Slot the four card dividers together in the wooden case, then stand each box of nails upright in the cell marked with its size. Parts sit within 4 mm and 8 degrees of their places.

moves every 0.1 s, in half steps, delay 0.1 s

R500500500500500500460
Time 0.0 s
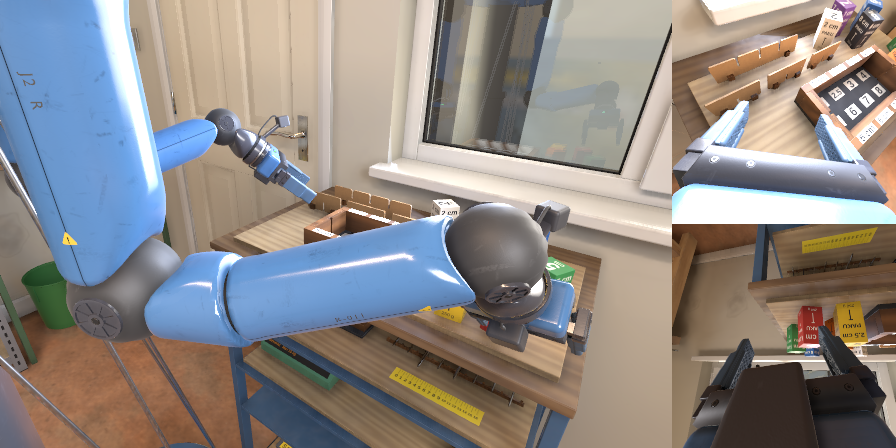C526 R560577341551572547423514562094e452551322 L484577458575564516520502402094e378550400

R499490510498498499460 L488498511501498503500
R498476525496496501460 L470496528501494509500
R496468545489492503500 L450494544504488514500
R493470565482488504460 L433494556504484518500
R494472576475484504460 L421494560504482520500
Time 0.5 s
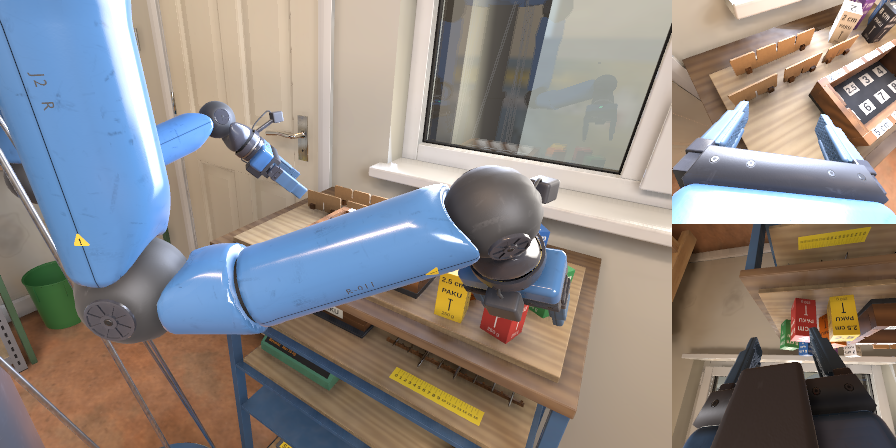C526 R559572349548576544420517558063e454551322 L476576465569569522526505403094e378550399

R493474578473482504471 L415492558501480521500
R493476580474482502500 L413490553501480521500
R495478580475482500500 L410488548499480521500
R495480578475482500500 L407490541499478521500
R494480576477482499500 L404488536498476520500
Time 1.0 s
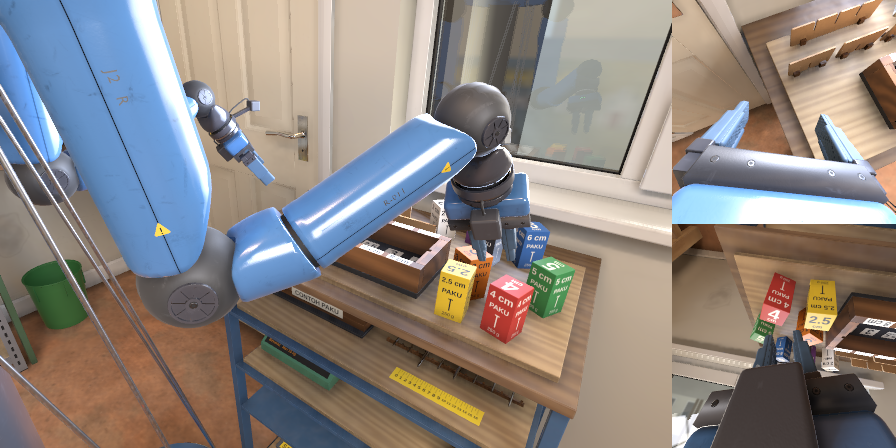C526 R558566371540586531412528538027e465550326 L452573479549580534541512410094e379550398

R494482568482486498500 L400486528496476520500
R495488553490492499500 L400484524496474520500
R498492533496496499500 L402486516496474520500
L403484508494474519500
L415486501494478517500
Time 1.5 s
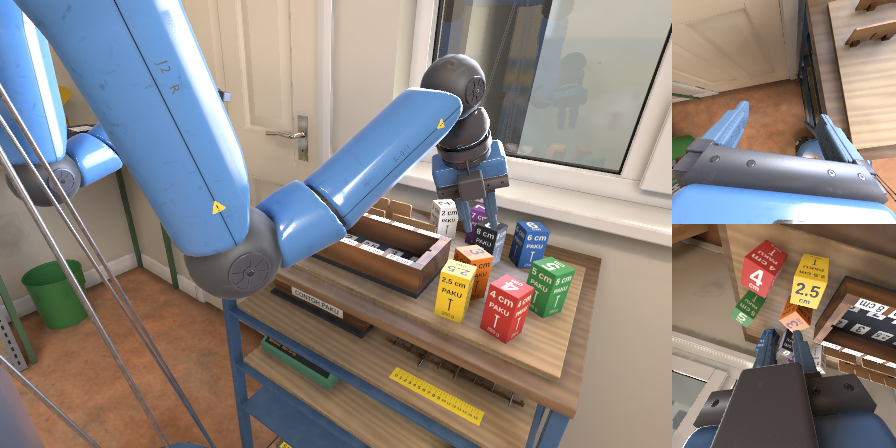C526 R557562385539589523409533526027e474547334 L425569486526589539558518421094e380550397

L435488500496482513500
R500500500 L460492499497488508500
L485496501
hold
L500500500
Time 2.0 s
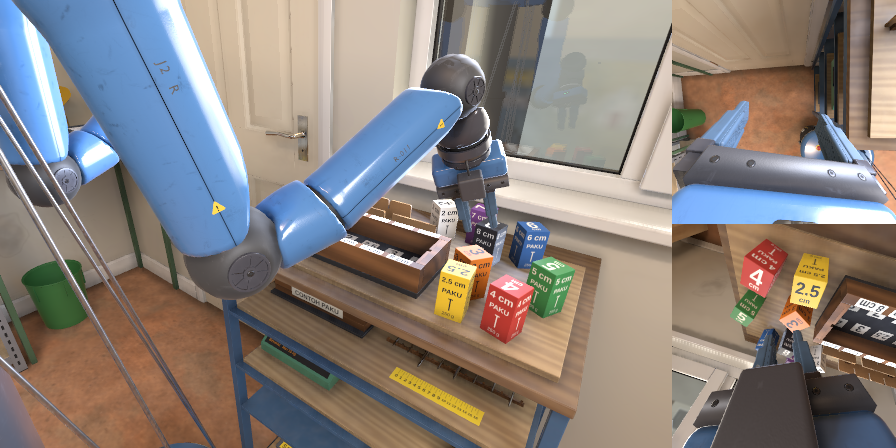C526 R557562385539589524409533526027e474547334 L413567486514591539566520427094e381550396

hold
B500502505
B501507517
B501513534
B501519549
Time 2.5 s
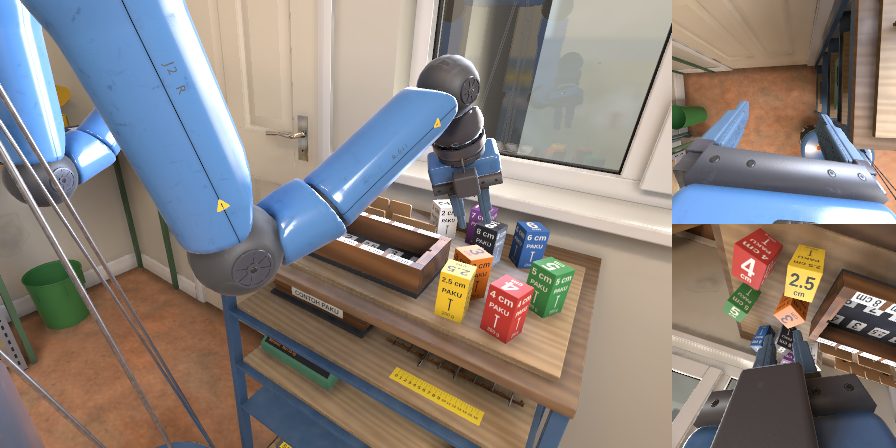C526 R555563391538589526408533523027e473547337 L408567487512591540568521430094e379550397

L496504507498500499500 B501523559
B501525564
B501525565
B500524562
B500520554
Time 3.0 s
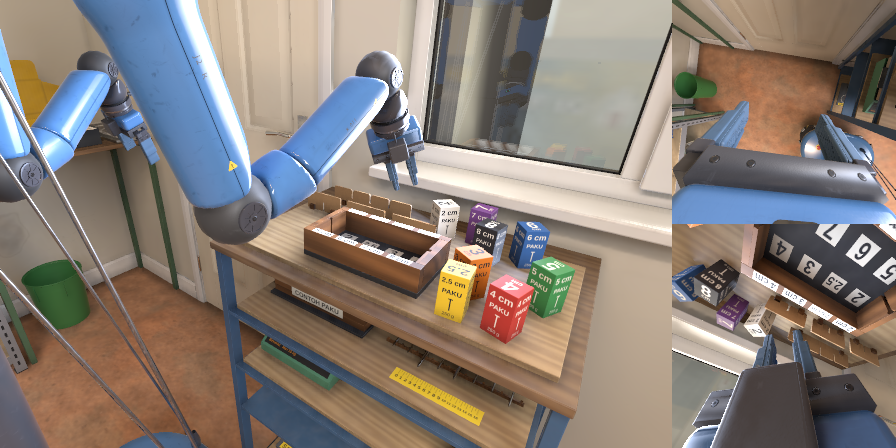C526 R532563436532589533406533501027e467547362 L367568496503591540583520447094e362550400

B500515542
B501509526
hold
hold
hold
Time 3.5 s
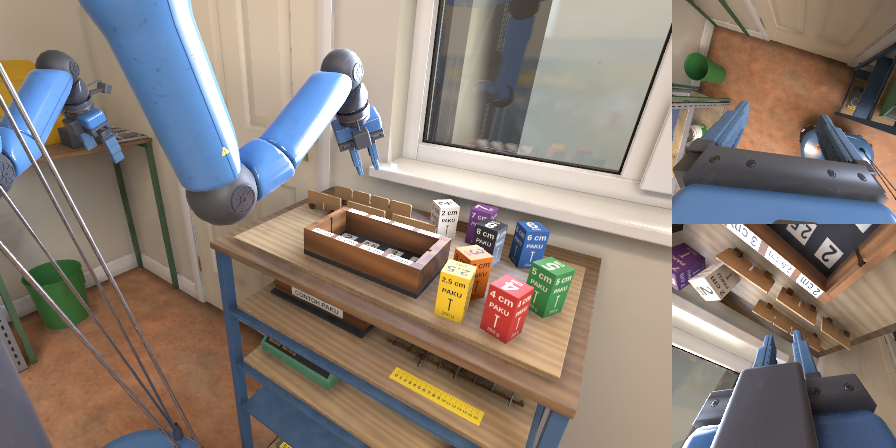C526 R518562454528589536406533491027e460547376 L347568495499591541588520457094e351550400

hold
hold
hold
hold
hold
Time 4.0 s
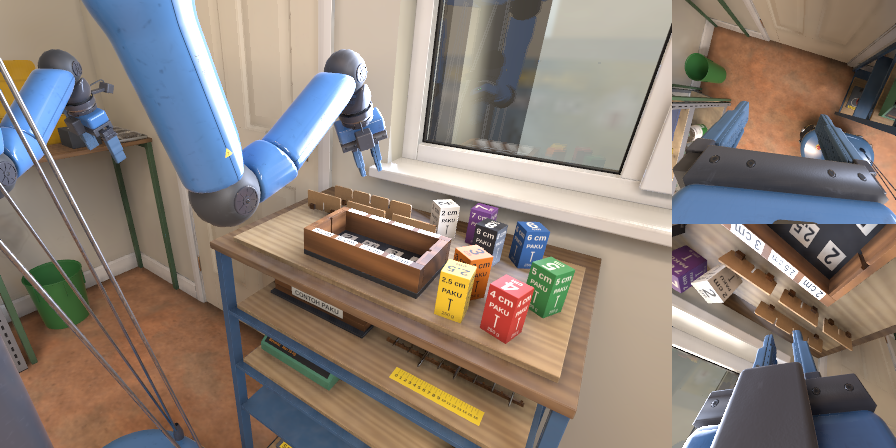C526 R519563453528589537406533491027e460547376 L348567494499591541588521457094e351550399

hold
R504502501497498501500
R510506516491490503500
R516510535482480504500
R520514540473472506500
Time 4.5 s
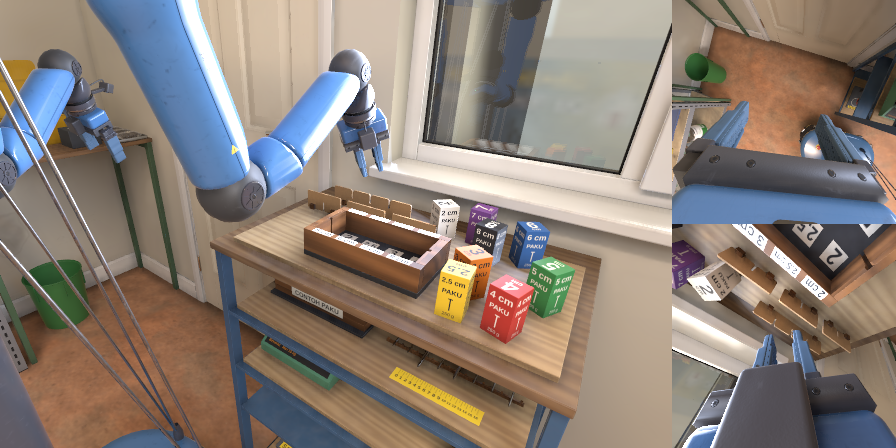C526 R520564456524591533406531485027e462547378 L348567494499591541588521457094e351550400

R521516539466466506500
R522516537465464503500
R522514535464462501500
R523514533463462498500
R525514533464464494500
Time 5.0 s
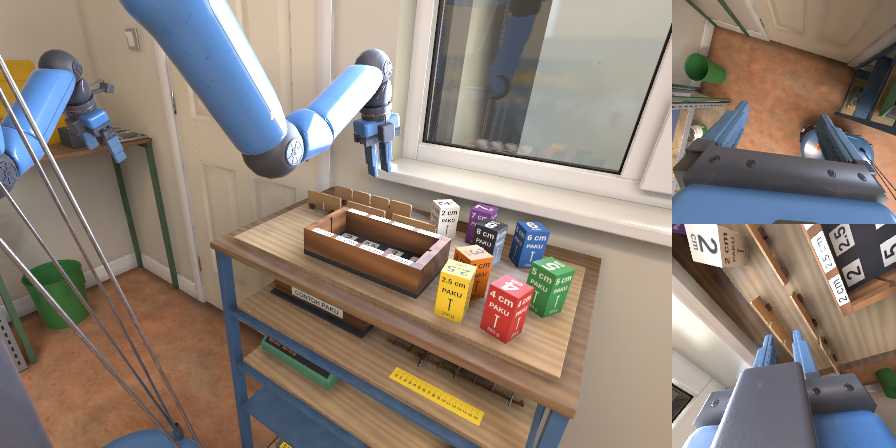C526 R527568466514599508417516446027e474536397 L348567495499591541588521457094e351550400

R525516533465464491500
R525518533466464489500
R525522532473470491500
R521524526482478492500
R513516513491488495500
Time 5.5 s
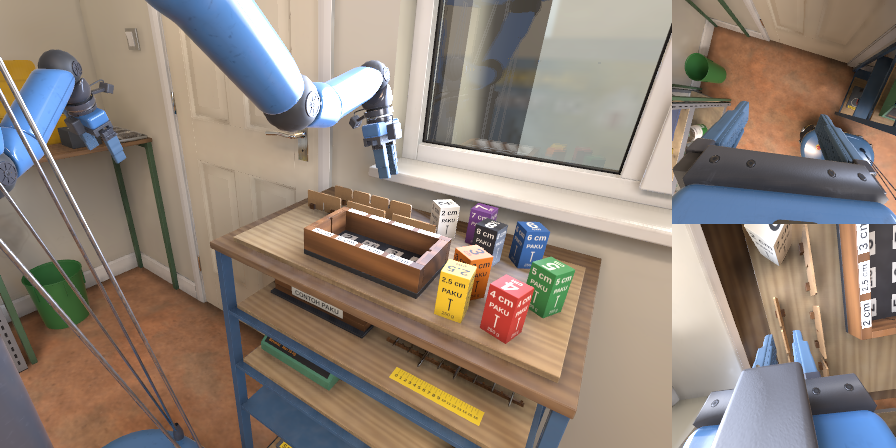C526 R534574475523596484439501421027e480521415 L348567495499591541588520457094e351550399

hold
R501500498
hold
hold
hold
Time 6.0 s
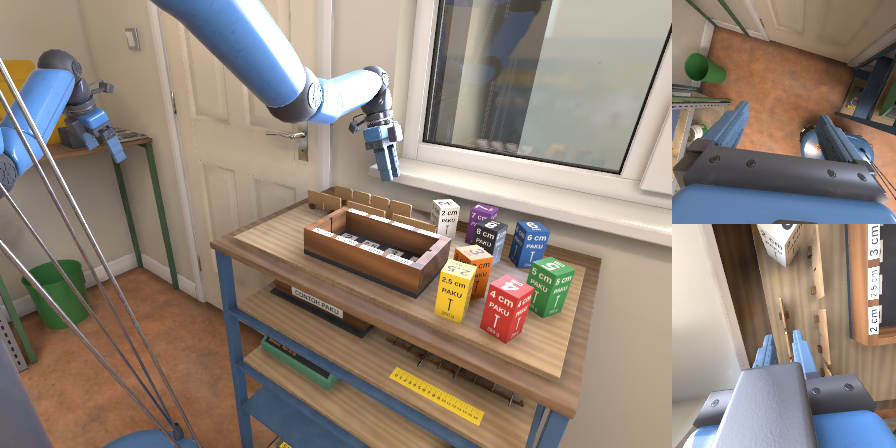C526 R534575476525595482442500419027e480518417 L348567494499591541588520457094e351550400

R501516498
R503534497
R504542495498502499500
R504542495
R504544495
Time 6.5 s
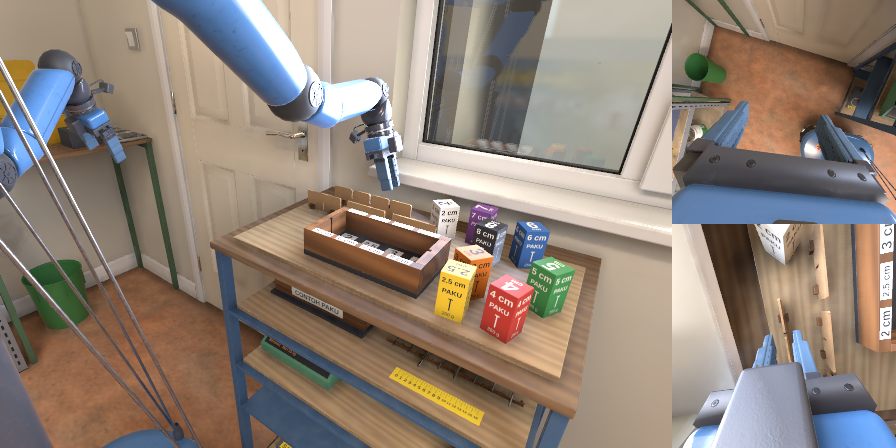C526 R535582476525595481441500419027e481518418 L348567495499591541588520457094e351550400

R503544497
R505540497
R505534497
R503518499
hold
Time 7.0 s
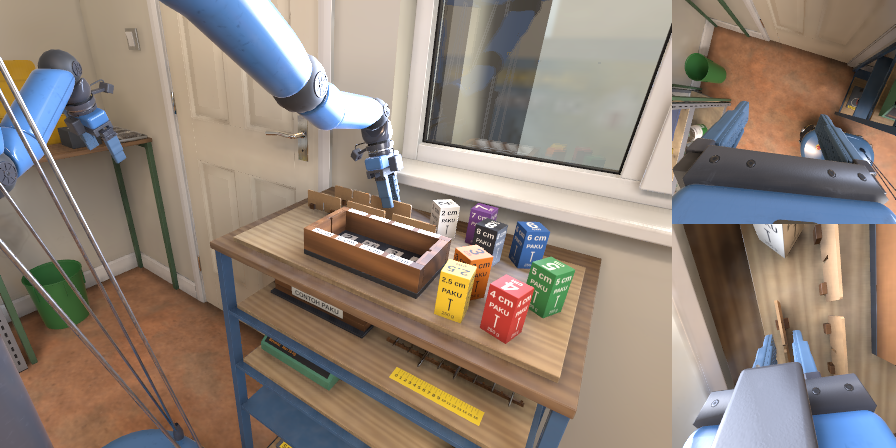C526 R536593475525595481441500419027e483514420 L348567495499591541588520457094e351550400

hold
R498500499
hold
hold
R500500500500500500474
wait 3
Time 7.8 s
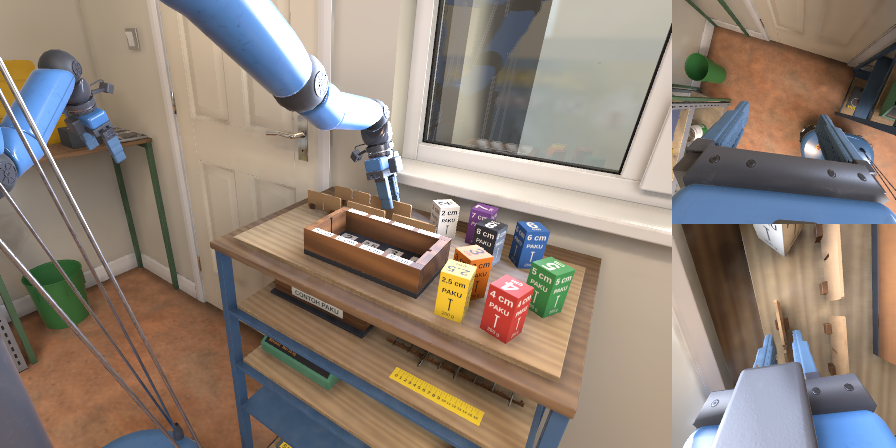C526 R536594475525595481441500419020e483514420 L348567495499591541588520457094e351550400

hold
hold
R500486500
R500460500
R501444492503498497500
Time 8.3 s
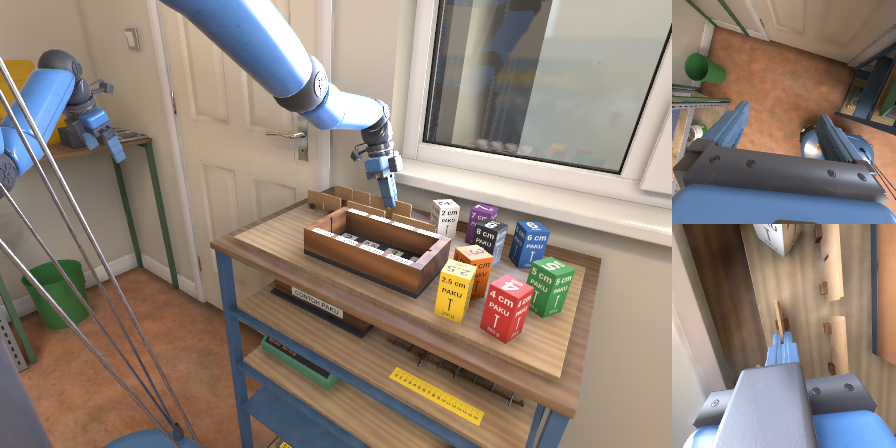C526 R536592475525595481441500419003e483514419 L348567495499591541588520457094e351550400

R500438481506498494500
R501438471508498490500
R502444454509498486500
R501452433509498484500
R500464416509498486500
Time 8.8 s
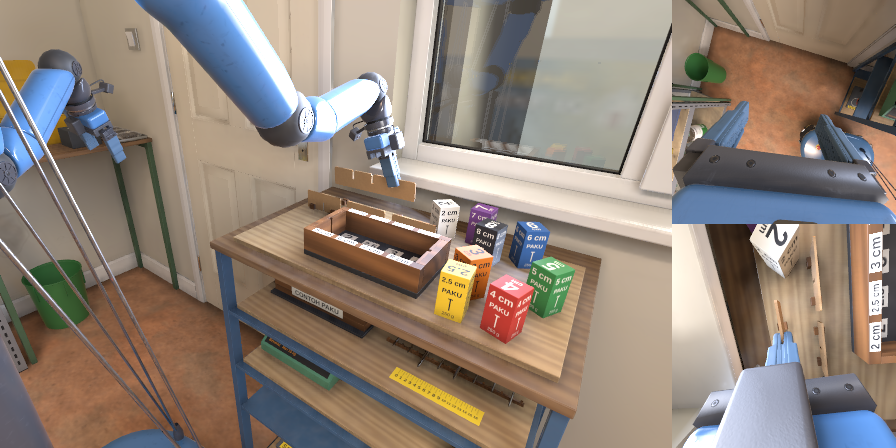C526 R536576469532594488443509418003e476529408 L348567495499591541588520457094e351550400

R500476405506500487500
R498486398503500492500
R497494396499500497500
R497500396492502504500
R495504395487504508500
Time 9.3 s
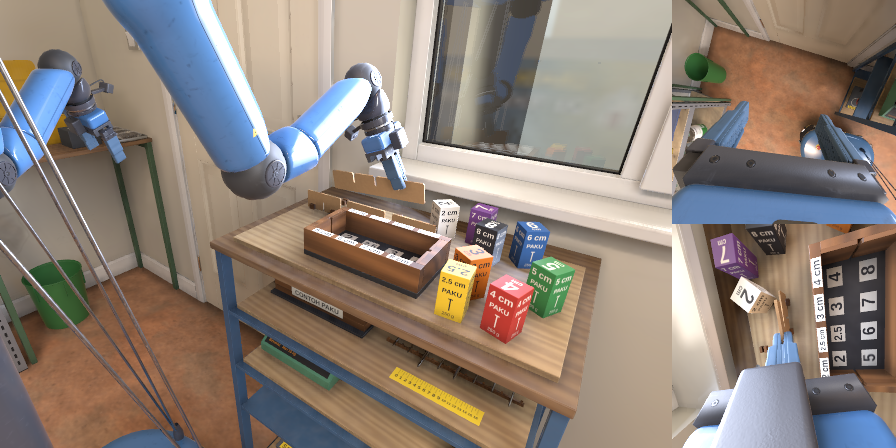C526 R536570446541591494446519418003e467543386 L348567495499591541588520457094e351550400

R494506397484504511500
R493506399482504515500
R493508411485504512500
R495514433491504508500
R497512459495502503500
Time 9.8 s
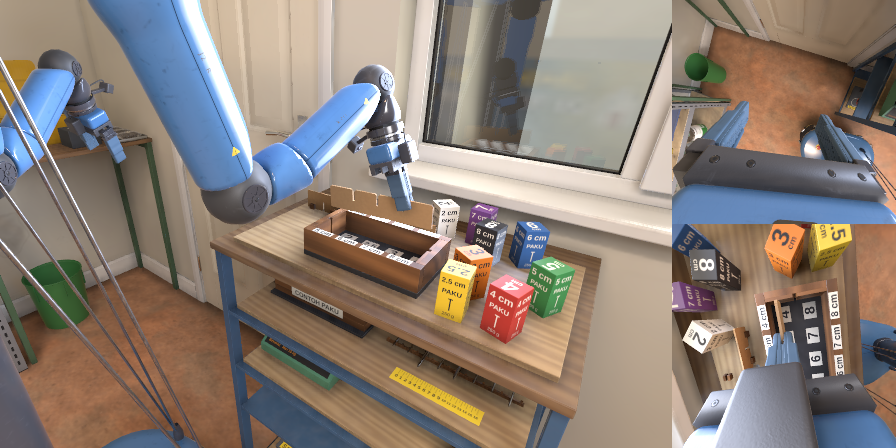C526 R534571417531593481442503419003e464547375 L348567495499591541588520457094e351550400

R499504483
hold
hold
R499504502
R499510502
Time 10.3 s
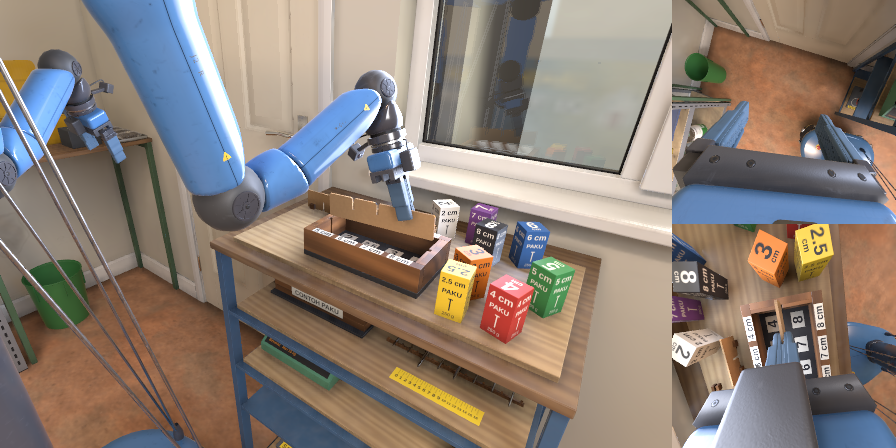C526 R533573411529593479441500419003e462548373 L348567495499591541588520457094e351550400

R498514499
R498516499
R497516501
R497516503
R497516501501500503500
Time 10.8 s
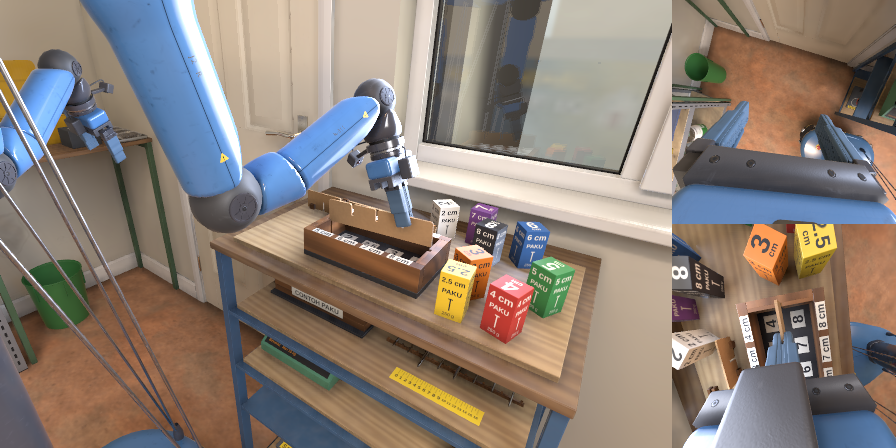C526 R533577411529593479441500419003e461548372 L348567495499591541588520457094e351550400

R500516500503500505500
R501520498503500505500
R503522499504500506500
R503526499
R500528500
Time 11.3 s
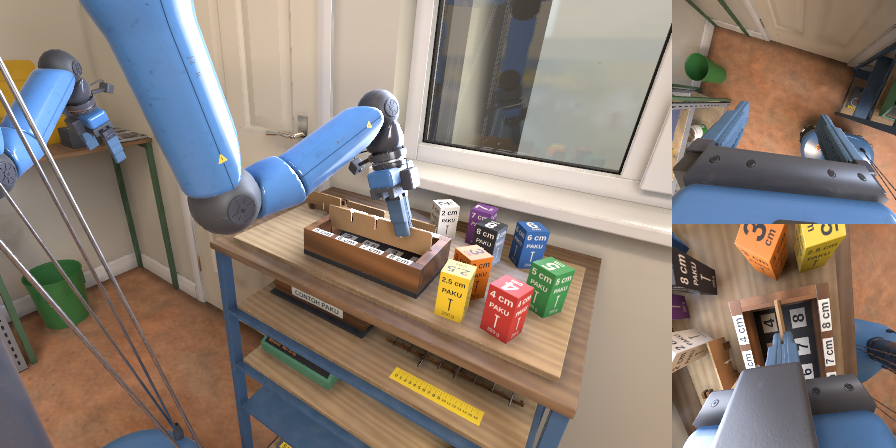C526 R533582411526595481441500419003e461548371 L348567495499591541588520457094e351550400

R500528500
R500528500
R500522500
R498514499
R500506500
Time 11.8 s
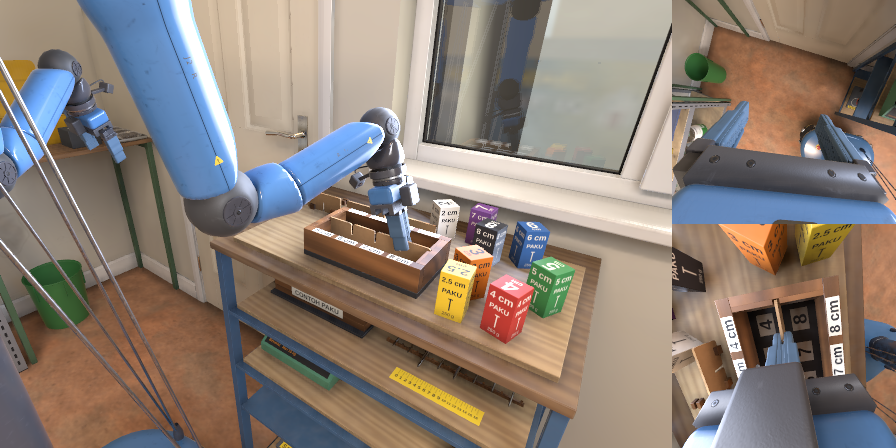C526 R533590411525595481441500419003e460548370 L348567495499591541588520457094e351550400

hold
hold
hold
R500502500500500500524
hold
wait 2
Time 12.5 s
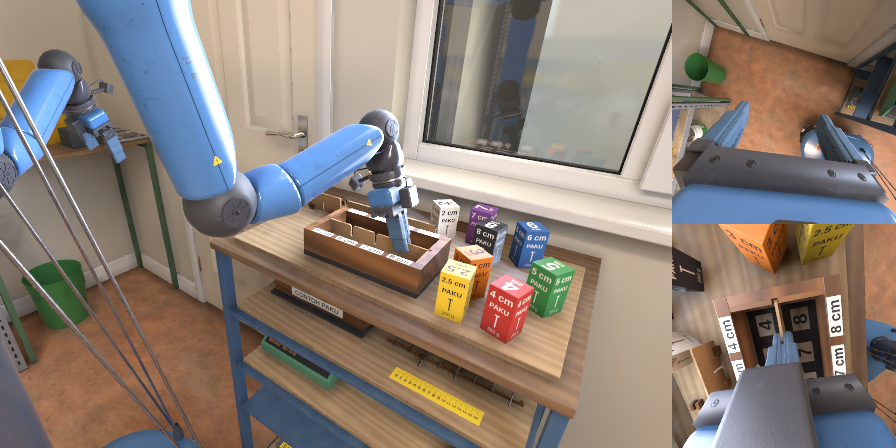C526 R533590411525595482441500419005e460548370 L348567495499591541588520457094e351550400

hold
hold
R500486500
R500464500
R502446507
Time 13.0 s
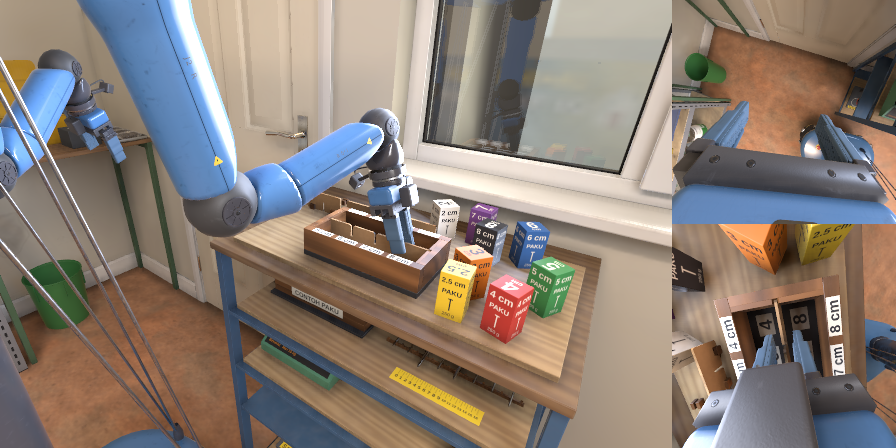C526 R533589411525595482441500419027e460548370 L348567495499591541588520457094e351550400

R503440518503500497500
R507448542504498493500
R513462570507498492500
R514478587506498494500
R514490593
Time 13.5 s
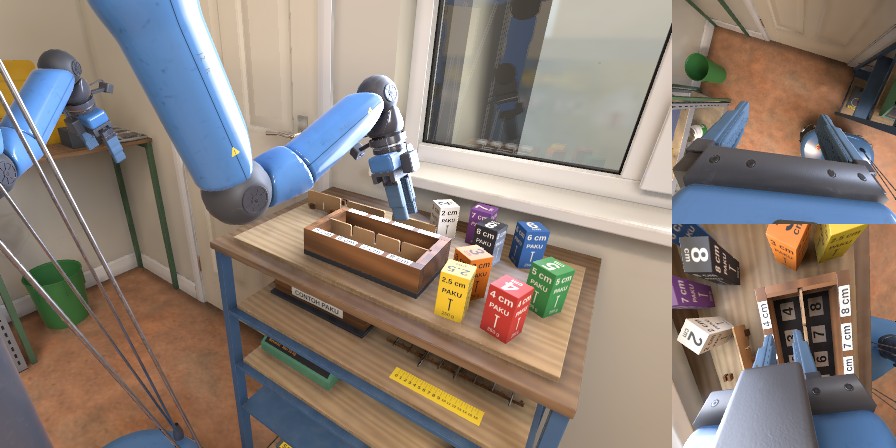C526 R535575423530594486442507419027e464547376 L348567494499591541588521457094e351550400

R512496592497500503500
R510498590495502509500
R508500578495502509500
R505502561496500505500
R503502537499500504500
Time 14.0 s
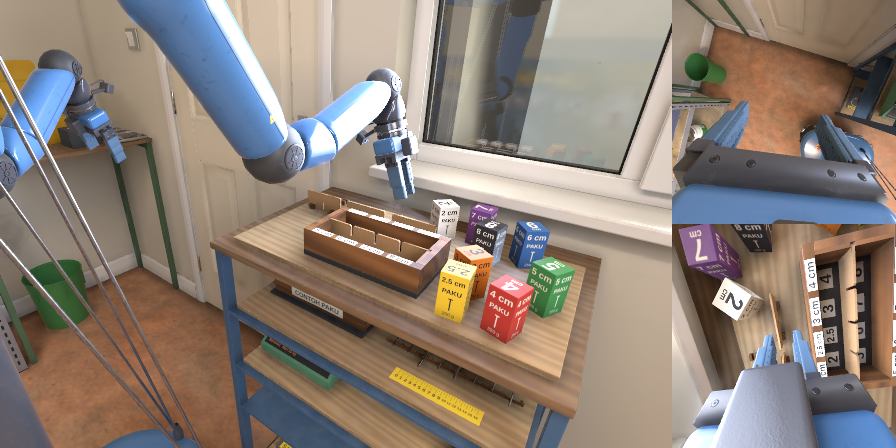C526 R538575447526595482441501419027e475537394 L348567495499591541588521457094e351550400

R502500513
R502498501
hold
hold
R501518498
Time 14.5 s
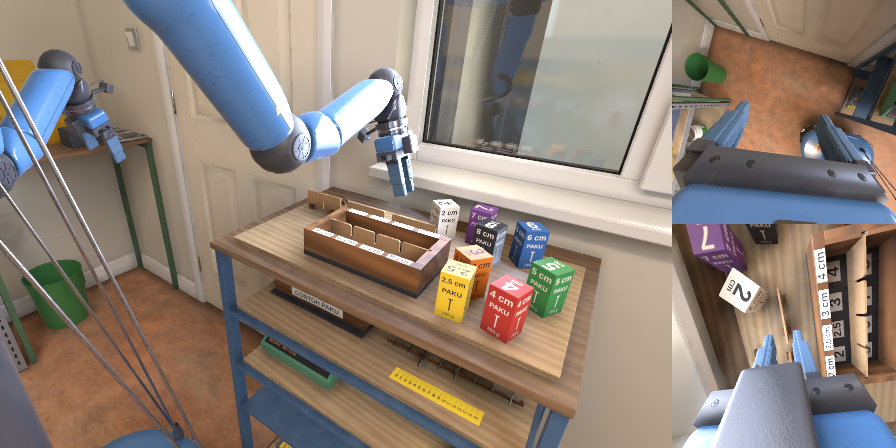C526 R539575450525595482441500419027e477534398 L348567495499591541588520457094e351550400

R503536497
R504542495
R503542497
R503544497
R505542497
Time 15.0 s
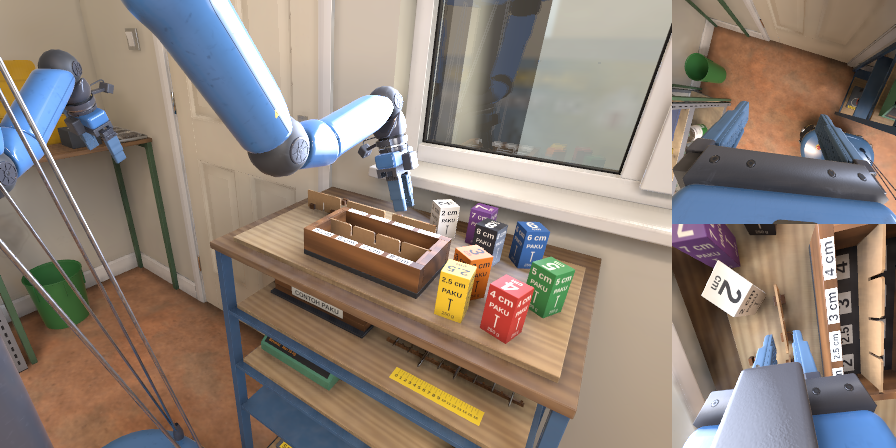C526 R540585449525595482441500419027e476535397 L348567495499591541588520457094e351550400

R505540497
R503534497
R501520496
R501506498
hold
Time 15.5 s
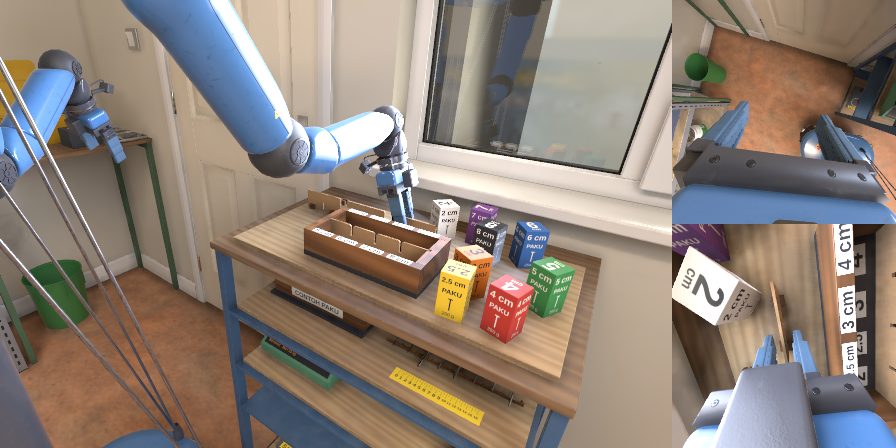C526 R541593448525595482441500419027e477536396 L348567495499591541588520457094e351550400

hold
hold
R500500500500500500473
hold
hold
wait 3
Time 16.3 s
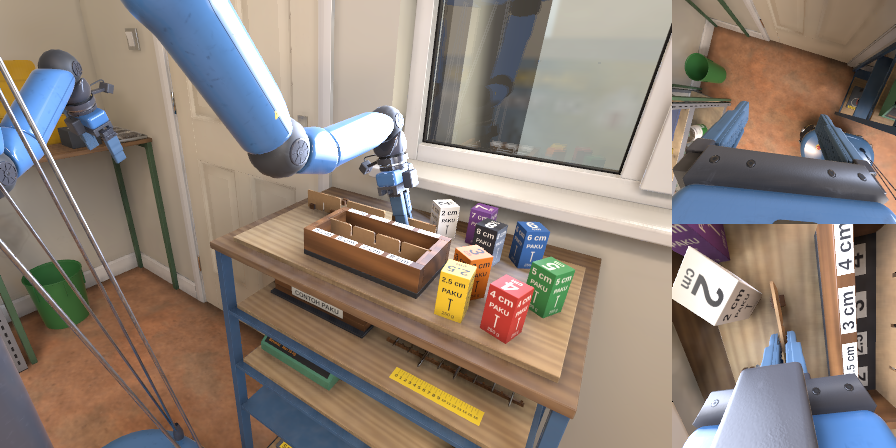C526 R541594448525595482441500419004e477536396 L348567495499591541588520457094e351550400

R500494500
R500470500
R497444497
R482424486
R465418472498496499500
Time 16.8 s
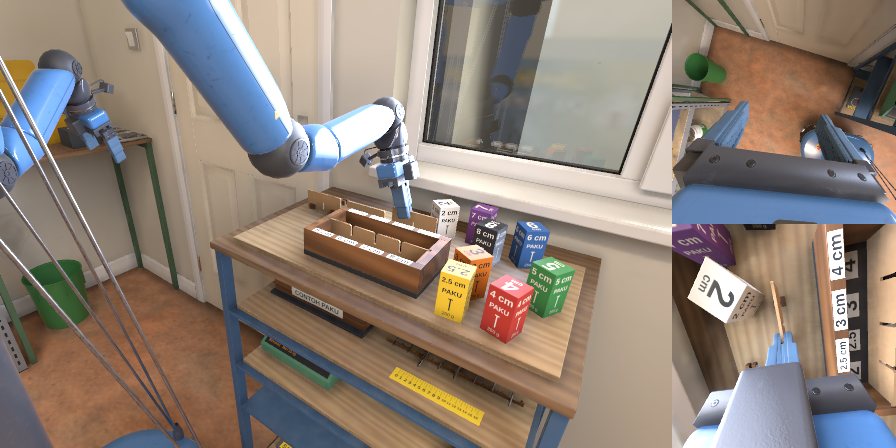C526 R540587448525595482441500419002e476536396 L348567495499591541588521457094e351550400

R455438464498482499500
R451462463498466499500
R459480470497454497500
R468492477497448497500
R471498480499446497500
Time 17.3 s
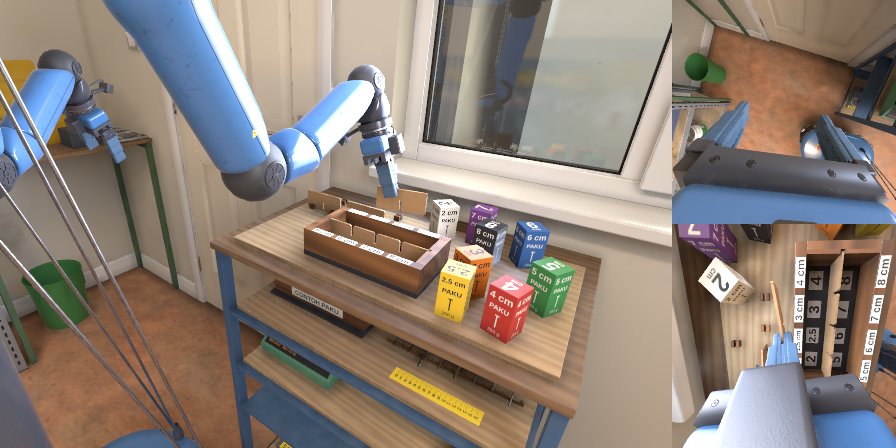C526 R529573440530595488462500408002e467543386 L348567495499591541588520457094e351550400

R471498480499444497500
R471500480499444497500
R469500479501446498500
R469500479501446498500
R469500479501444498500
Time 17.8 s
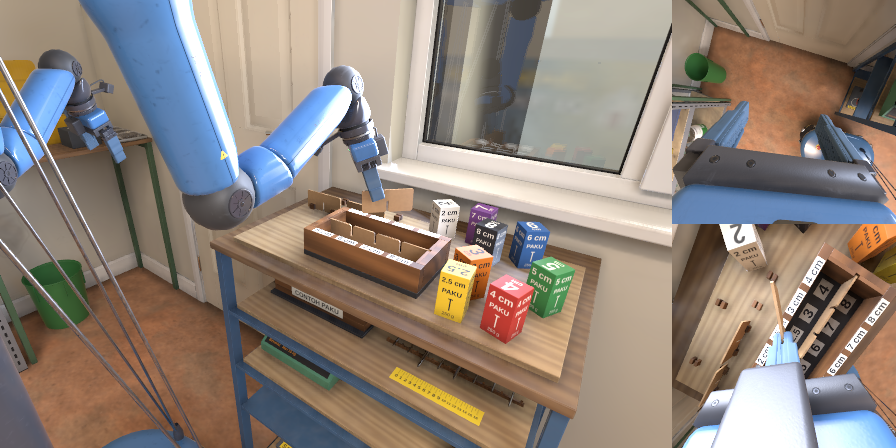C526 R521572434534594505514500401002e457548373 L348567495499591541588520457094e351550400

R468502481501444498500
R468502481501444496500
R466502480501444498500
R466504480501446498500
R467510479501456498500
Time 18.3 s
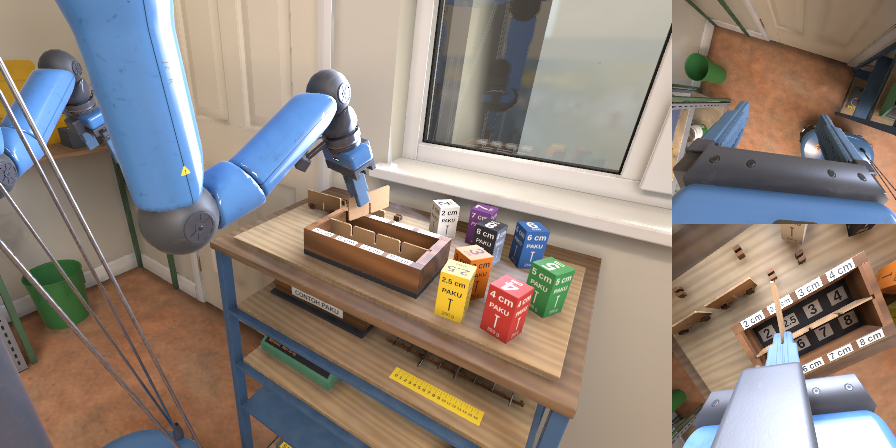C526 R512572429529593523563500422002e448550360 L348567495499591541588520457094e351550400

R467512479503466499500
R479508487502480501500
hold
hold
hold
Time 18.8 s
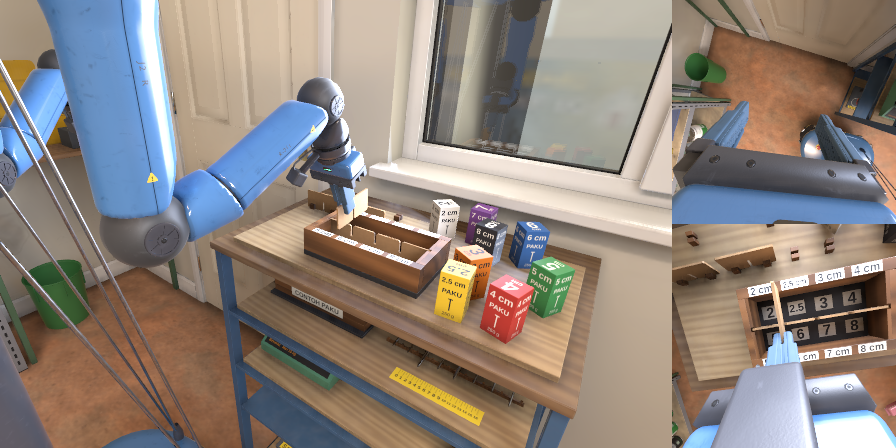C526 R506574425522592531581500441002e442550353 L348567494499591541588520457094e351550400

R500500500
hold
R499504497
R501510498
R500514500498500499500
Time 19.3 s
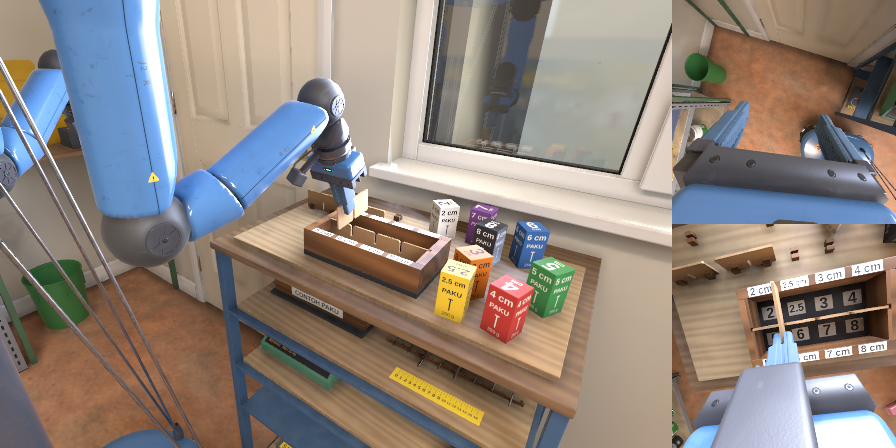C526 R506575425522593531581500441002e442550353 L348567495499591541588520457094e351550400

R500514500
R499512497
R497510497
R499508497497500501500
R500510500495500503500
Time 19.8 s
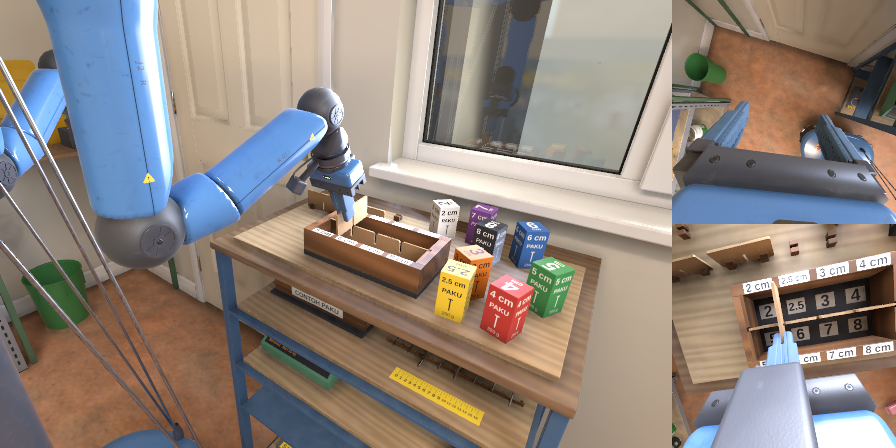C526 R505579424522593530581500441002e441550352 L348567495499591541588520457094e351550400

R502516501492500506500
R501522503491500508500
R501526503
R501528503
R500528500500500500500
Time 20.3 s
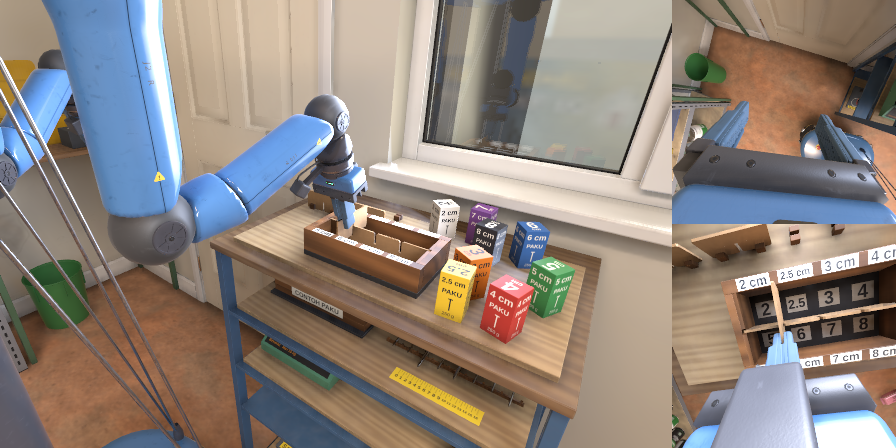C526 R506584425518595525581500441002e443550354 L348567495499591541588520457094e351550400

R500526500
R500522500
R500514500
R499508497
hold
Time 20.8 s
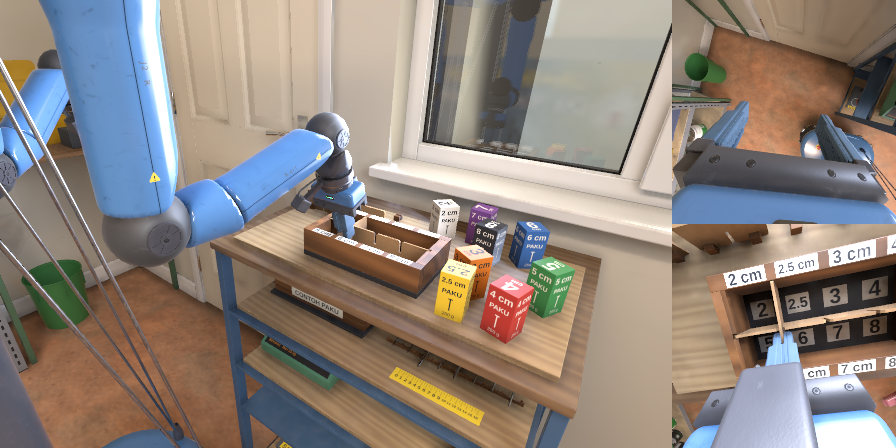C526 R506590425518595525581500441002e442550353 L348567495499591541588520457094e351550400

hold
R500504500499500502524
hold
R500504500500500500500
hold
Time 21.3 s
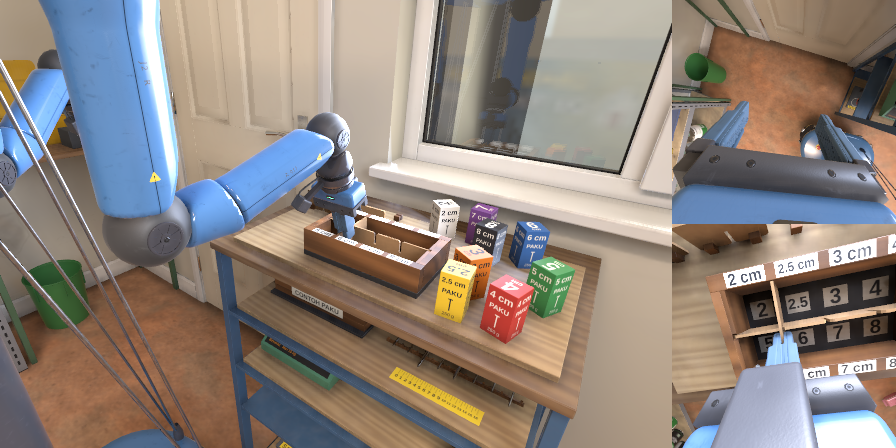C526 R506590425518595525581500441002e442550353 L348567495499591541588520457094e351550400

R500502500
hold
hold
hold
R500486500
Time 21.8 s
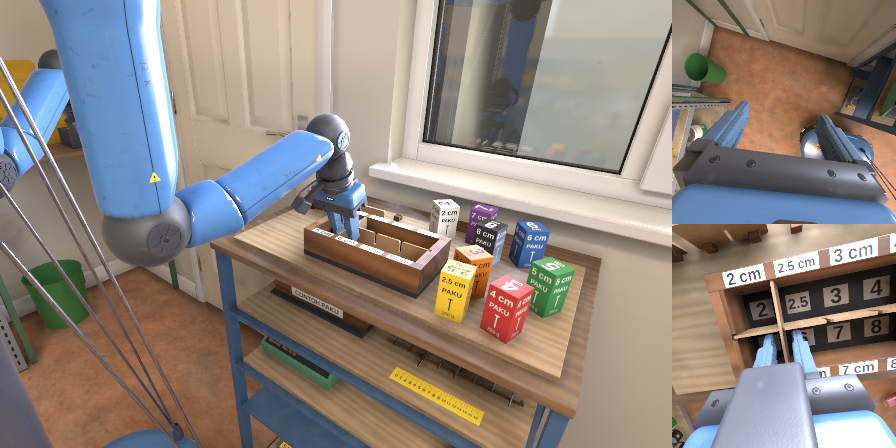C526 R506591425518595525581500441026e442550353 L348567495499591541588520457094e351550400

R500464500
R502452507500494500500
R506452521501484498500
R510464535503472497500
R510478541506458496500
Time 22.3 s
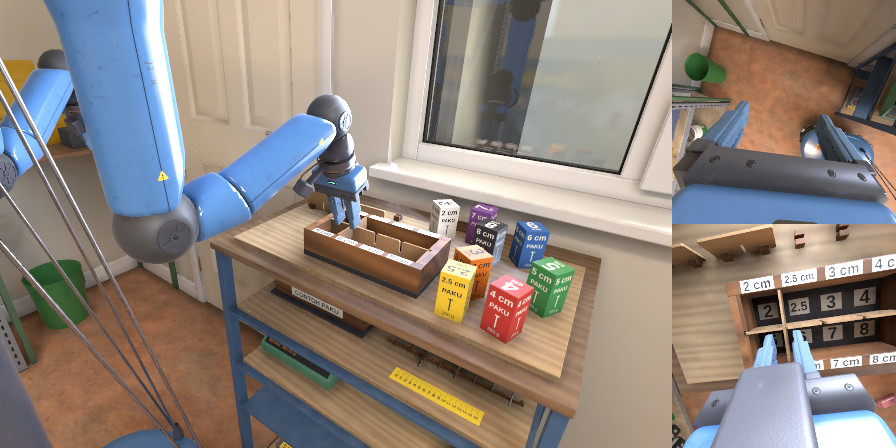C526 R506581427517595526584500446026e445551356 L348567495499591541588520457094e351550400

R510484546508452496500
R510488546508450496500
R508490545508448496500
R508492545505448497500
R508494545505448497500
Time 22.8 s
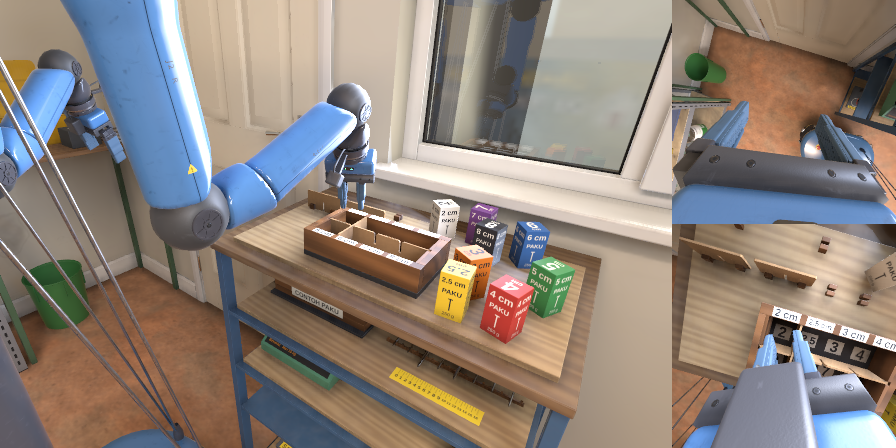C526 R509577439506593537599498488026e453550364 L348567495499591541588520457094e351550400

R506494544504450499500
R507494542504450501500
R508494540504448501500
R508496540504448501500
R508496540501450503500
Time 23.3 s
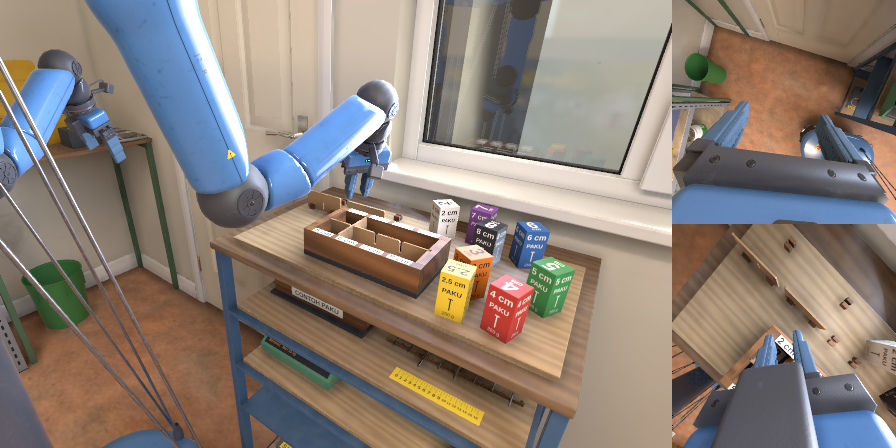C526 R511576452487591539593498536026e465547375 L348567495499591541588520457094e351550400

R508494540501450503500
R508494540503448505500
R508496540501454504500
R509496543501466503500
R508498534499480502500
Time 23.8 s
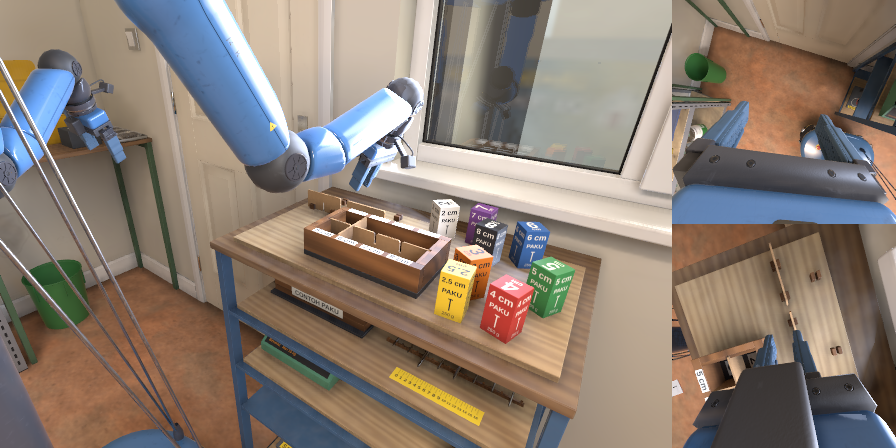C526 R513575462468589531569500573026e478538390 L348567495499591541588520457094e351550400

hold
hold
hold
hold
hold
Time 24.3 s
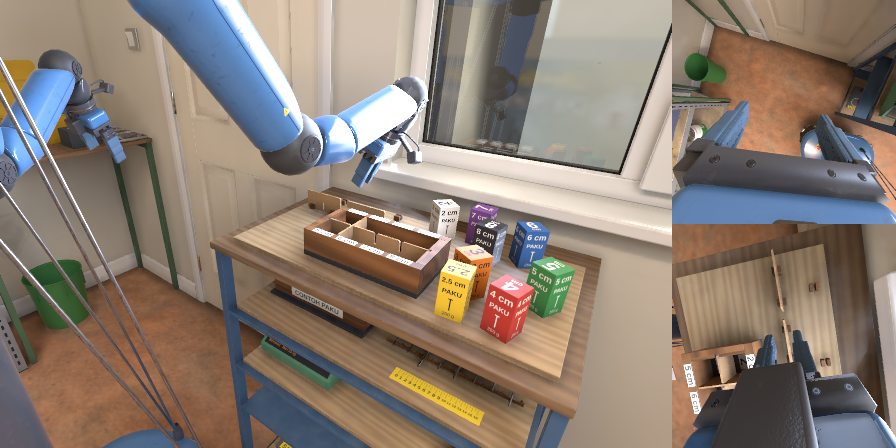C526 R515574467463589526559501581026e482534395 L348567495499591541588520457094e351550400

R497518501
R495534503
R492542504
R492544504
R492544504
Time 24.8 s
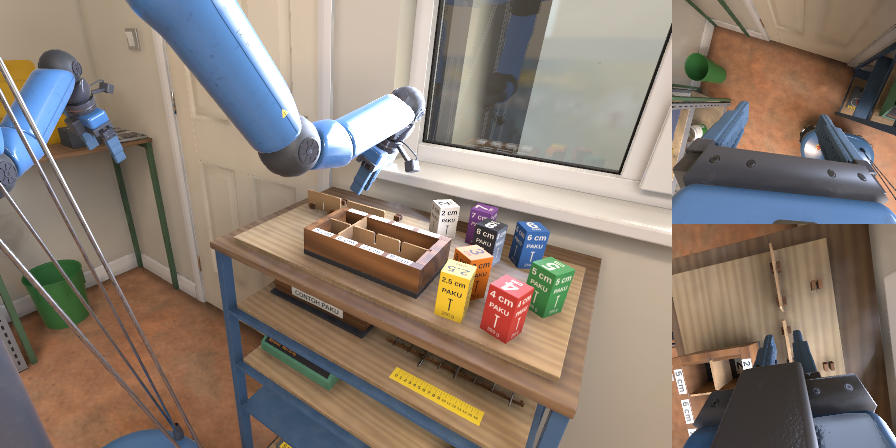C526 R514581468463589526559501581026e481535394 L348567495499591541588520457094e351550400

R492542506
R494538506
R496534505
R497520501
hold
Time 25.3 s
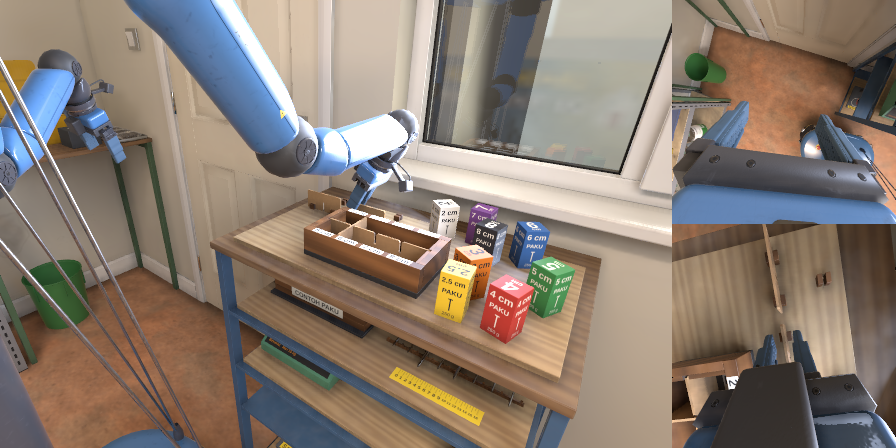C526 R512592469463589526559501581026e480535395 L348567495499591541588520457094e351550400

hold
R500498500
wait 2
R500500500502500501474
hold
R500498500500500500500
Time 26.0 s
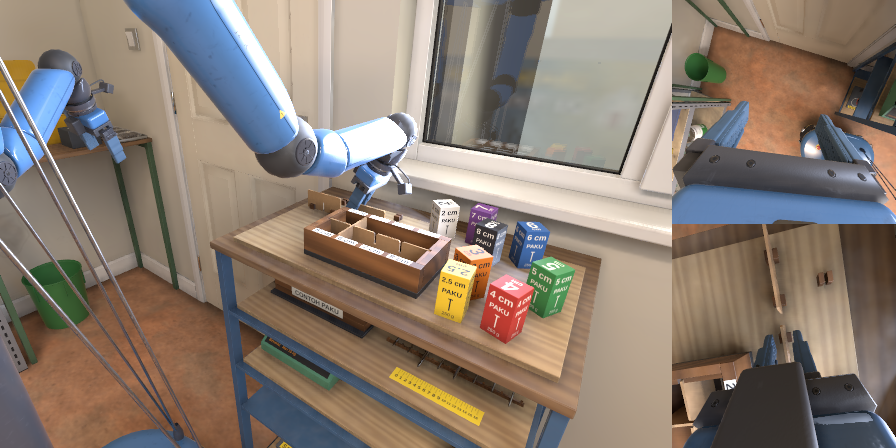C526 R512593469463589527559500581026e480535394 L348567495499591541588520457094e351550400

R500498500
hold
hold
R500484500
R501458498500502500500
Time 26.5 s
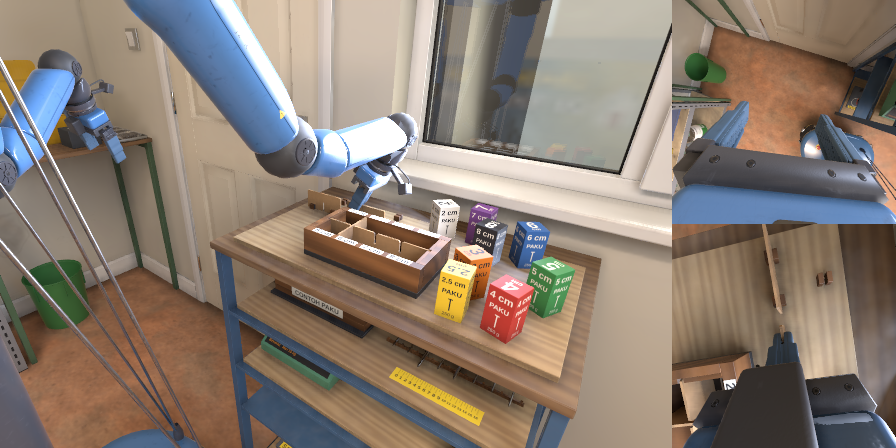C526 R512593469463589527559500581002e480535394 L348567495499591541588520457094e351550400

R502440494500516500500
R506434487499536497500
R509442478499548497500
R510454470498554499500
R513466462498556499500
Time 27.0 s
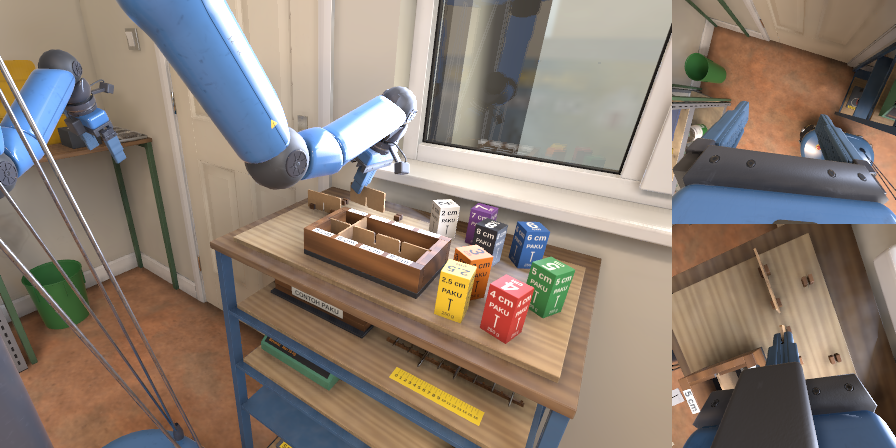C526 R513580467470590533573499569002e476539389 L348567495499591541588520457094e351550400

R517476455498554499500
R518484451498554499500
R519490449497554501500
R518494447497554501500
R518498445496554499500
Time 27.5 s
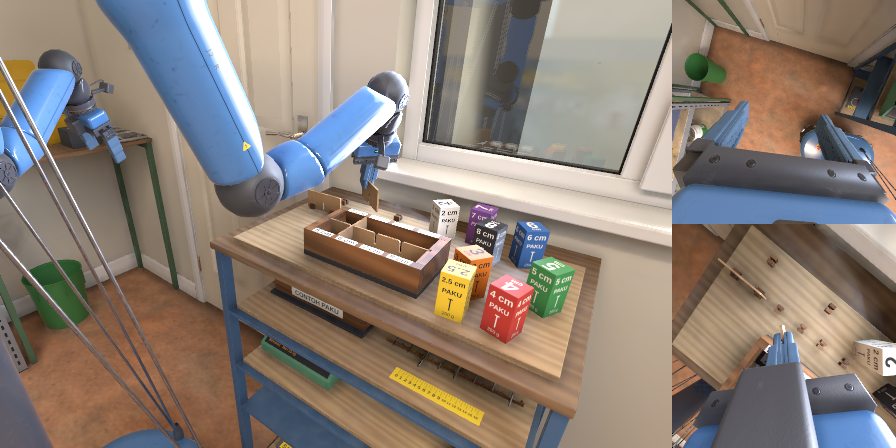C526 R518572454493591542598500518002e468545378 L348567495499591541588520457094e351550400

R518502445496554499500
R518502445497554501500
R516502444497556501500
R517504442496556501500
R516508444497546501500
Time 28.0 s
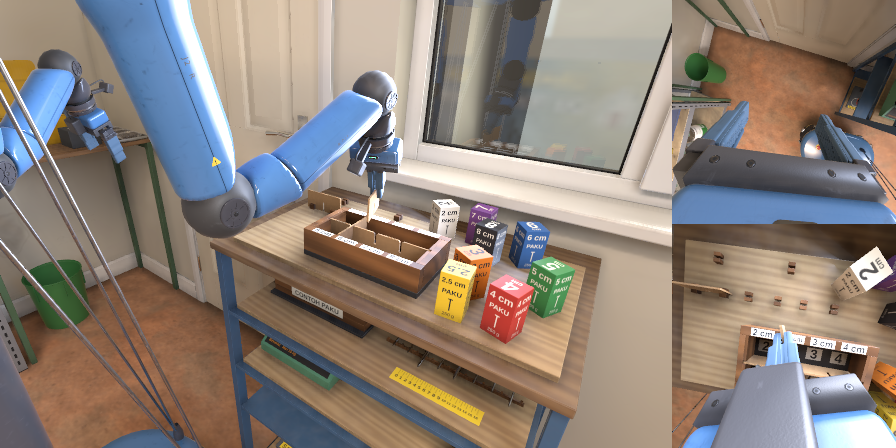C526 R522572439514592538594500465002e459549368 L348567495499591541588520457094e351550400

R515512448497532501500
R511512461497520501500
R504506482
hold
hold
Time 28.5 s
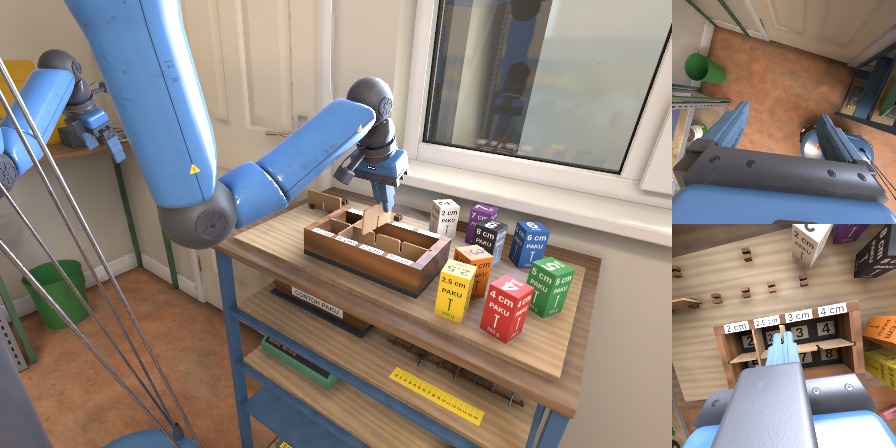C526 R526574427522592531581500441002e454550364 L348567495499591541588520457094e351550400

hold
hold
R500504500
R498510499
R498514499
R500514500
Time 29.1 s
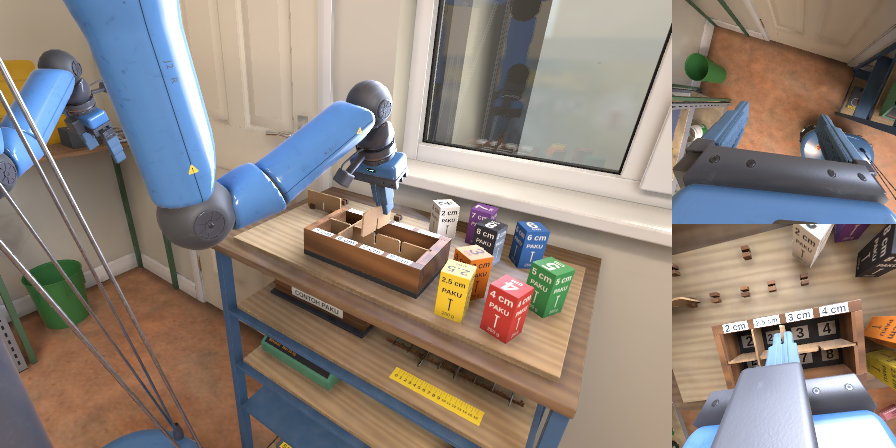C526 R525576427522593531581500441002e454550363 L348567495499591541588520457094e351550400

R501512503
R501510503502500501500
R502508501505500497500
R501510498506500496500
R497514497508500494500
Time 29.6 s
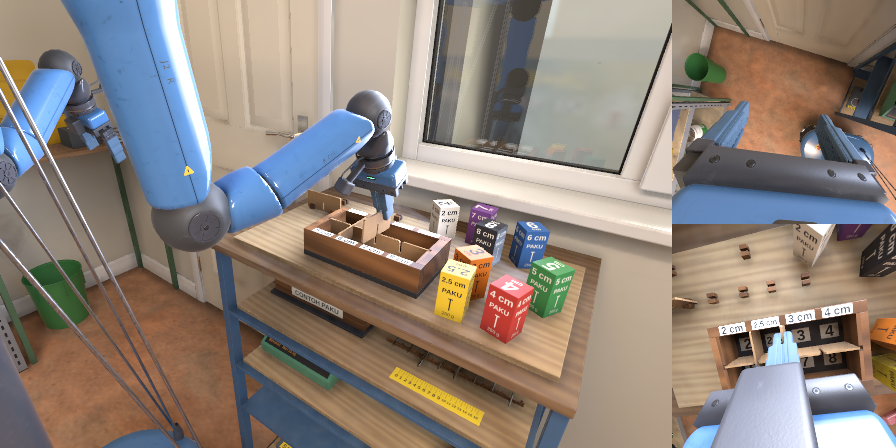C526 R526579428523592533581500441002e453550362 L348567495499591541588520457094e351550400

R497520497508500494500
R499524497506500496500
R498526499
R498530499
R500528500
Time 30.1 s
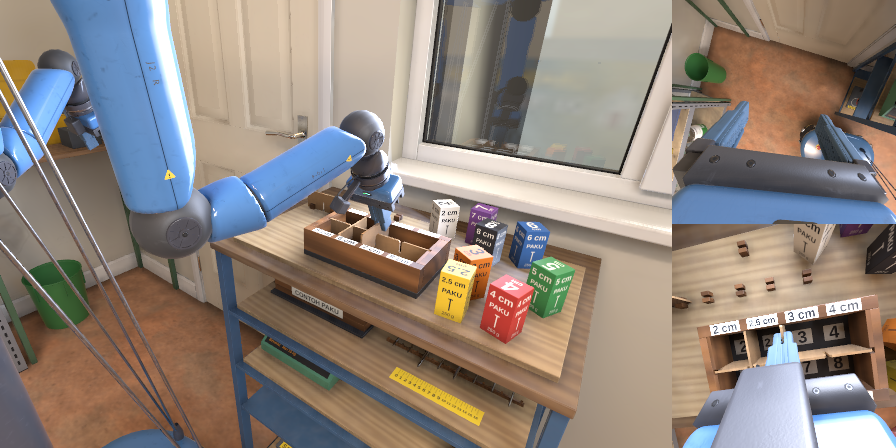C526 R525585427526589537581500442002e448550358 L348567495499591541588520457094e351550400

R502522501
R501516498
hold
hold
hold
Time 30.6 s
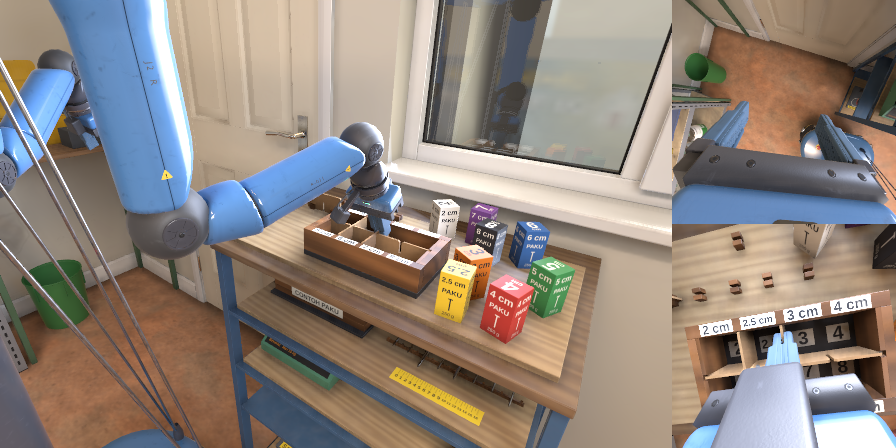C526 R525589427526589537581500442002e447550358 L348567495499591541588520457094e351550400

R500506500500500500524
hold
hold
hold
hold
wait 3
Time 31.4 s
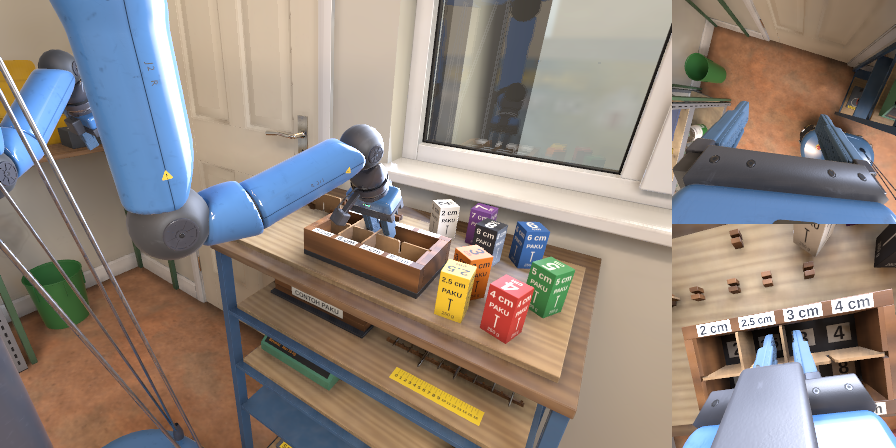C526 R525590427526589537581500442026e447551358 L348567495499591541588521457094e351550400

R498494499
R500472500
R499450502
R492442518500492500500
R480448535503480499500
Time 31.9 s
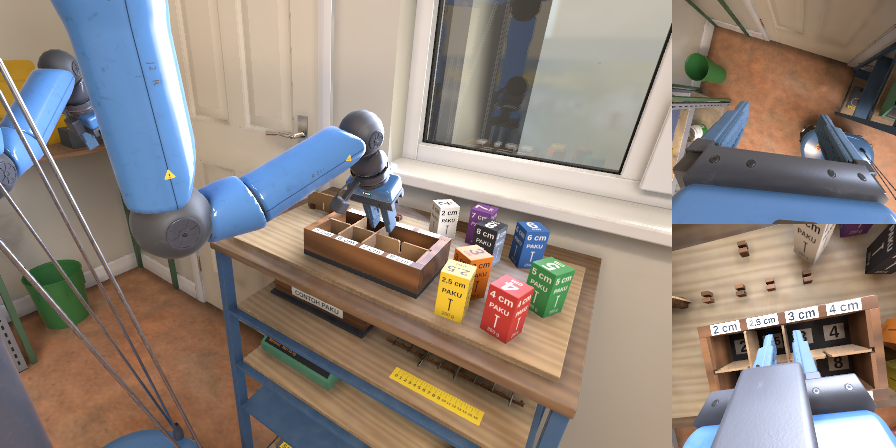C526 R525583428526589537582500442026e448550358 L348567495499591541588521457094e351550400

R470462553503466499500
R462474563503452499500
R459484567503446497500
R461490567503446497500
R459494567501446498500
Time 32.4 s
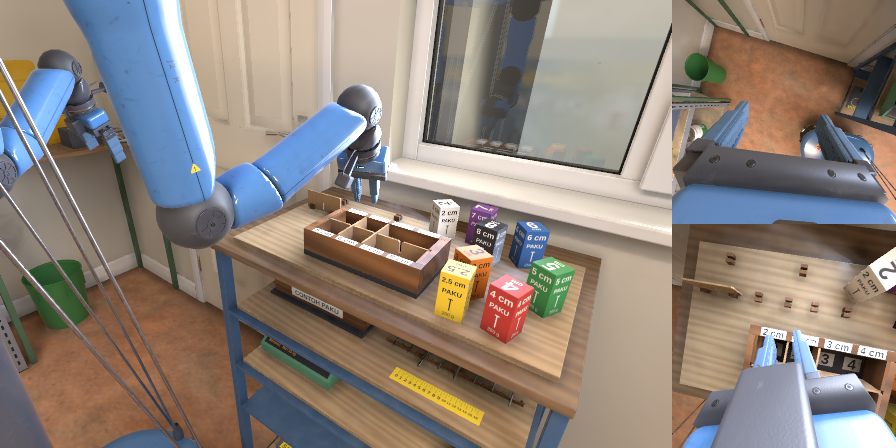C526 R515575444511588547598499478026e453550364 L348567495499591541588520457094e351550400

R458496564501446498500
R458498562501446498500
R460498563499448497500
R460498563498448499500
R458498562498446499500
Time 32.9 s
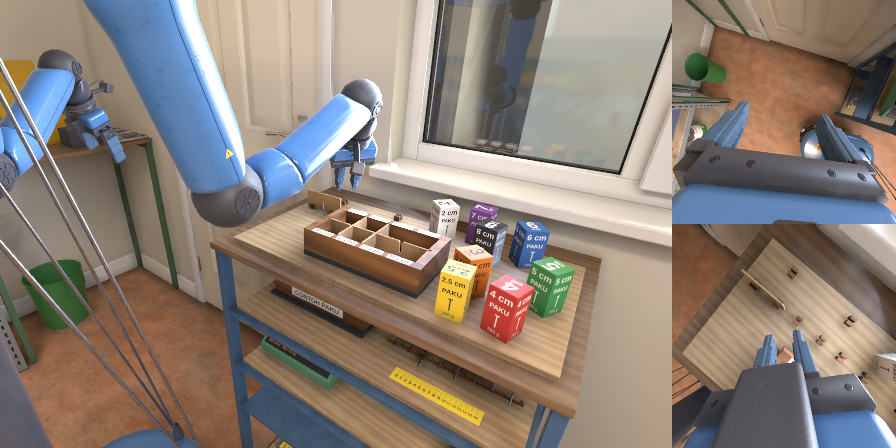C526 R504574462489588546596497529026e461547375 L348567495499591541588521457094e351550400

R459500560497446501500
R460500558496448501500
R460498558497448501500
R460500558497450501500
R465500556497466501500
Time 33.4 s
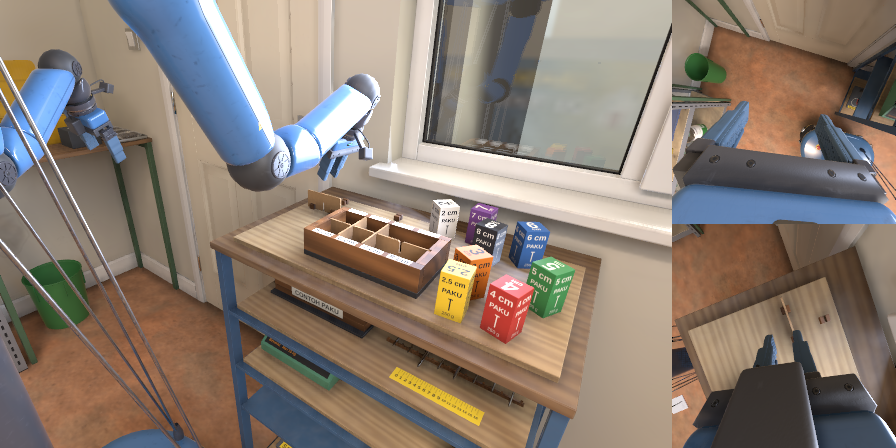C526 R493574479467589532569499573026e469540392 L348567495499591541588521457094e351550400

R472500546498482499500
R486500525500492500500
hold
hold
hold
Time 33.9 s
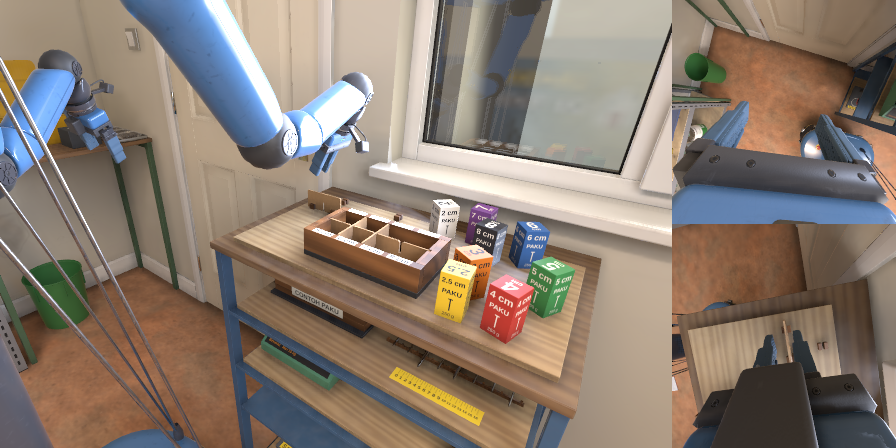C526 R488574487463589526558500581026e471534402 L348567495499591541588520457094e351550400

R500500500
hold
R499500502
R499500502
hold
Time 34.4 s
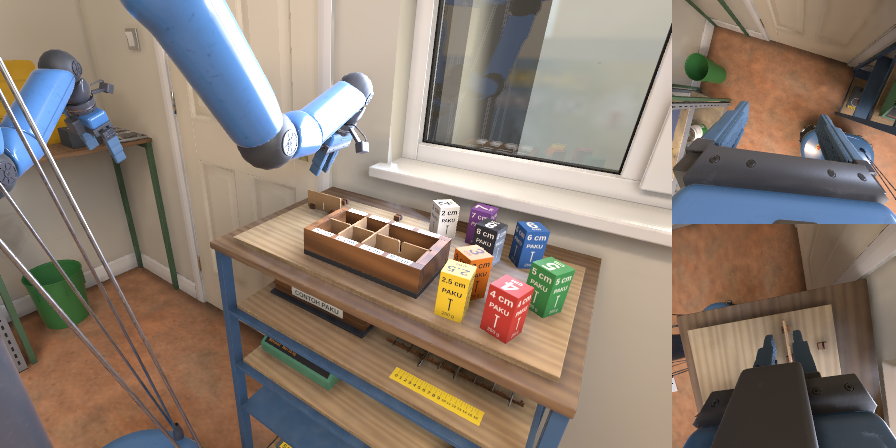C526 R488574487463589526559500581026e471534402 L348567495499591541588520457094e351550400

hold
R497516501
R495534503
R493544502
R492544504
R492544504
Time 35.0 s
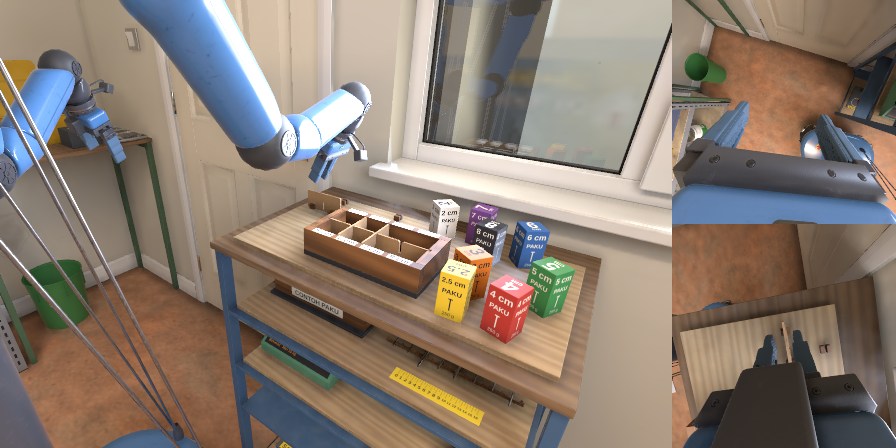C526 R487581487463589526559500581026e471535402 L348567495499591541588520457094e351550400

R492542504
R492540504
R494534504
R497518503
hold
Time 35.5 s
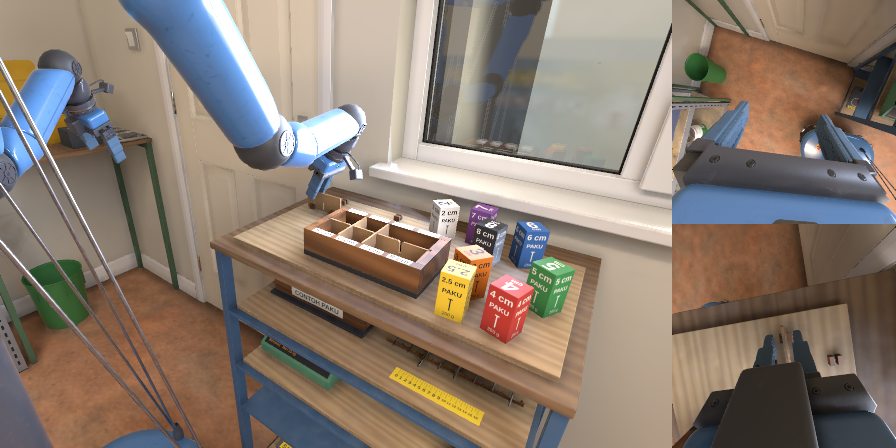C526 R485592489463589526559500581026e470534403 L348567495499591541588520457094e351550400

R500500500
hold
R501500498500500500474
hold
hold
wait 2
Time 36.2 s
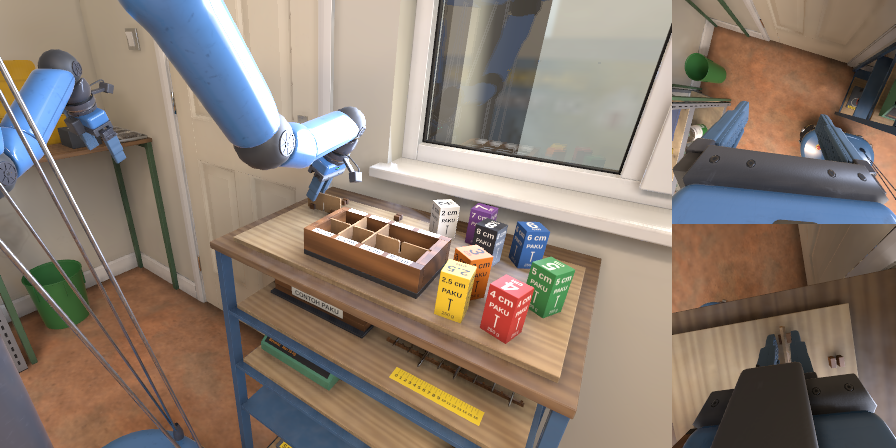C526 R485593489463589526559500581014e470534403 L348567495499591541588520457094e351550400

hold
R500494500
R500472500
R503446497501504498500
R514432482503516497500
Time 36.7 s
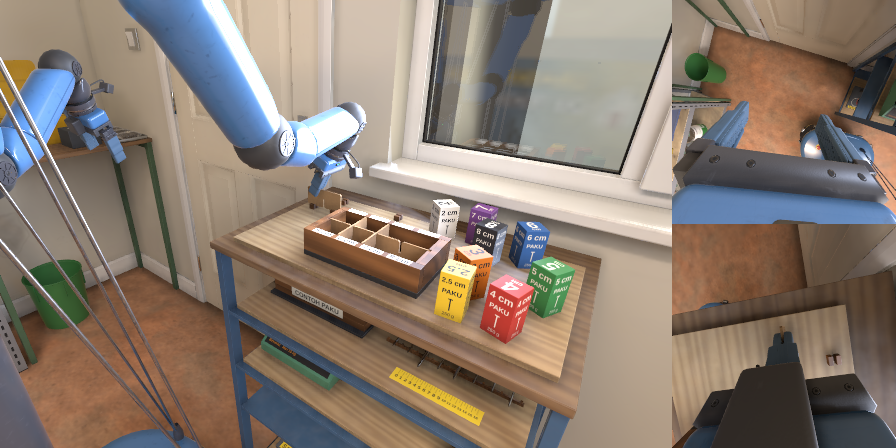C526 R485589489463589527559500581002e470535402 L348567495499591541588520457094e351550400

R529432463505528497500
R542444449506540496500
R552460439508550496500
R555474434508554496500
R557482430507554498500
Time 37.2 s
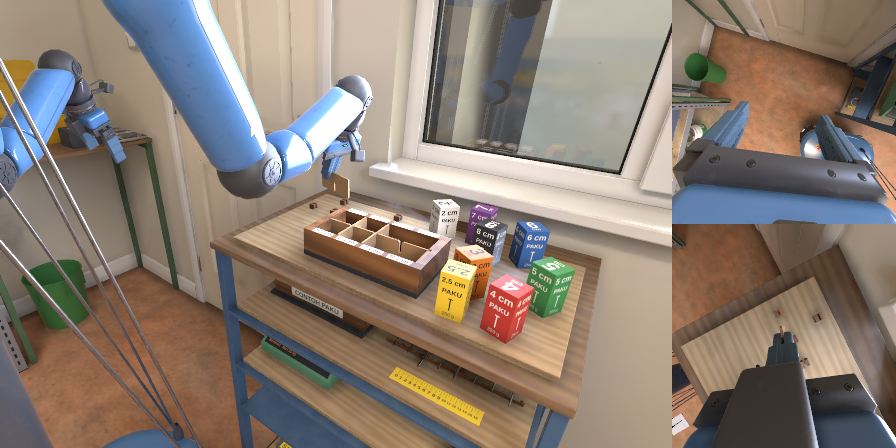C526 R496574476479588542583493555002e466542389 L348567495499591541588520457094e351550400

R560488427504554499500
R561492425504554501500
R559496423503554503500
R560500421501554504500
R560500419496554505500
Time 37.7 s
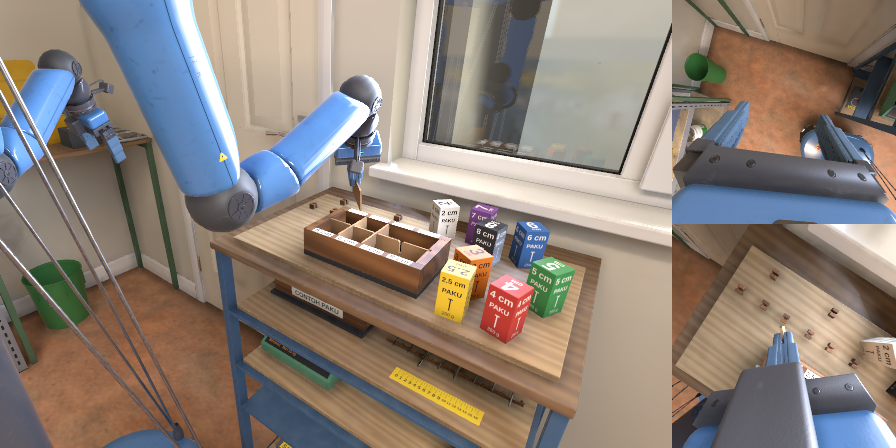C526 R510571458501586550599492512002e460548373 L348567495499591541588520457094e351550400

R560502419494552506500
R559504418493552508500
R559504418491552510500
R557506418489550509500
R554508421491544510500
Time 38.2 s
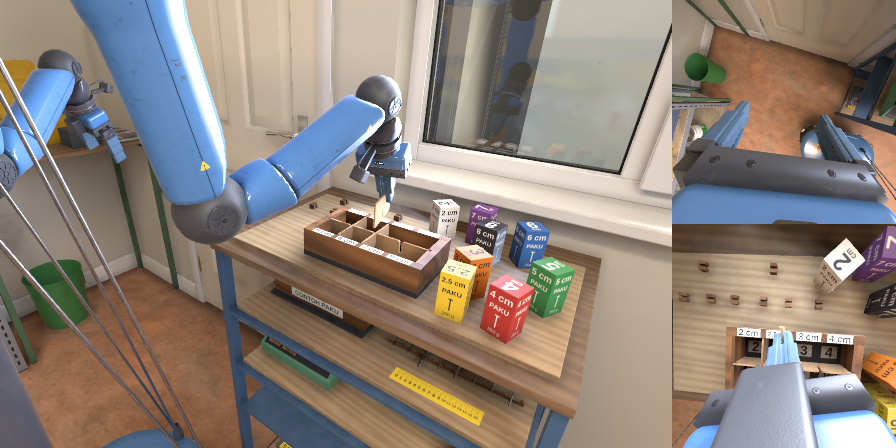C526 R528572433519590539591499458002e458549366 L348567495499591541588520457094e351550400

R545510435494528506500
R533512452495514503500
R519508475
hold
R500498500
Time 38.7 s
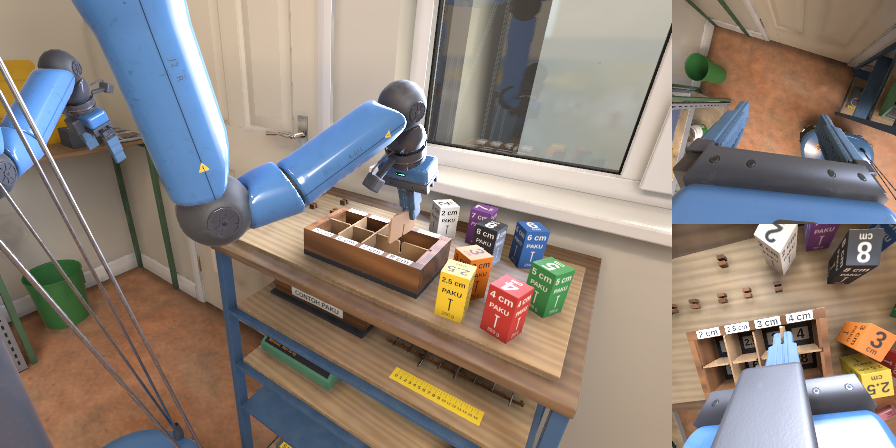C526 R537574419522592531581501441002e460549365 L348567495499591541588521457094e351550400

hold
hold
hold
R498504499
R498508499
R498512499
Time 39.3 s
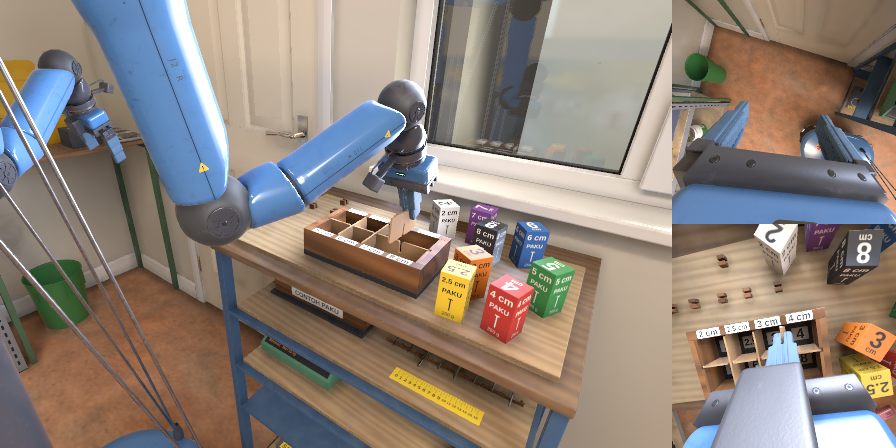C526 R537574419522592531581500441002e459549365 L348567495499591541588520457094e351550400

R500516500
R501514503
R501510503
R499508502503500497500
R500508500506500496500
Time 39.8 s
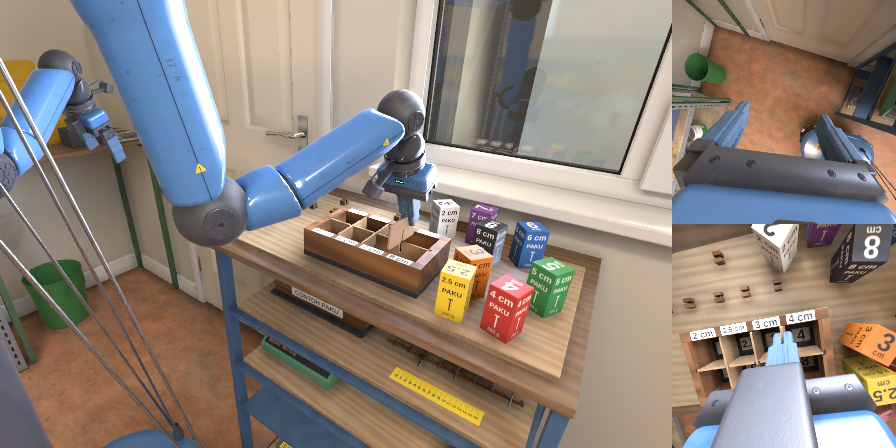C526 R537578420522592531581500441002e459549364 L348567495499591541588520457094e351550400

R499512497508500494500
R497518495509500492500
R497526497506500496500
R500528500
R500528500
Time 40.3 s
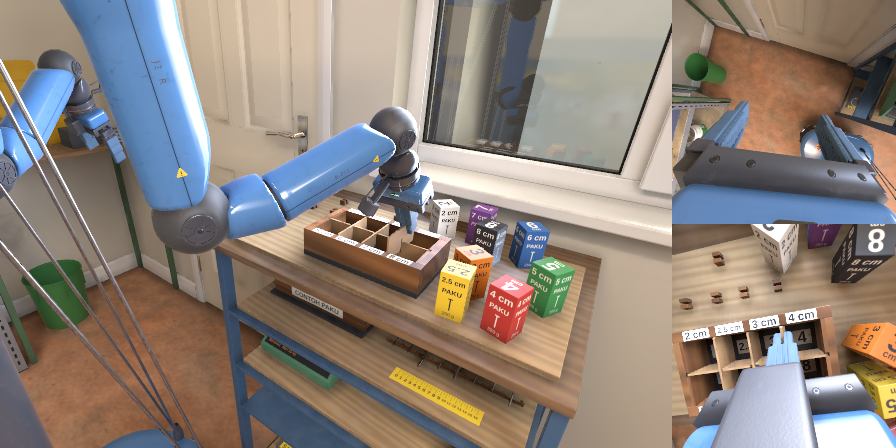C526 R537583419527589537581500442002e453550361 L348567495499591541588520457094e351550400

R501528498
R501522498
R500516500
hold
hold
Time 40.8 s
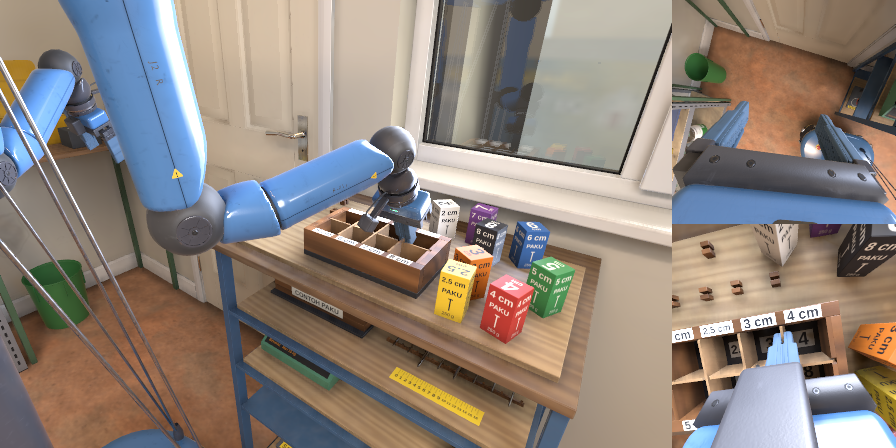C526 R537589419527589537581500441002e452550360 L348567495499591541588520457094e351550400

hold
R500502500
R500502500500500500540
R500502500500500500540
R500502500500500500540
R500502500500500500540
R500500500500500500540
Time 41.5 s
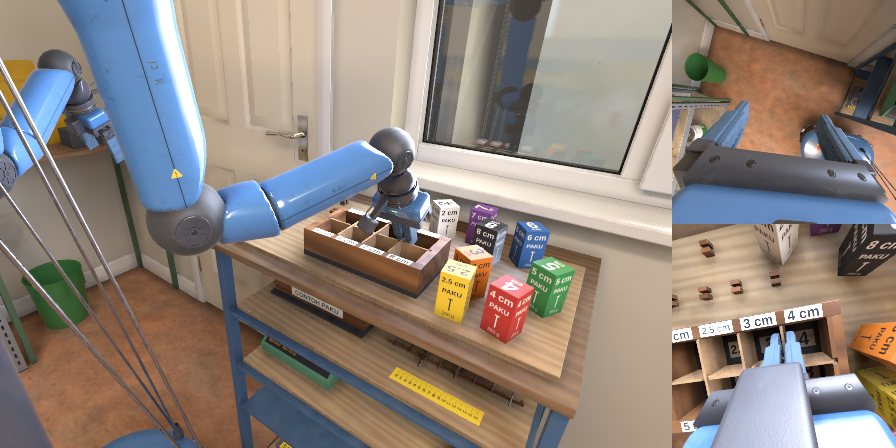C526 R537590419527589537581500441016e452550360 L348567495499591541588520457094e351550400

R500498500500500500540
R500498500500500500532
hold
hold
hold
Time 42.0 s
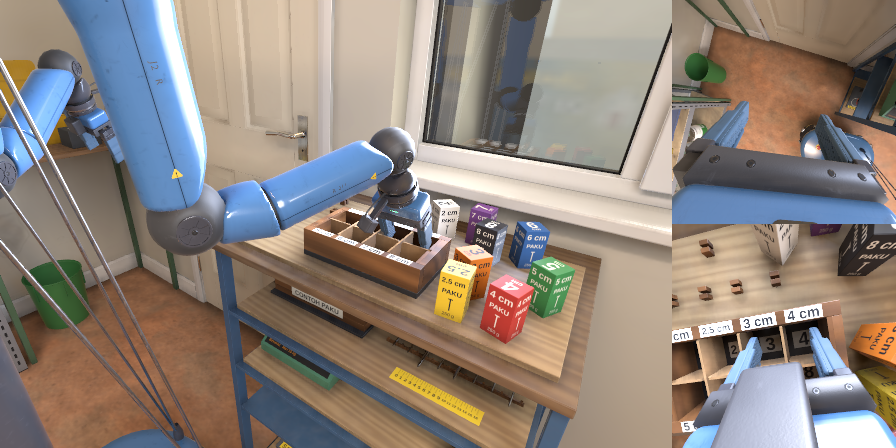C526 R537589419527589537581500441070e452550360 L348567495499591541588520457094e351550400

R500488500
R500466500
R506454500
R521460501500502500500
R546468502502506501500
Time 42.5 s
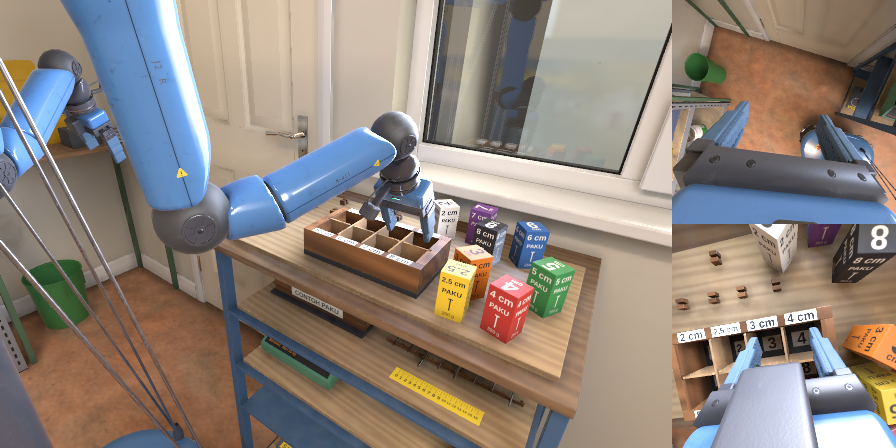C526 R538582419527589537581500441070e453550361 L348567495499591541588520457094e351550400

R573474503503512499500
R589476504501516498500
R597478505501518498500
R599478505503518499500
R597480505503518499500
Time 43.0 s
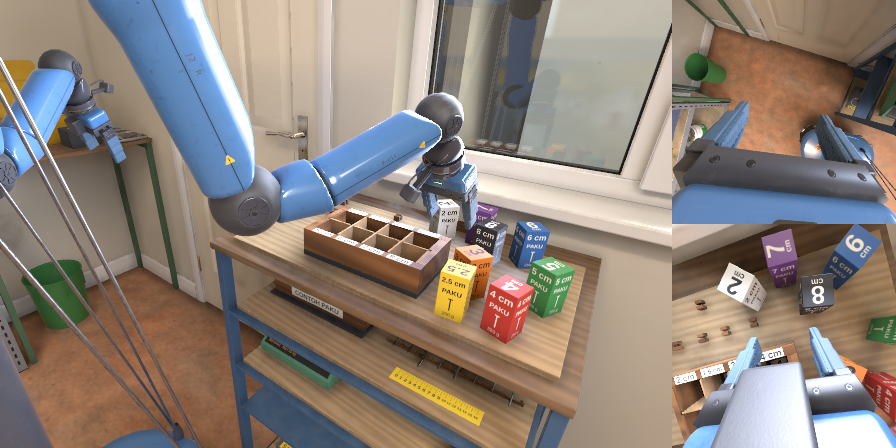C526 R560576420532588534573500431070e469547368 L348567495499591541588520457094e351550400

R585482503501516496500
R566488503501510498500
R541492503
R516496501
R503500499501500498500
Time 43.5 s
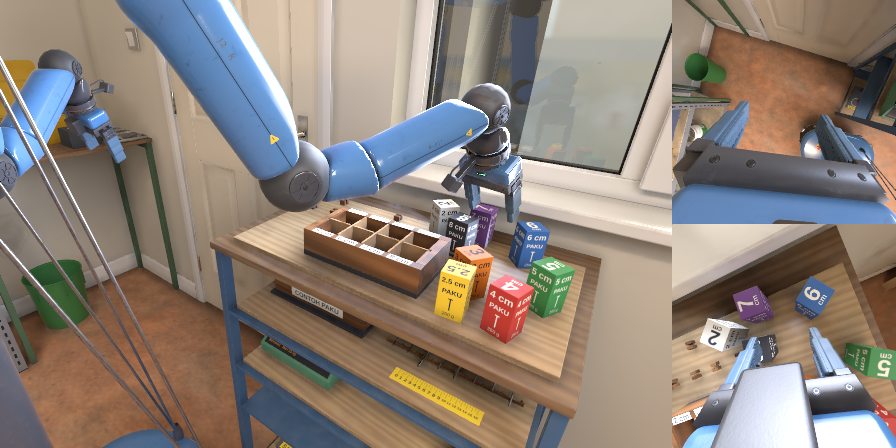C526 R578572421536588532566501425070e485540373 L348567495499591541588521457094e351550400

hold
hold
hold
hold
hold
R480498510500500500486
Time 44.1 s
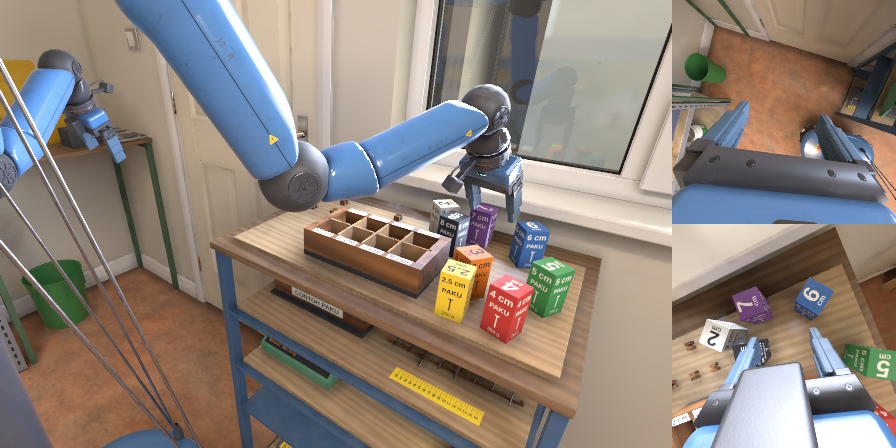C526 R578572421537587532566500425070e485540373 L348567495499591541588520457094e351550400

R457496522
R442496529499498502500
R437498532
R444502528497498501500
R457504522
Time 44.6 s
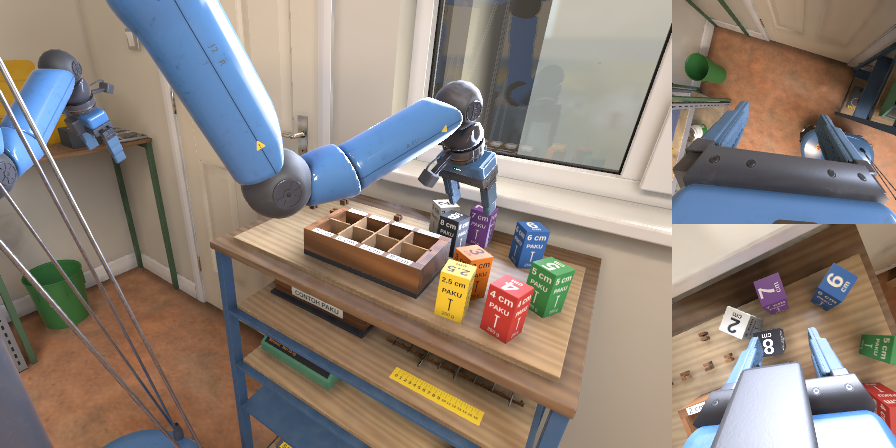C526 R569572426536588532566500425066e478543373 L348567495499591541588521457094e351550400

R477502511
hold
hold
hold
R500500500
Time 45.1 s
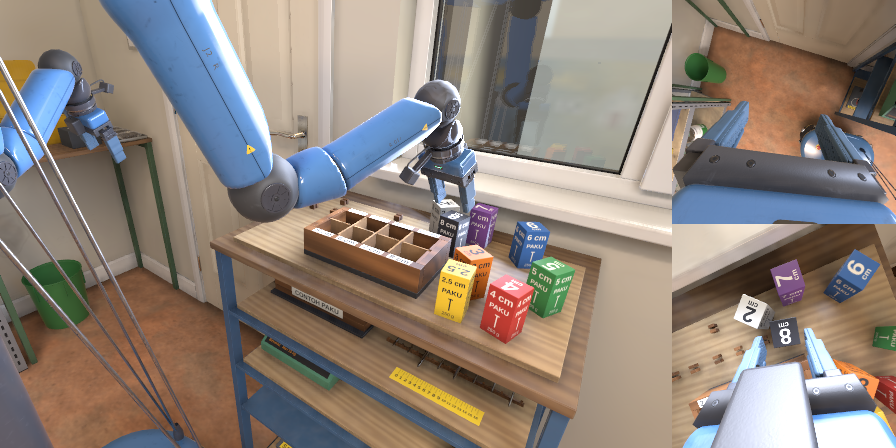C526 R561572430535588531567500426056e474544373 L348567495499591541588521457094e351550400

R501512503
R505534504
R506548506
R508548507
R507536504
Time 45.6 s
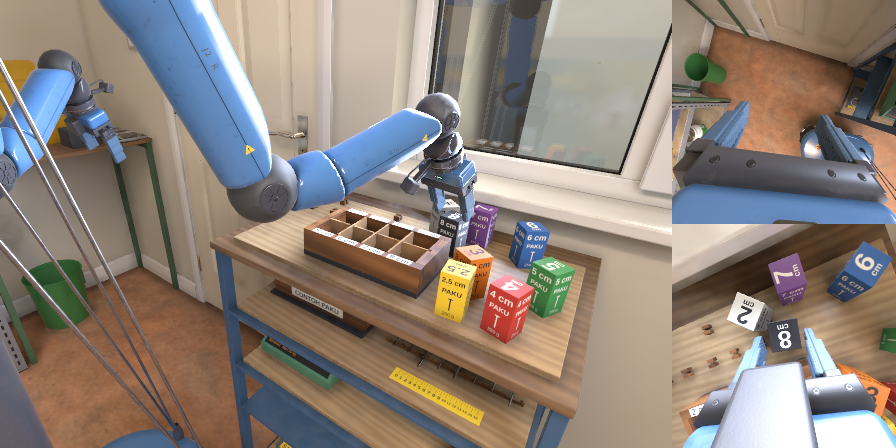C526 R562579431535588531567500426056e474544373 L348567495499591541588520457094e351550400

R502516501
hold
hold
R500498500
hold
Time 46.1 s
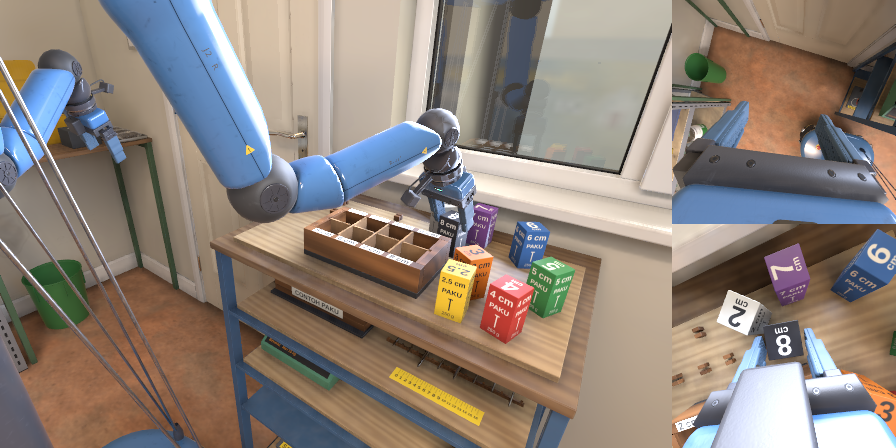C526 R563584431535588532567500426056e474544373 L348567495499591541588520457094e351550400

hold
R502498501
hold
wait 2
R501500498502500501487
hold
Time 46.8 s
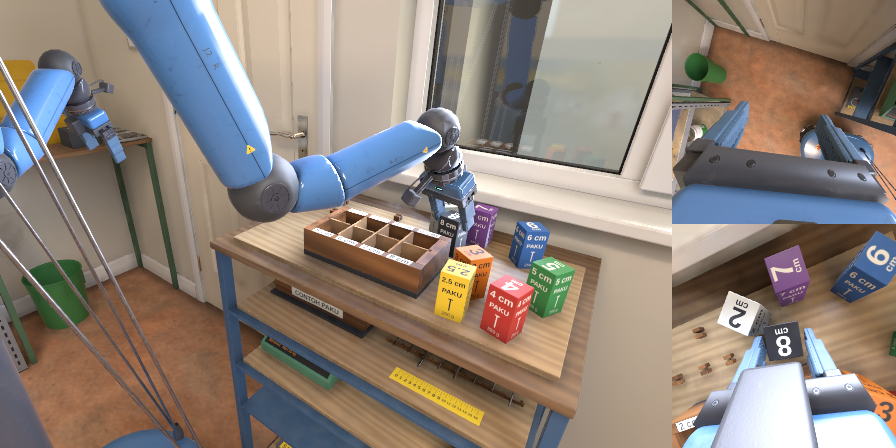C526 R563583432535588532567500426056e474544373 L348567495499591541588520457094e351550400

hold
hold
hold
hold
R498486499500498500500
R498460499
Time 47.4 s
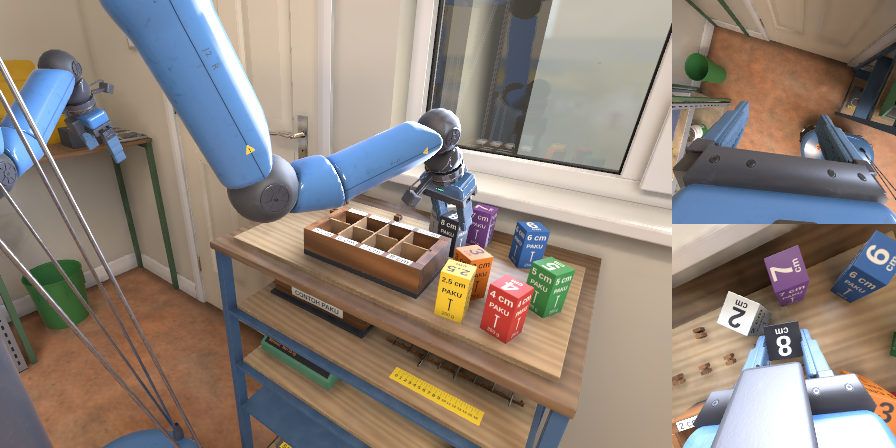C526 R563583431535588532567501426045e474544373 L348567495499591541588520457094e351550400

R492432491501496498500
R479414480501492498500
R463418465500488500500
R447434449500486500500
R435458434500488500500
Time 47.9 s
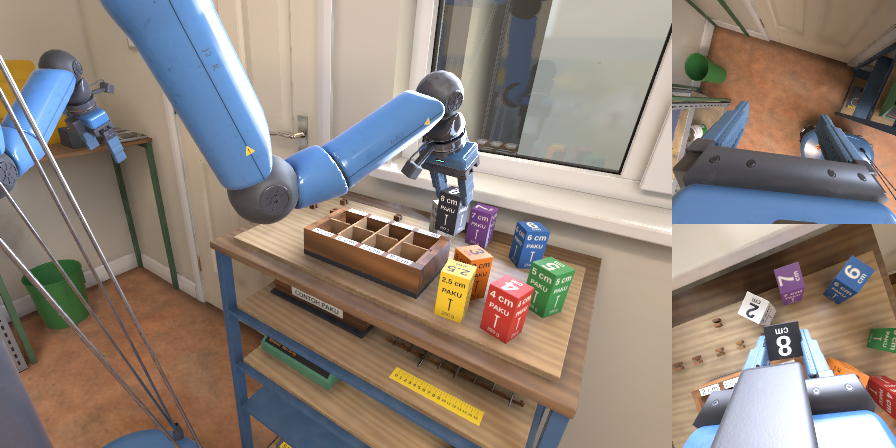C526 R559567427533588534571500430045e474545372 L348567495499591541588521457094e351550400

R429482428500488500500
R430494426500486500500
R429500428499486502500
R438506439499490502500
R456514456500494500500
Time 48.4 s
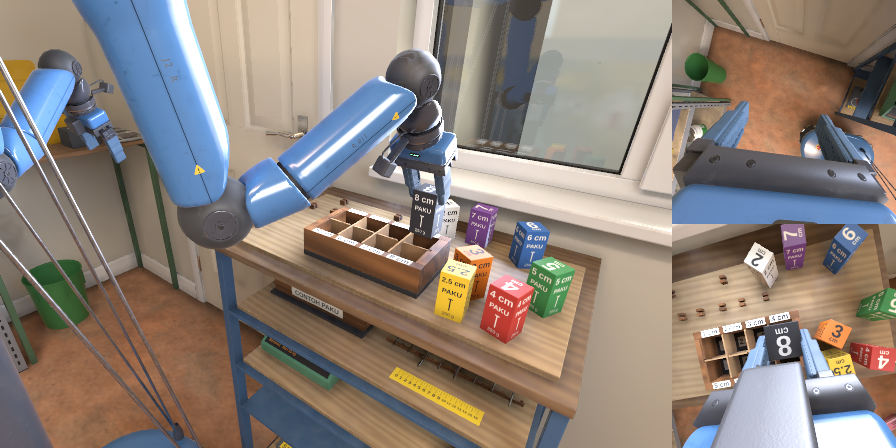C526 R540561408529588538579500439045e459549362 L348567495499591541588521457094e351550400

R473516474
R489508490
hold
hold
R500508500
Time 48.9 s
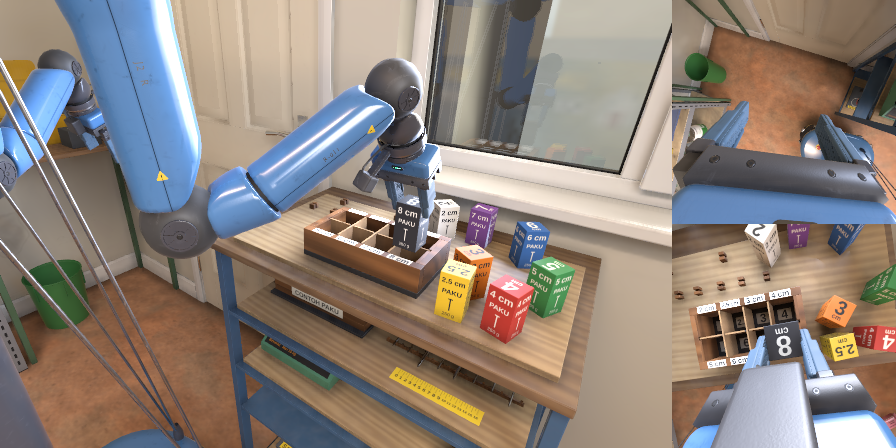C526 R534564402528588539581500441045e451550358 L348567495499591541588520457094e351550400

R499520497
R499538497501500498500
R498552499
R498552499
R500542500
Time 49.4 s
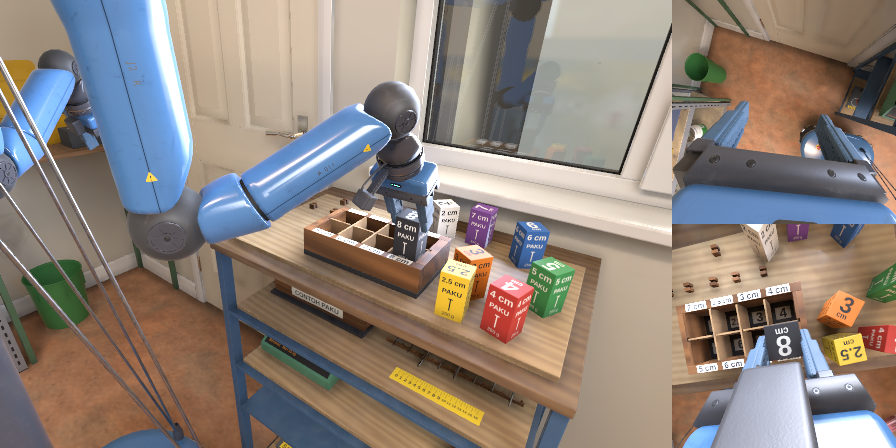C526 R534572402528588539581500441045e447551357 L348567495499591541588520457094e351550400

R500532500
R498522499
R498510499
hold
hold
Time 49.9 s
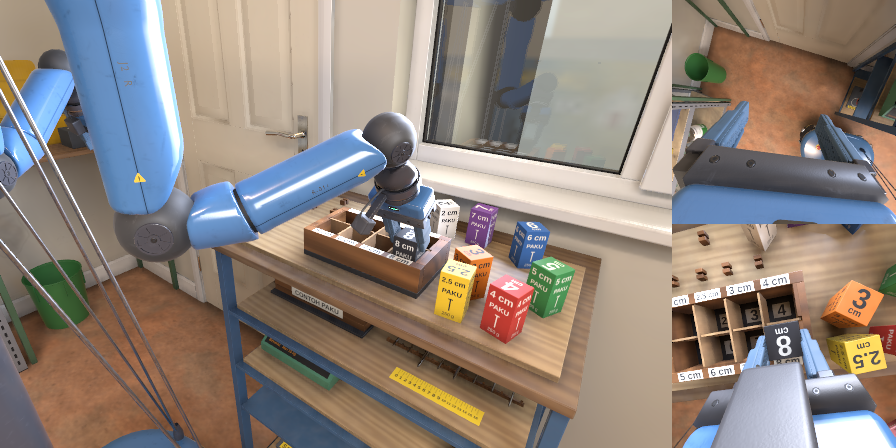C526 R534580402528588539581500441046e444550356 L348567495499591541588520457094e351550400

hold
R500502500499500502525
hold
R498502499500500500500
hold
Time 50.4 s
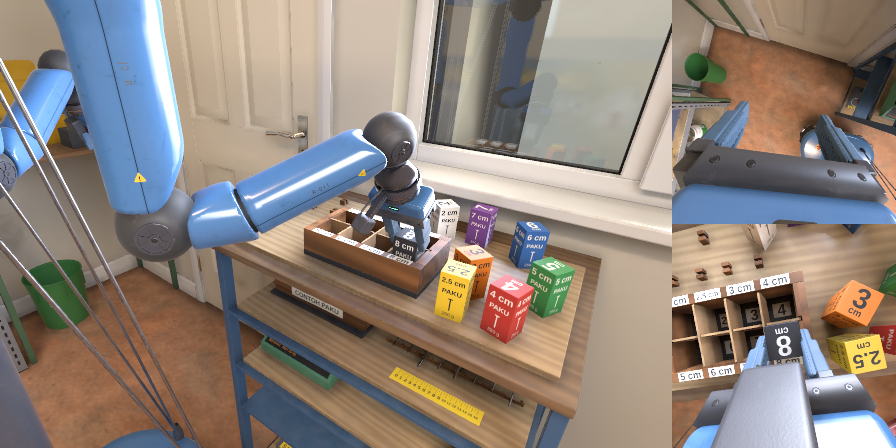C526 R534580402528588539581500441045e444550356 L348567495499591541588520457094e351550400

hold
hold
R502484501
R502458501
R508444496500506500500
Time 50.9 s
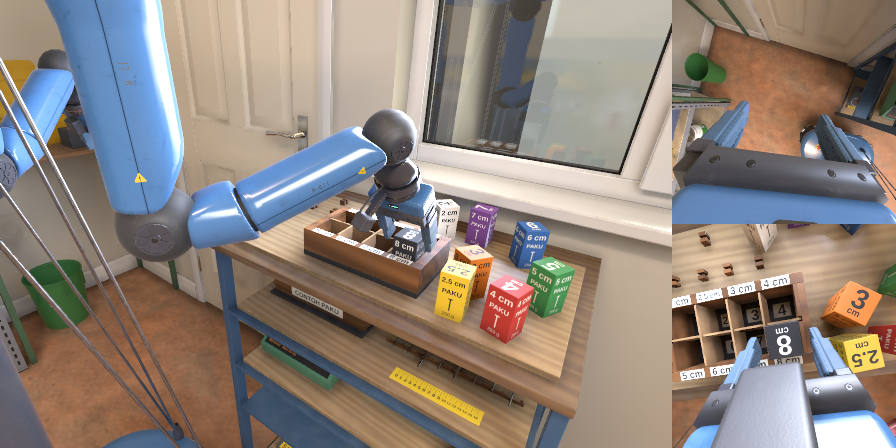C526 R534578402528588539581500441070e444551356 L348567495499591541588520457094e351550400

R524448491499518502500
R539464485499530502500
R551480481499536502500
R553490480499536502500
R553496480497536501500
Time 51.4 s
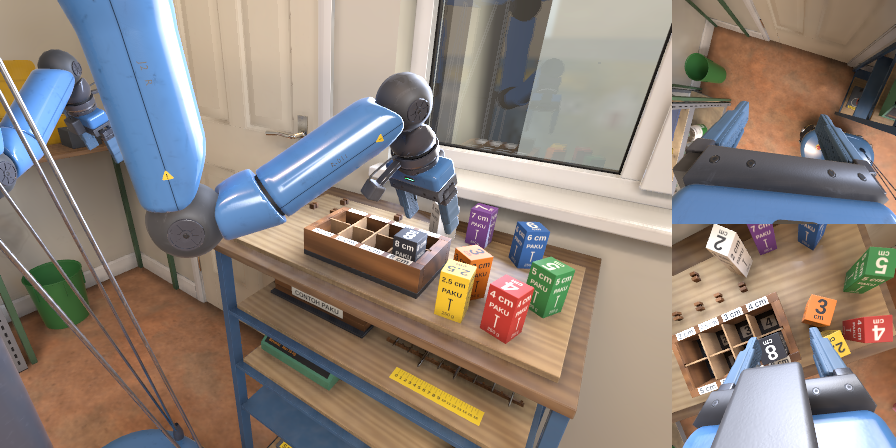C526 R543568398535588531565501424070e452550359 L348567495499591541588520457094e351550400

R553502480498538499500
R552506482500538500500
R547514484499534502500
R540524486500528500500
R528524492500518500500
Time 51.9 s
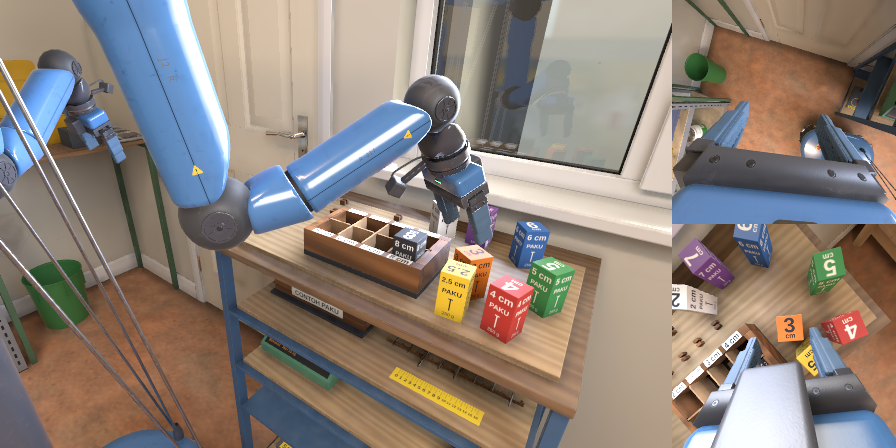C526 R557570393542589517536501407070e462549362 L348567495499591541588520457094e351550400

R511512497
hold
hold
hold
hold
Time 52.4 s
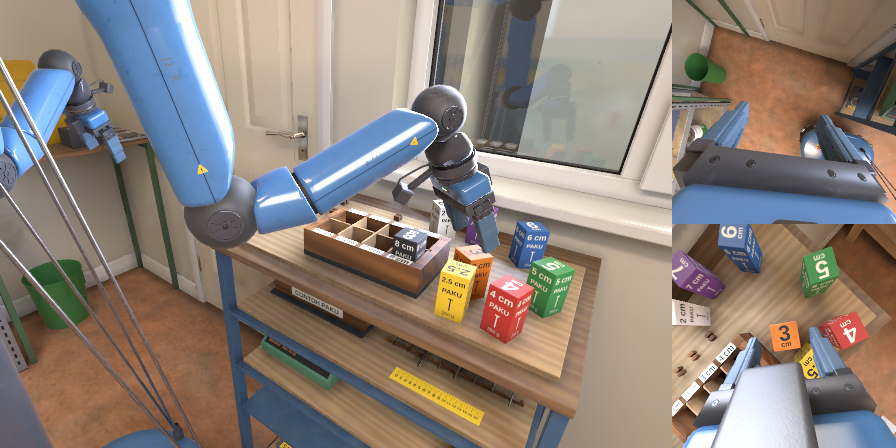C526 R560572393543589514531501405070e463549362 L348567495499591541588520457094e351550400

R504524501
R506546502
R508552503
R508544503
R504526501
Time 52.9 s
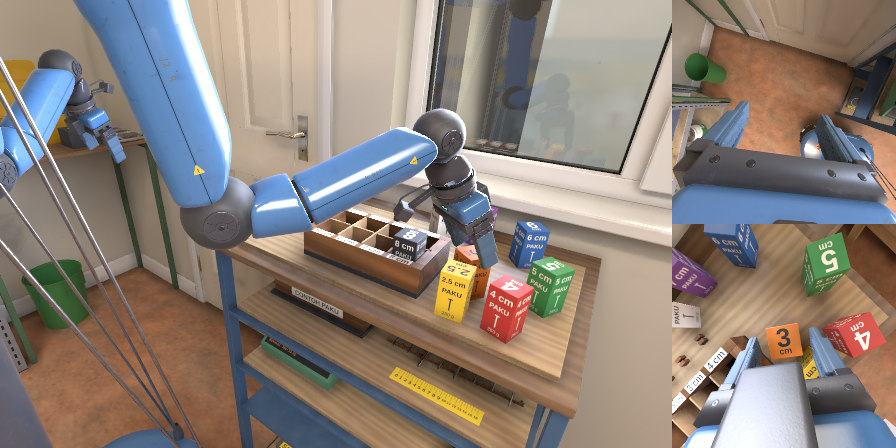C526 R561580393543589514531501405070e462549362 L348567495499591541588520457094e351550400

hold
R500500500
hold
R500500500500500500472
hold
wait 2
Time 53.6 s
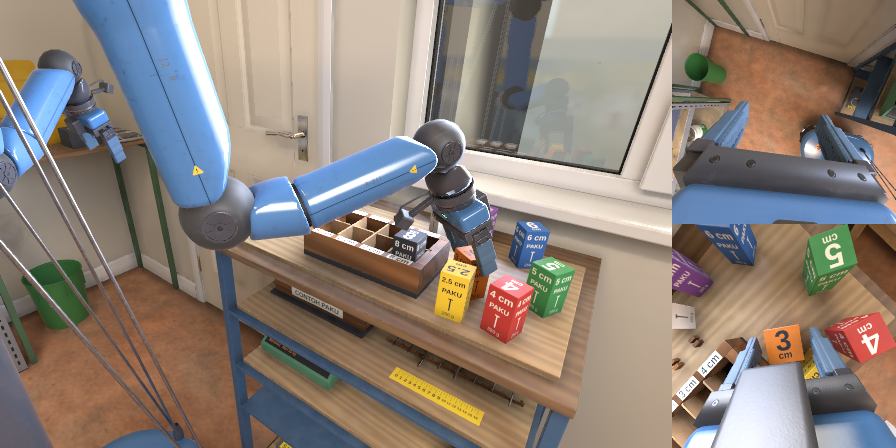C526 R561584393543589515531501405070e462549362 L348567495499591541588520457094e351550400

hold
hold
R500494500
R500474500
R499448502501496498500
R494428504500486500500
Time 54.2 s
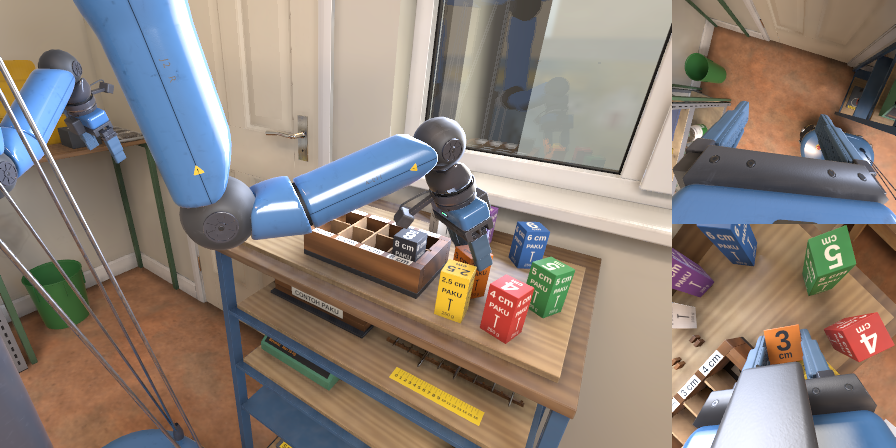C526 R561582393543589514531500405046e462549362 L348567495499591541588521457094e351550400

R488412511498476499500
R478408522500470500500
R468416534500468500500
R455432546500466500500
R443450557500466500500
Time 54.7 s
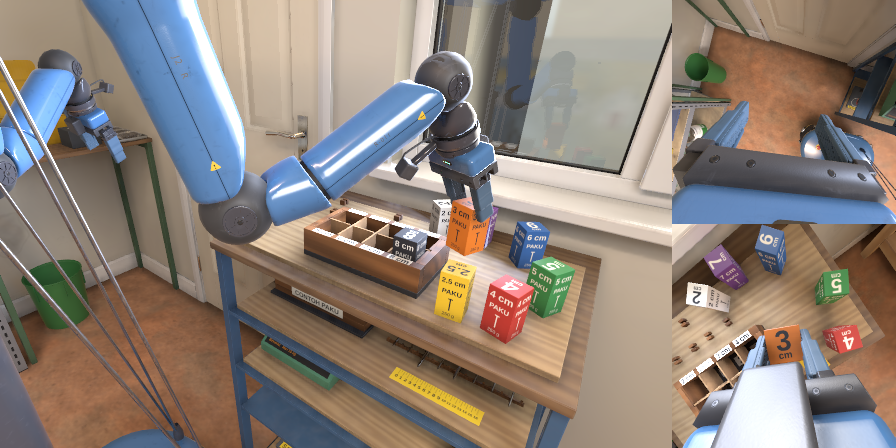C526 R557560398539589523551500414046e468548364 L348567495499591541588521457094e351550400

R434470565500466500500
R429488567500466500500
R429498567500468500500
R433504562502472501500
R448510548502480501500
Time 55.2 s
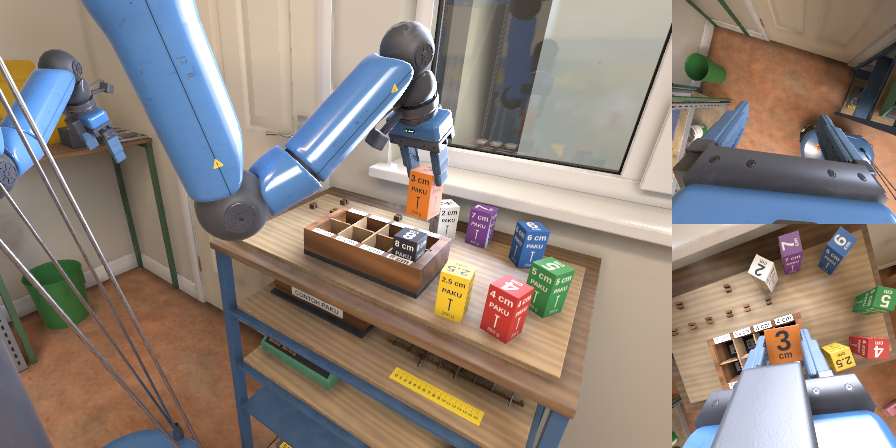C526 R539553415530589533575499434046e464548366 L348567495499591541588521457094e351550400

R464512532500490500500
R482506517
hold
hold
hold
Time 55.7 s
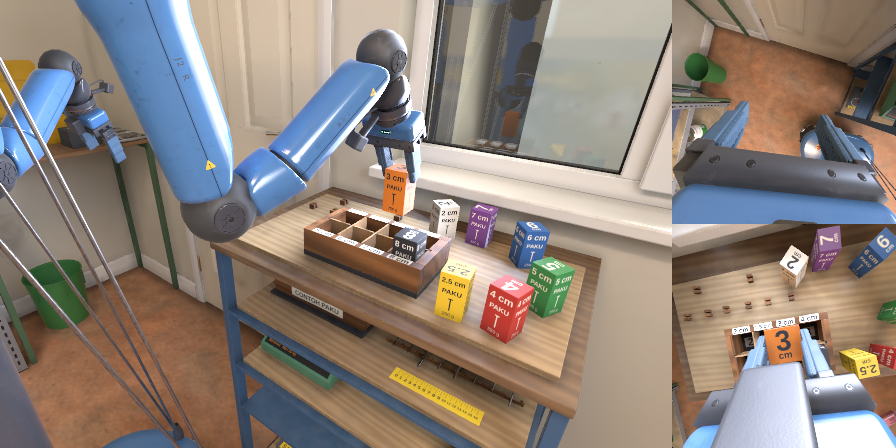C526 R531556423527589536581500441046e460549366 L348567495499591541588521457094e351550400

R499510497
R499524497503500499500
R498544499
R500560500500500500500
R500566500
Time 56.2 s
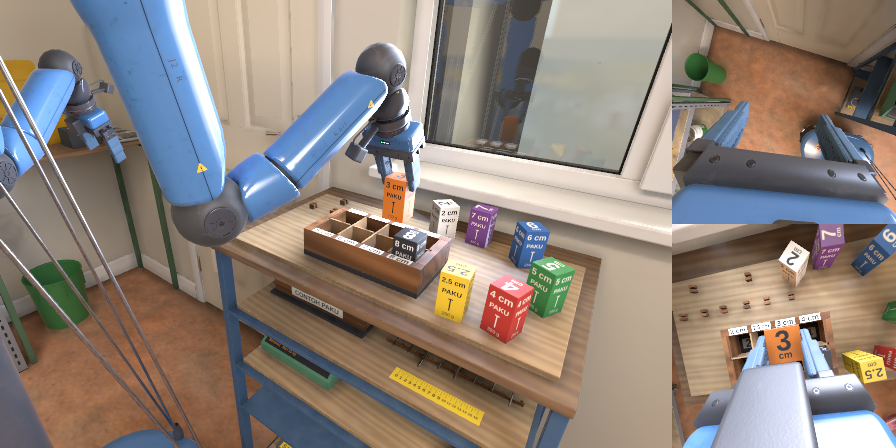C526 R531561423527589537581500441046e457550364 L348567495499591541588520457094e351550400

R499562497
R499552497
R498542499
R498530499
R498520499
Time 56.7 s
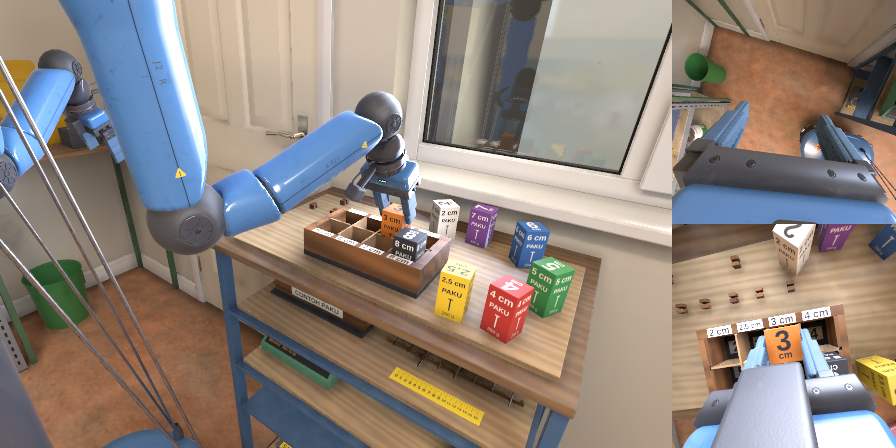C526 R531578423527589537581500441046e451550360 L348567495499591541588521457094e351550400

R500510500
hold
hold
R498502499500500500525
hold
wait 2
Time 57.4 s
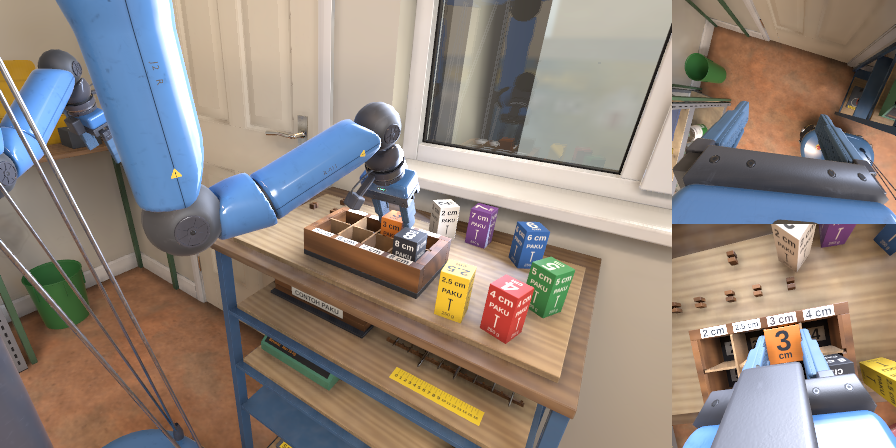C526 R531580423527589537581500441045e451550360 L348567495499591541588520457094e351550400

hold
hold
hold
hold
R502486501
R502460501
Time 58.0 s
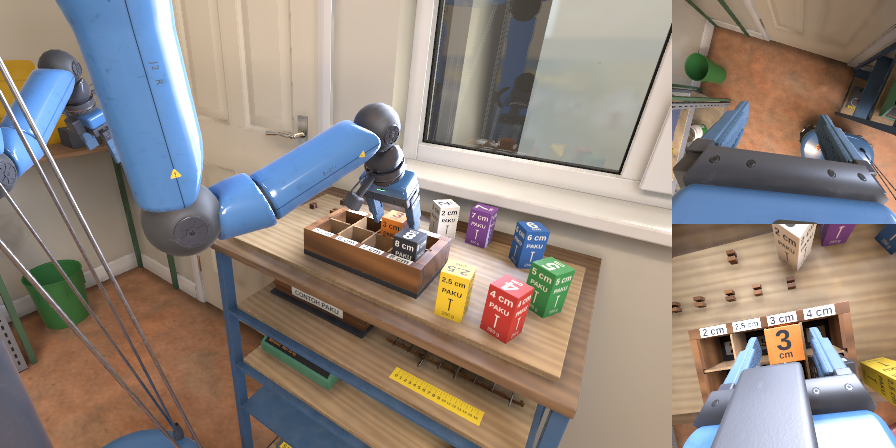C526 R531581423527589537581500441070e450550360 L348567495499591541588520457094e351550400

R509448503
R527452509
R551462519500502500500
R577476530
R594484535503504499500
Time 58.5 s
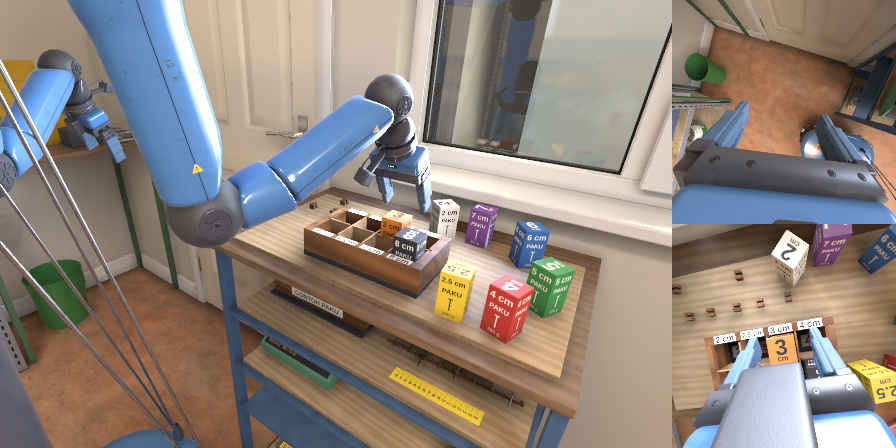C526 R537570425527589537581500441070e459549365 L348567495499591541588520457094e351550400

R599490537
R599496537503504499500
R597500536
R597504536501504496500
R596508536503504497500
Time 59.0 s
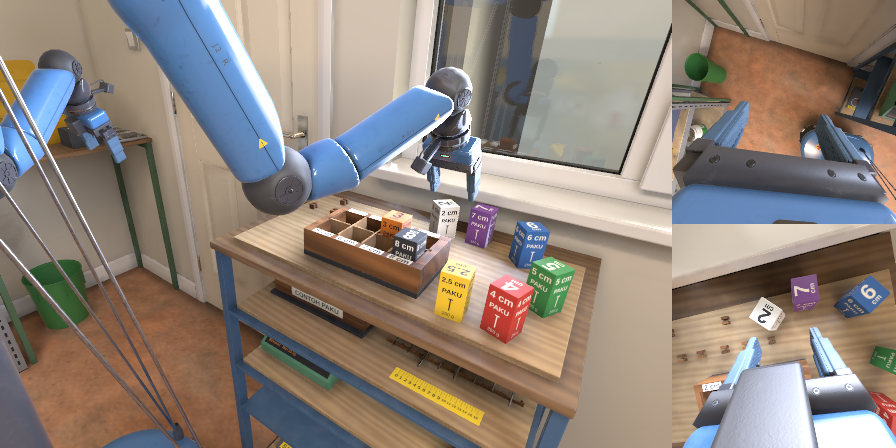C526 R564568435528588537579501438070e481541376 L348567495499591541588520457094e351550400

R580514533
R559522526501502498500
R535520516
R513510504
hold
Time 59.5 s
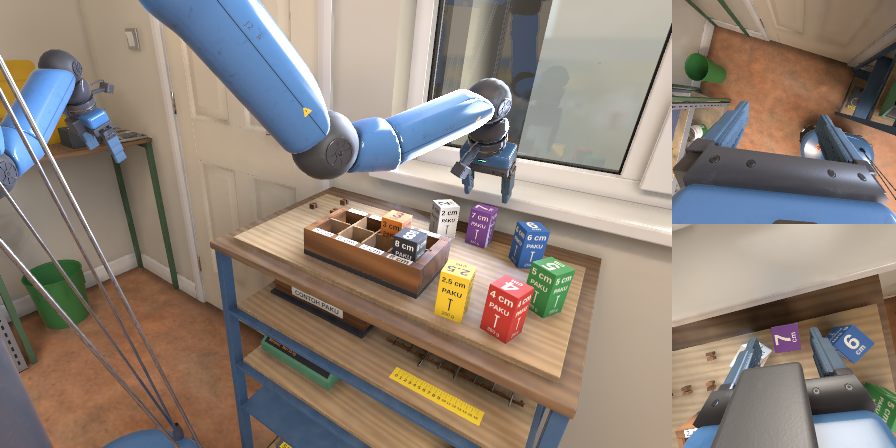C526 R583572443530588538577500437070e495531383 L348567495499591541588521457094e351550400

hold
hold
hold
hold
R499502502
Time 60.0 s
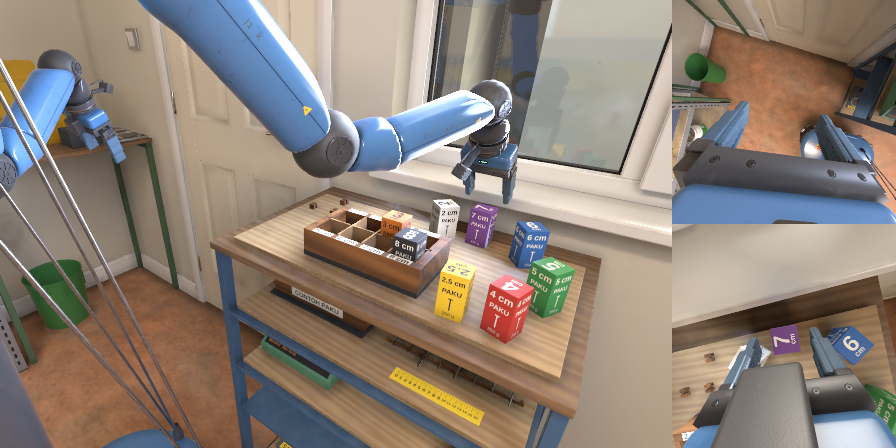C526 R583572443531587538577500437070e495531383 L348567495499591541588520457094e351550400

hold
hold
hold
R501522503
R504546506
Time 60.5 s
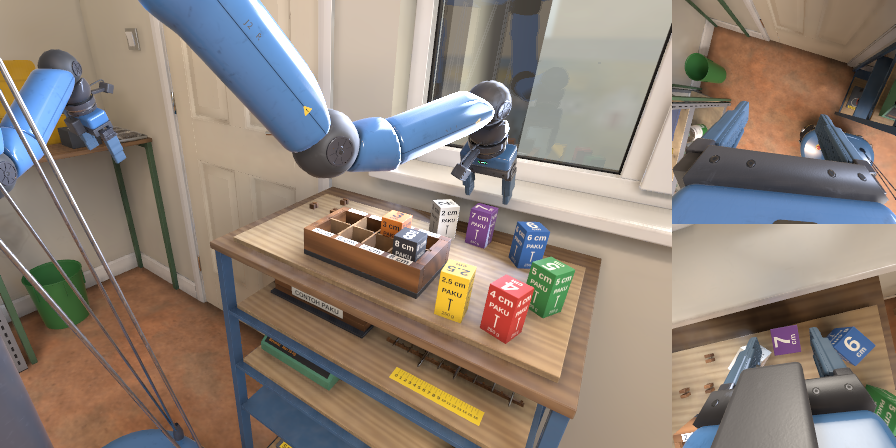C526 R583573443531587538577500437070e495531383 L348567495499591541588520457094e351550400

R506552508
R506544508
R503524505
R502506501
hold
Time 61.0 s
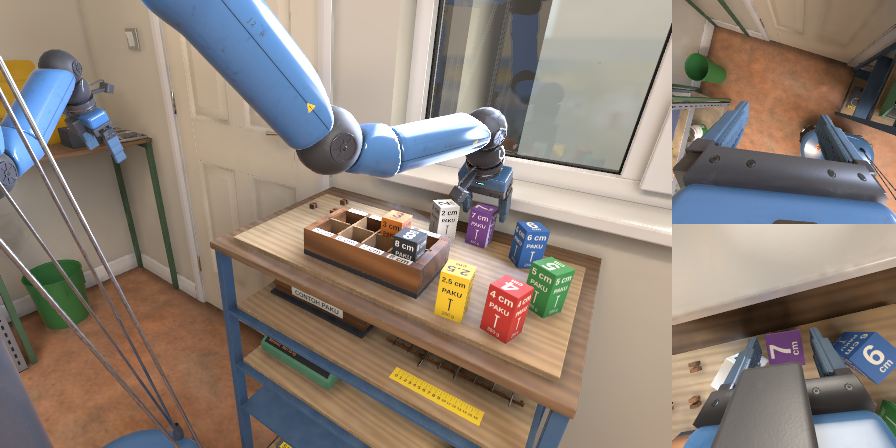C526 R585584445531587538577500437070e496530384 L348567495499591541588521457094e351550400

hold
hold
hold
R500500500500500500472
hold
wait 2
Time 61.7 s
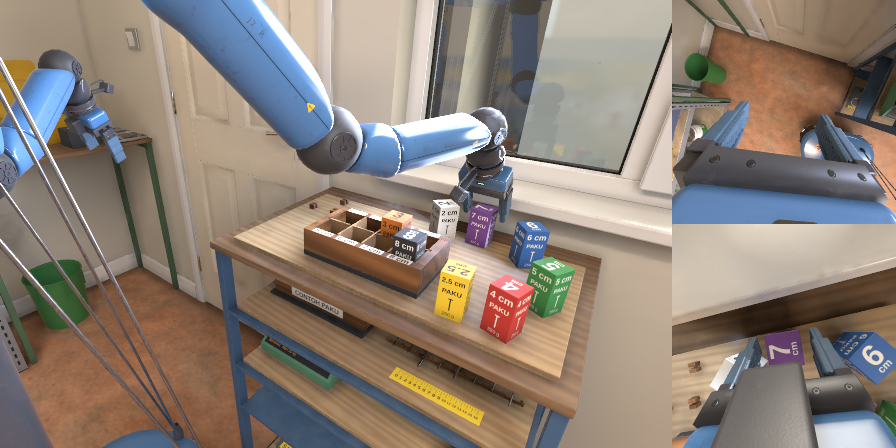C526 R585584445531587538577500437070e496530384 L348567495499591541588520457094e351550400

hold
hold
hold
hold
R500484500
R498460499
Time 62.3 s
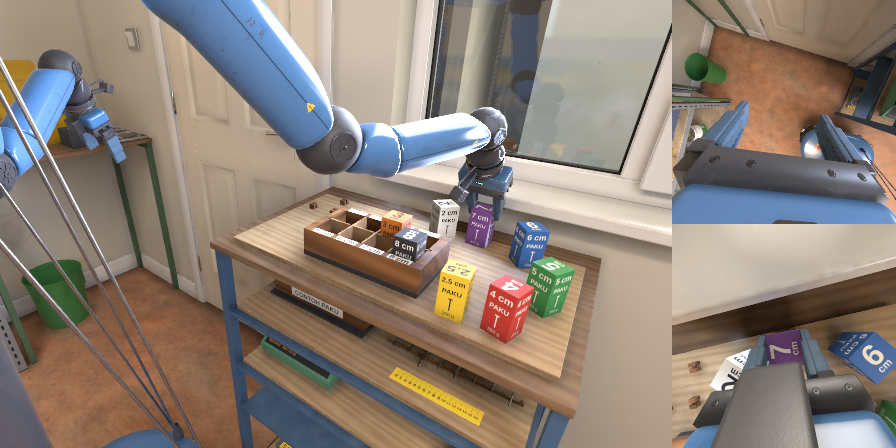C526 R584584445531587538577500437045e496530384 L348567495499591541588520457094e351550400

R496432499
R489412494
R475404487500498500500
R459410478
R442430470502496501500
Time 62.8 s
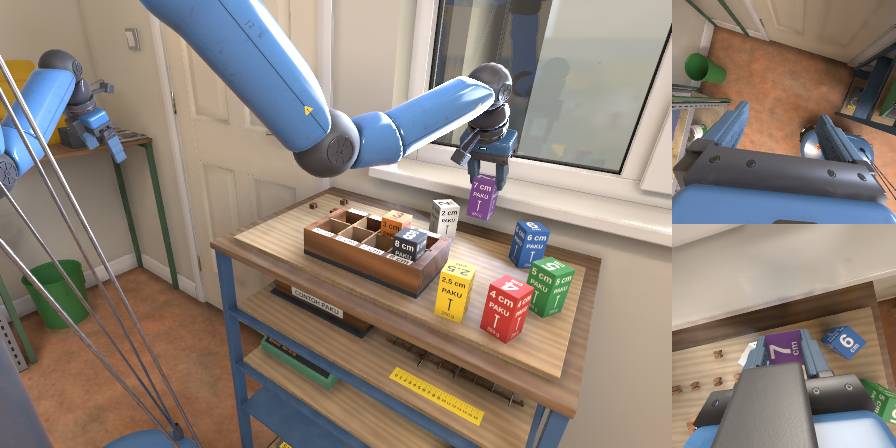C526 R582566443531587538578500437045e495531384 L348567495499591541588521457094e351550400

R428456462
R416478455500498500500
R410492453500498500500
R408498453
R408500453500496500500
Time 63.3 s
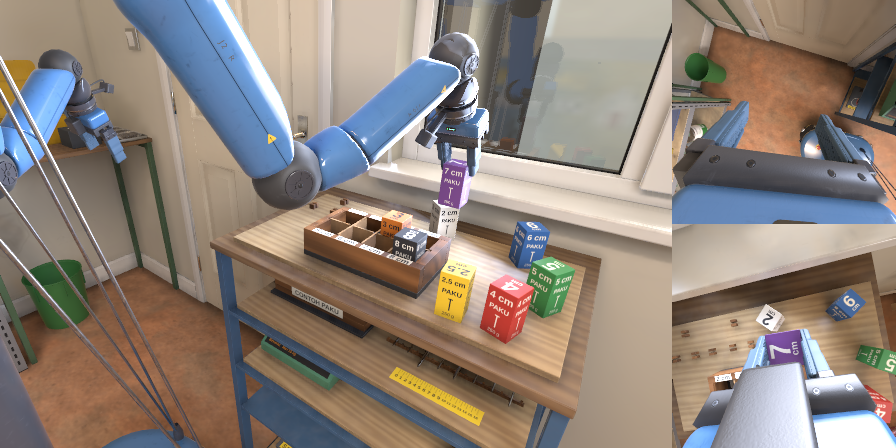C526 R559555432530587539579500439045e482541377 L348567495499591541588521457094e351550400

R408500453
R409502451
R410502453499498502500
R412502454499496502500
R421502459
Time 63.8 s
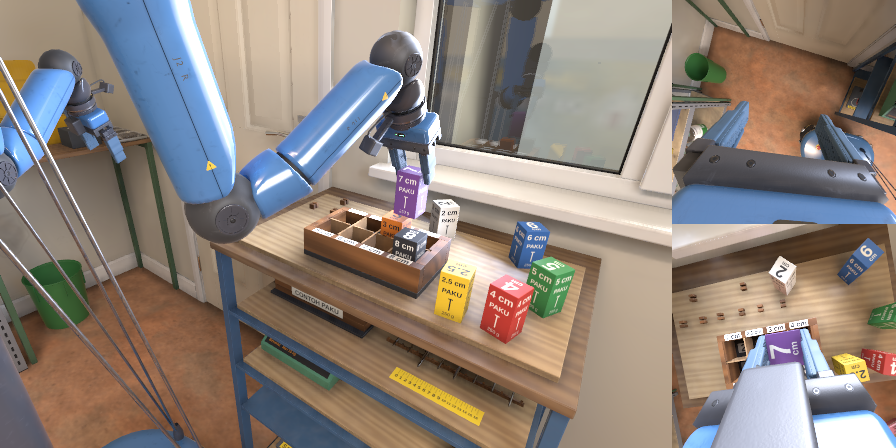C526 R535555419529587539580500440045e462549366 L348567495499591541588521457094e351550400

R437502469
R460500481
R484500491
hold
R500500500
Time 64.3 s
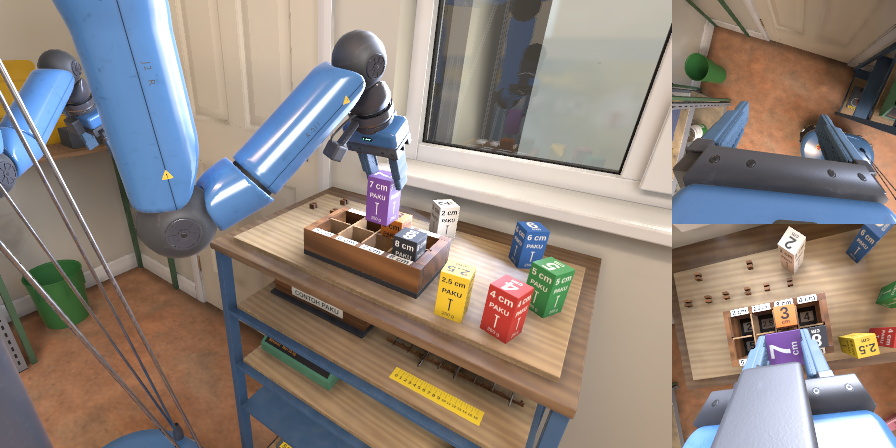C526 R523555413528587540581500441045e449550359 L348567495499591541588520457094e351550400

hold
R498504499
R501514498
R501532498
R501554498
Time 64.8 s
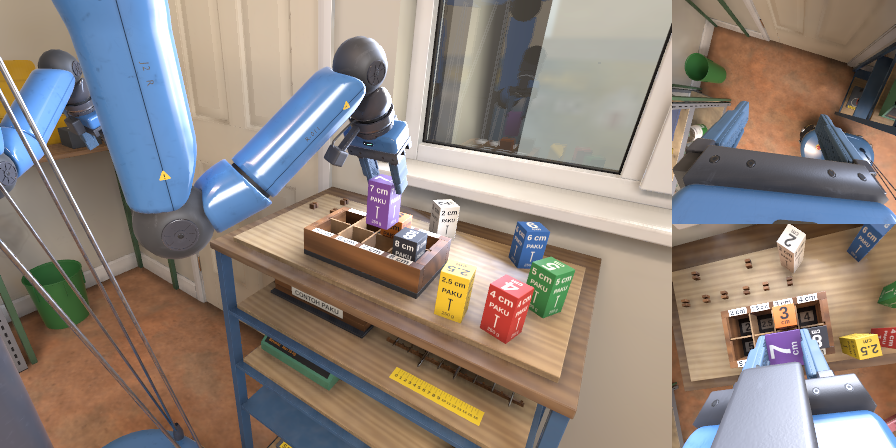C526 R523557413528587540581500441045e448550358 L348567495499591541588520457094e351550400

R500564500
R497566501
R496558501
R498546499
R498536499
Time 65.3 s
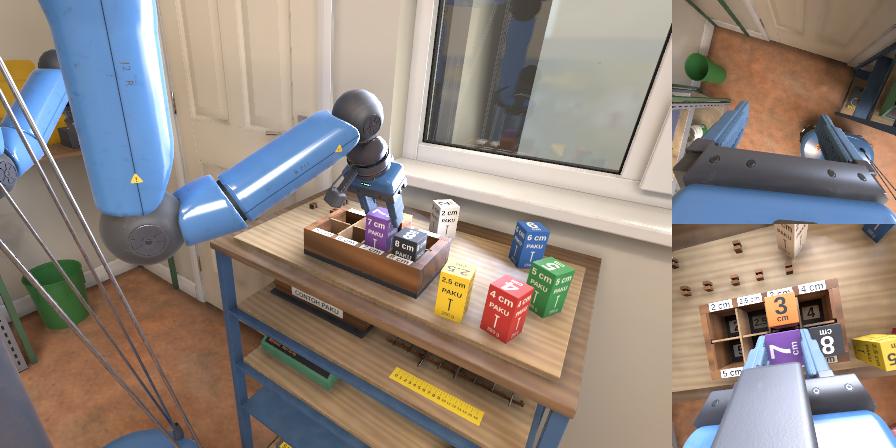C526 R523574413528587540581500441045e441550354 L348567495499591541588521457094e351550400

R498526499
R498516499
hold
hold
R501502498500500500500
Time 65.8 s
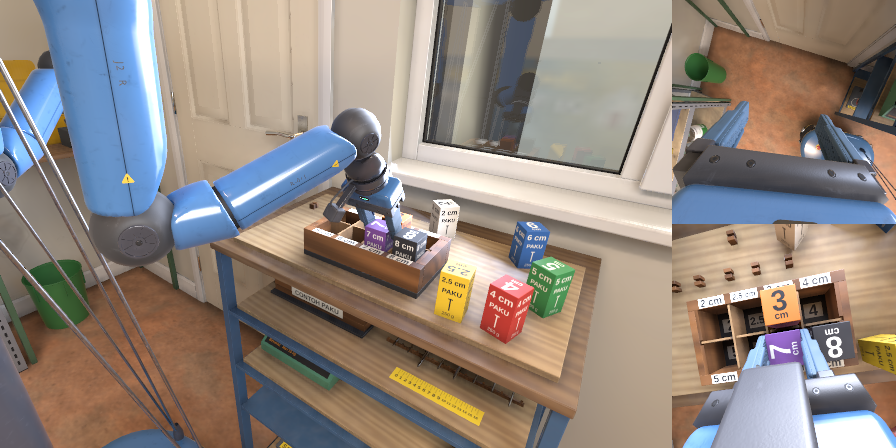C526 R523580413529587540581500441046e439550353 L348567495499591541588520457094e351550400

hold
hold
R501502498500500500510
R501502498500500500506
hold
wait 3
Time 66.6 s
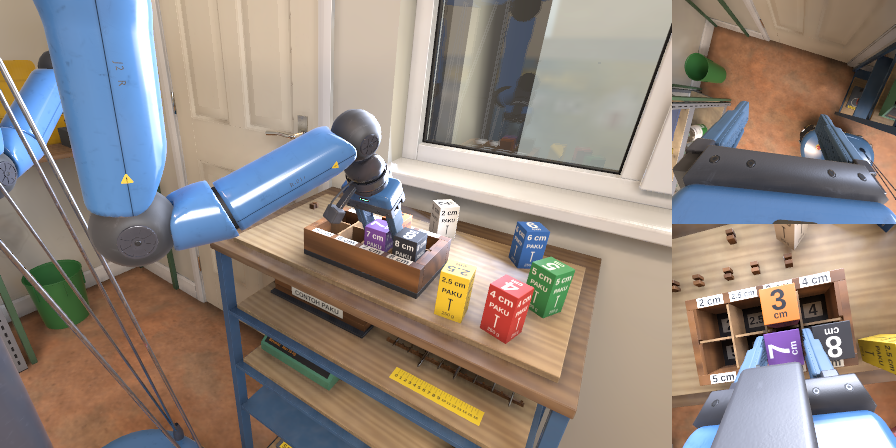C526 R523581413529587540581500441052e439550353 L348567495499591541588520457094e351550400

R500486500
R499462502
R504454493
R516460478
R531472458497498501500
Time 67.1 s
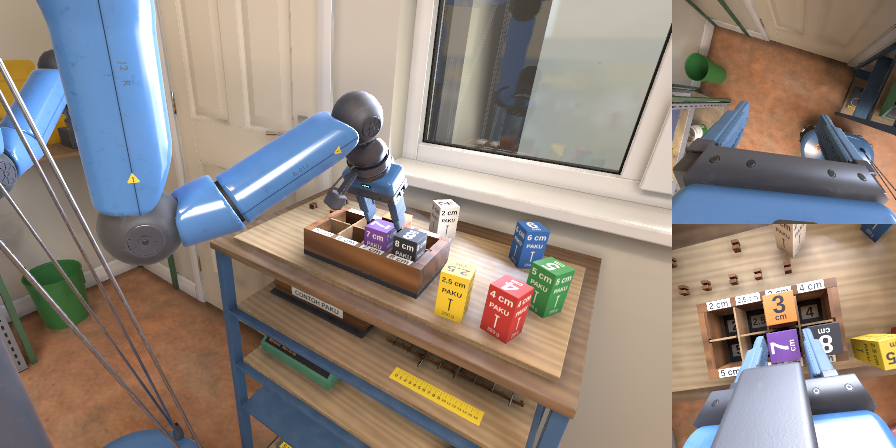C526 R524573412529587540581500441052e440550354 L348567495499591541588520457094e351550400

R546486437497496503500
R559494423497494503500
R563498418497494503500
R561500417496494501500
R561504417496494501500
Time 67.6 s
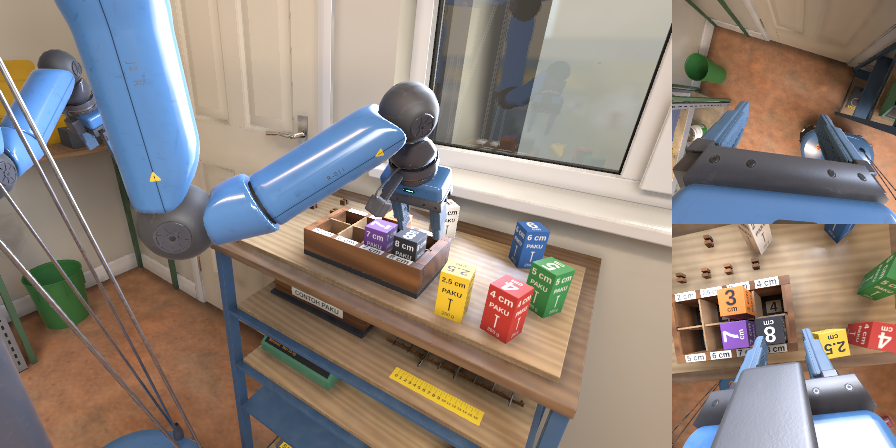C526 R536570395525588539583501445052e450550358 L348567495499591541588520457094e351550400

R553508429496494501500
R540512448
R525512470
R510506489
R501500498
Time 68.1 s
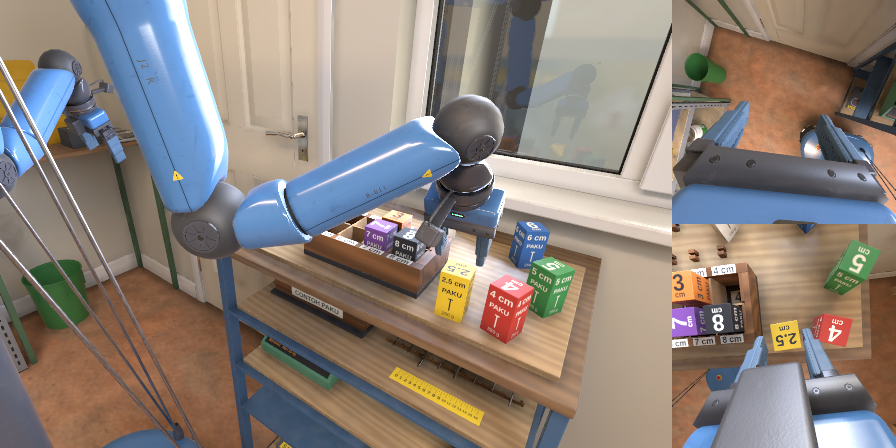C526 R549573378523589538586500448052e461549357 L348567495499591541588521457094e351550400

hold
hold
hold
R503524503499500502511
R504546508
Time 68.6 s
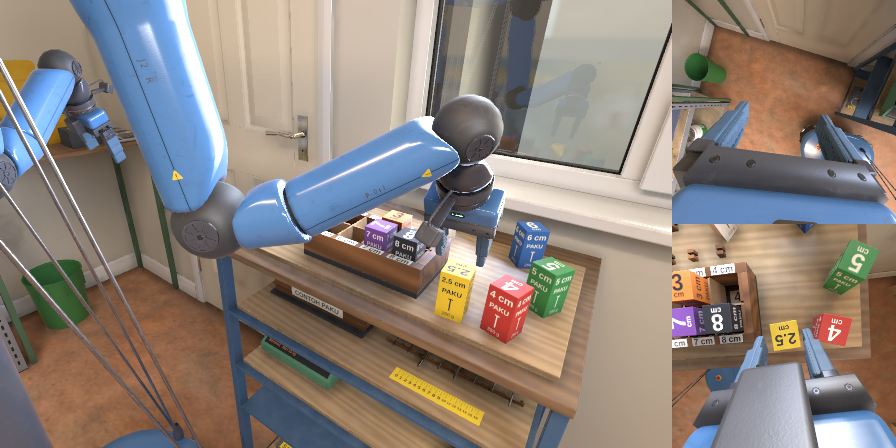C526 R549573378523590538585500448052e461549357 L348567495499591541588520457094e351550400

R503552509
R504546508
R501526504
R499506502
hold
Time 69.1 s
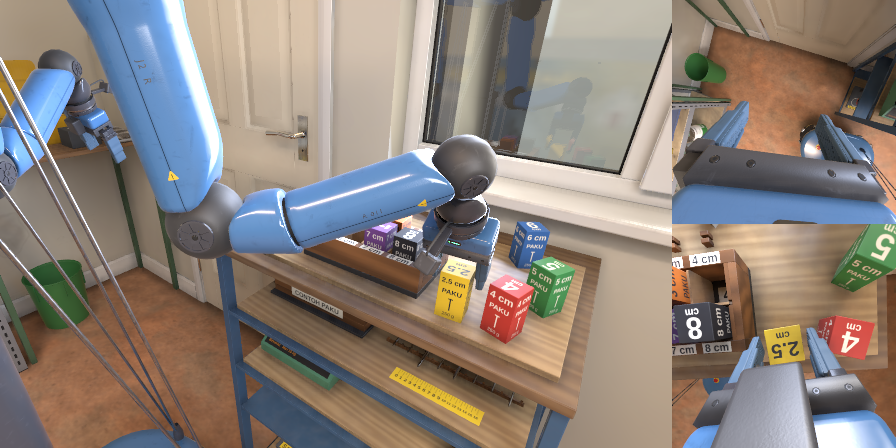C526 R550584380522590538586500448063e459550357 L348567495499591541588520457094e351550400

hold
hold
hold
R500500500
R500500500500500500480
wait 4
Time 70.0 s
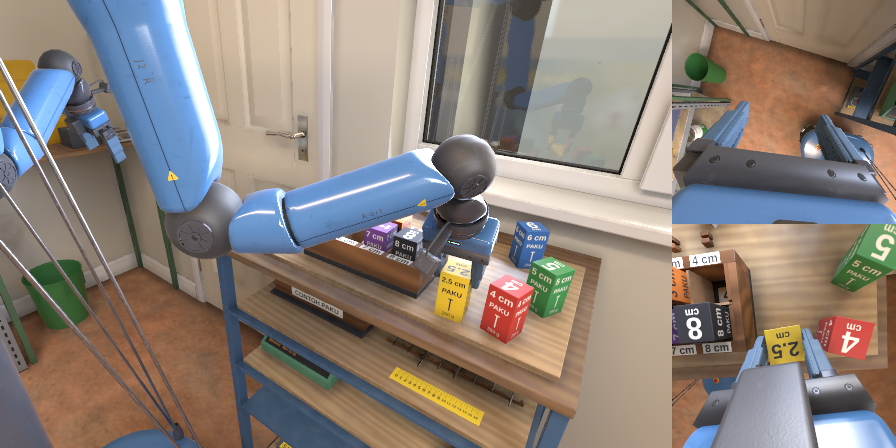C526 R550584380523590538585500448046e459550357 L348567495499591541588520457094e351550400

hold
R500496500
R500472500
R500440500
R500414500
R496400505500502500500
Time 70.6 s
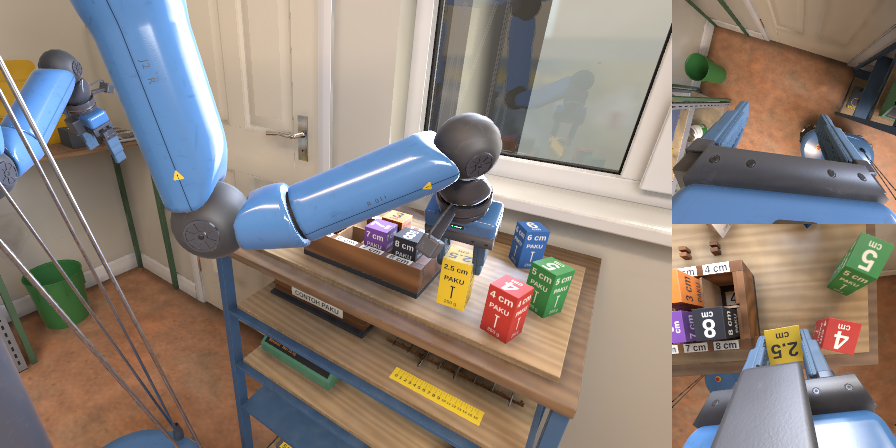C526 R550578380523590538585500448045e461549357 L348567495499591541588521457094e351550400

R484404524500504500500
R470420545
R458448568500502500500
R448476586500504500500
R444492593502504501500
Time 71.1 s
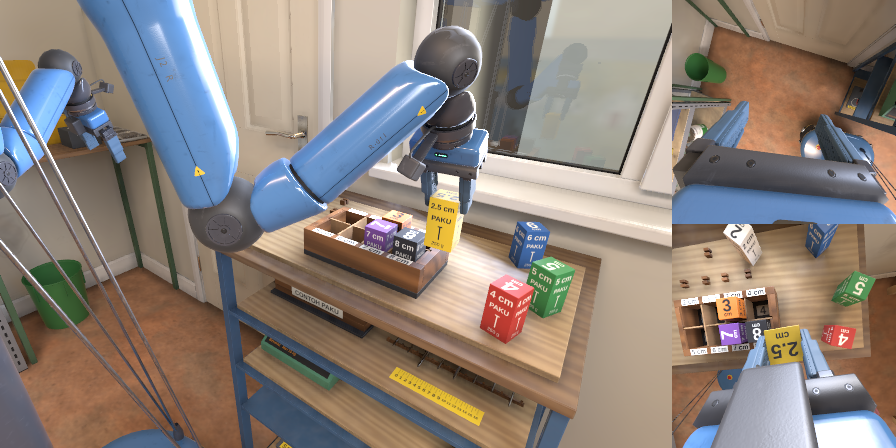C526 R543556392524590536584500446045e465548359 L348567495499591541588521457094e351550400

R444494593503504499500
R443498591
R443498589500502500500
R445498589502504501500
R448498586
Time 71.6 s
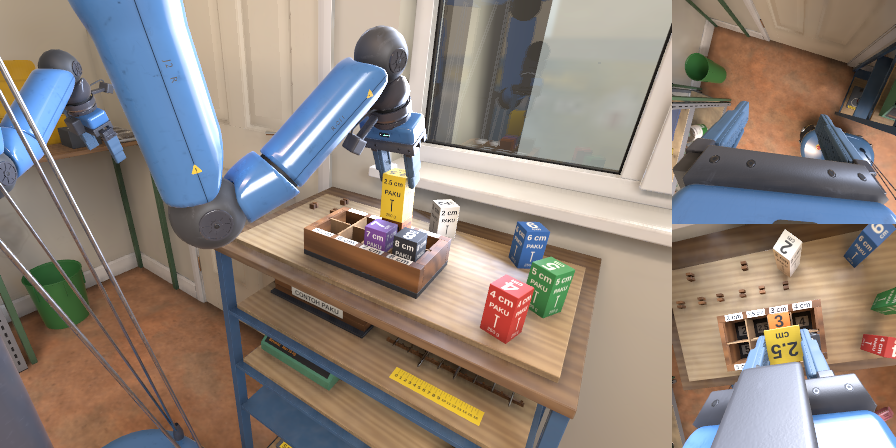C526 R528555417525590535582500442045e458549363 L348567495499591541588521457094e351550400

R455500572
R468500553500500500500
R482500528
hold
hold
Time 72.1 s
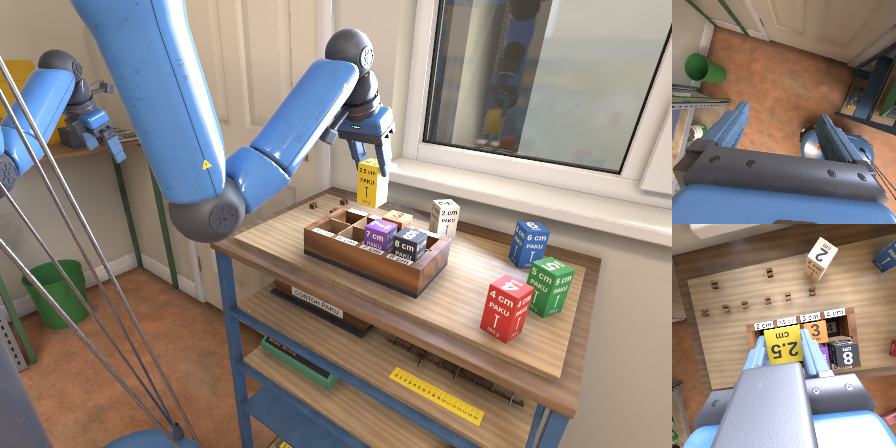C526 R519556432526590535581500441045e456549367 L348567495499591541588520457094e351550400

hold
hold
hold
R500496500
hold
hold
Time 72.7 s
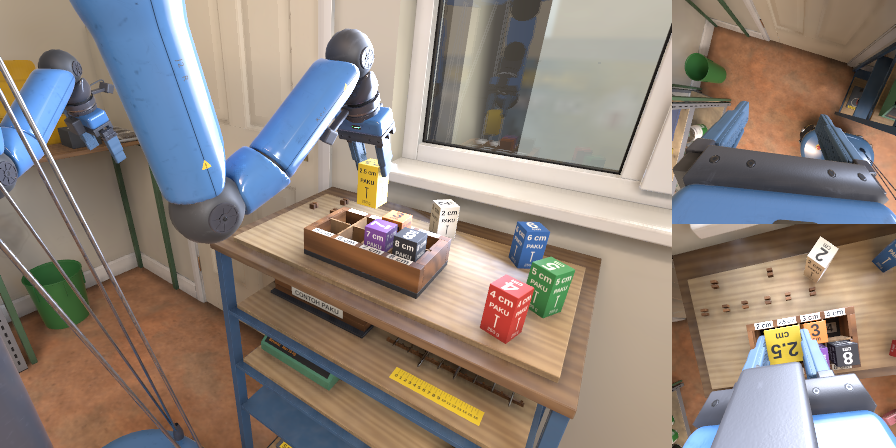C526 R519556432526590536581500442045e456549367 L348567495499591541588520457094e351550400

hold
R499508497
R499524496
R501544496
R501560498
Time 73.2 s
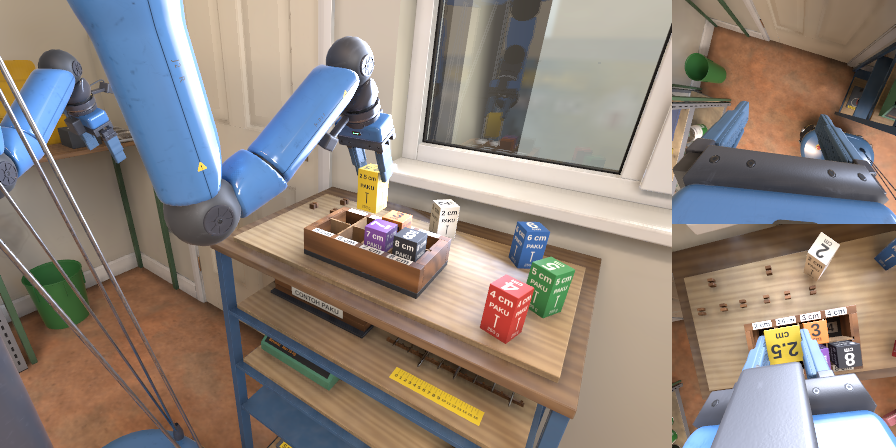C526 R519560431526590536581500442045e455550365 L348567495499591541588520457094e351550400

R498566499
R496562501
R497552501
R498542499
R500528500
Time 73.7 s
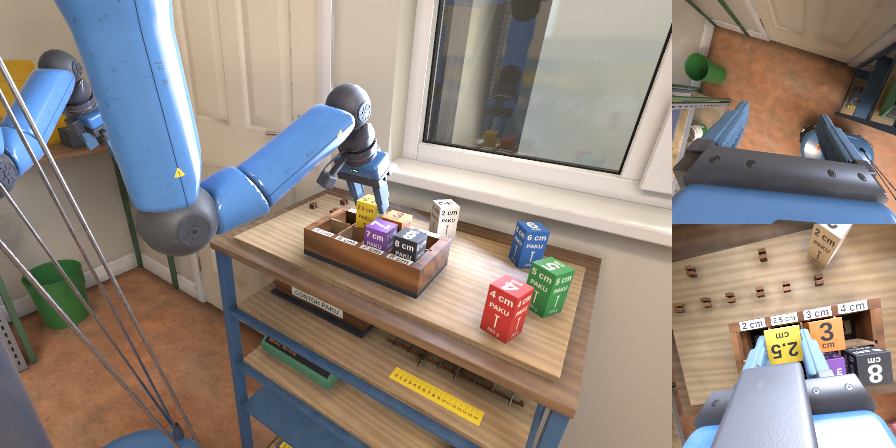C526 R519575432526590536581500442045e449550360 L348567495499591541588521457094e351550400

R498520499
R499510497
hold
R500498500
hold
R500500500499500502506
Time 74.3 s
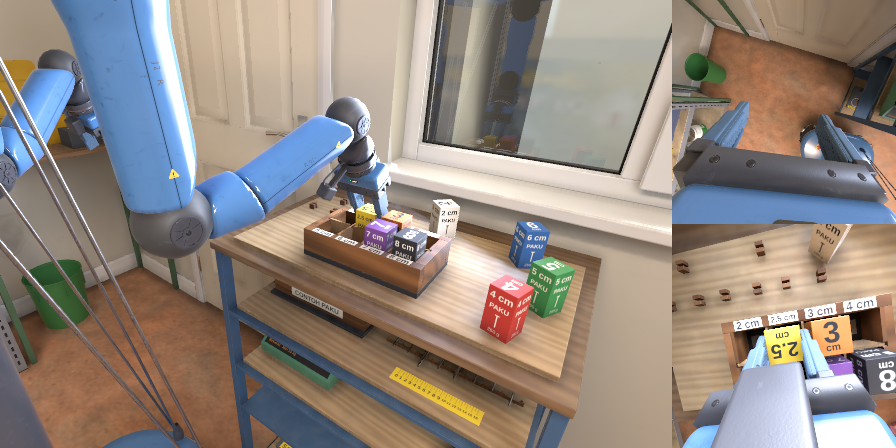C526 R519580432526590536581500442045e448550359 L348567495499591541588520457094e351550400

hold
hold
hold
R500496500
R500476500
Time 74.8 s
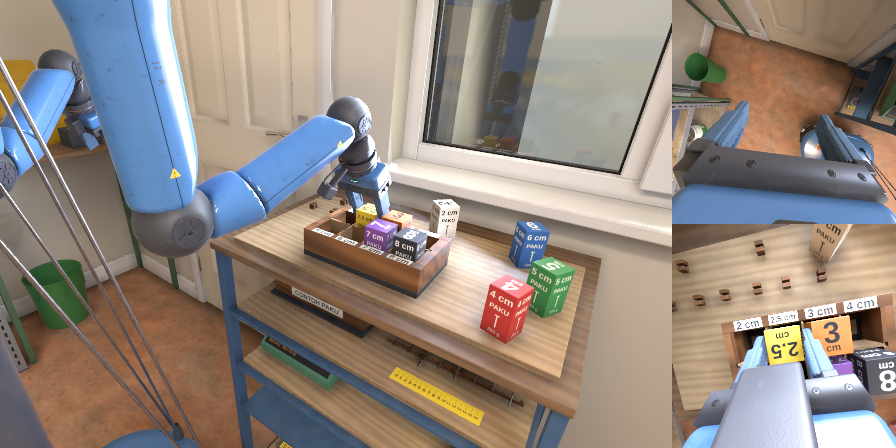C526 R519581432525590535581500442051e448550359 L348567495499591541588520457094e351550400

R502454501500502500500
R515456507500506500500
R531466514503510499500
R548478520503520499500
R560488524501532498500
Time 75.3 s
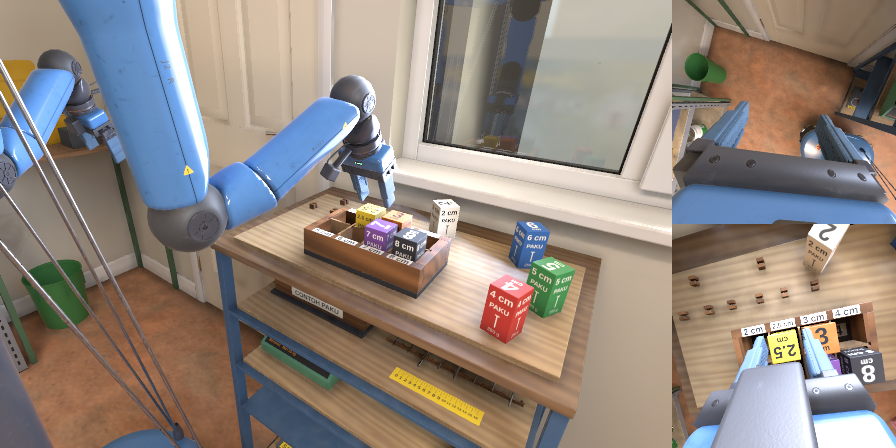C526 R522572433527590535579501438051e452550363 L348567495499591541588520457094e351550400

R561494524501536498500
R560496524501536498500
R560496524501536498500
R560498524503536497500
R560498524503534497500
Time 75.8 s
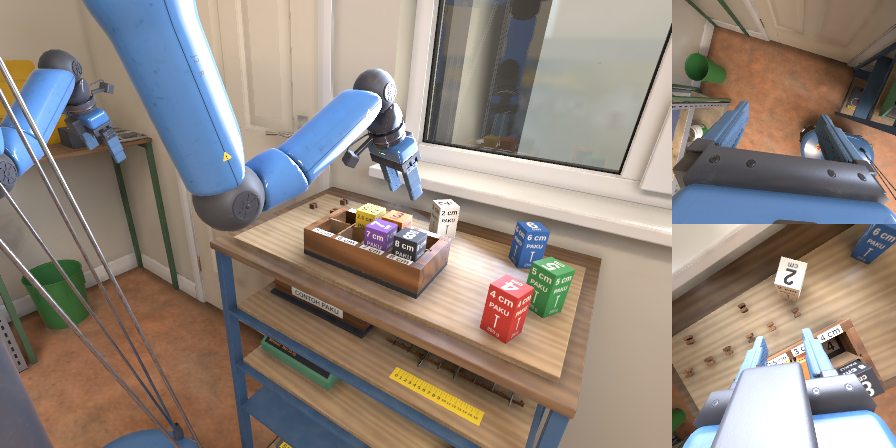C526 R539570440538589525554500416051e463547374 L348567495499591541588520457094e351550400

R558500523501534498500
R558502523499536497500
R558504523501534496500
R554508522501526496500
R545510517501516498500
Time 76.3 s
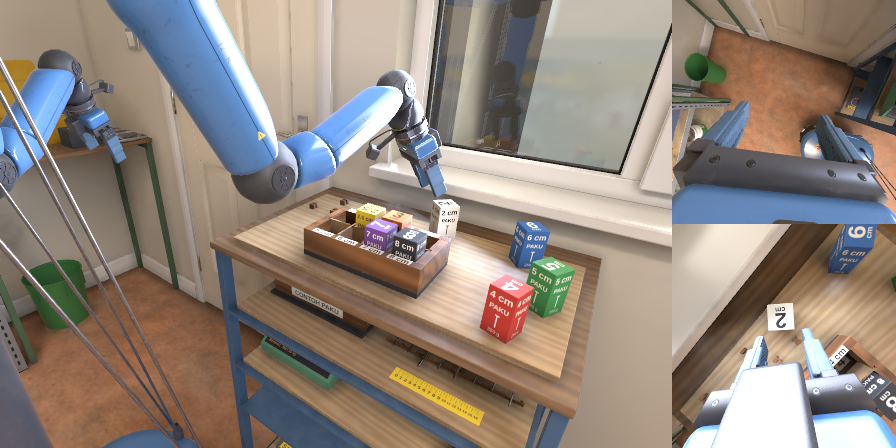C526 R555570446546588512524500403051e474541385 L348567495499591541588520457094e351550400

R525506508500508500500
hold
hold
hold
R504522501500500500519
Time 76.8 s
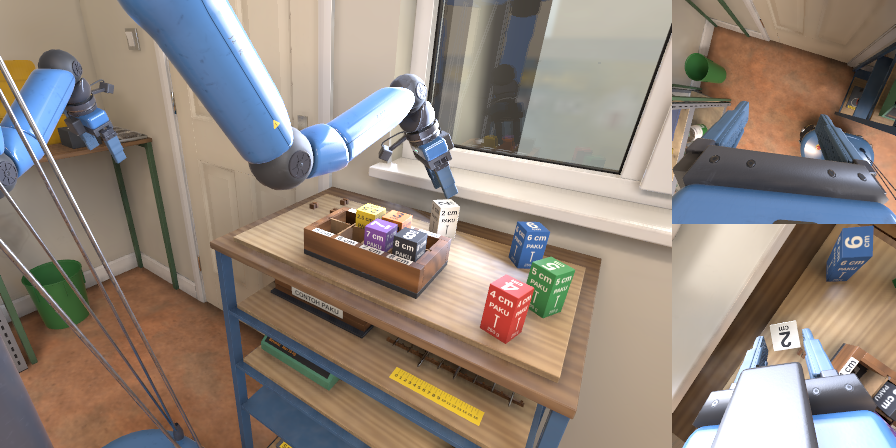C526 R562572449548588508516500401051e478538389 L348567495499591541588521457094e351550400

R510546501
R510552501
R510546501
R506526500
hold
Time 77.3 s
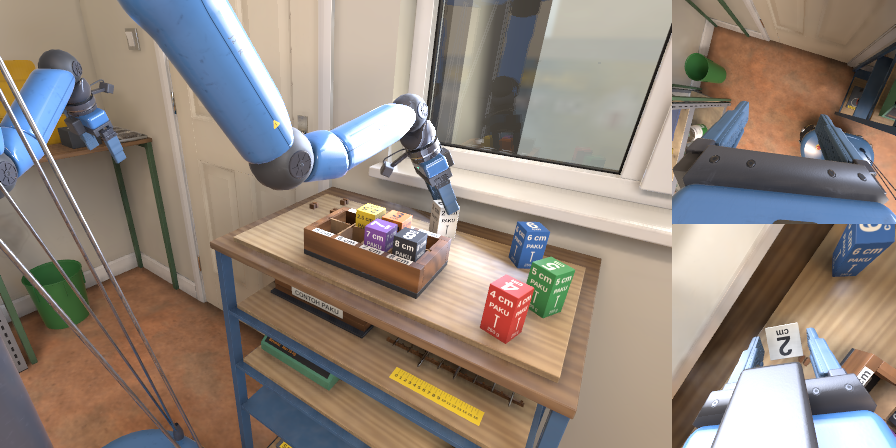C526 R564582449548588508516500401070e479538389 L348567495499591541588520457094e351550400

R498500499
hold
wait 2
R500498500500500500472
hold
hold
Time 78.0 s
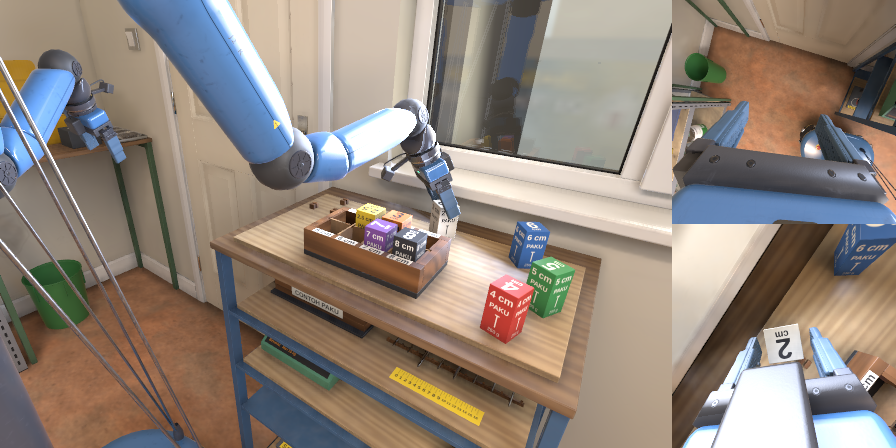C526 R564583449548588508516500401070e479538389 L348567495499591541588520457094e351550400

hold
hold
hold
R500486500
R498462499500498500500
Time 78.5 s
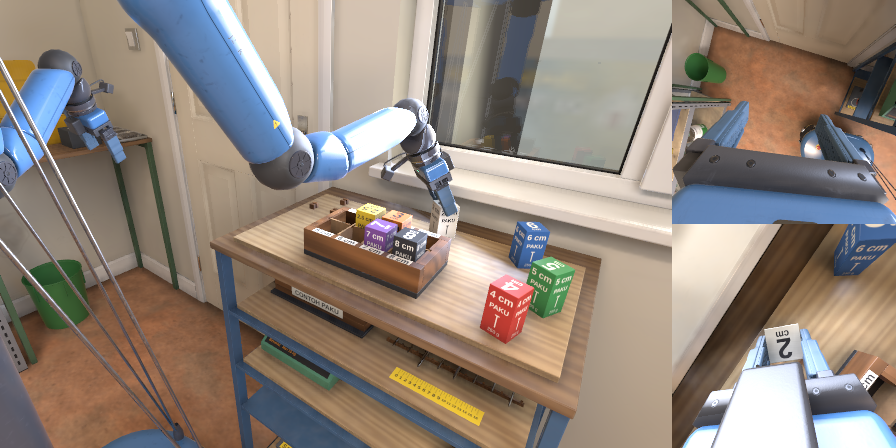C526 R564583449548588508516500401045e479538389 L348567495499591541588520457094e351550400

R494434500501490498500
R482416498501480498500
R466412495500472500500
R450418492500468500500
R434436489500466500500
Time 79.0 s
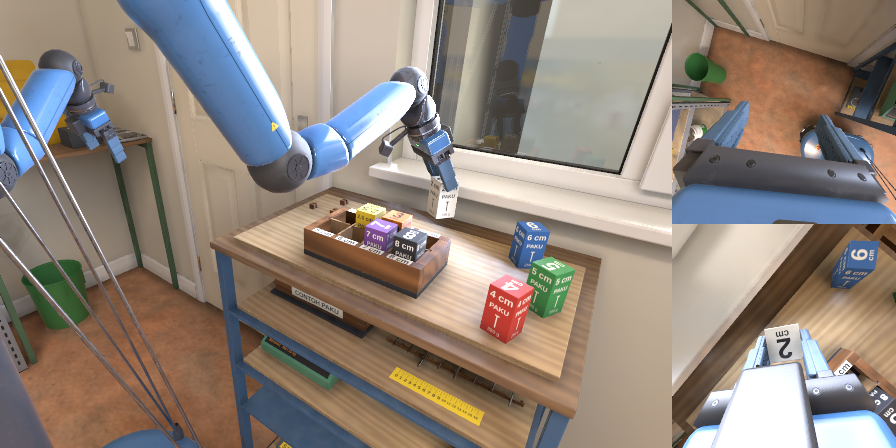C526 R560566449546587514529500404045e478539388 L348567495499591541588521457094e351550400

R422452489500466500500
R412470486500466500500
R406484484500464500500
R402492484500464500500
R402496484500466500500
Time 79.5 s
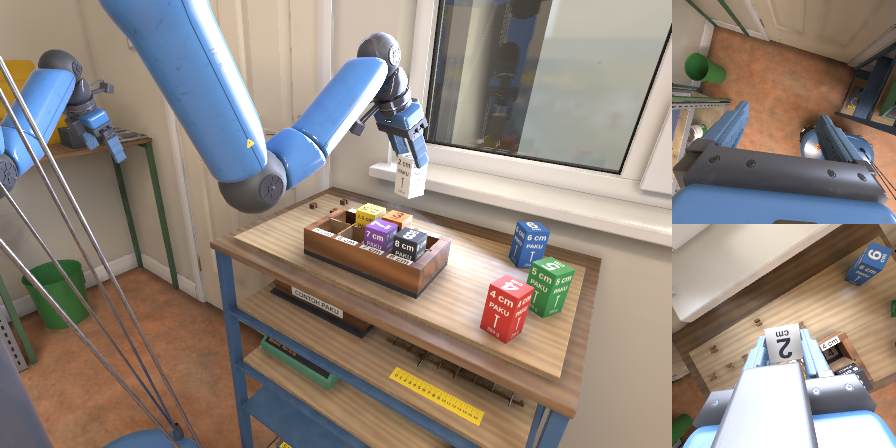C526 R538555445539587529558500419045e468545379 L348567495499591541588521457094e351550400

R403500483498466499500
R404502483498468499500
R415502484499476502500
R432502488499486502500
R456504492500494500500
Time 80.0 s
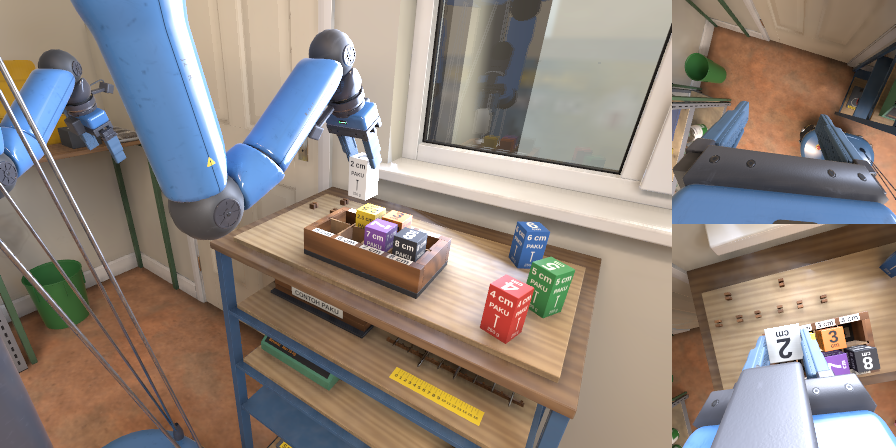C526 R513554441530588538579500439045e455549368 L348567495499591541588521457094e351550400

R482502496
hold
hold
hold
R500510500499498502500
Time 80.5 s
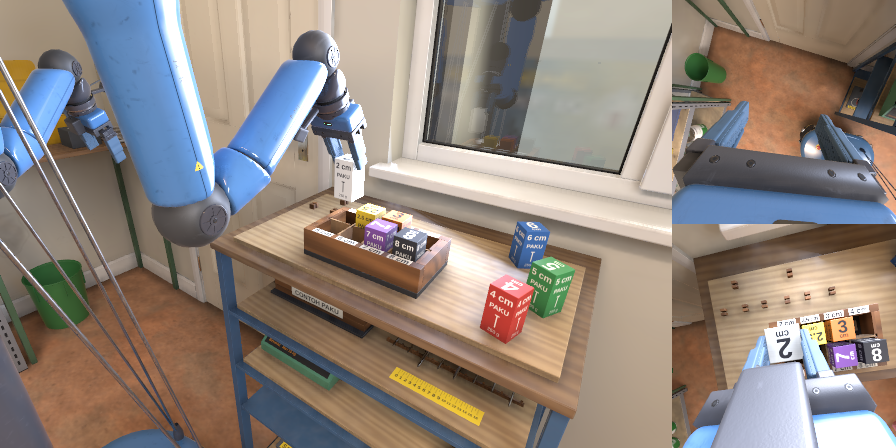C526 R507555440529588539581500441045e452550365 L348567495499591541588521457094e351550400

R503524499
R503544499
R498560499
R496564501
R496562501
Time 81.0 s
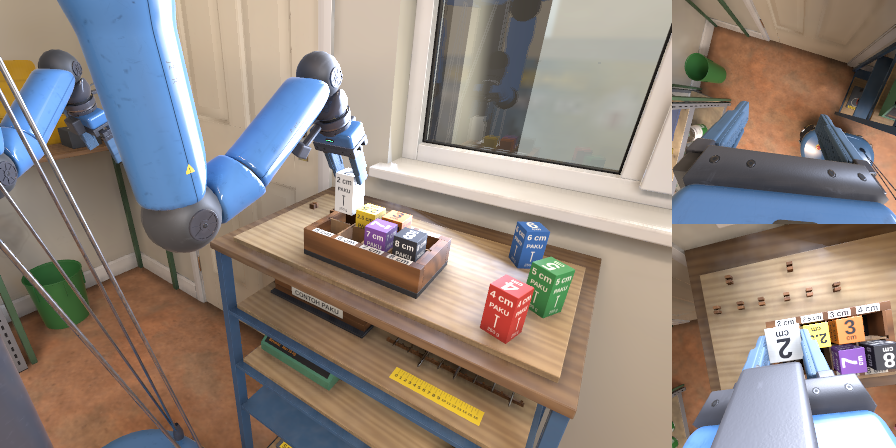C526 R508565440527588539581500442045e449550361 L348567495499591541588520457094e351550400

R497552501
R498542499
R501530498
R501522498
R501510498
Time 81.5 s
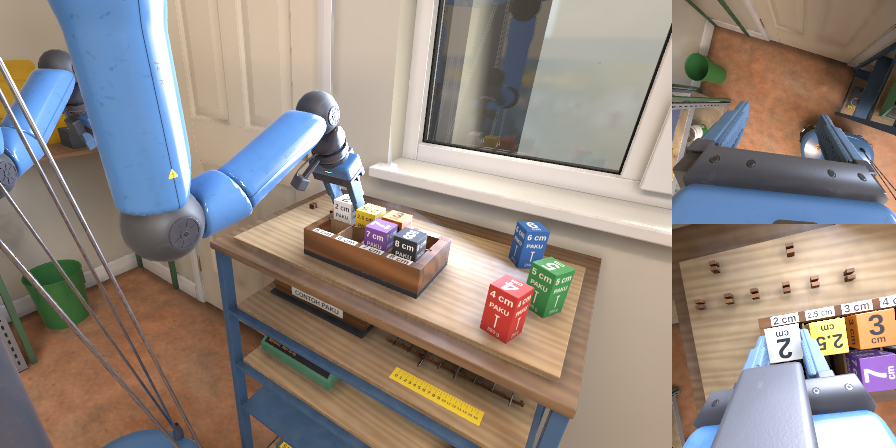C526 R507579440528588539581500442045e445551356 L348567495499591541588520457094e351550400

hold
hold
hold
R497496495
R496494492
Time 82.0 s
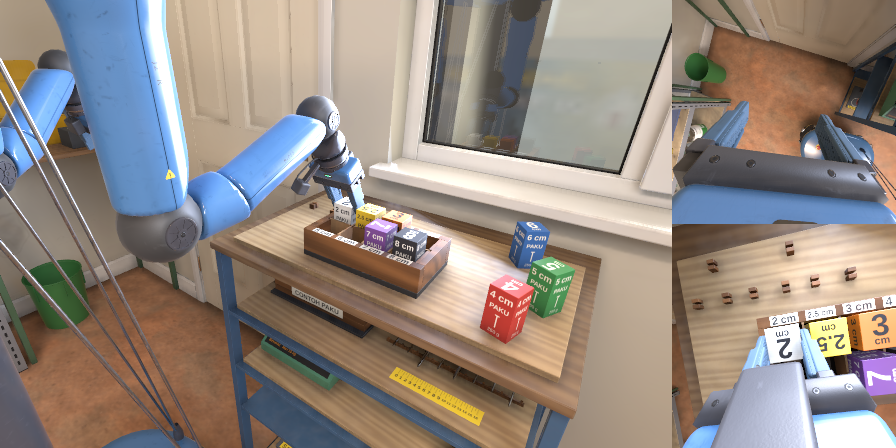C526 R507580440528588539581500442045e445550356 L348567495499591541588520457094e351550400

R497496495
R498502499
hold
hold
hold
R500502500500500500506
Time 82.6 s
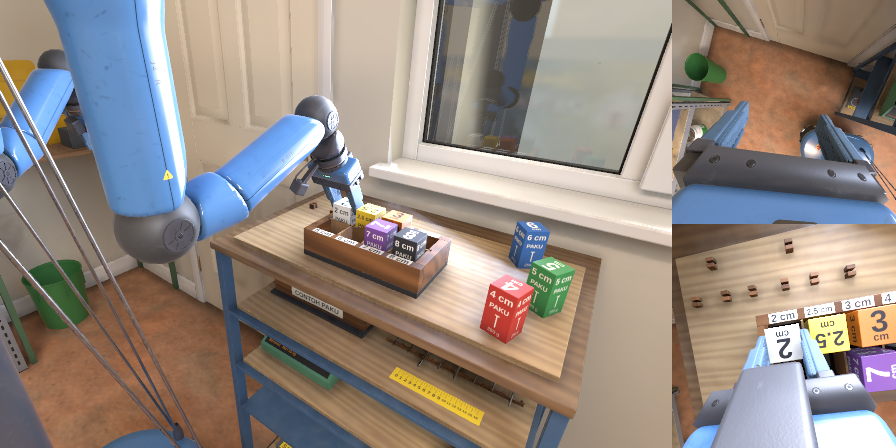C526 R507580439528588539581500442045e445550355 L348567495499591541588520457094e351550400

hold
hold
hold
R500488500
R500464500
R507454492
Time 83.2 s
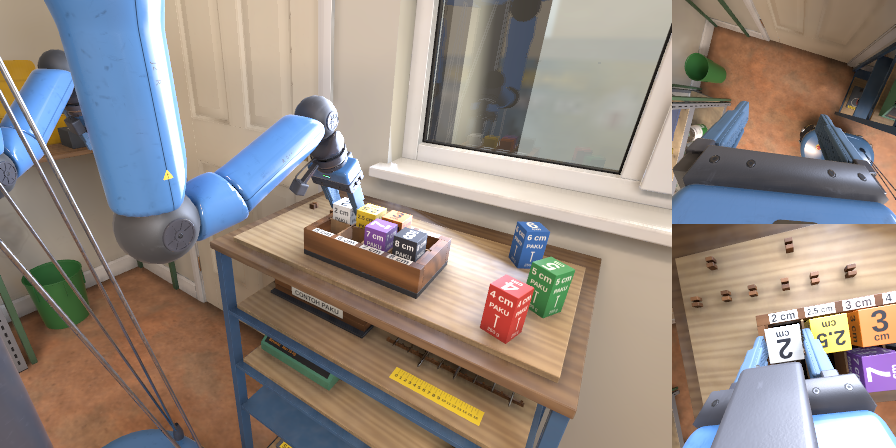C526 R507579439528588539581500442051e445551355 L348567495499591541588520457094e351550400

R515464480
R532476462500504500500
R552486439500506500500
R563492424499508502500
R567494419499510502500
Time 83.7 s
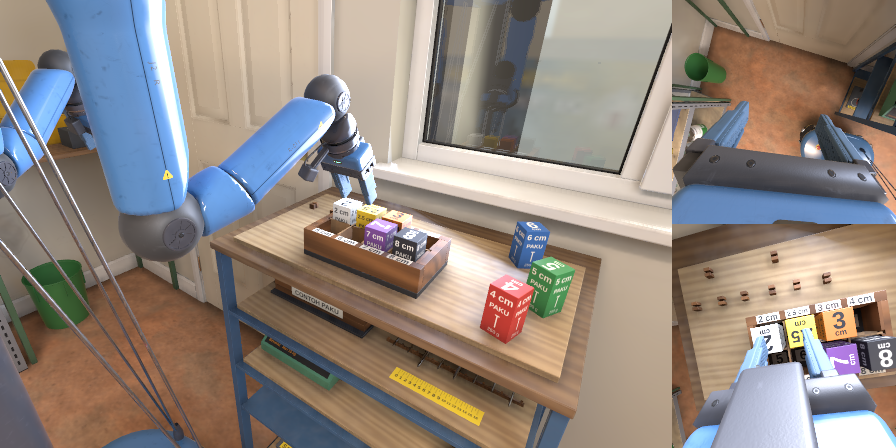C526 R514571431529588538580500440051e445551356 L348567495499591541588520457094e351550400

R567496417498510499500
R568498415498512499500
R570500416498512499500
R570500416498512499500
R568500415498512499500
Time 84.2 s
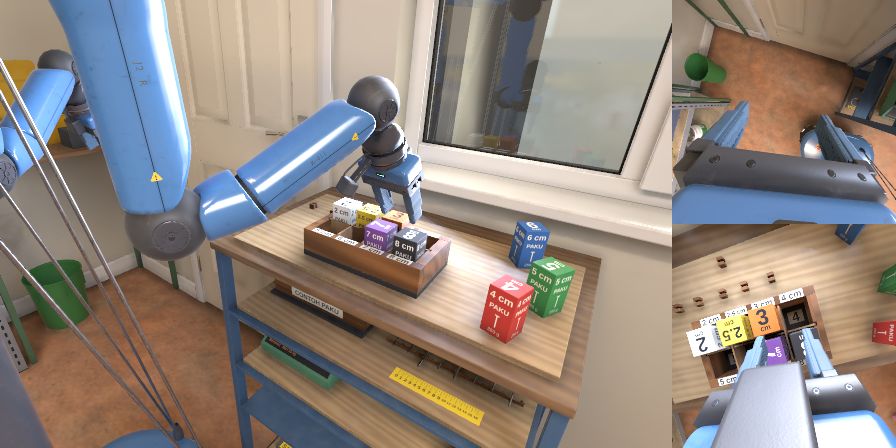C526 R532570408531588535574501432051e447550358 L348567495499591541588520457094e351550400

R568500415498512499500
R569502418497512501500
R569502418497510501500
R567504417500510500500
R567506417500510500500
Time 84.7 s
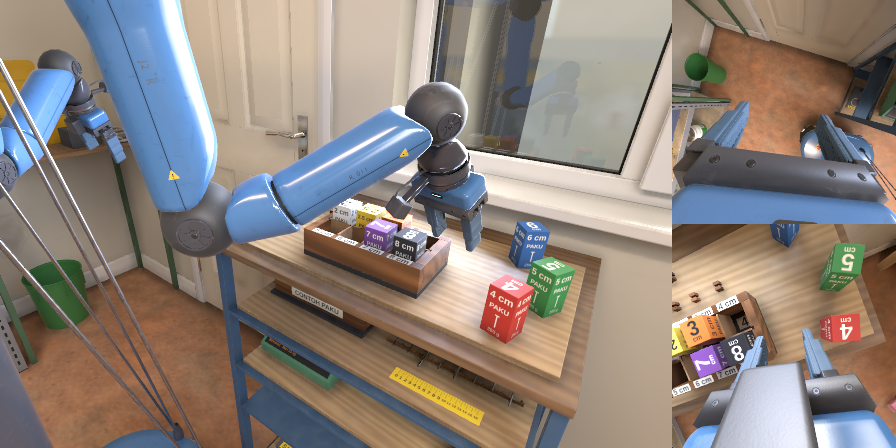C526 R551570385534589531566501425051e459550358 L348567495499591541588520457094e351550400

R559506429498508499500
R545508445498506499500
R528510467
R513504487
hold
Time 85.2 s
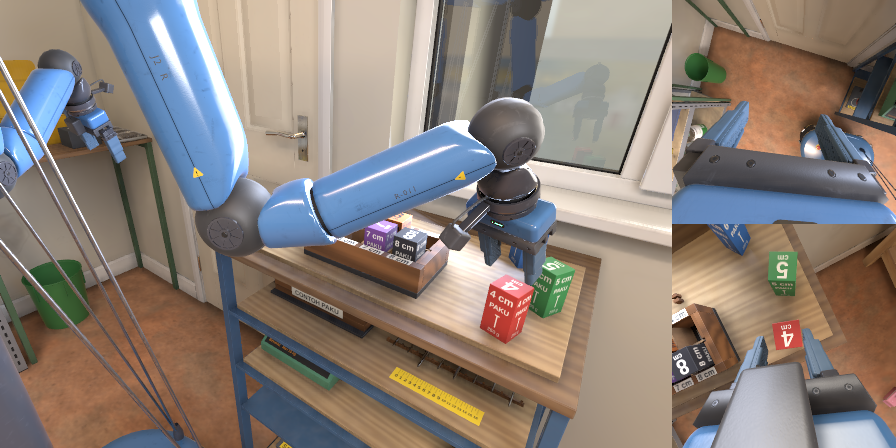C526 R565572368536589529562501421051e469547355 L348567495499591541588520457094e351550400

hold
hold
hold
R503522503500500500519
R506546506
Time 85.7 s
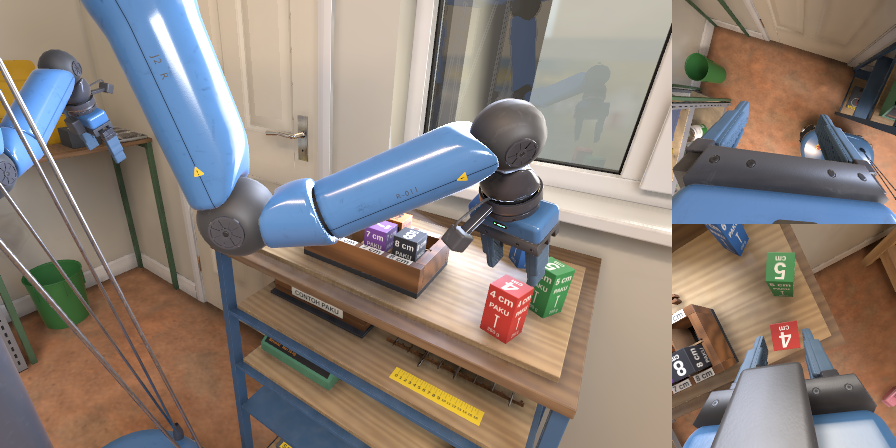C526 R566572367536589528562500421051e470547355 L348567495499591541588520457094e351550400

R506552508
R506546506
R503528503
hold
hold
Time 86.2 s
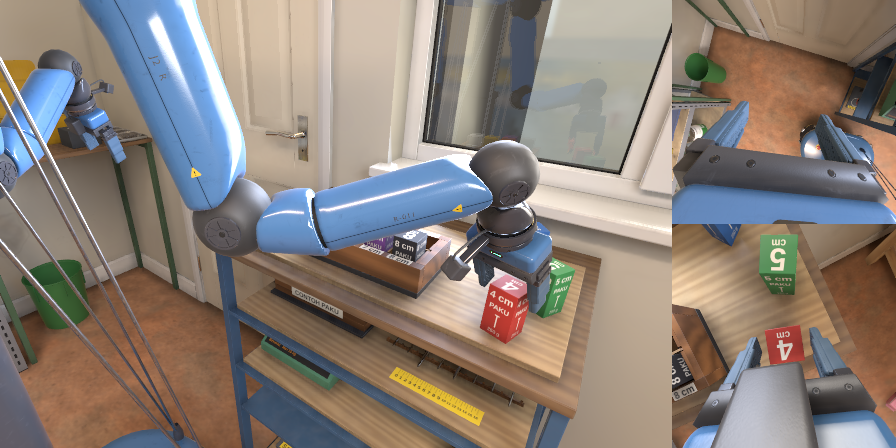C526 R567584369536589528562500421070e468548356 L348567495499591541588520457094e351550400

hold
hold
hold
R500500500500500500472
hold
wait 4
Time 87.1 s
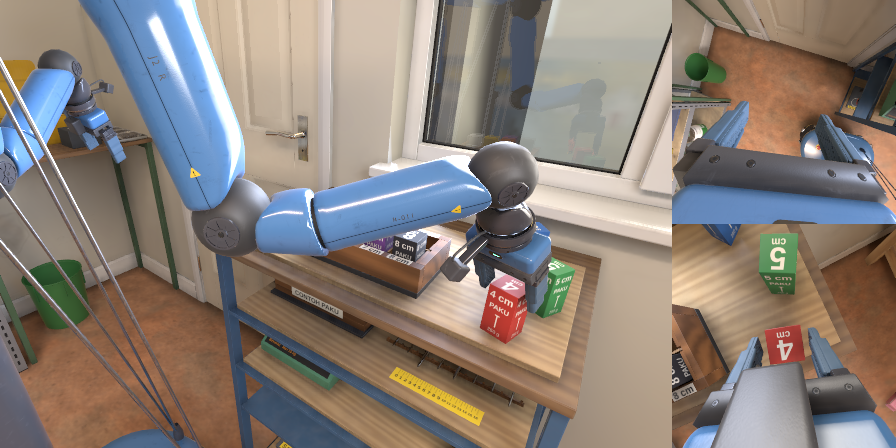C526 R567584369536589528562500421059e468548356 L348567495499591541588520457094e351550400

hold
R500498500
R500484500
R499458502
R497430508500496500500
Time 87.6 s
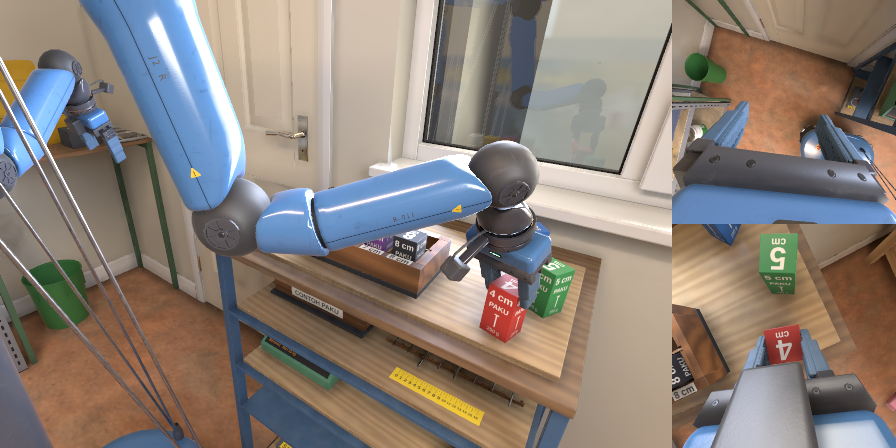C526 R567583369536589528562500421045e468548356 L348567495499591541588521457094e351550400

R491410516500490500500
R481408532500488500500
R472416552500486500500
R464434570500484500500
R458454583501484498500
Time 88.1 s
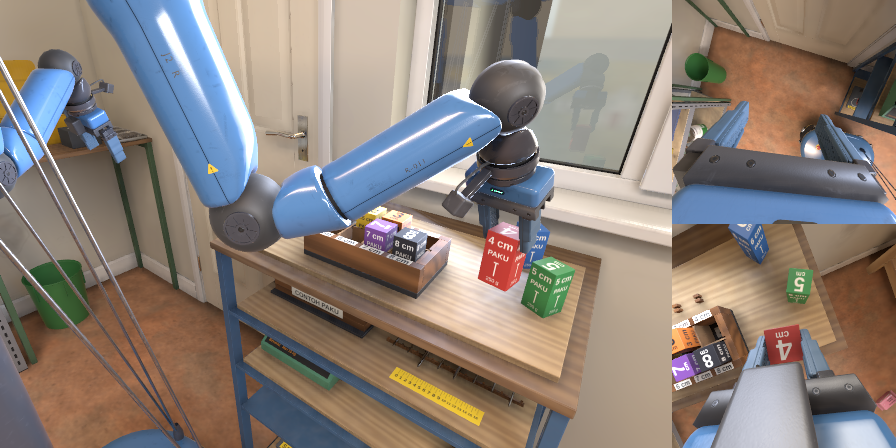C526 R563562376533589531568500427045e473546357 L348567495499591541588521457094e351550400

R451474591503484499500
R448490592502486501500
R448496592500486500500
R451498591500486500500
R457500580502488501500
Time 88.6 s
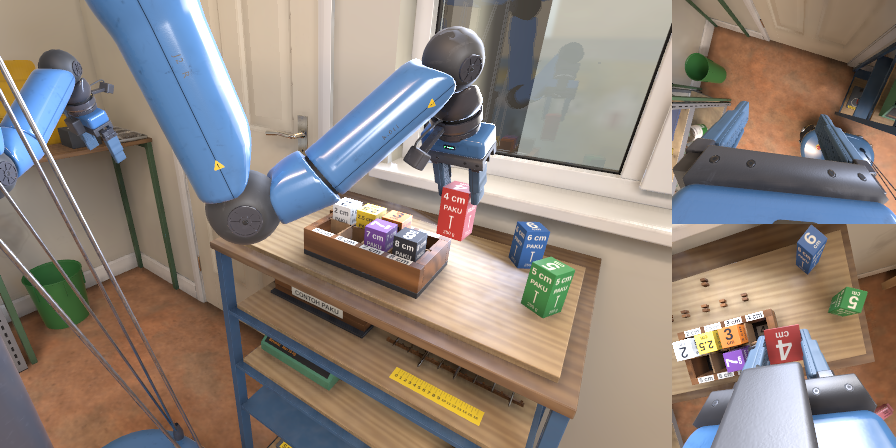C526 R551555400529589535577500437045e469547363 L348567495499591541588521457094e351550400

R467502563
R479500537
R491498516500498500500
hold
hold
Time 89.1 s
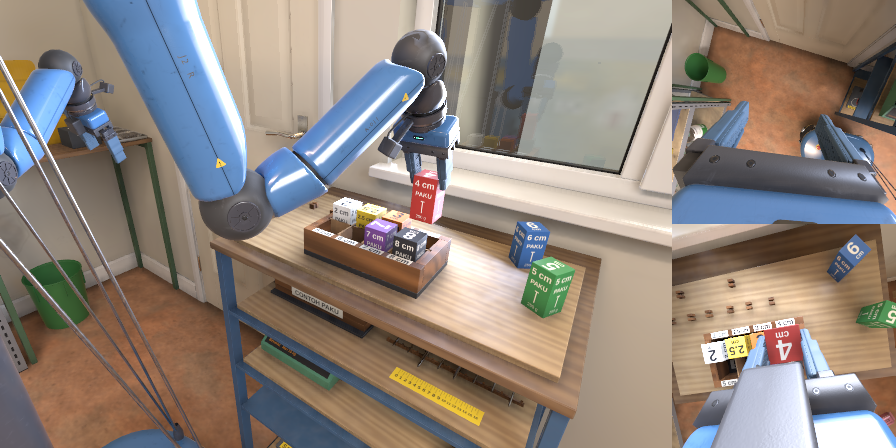C526 R543556415527589537581500441045e467548366 L348567495499591541588521457094e351550400

hold
hold
R498510499
R496524499
R496544499
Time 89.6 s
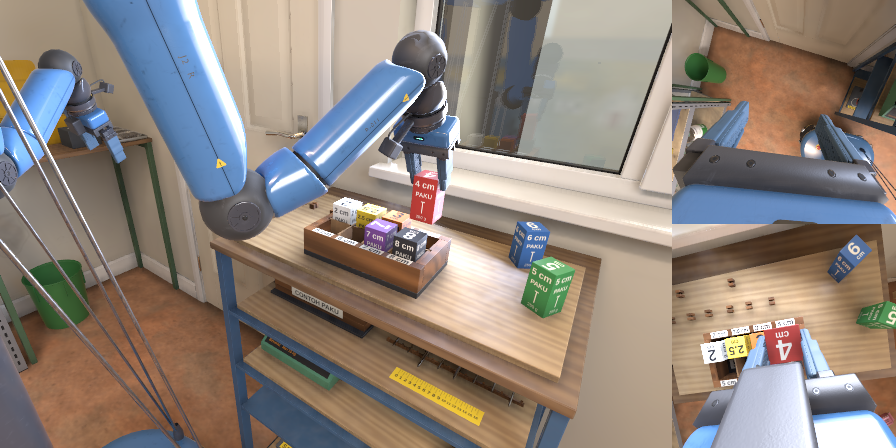C526 R543557415527589537581500441045e466548366 L348567495499591541588521457094e351550400

R501558498
R501566496
R503562497
R501552498
R499542497
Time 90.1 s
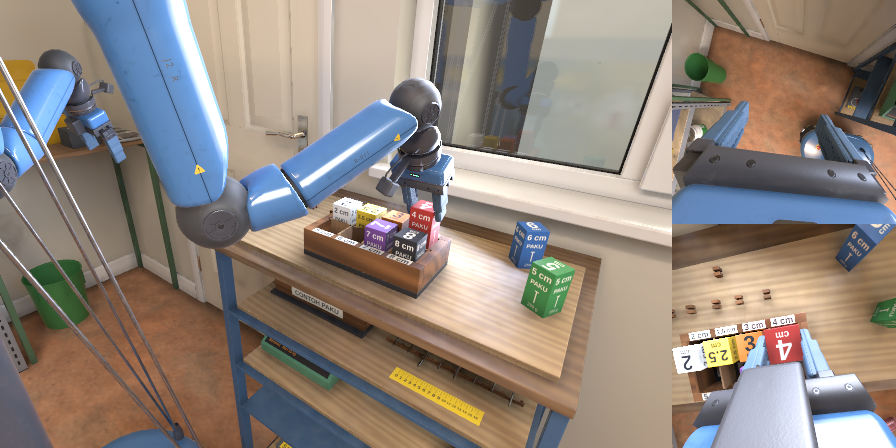C526 R543573414527589537581500441045e460549363 L348567495499591541588521457094e351550400

R498530499
R497520501
R497510501
hold
hold
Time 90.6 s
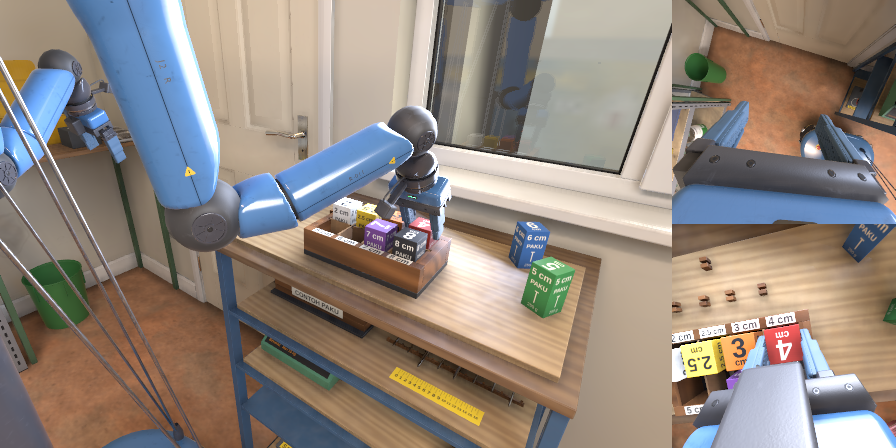C526 R543580414527589537581500441046e457550362 L348567495499591541588520457094e351550400

R500502500500500500510
R500502500500500500506
hold
hold
hold
hold
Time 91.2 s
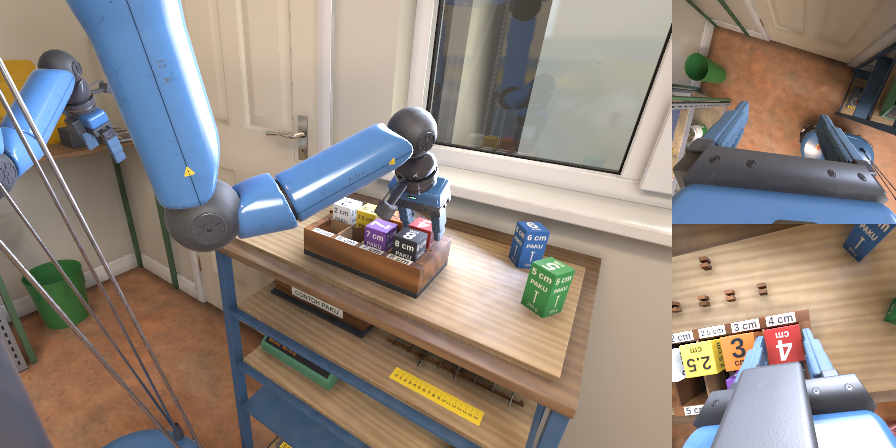C526 R543581414527589537581500441051e457550362 L348567495499591541588520457094e351550400

R498484499
R498460499
R510452501500502500500
R530460506502508501500
R556472508502522501500
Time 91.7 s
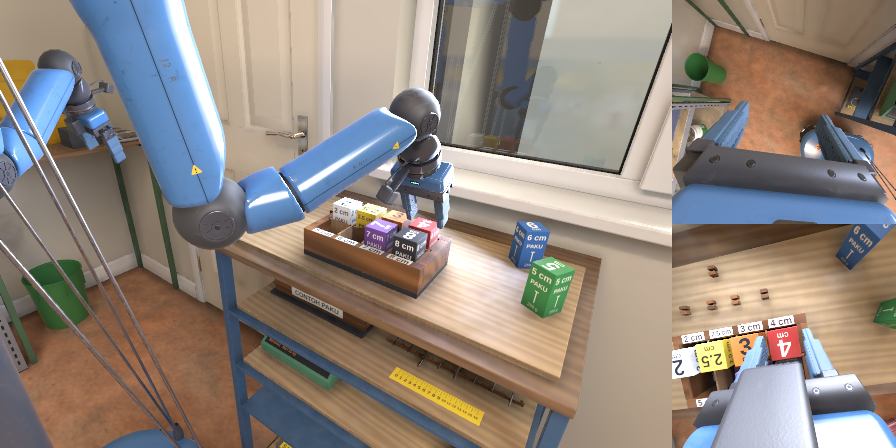C526 R545573415528589537580500440051e459549363 L348567495499591541588520457094e351550400

R583484511500538500500
R597492511501550498500
R601494512501556498500
R599496512501556498500
R600498510501556496500
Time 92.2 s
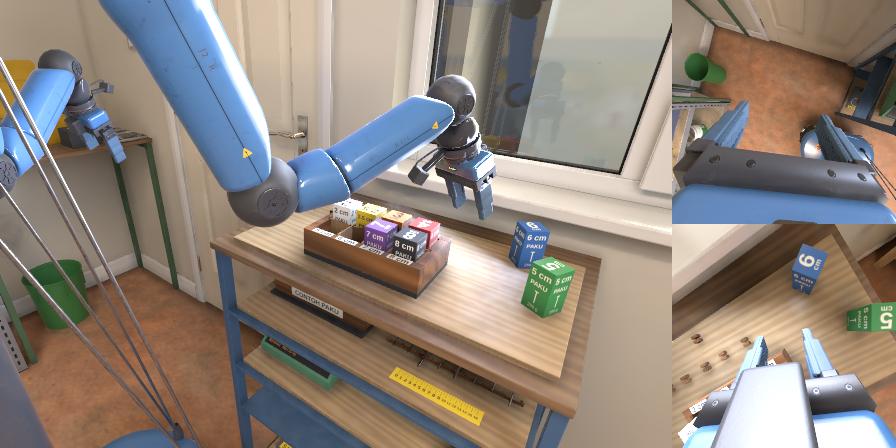C526 R566570417539589525554500416051e475545371 L348567495499591541588521457094e351550400

R598500509501556496500
R598502509501556496500
R588506508501548498500
R571512509499530497500
R544510506499514497500
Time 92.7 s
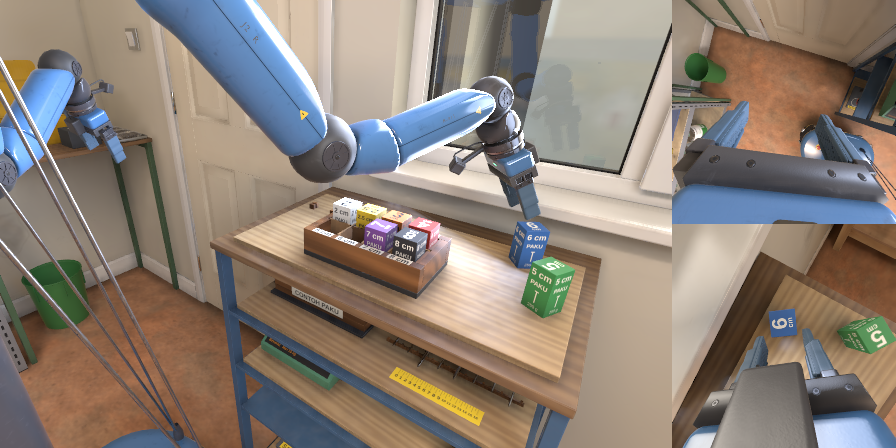C526 R594571420548588502503500400051e494532382 L348567495499591541588520457094e351550400

R516504501
hold
hold
hold
R504524499502500501519
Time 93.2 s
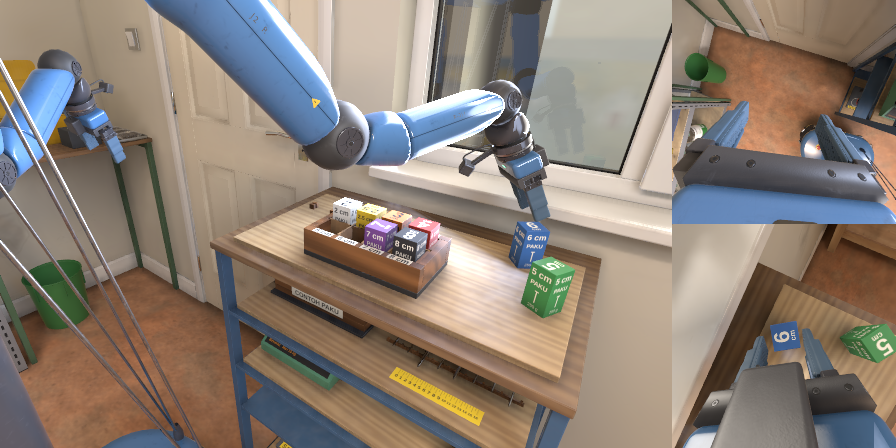C526 R598572420549587500499500400051e499528384 L348567495499591541588520457094e351550400

R509546499
R511552499
R511544499
R504526499
R500508500
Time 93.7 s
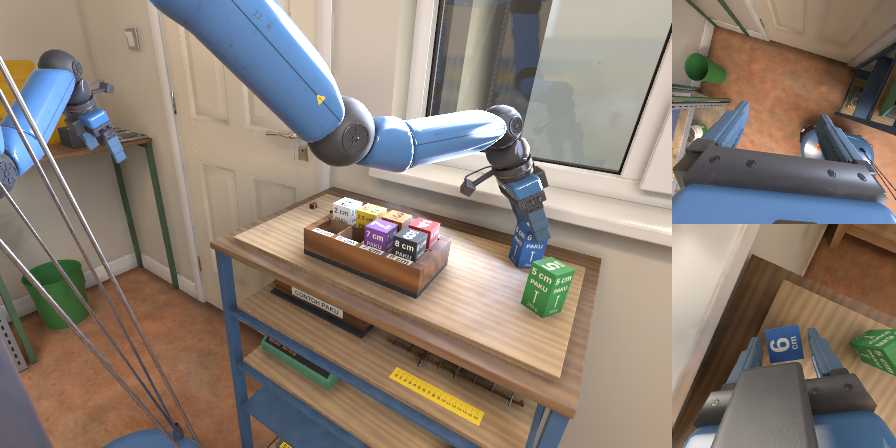C526 R601583420549587500499501400071e500527384 L348567495499591541588521457094e351550400

hold
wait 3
R500500500500500500472
hold
hold
hold
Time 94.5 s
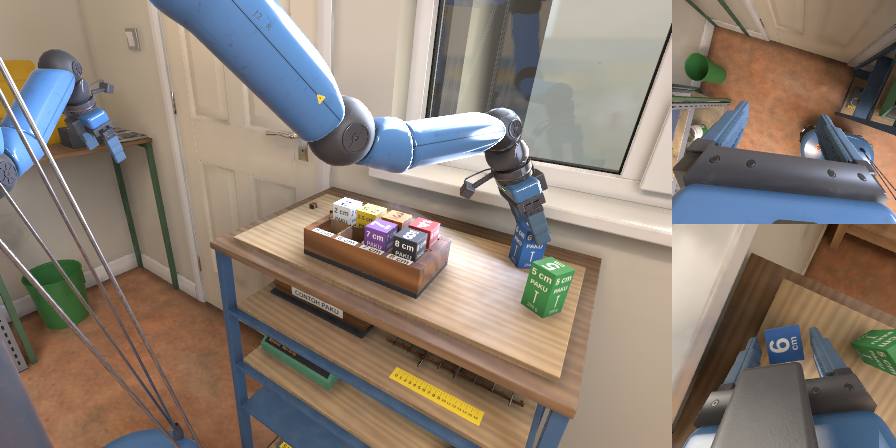C526 R600584420549587500499501400070e501527384 L348567495499591541588521457094e351550400

hold
hold
R498484499
R498458499
R489432501500494500500
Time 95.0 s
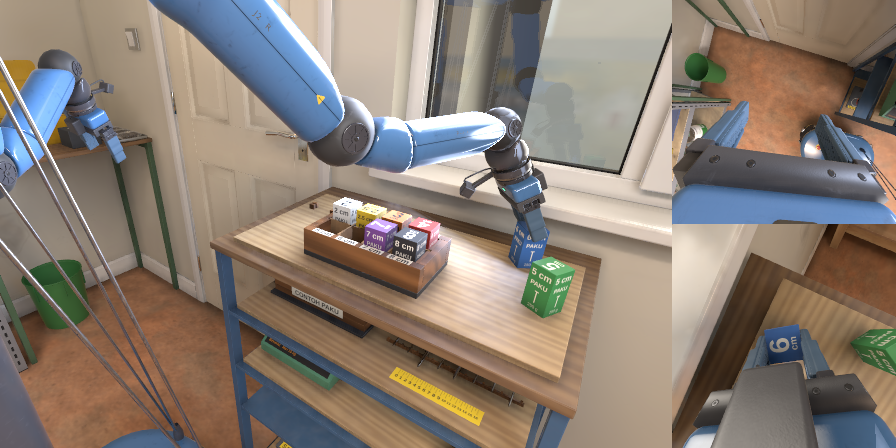C526 R600583420549587500499501400045e500527384 L348567495499591541588521457094e351550400

R470414501500484500500
R448414500500476500500
R429424500498472499500
R414440499498468499500
R405456500500466500500
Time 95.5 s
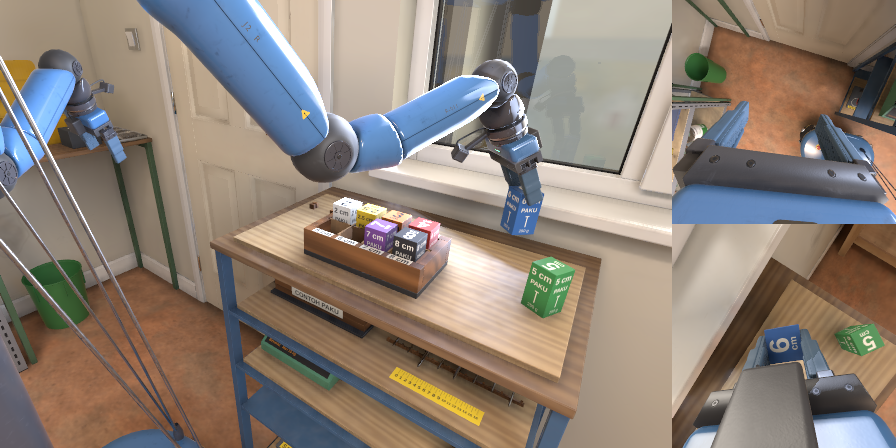C526 R590562420548587508515500401045e493533381 L348567495499591541588521457094e351550400

R399472500500466500500
R396482502500468500500
R394488501500468500500
R392492500500468500500
R391498500500466500500
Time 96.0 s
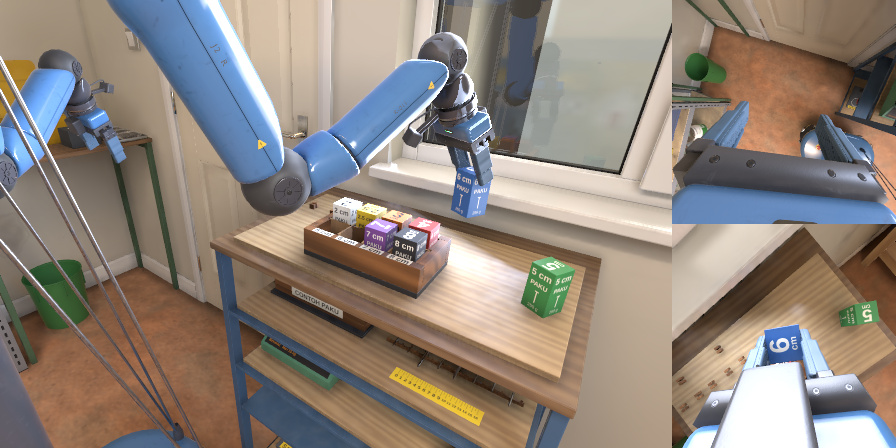C526 R563555421544587522545500411045e477543374 L348567495499591541588521457094e351550400

R391500500500466500500
R391500500499468502500
R391500500499468502500
R391500500500468500500
R393500498502470501500
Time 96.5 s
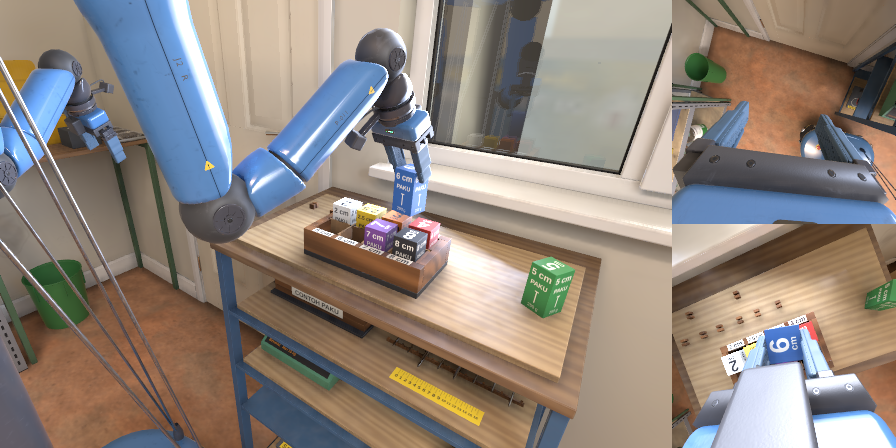C526 R533554421535587534570500428045e458549365 L348567495499591541588521457094e351550400

R406502498502478501500
R427502499500488500500
R452502499
hold
hold
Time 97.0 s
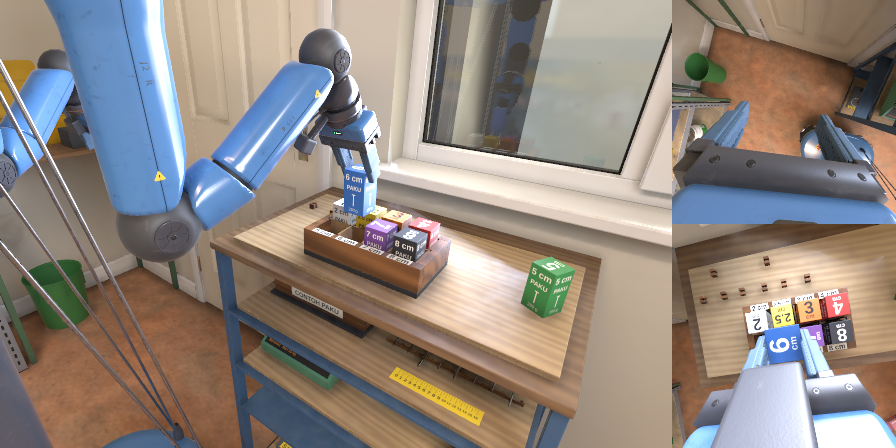C526 R511555420529587539581500441045e444550356 L348567495499591541588520457094e351550400

R500500500
hold
R499504497
R499514497
R501534498
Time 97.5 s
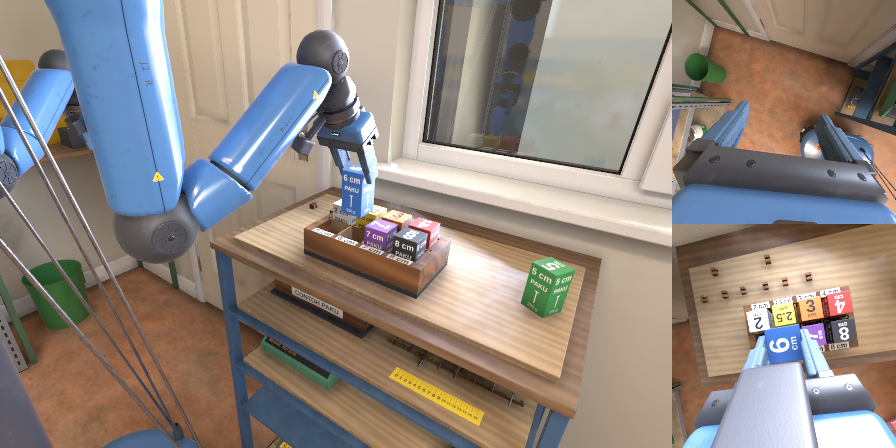C526 R511555420529587539581500441045e444550355 L348567495499591541588521457094e351550400

R500554500
R498564499
R496564501
R495558503
R497546501
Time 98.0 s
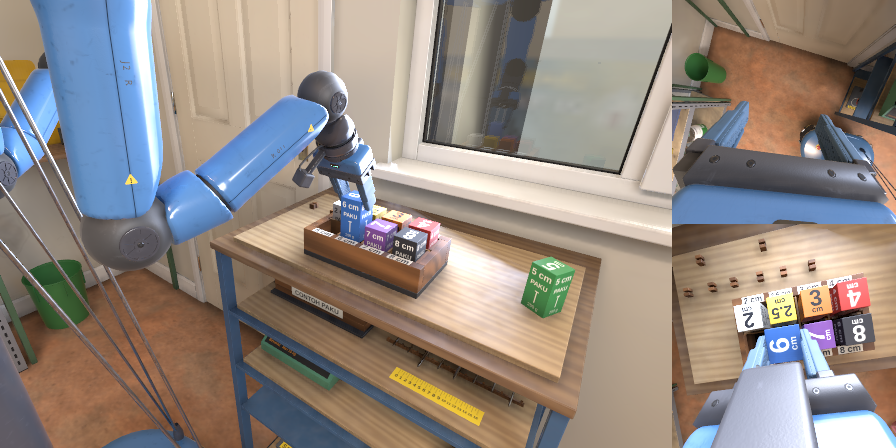C526 R511570420529587539581500441045e437550350 L348567495499591541588521457094e351550400

R501534498
R501526498
R501516498
hold
hold
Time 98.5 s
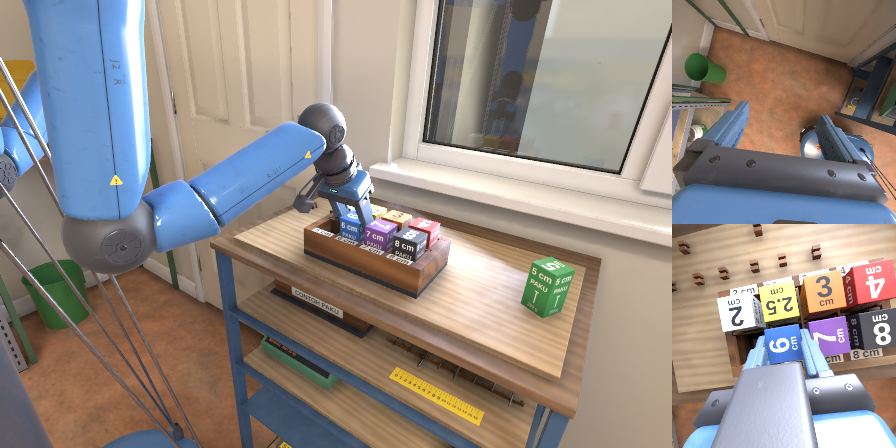C526 R511580420529587539581500441045e435549347 L348567495499591541588521457094e351550400

hold
R500500500500500500506
hold
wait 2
R500488500
R500466500
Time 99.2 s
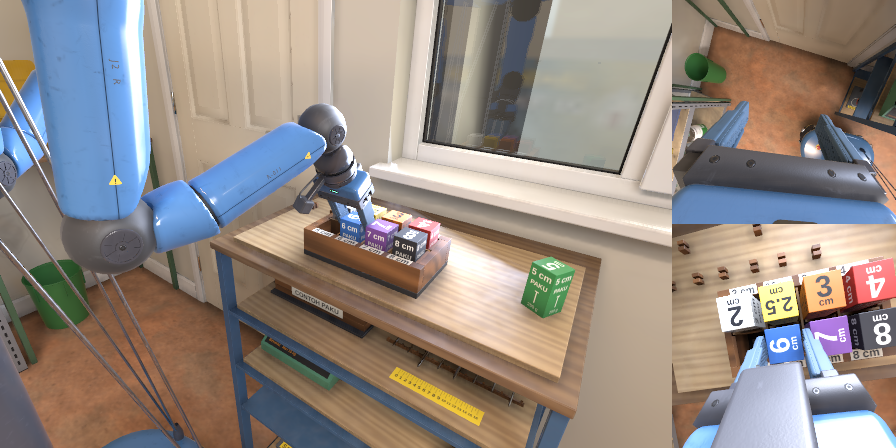C526 R511580420529587540581500441051e435549348 L348567495499591541588520457094e351550400

R506458496
R518464491
R539476483499504502500
R563486470499508502500
R582490462500514500500
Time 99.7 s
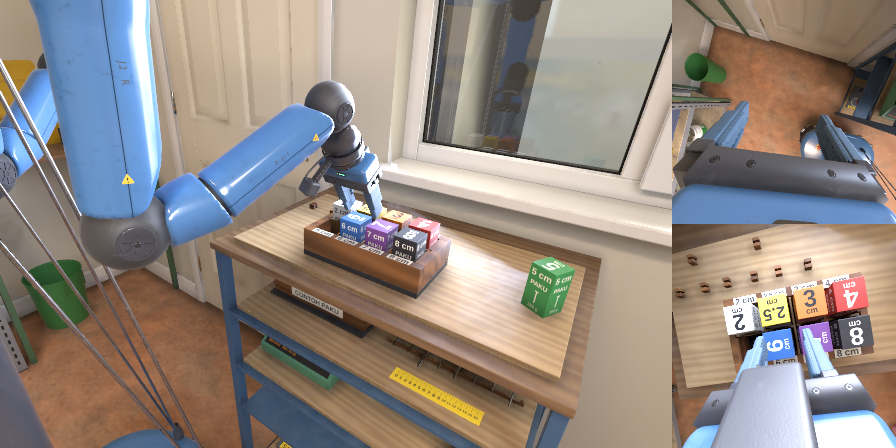C526 R515571418529587539580500440051e438550352 L348567495499591541588520457094e351550400

R590494456500518500500
R593496455500520500500
R593498455498522499500
R593498455498522499500
R593498455498520499500
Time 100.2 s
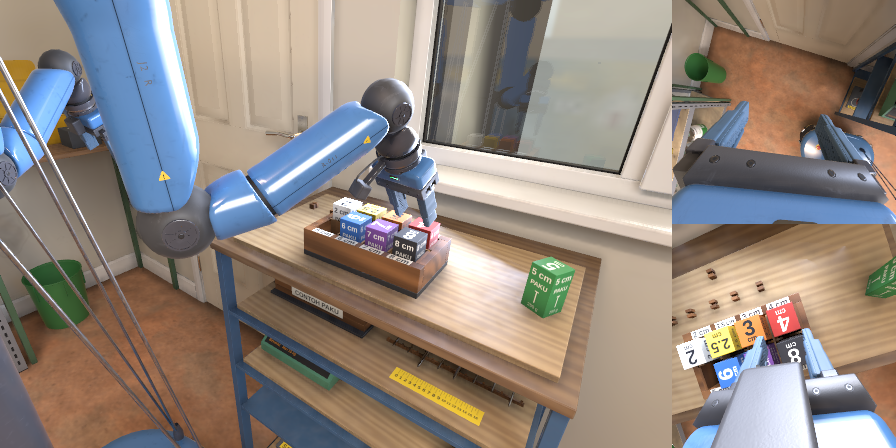C526 R539570407534588534569501428051e451550359 L348567495499591541588520457094e351550400

R593500455500520500500
R593500455500522500500
R591500454499522497500
R591502454499520497500
R590502456500520500500
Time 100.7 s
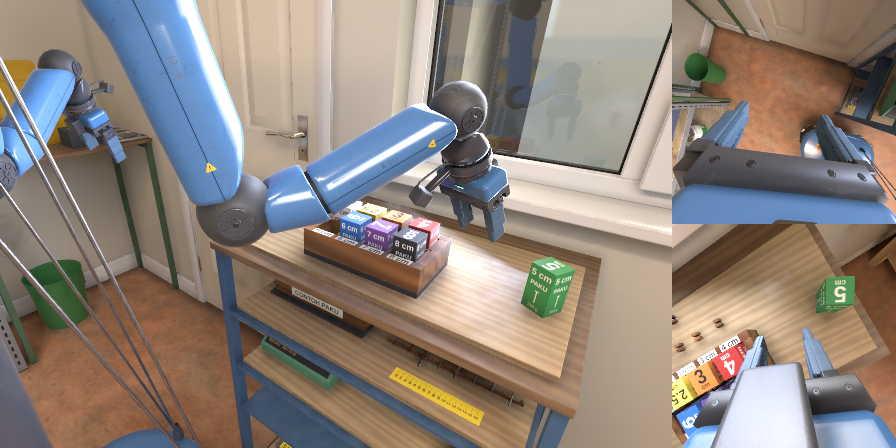C526 R565570394540588526554501416051e469547362 L348567495499591541588520457094e351550400

R590504458500518500500
R579506465498514499500
R559510473498508499500
R535508482
R513504494
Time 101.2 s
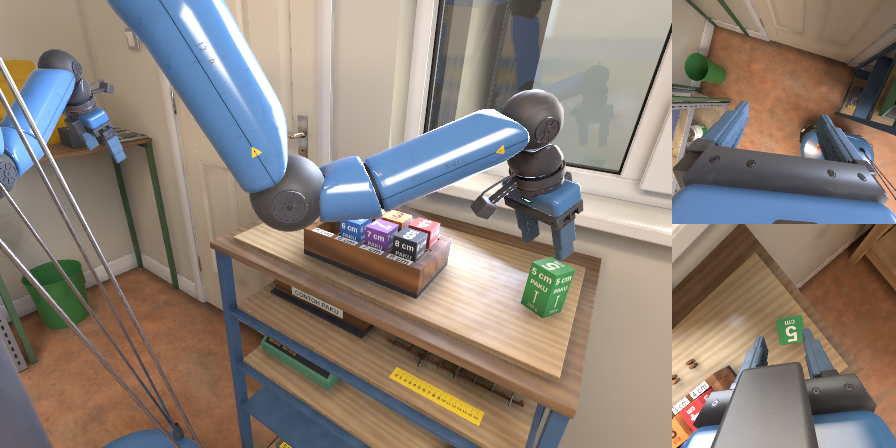C526 R587572383543588520541500409051e485541362 L348567495499591541588520457094e351550400

hold
hold
R500498500
R504512501500500500519
R507534504
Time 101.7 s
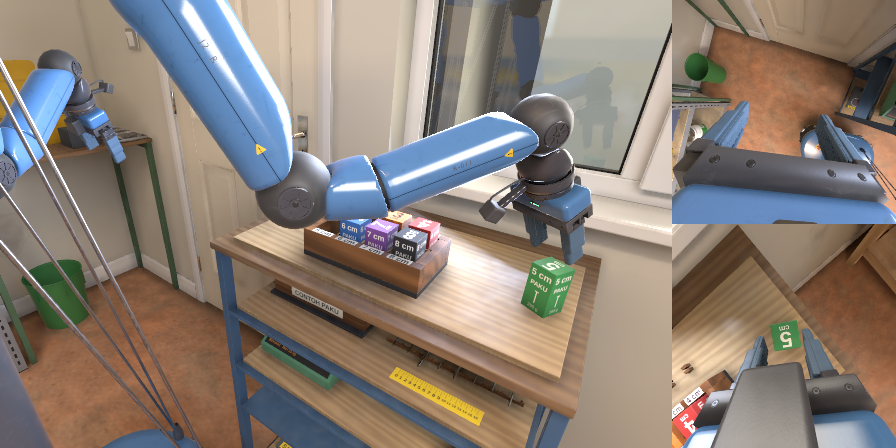C526 R589572383544588520541500409051e487541362 L348567495499591541588520457094e351550400

R509548505
R507550504
R505536504
hold
R500500500
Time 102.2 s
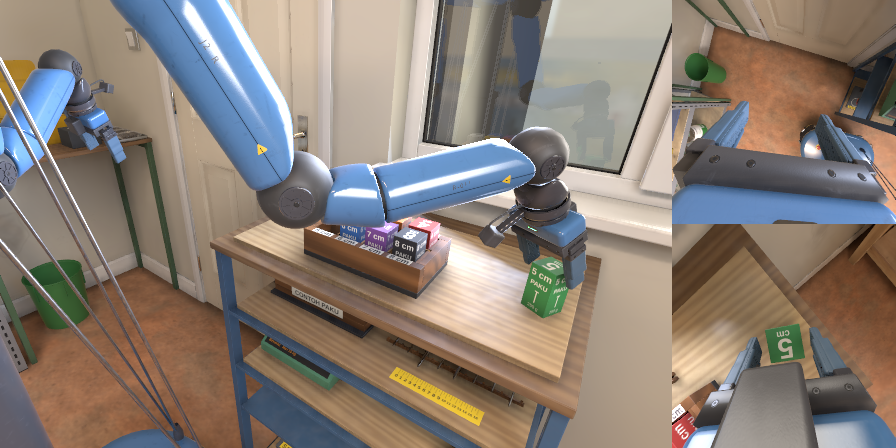C526 R591583384543588520541500409070e487541362 L348567495499591541588521457094e351550400

hold
R500500500
hold
hold
R500500500501500498472
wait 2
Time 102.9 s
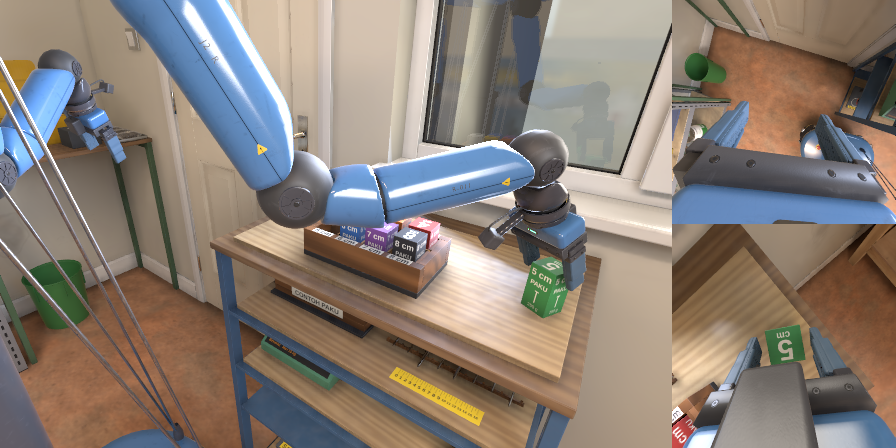C526 R591584384544588520541500409070e486541362 L348567495499591541588521457094e351550400

hold
hold
hold
hold
hold
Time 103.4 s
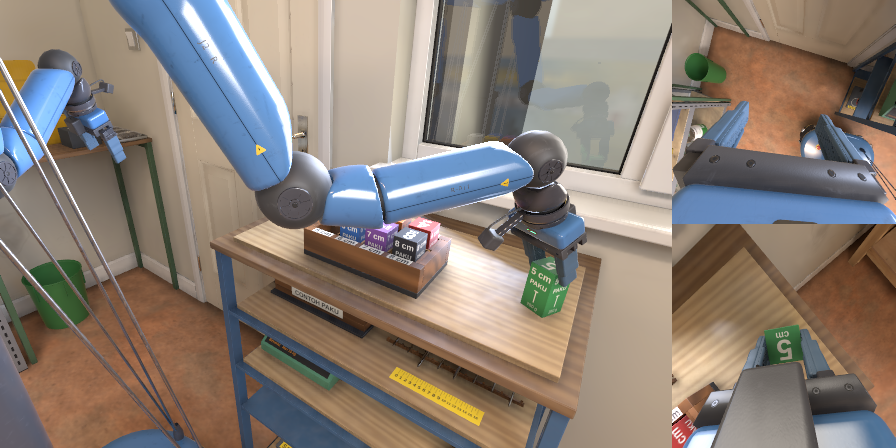C526 R591584384544587520541500409046e486541362 L348567495499591541588520457094e351550400

R500496500
R497472501
R495444503
R482422509500496500500
R463416517500492500500
R443422527500488500500
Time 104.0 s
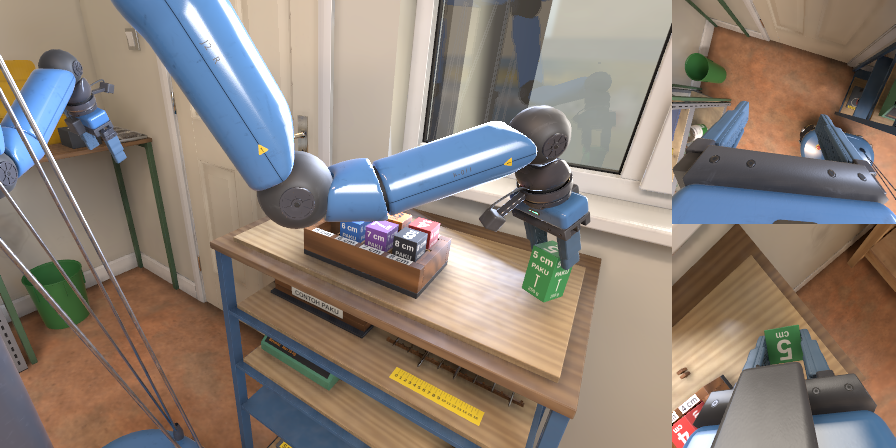C526 R589574385544588520542500409045e486541362 L348567495499591541588521457094e351550400

R427434535500484500500
R417450542500482500500
R409464546500484500500
R405474546502484501500
R405482546502484501500
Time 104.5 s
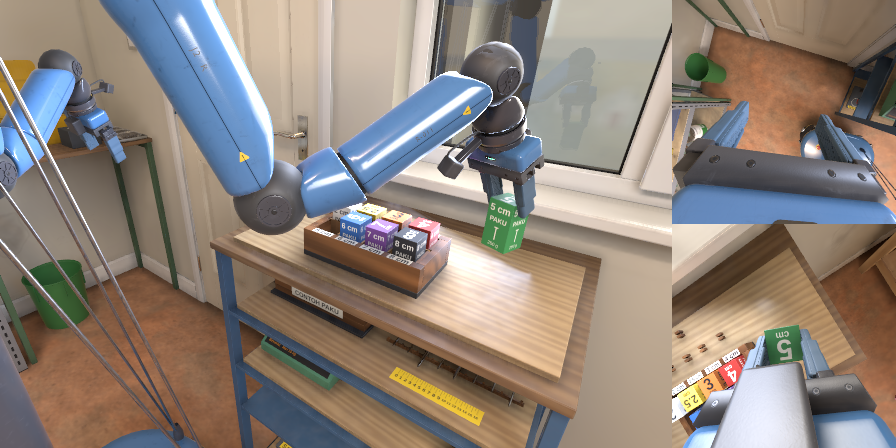C526 R569558394541588526554500416045e477545364 L348567495499591541588521457094e351550400

R405488546500484500500
R402494548500482500500
R402496548500482500500
R402498548500484500500
R402500548499484502500
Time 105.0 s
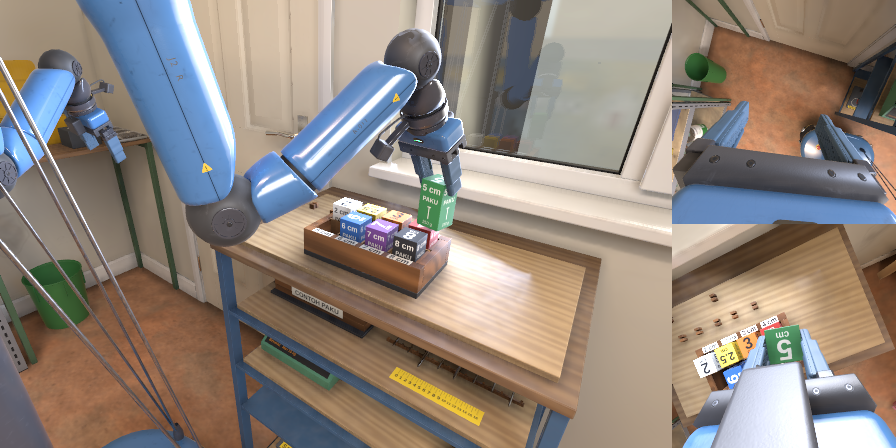C526 R543555407536588532566500425045e461549363 L348567495499591541588521457094e351550400

R403500546501482503500
R403500546502482501500
R400500547500484500500
R403500546500486500500
R408500543502488501500
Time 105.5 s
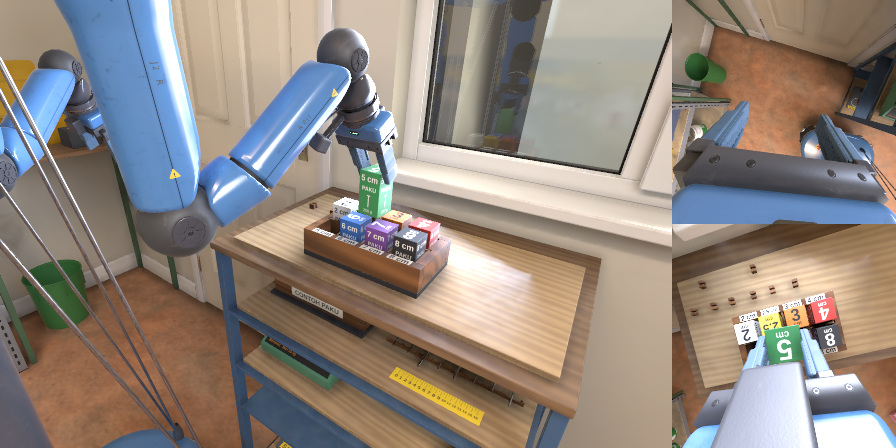C526 R517555420531588537577500436045e448550359 L348567495499591541588521457094e351550400

R425502536502492501500
R444502528
R470500513
R491498503
hold
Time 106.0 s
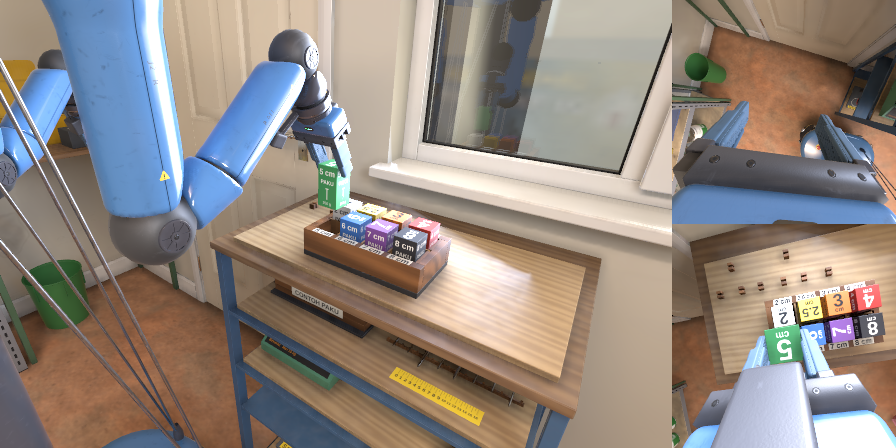C526 R499555429529588539581500441045e444550354 L348567495499591541588520457094e351550400

hold
R501510498
R503524499
R503544499
R500562500
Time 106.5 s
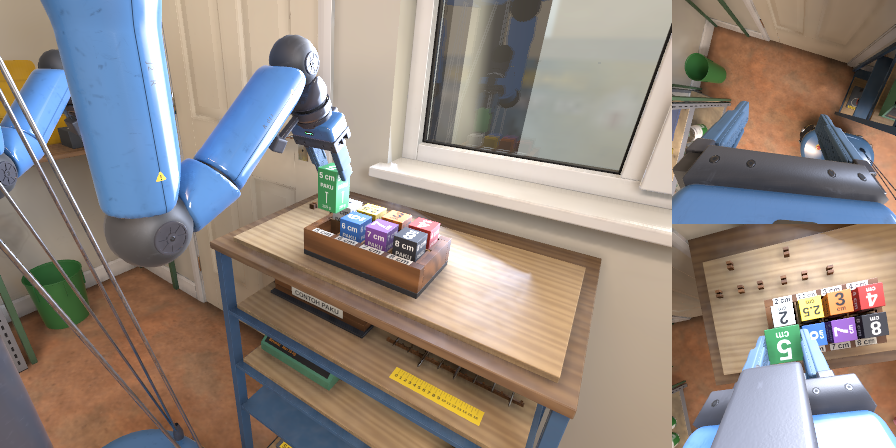C526 R499558429528588539581500441045e443550353 L348567495499591541588520457094e351550400

R497566501
R496562501
R496554501
R498542499
R499530497500498500500
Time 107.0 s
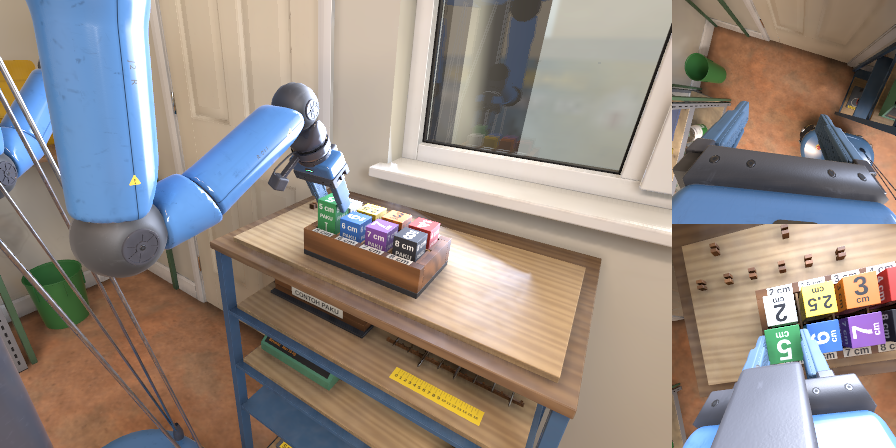C526 R499575429528588539581500441045e437549346 L348567495499591541588520457094e351550400

R501520498
R501510498
hold
hold
R500502500500500500510
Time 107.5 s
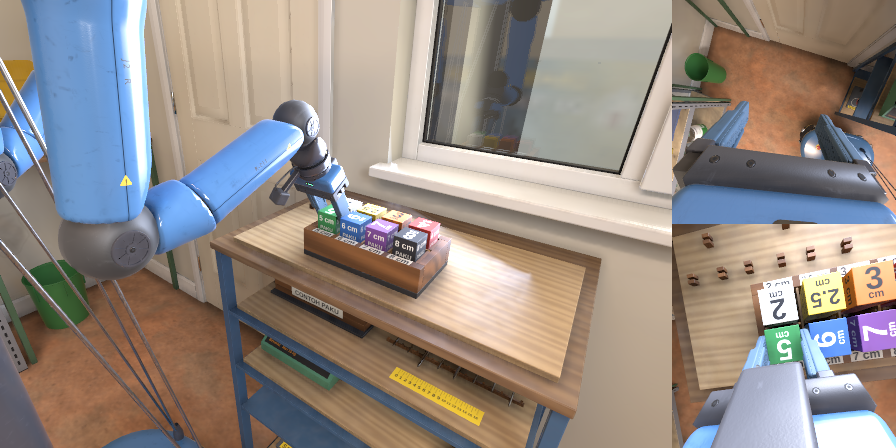C526 R499580429528587540581500442045e436549344 L348567495499591541588520457094e351550400

R500502500500500500506
hold
hold
hold
hold
R500486500
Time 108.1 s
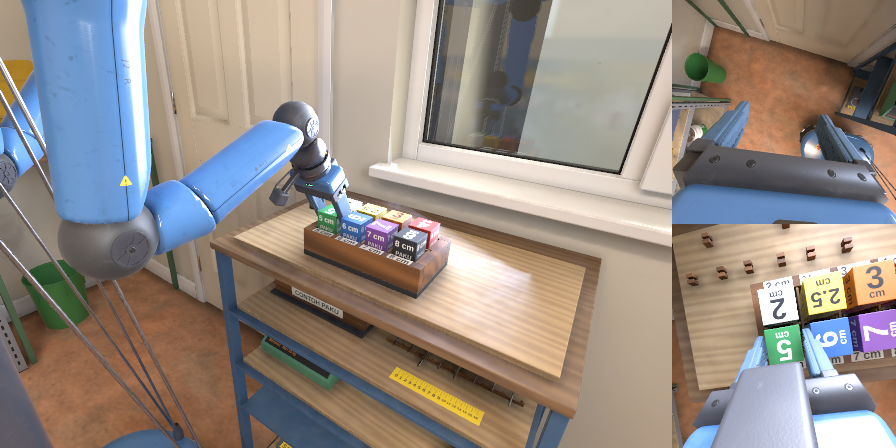C526 R499580429528587540581500442051e436549344 L348567495499591541588520457094e351550400

R500464500
R500444500
R500428500501502498500
R500428500503502499500
R500440500503502499500
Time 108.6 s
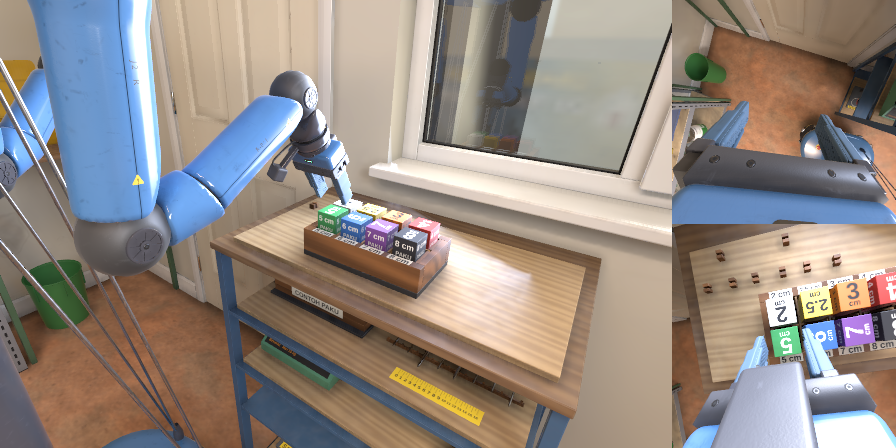C526 R499567429529587540581500441051e438550347 L348567495499591541588520457094e351550400

R502462501
R502484501
hold
hold
R510512516
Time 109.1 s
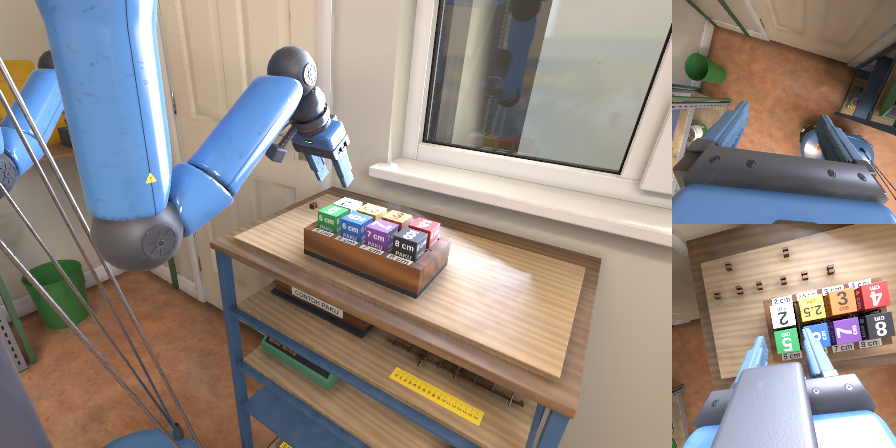C526 R499560429530587540580500440051e441550350 L348567495499591541588520457094e351550400

R521524532499498502500
R524532535
R523536533497500501500
R517540525
R510540514
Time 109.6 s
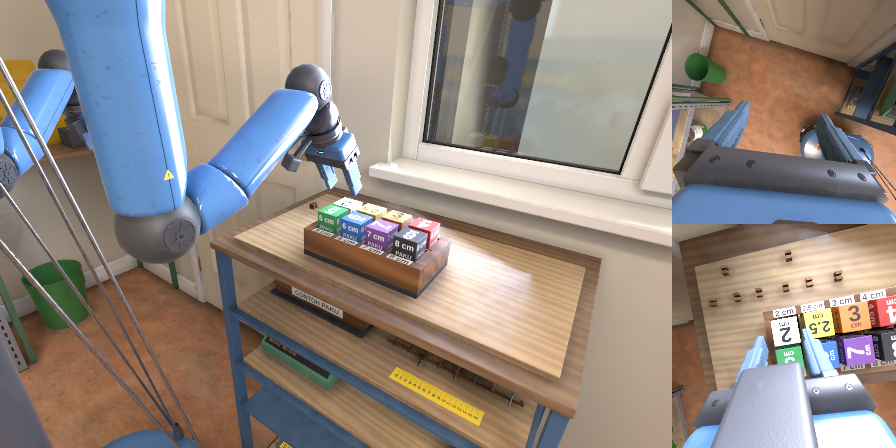C526 R505568437529587539581500441051e445550355 L348567495499591541588520457094e351550400

R503524505
hold
hold
hold
R501510503
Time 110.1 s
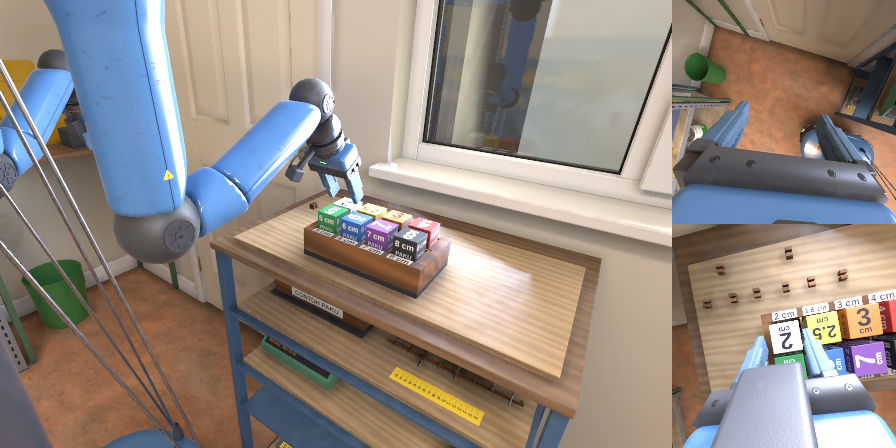C526 R505572438529587539581500441051e445550355 L348567495499591541588520457094e351550400

R503518503500498500500
R505520504
R505520504
R503520505
R503518505
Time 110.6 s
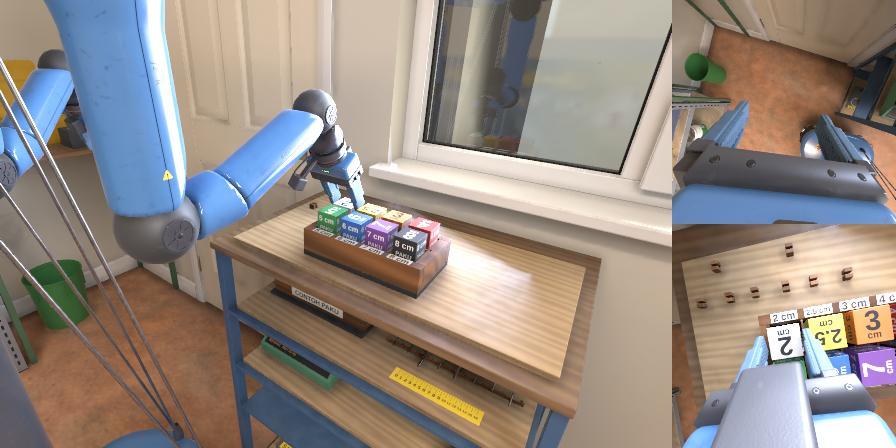C526 R506577439528587540581500442051e444550355 L348567495499591541588520457094e351550400

R501512503
hold
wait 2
R500500500500500500491
hold
hold
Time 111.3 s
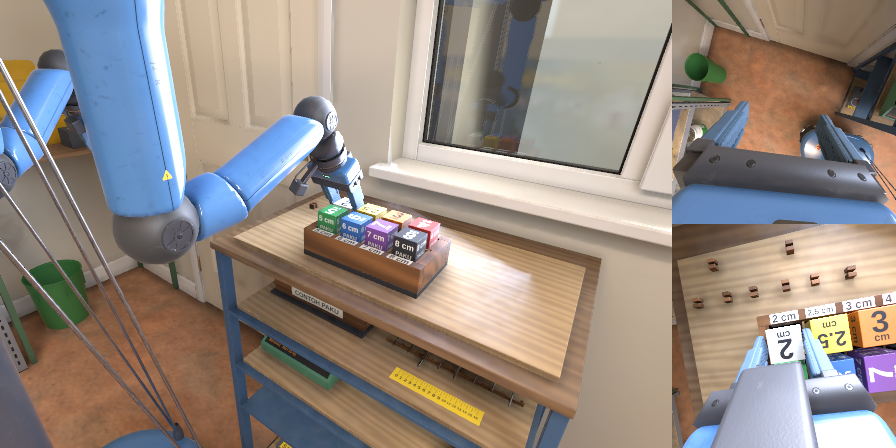C526 R507580440528587540581500442051e444550355 L348567495499591541588520457094e351550400

hold
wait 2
R500496500
R502492501
R503488503
R505492504
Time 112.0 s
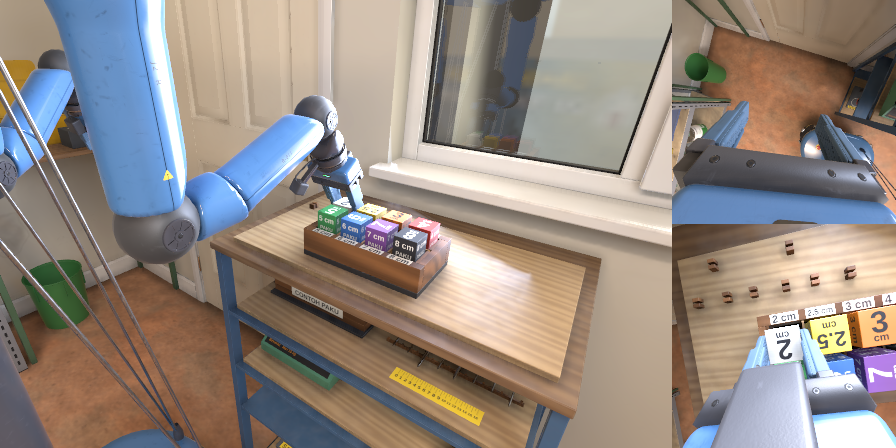C526 R507579440528587539581500442045e445551355 L348567495499591541588520457094e351550400

R505498504
R502504501
R500506500
R498504499
hold
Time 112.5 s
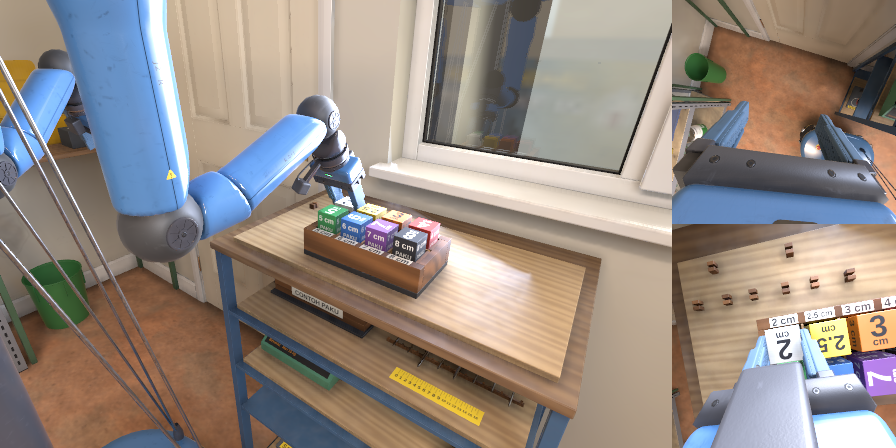C526 R508580440528587539581500442045e445551356 L348567495499591541588521457094e351550400

hold
hold
R500500500500500500506
hold
hold
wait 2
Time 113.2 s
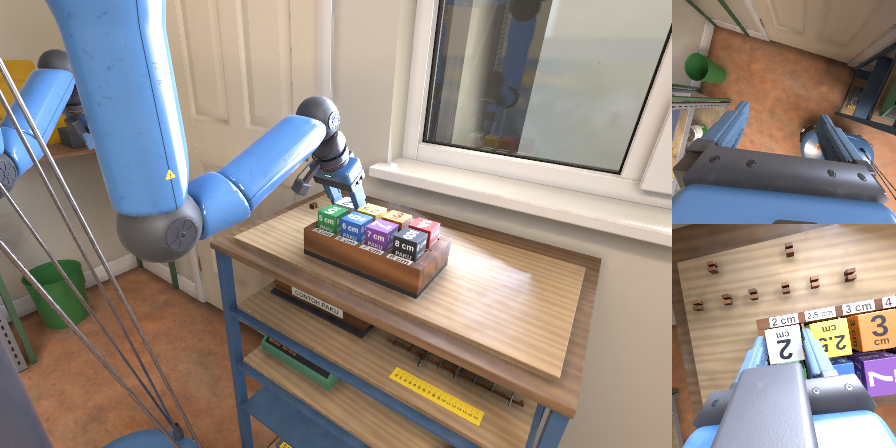C526 R508580440528587540581500442051e445550356 L348567495499591541588520457094e351550400

hold
R501488498
R501468498
R497448497
R492432491
R485426480500502500500
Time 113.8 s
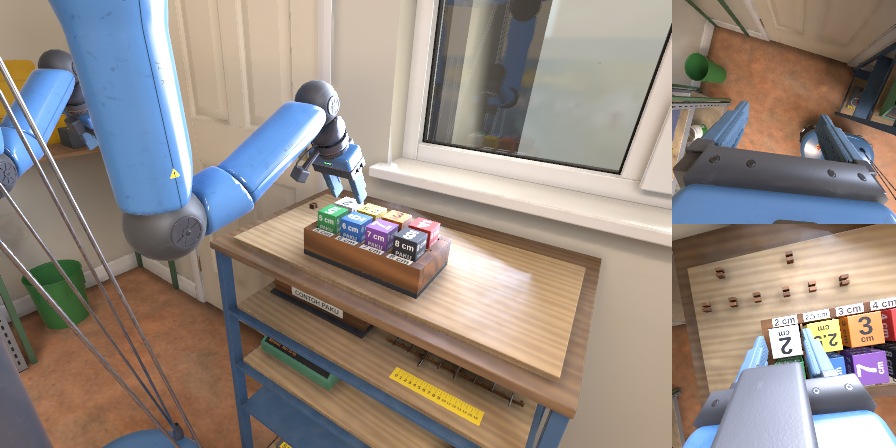C526 R507571440528587540581500442051e446551357 L348567495499591541588520457094e351550400

R480430470502502501500
R478440470503502499500
R482456473
R487474483
R496490494
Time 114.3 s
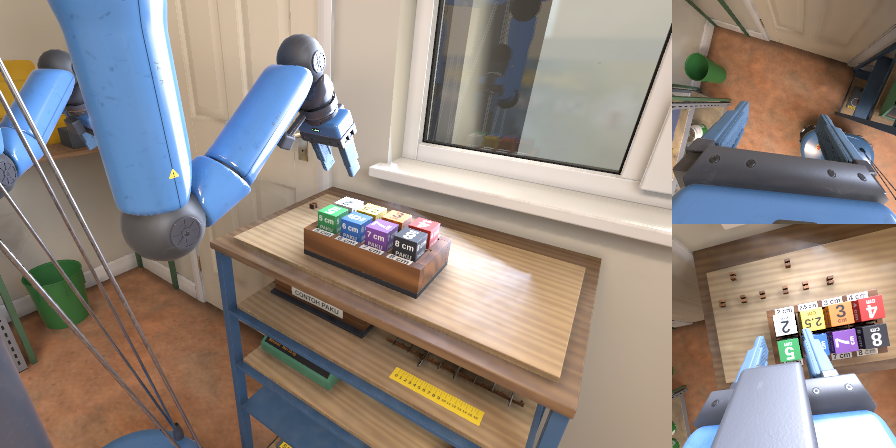C526 R502555433530586540580500440051e446551357 L348567495499591541588520457094e351550400

hold
hold
R500500500
hold
hold
hold
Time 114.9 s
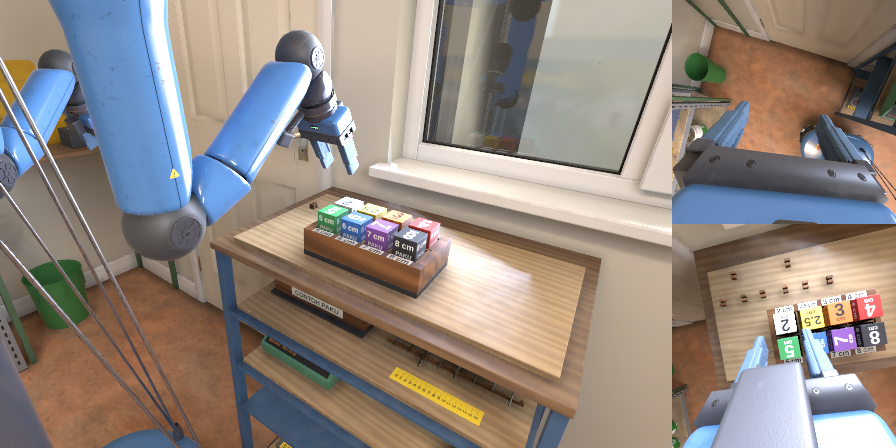C526 R502555433530587540580500440051e446551357 L348567495499591541588520457094e351550400

hold
hold
hold
hold
hold
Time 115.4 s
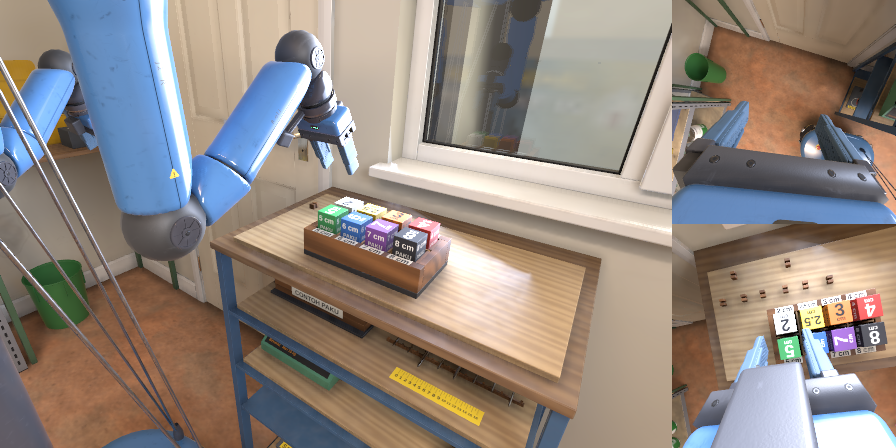C526 R502555433530587540580500440051e446551357 L348567495499591541588520457094e351550400

hold
hold
hold
hold
hold
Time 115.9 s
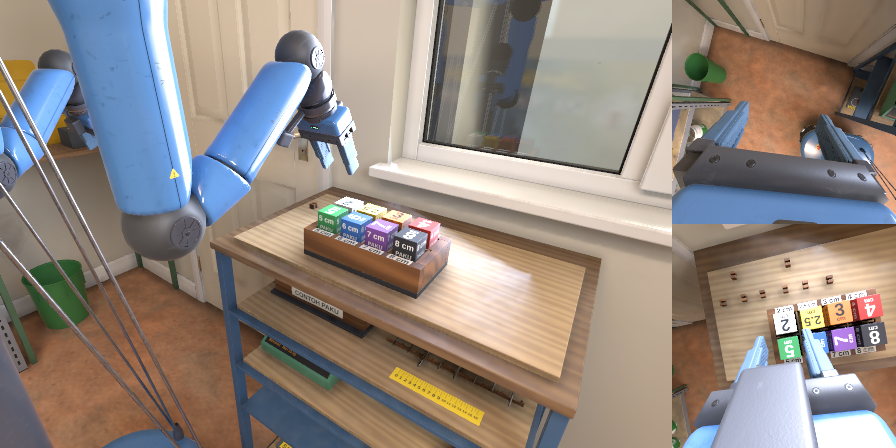C526 R502555432530587540580500440051e446551357 L348567495499591541588520457094e351550400

done
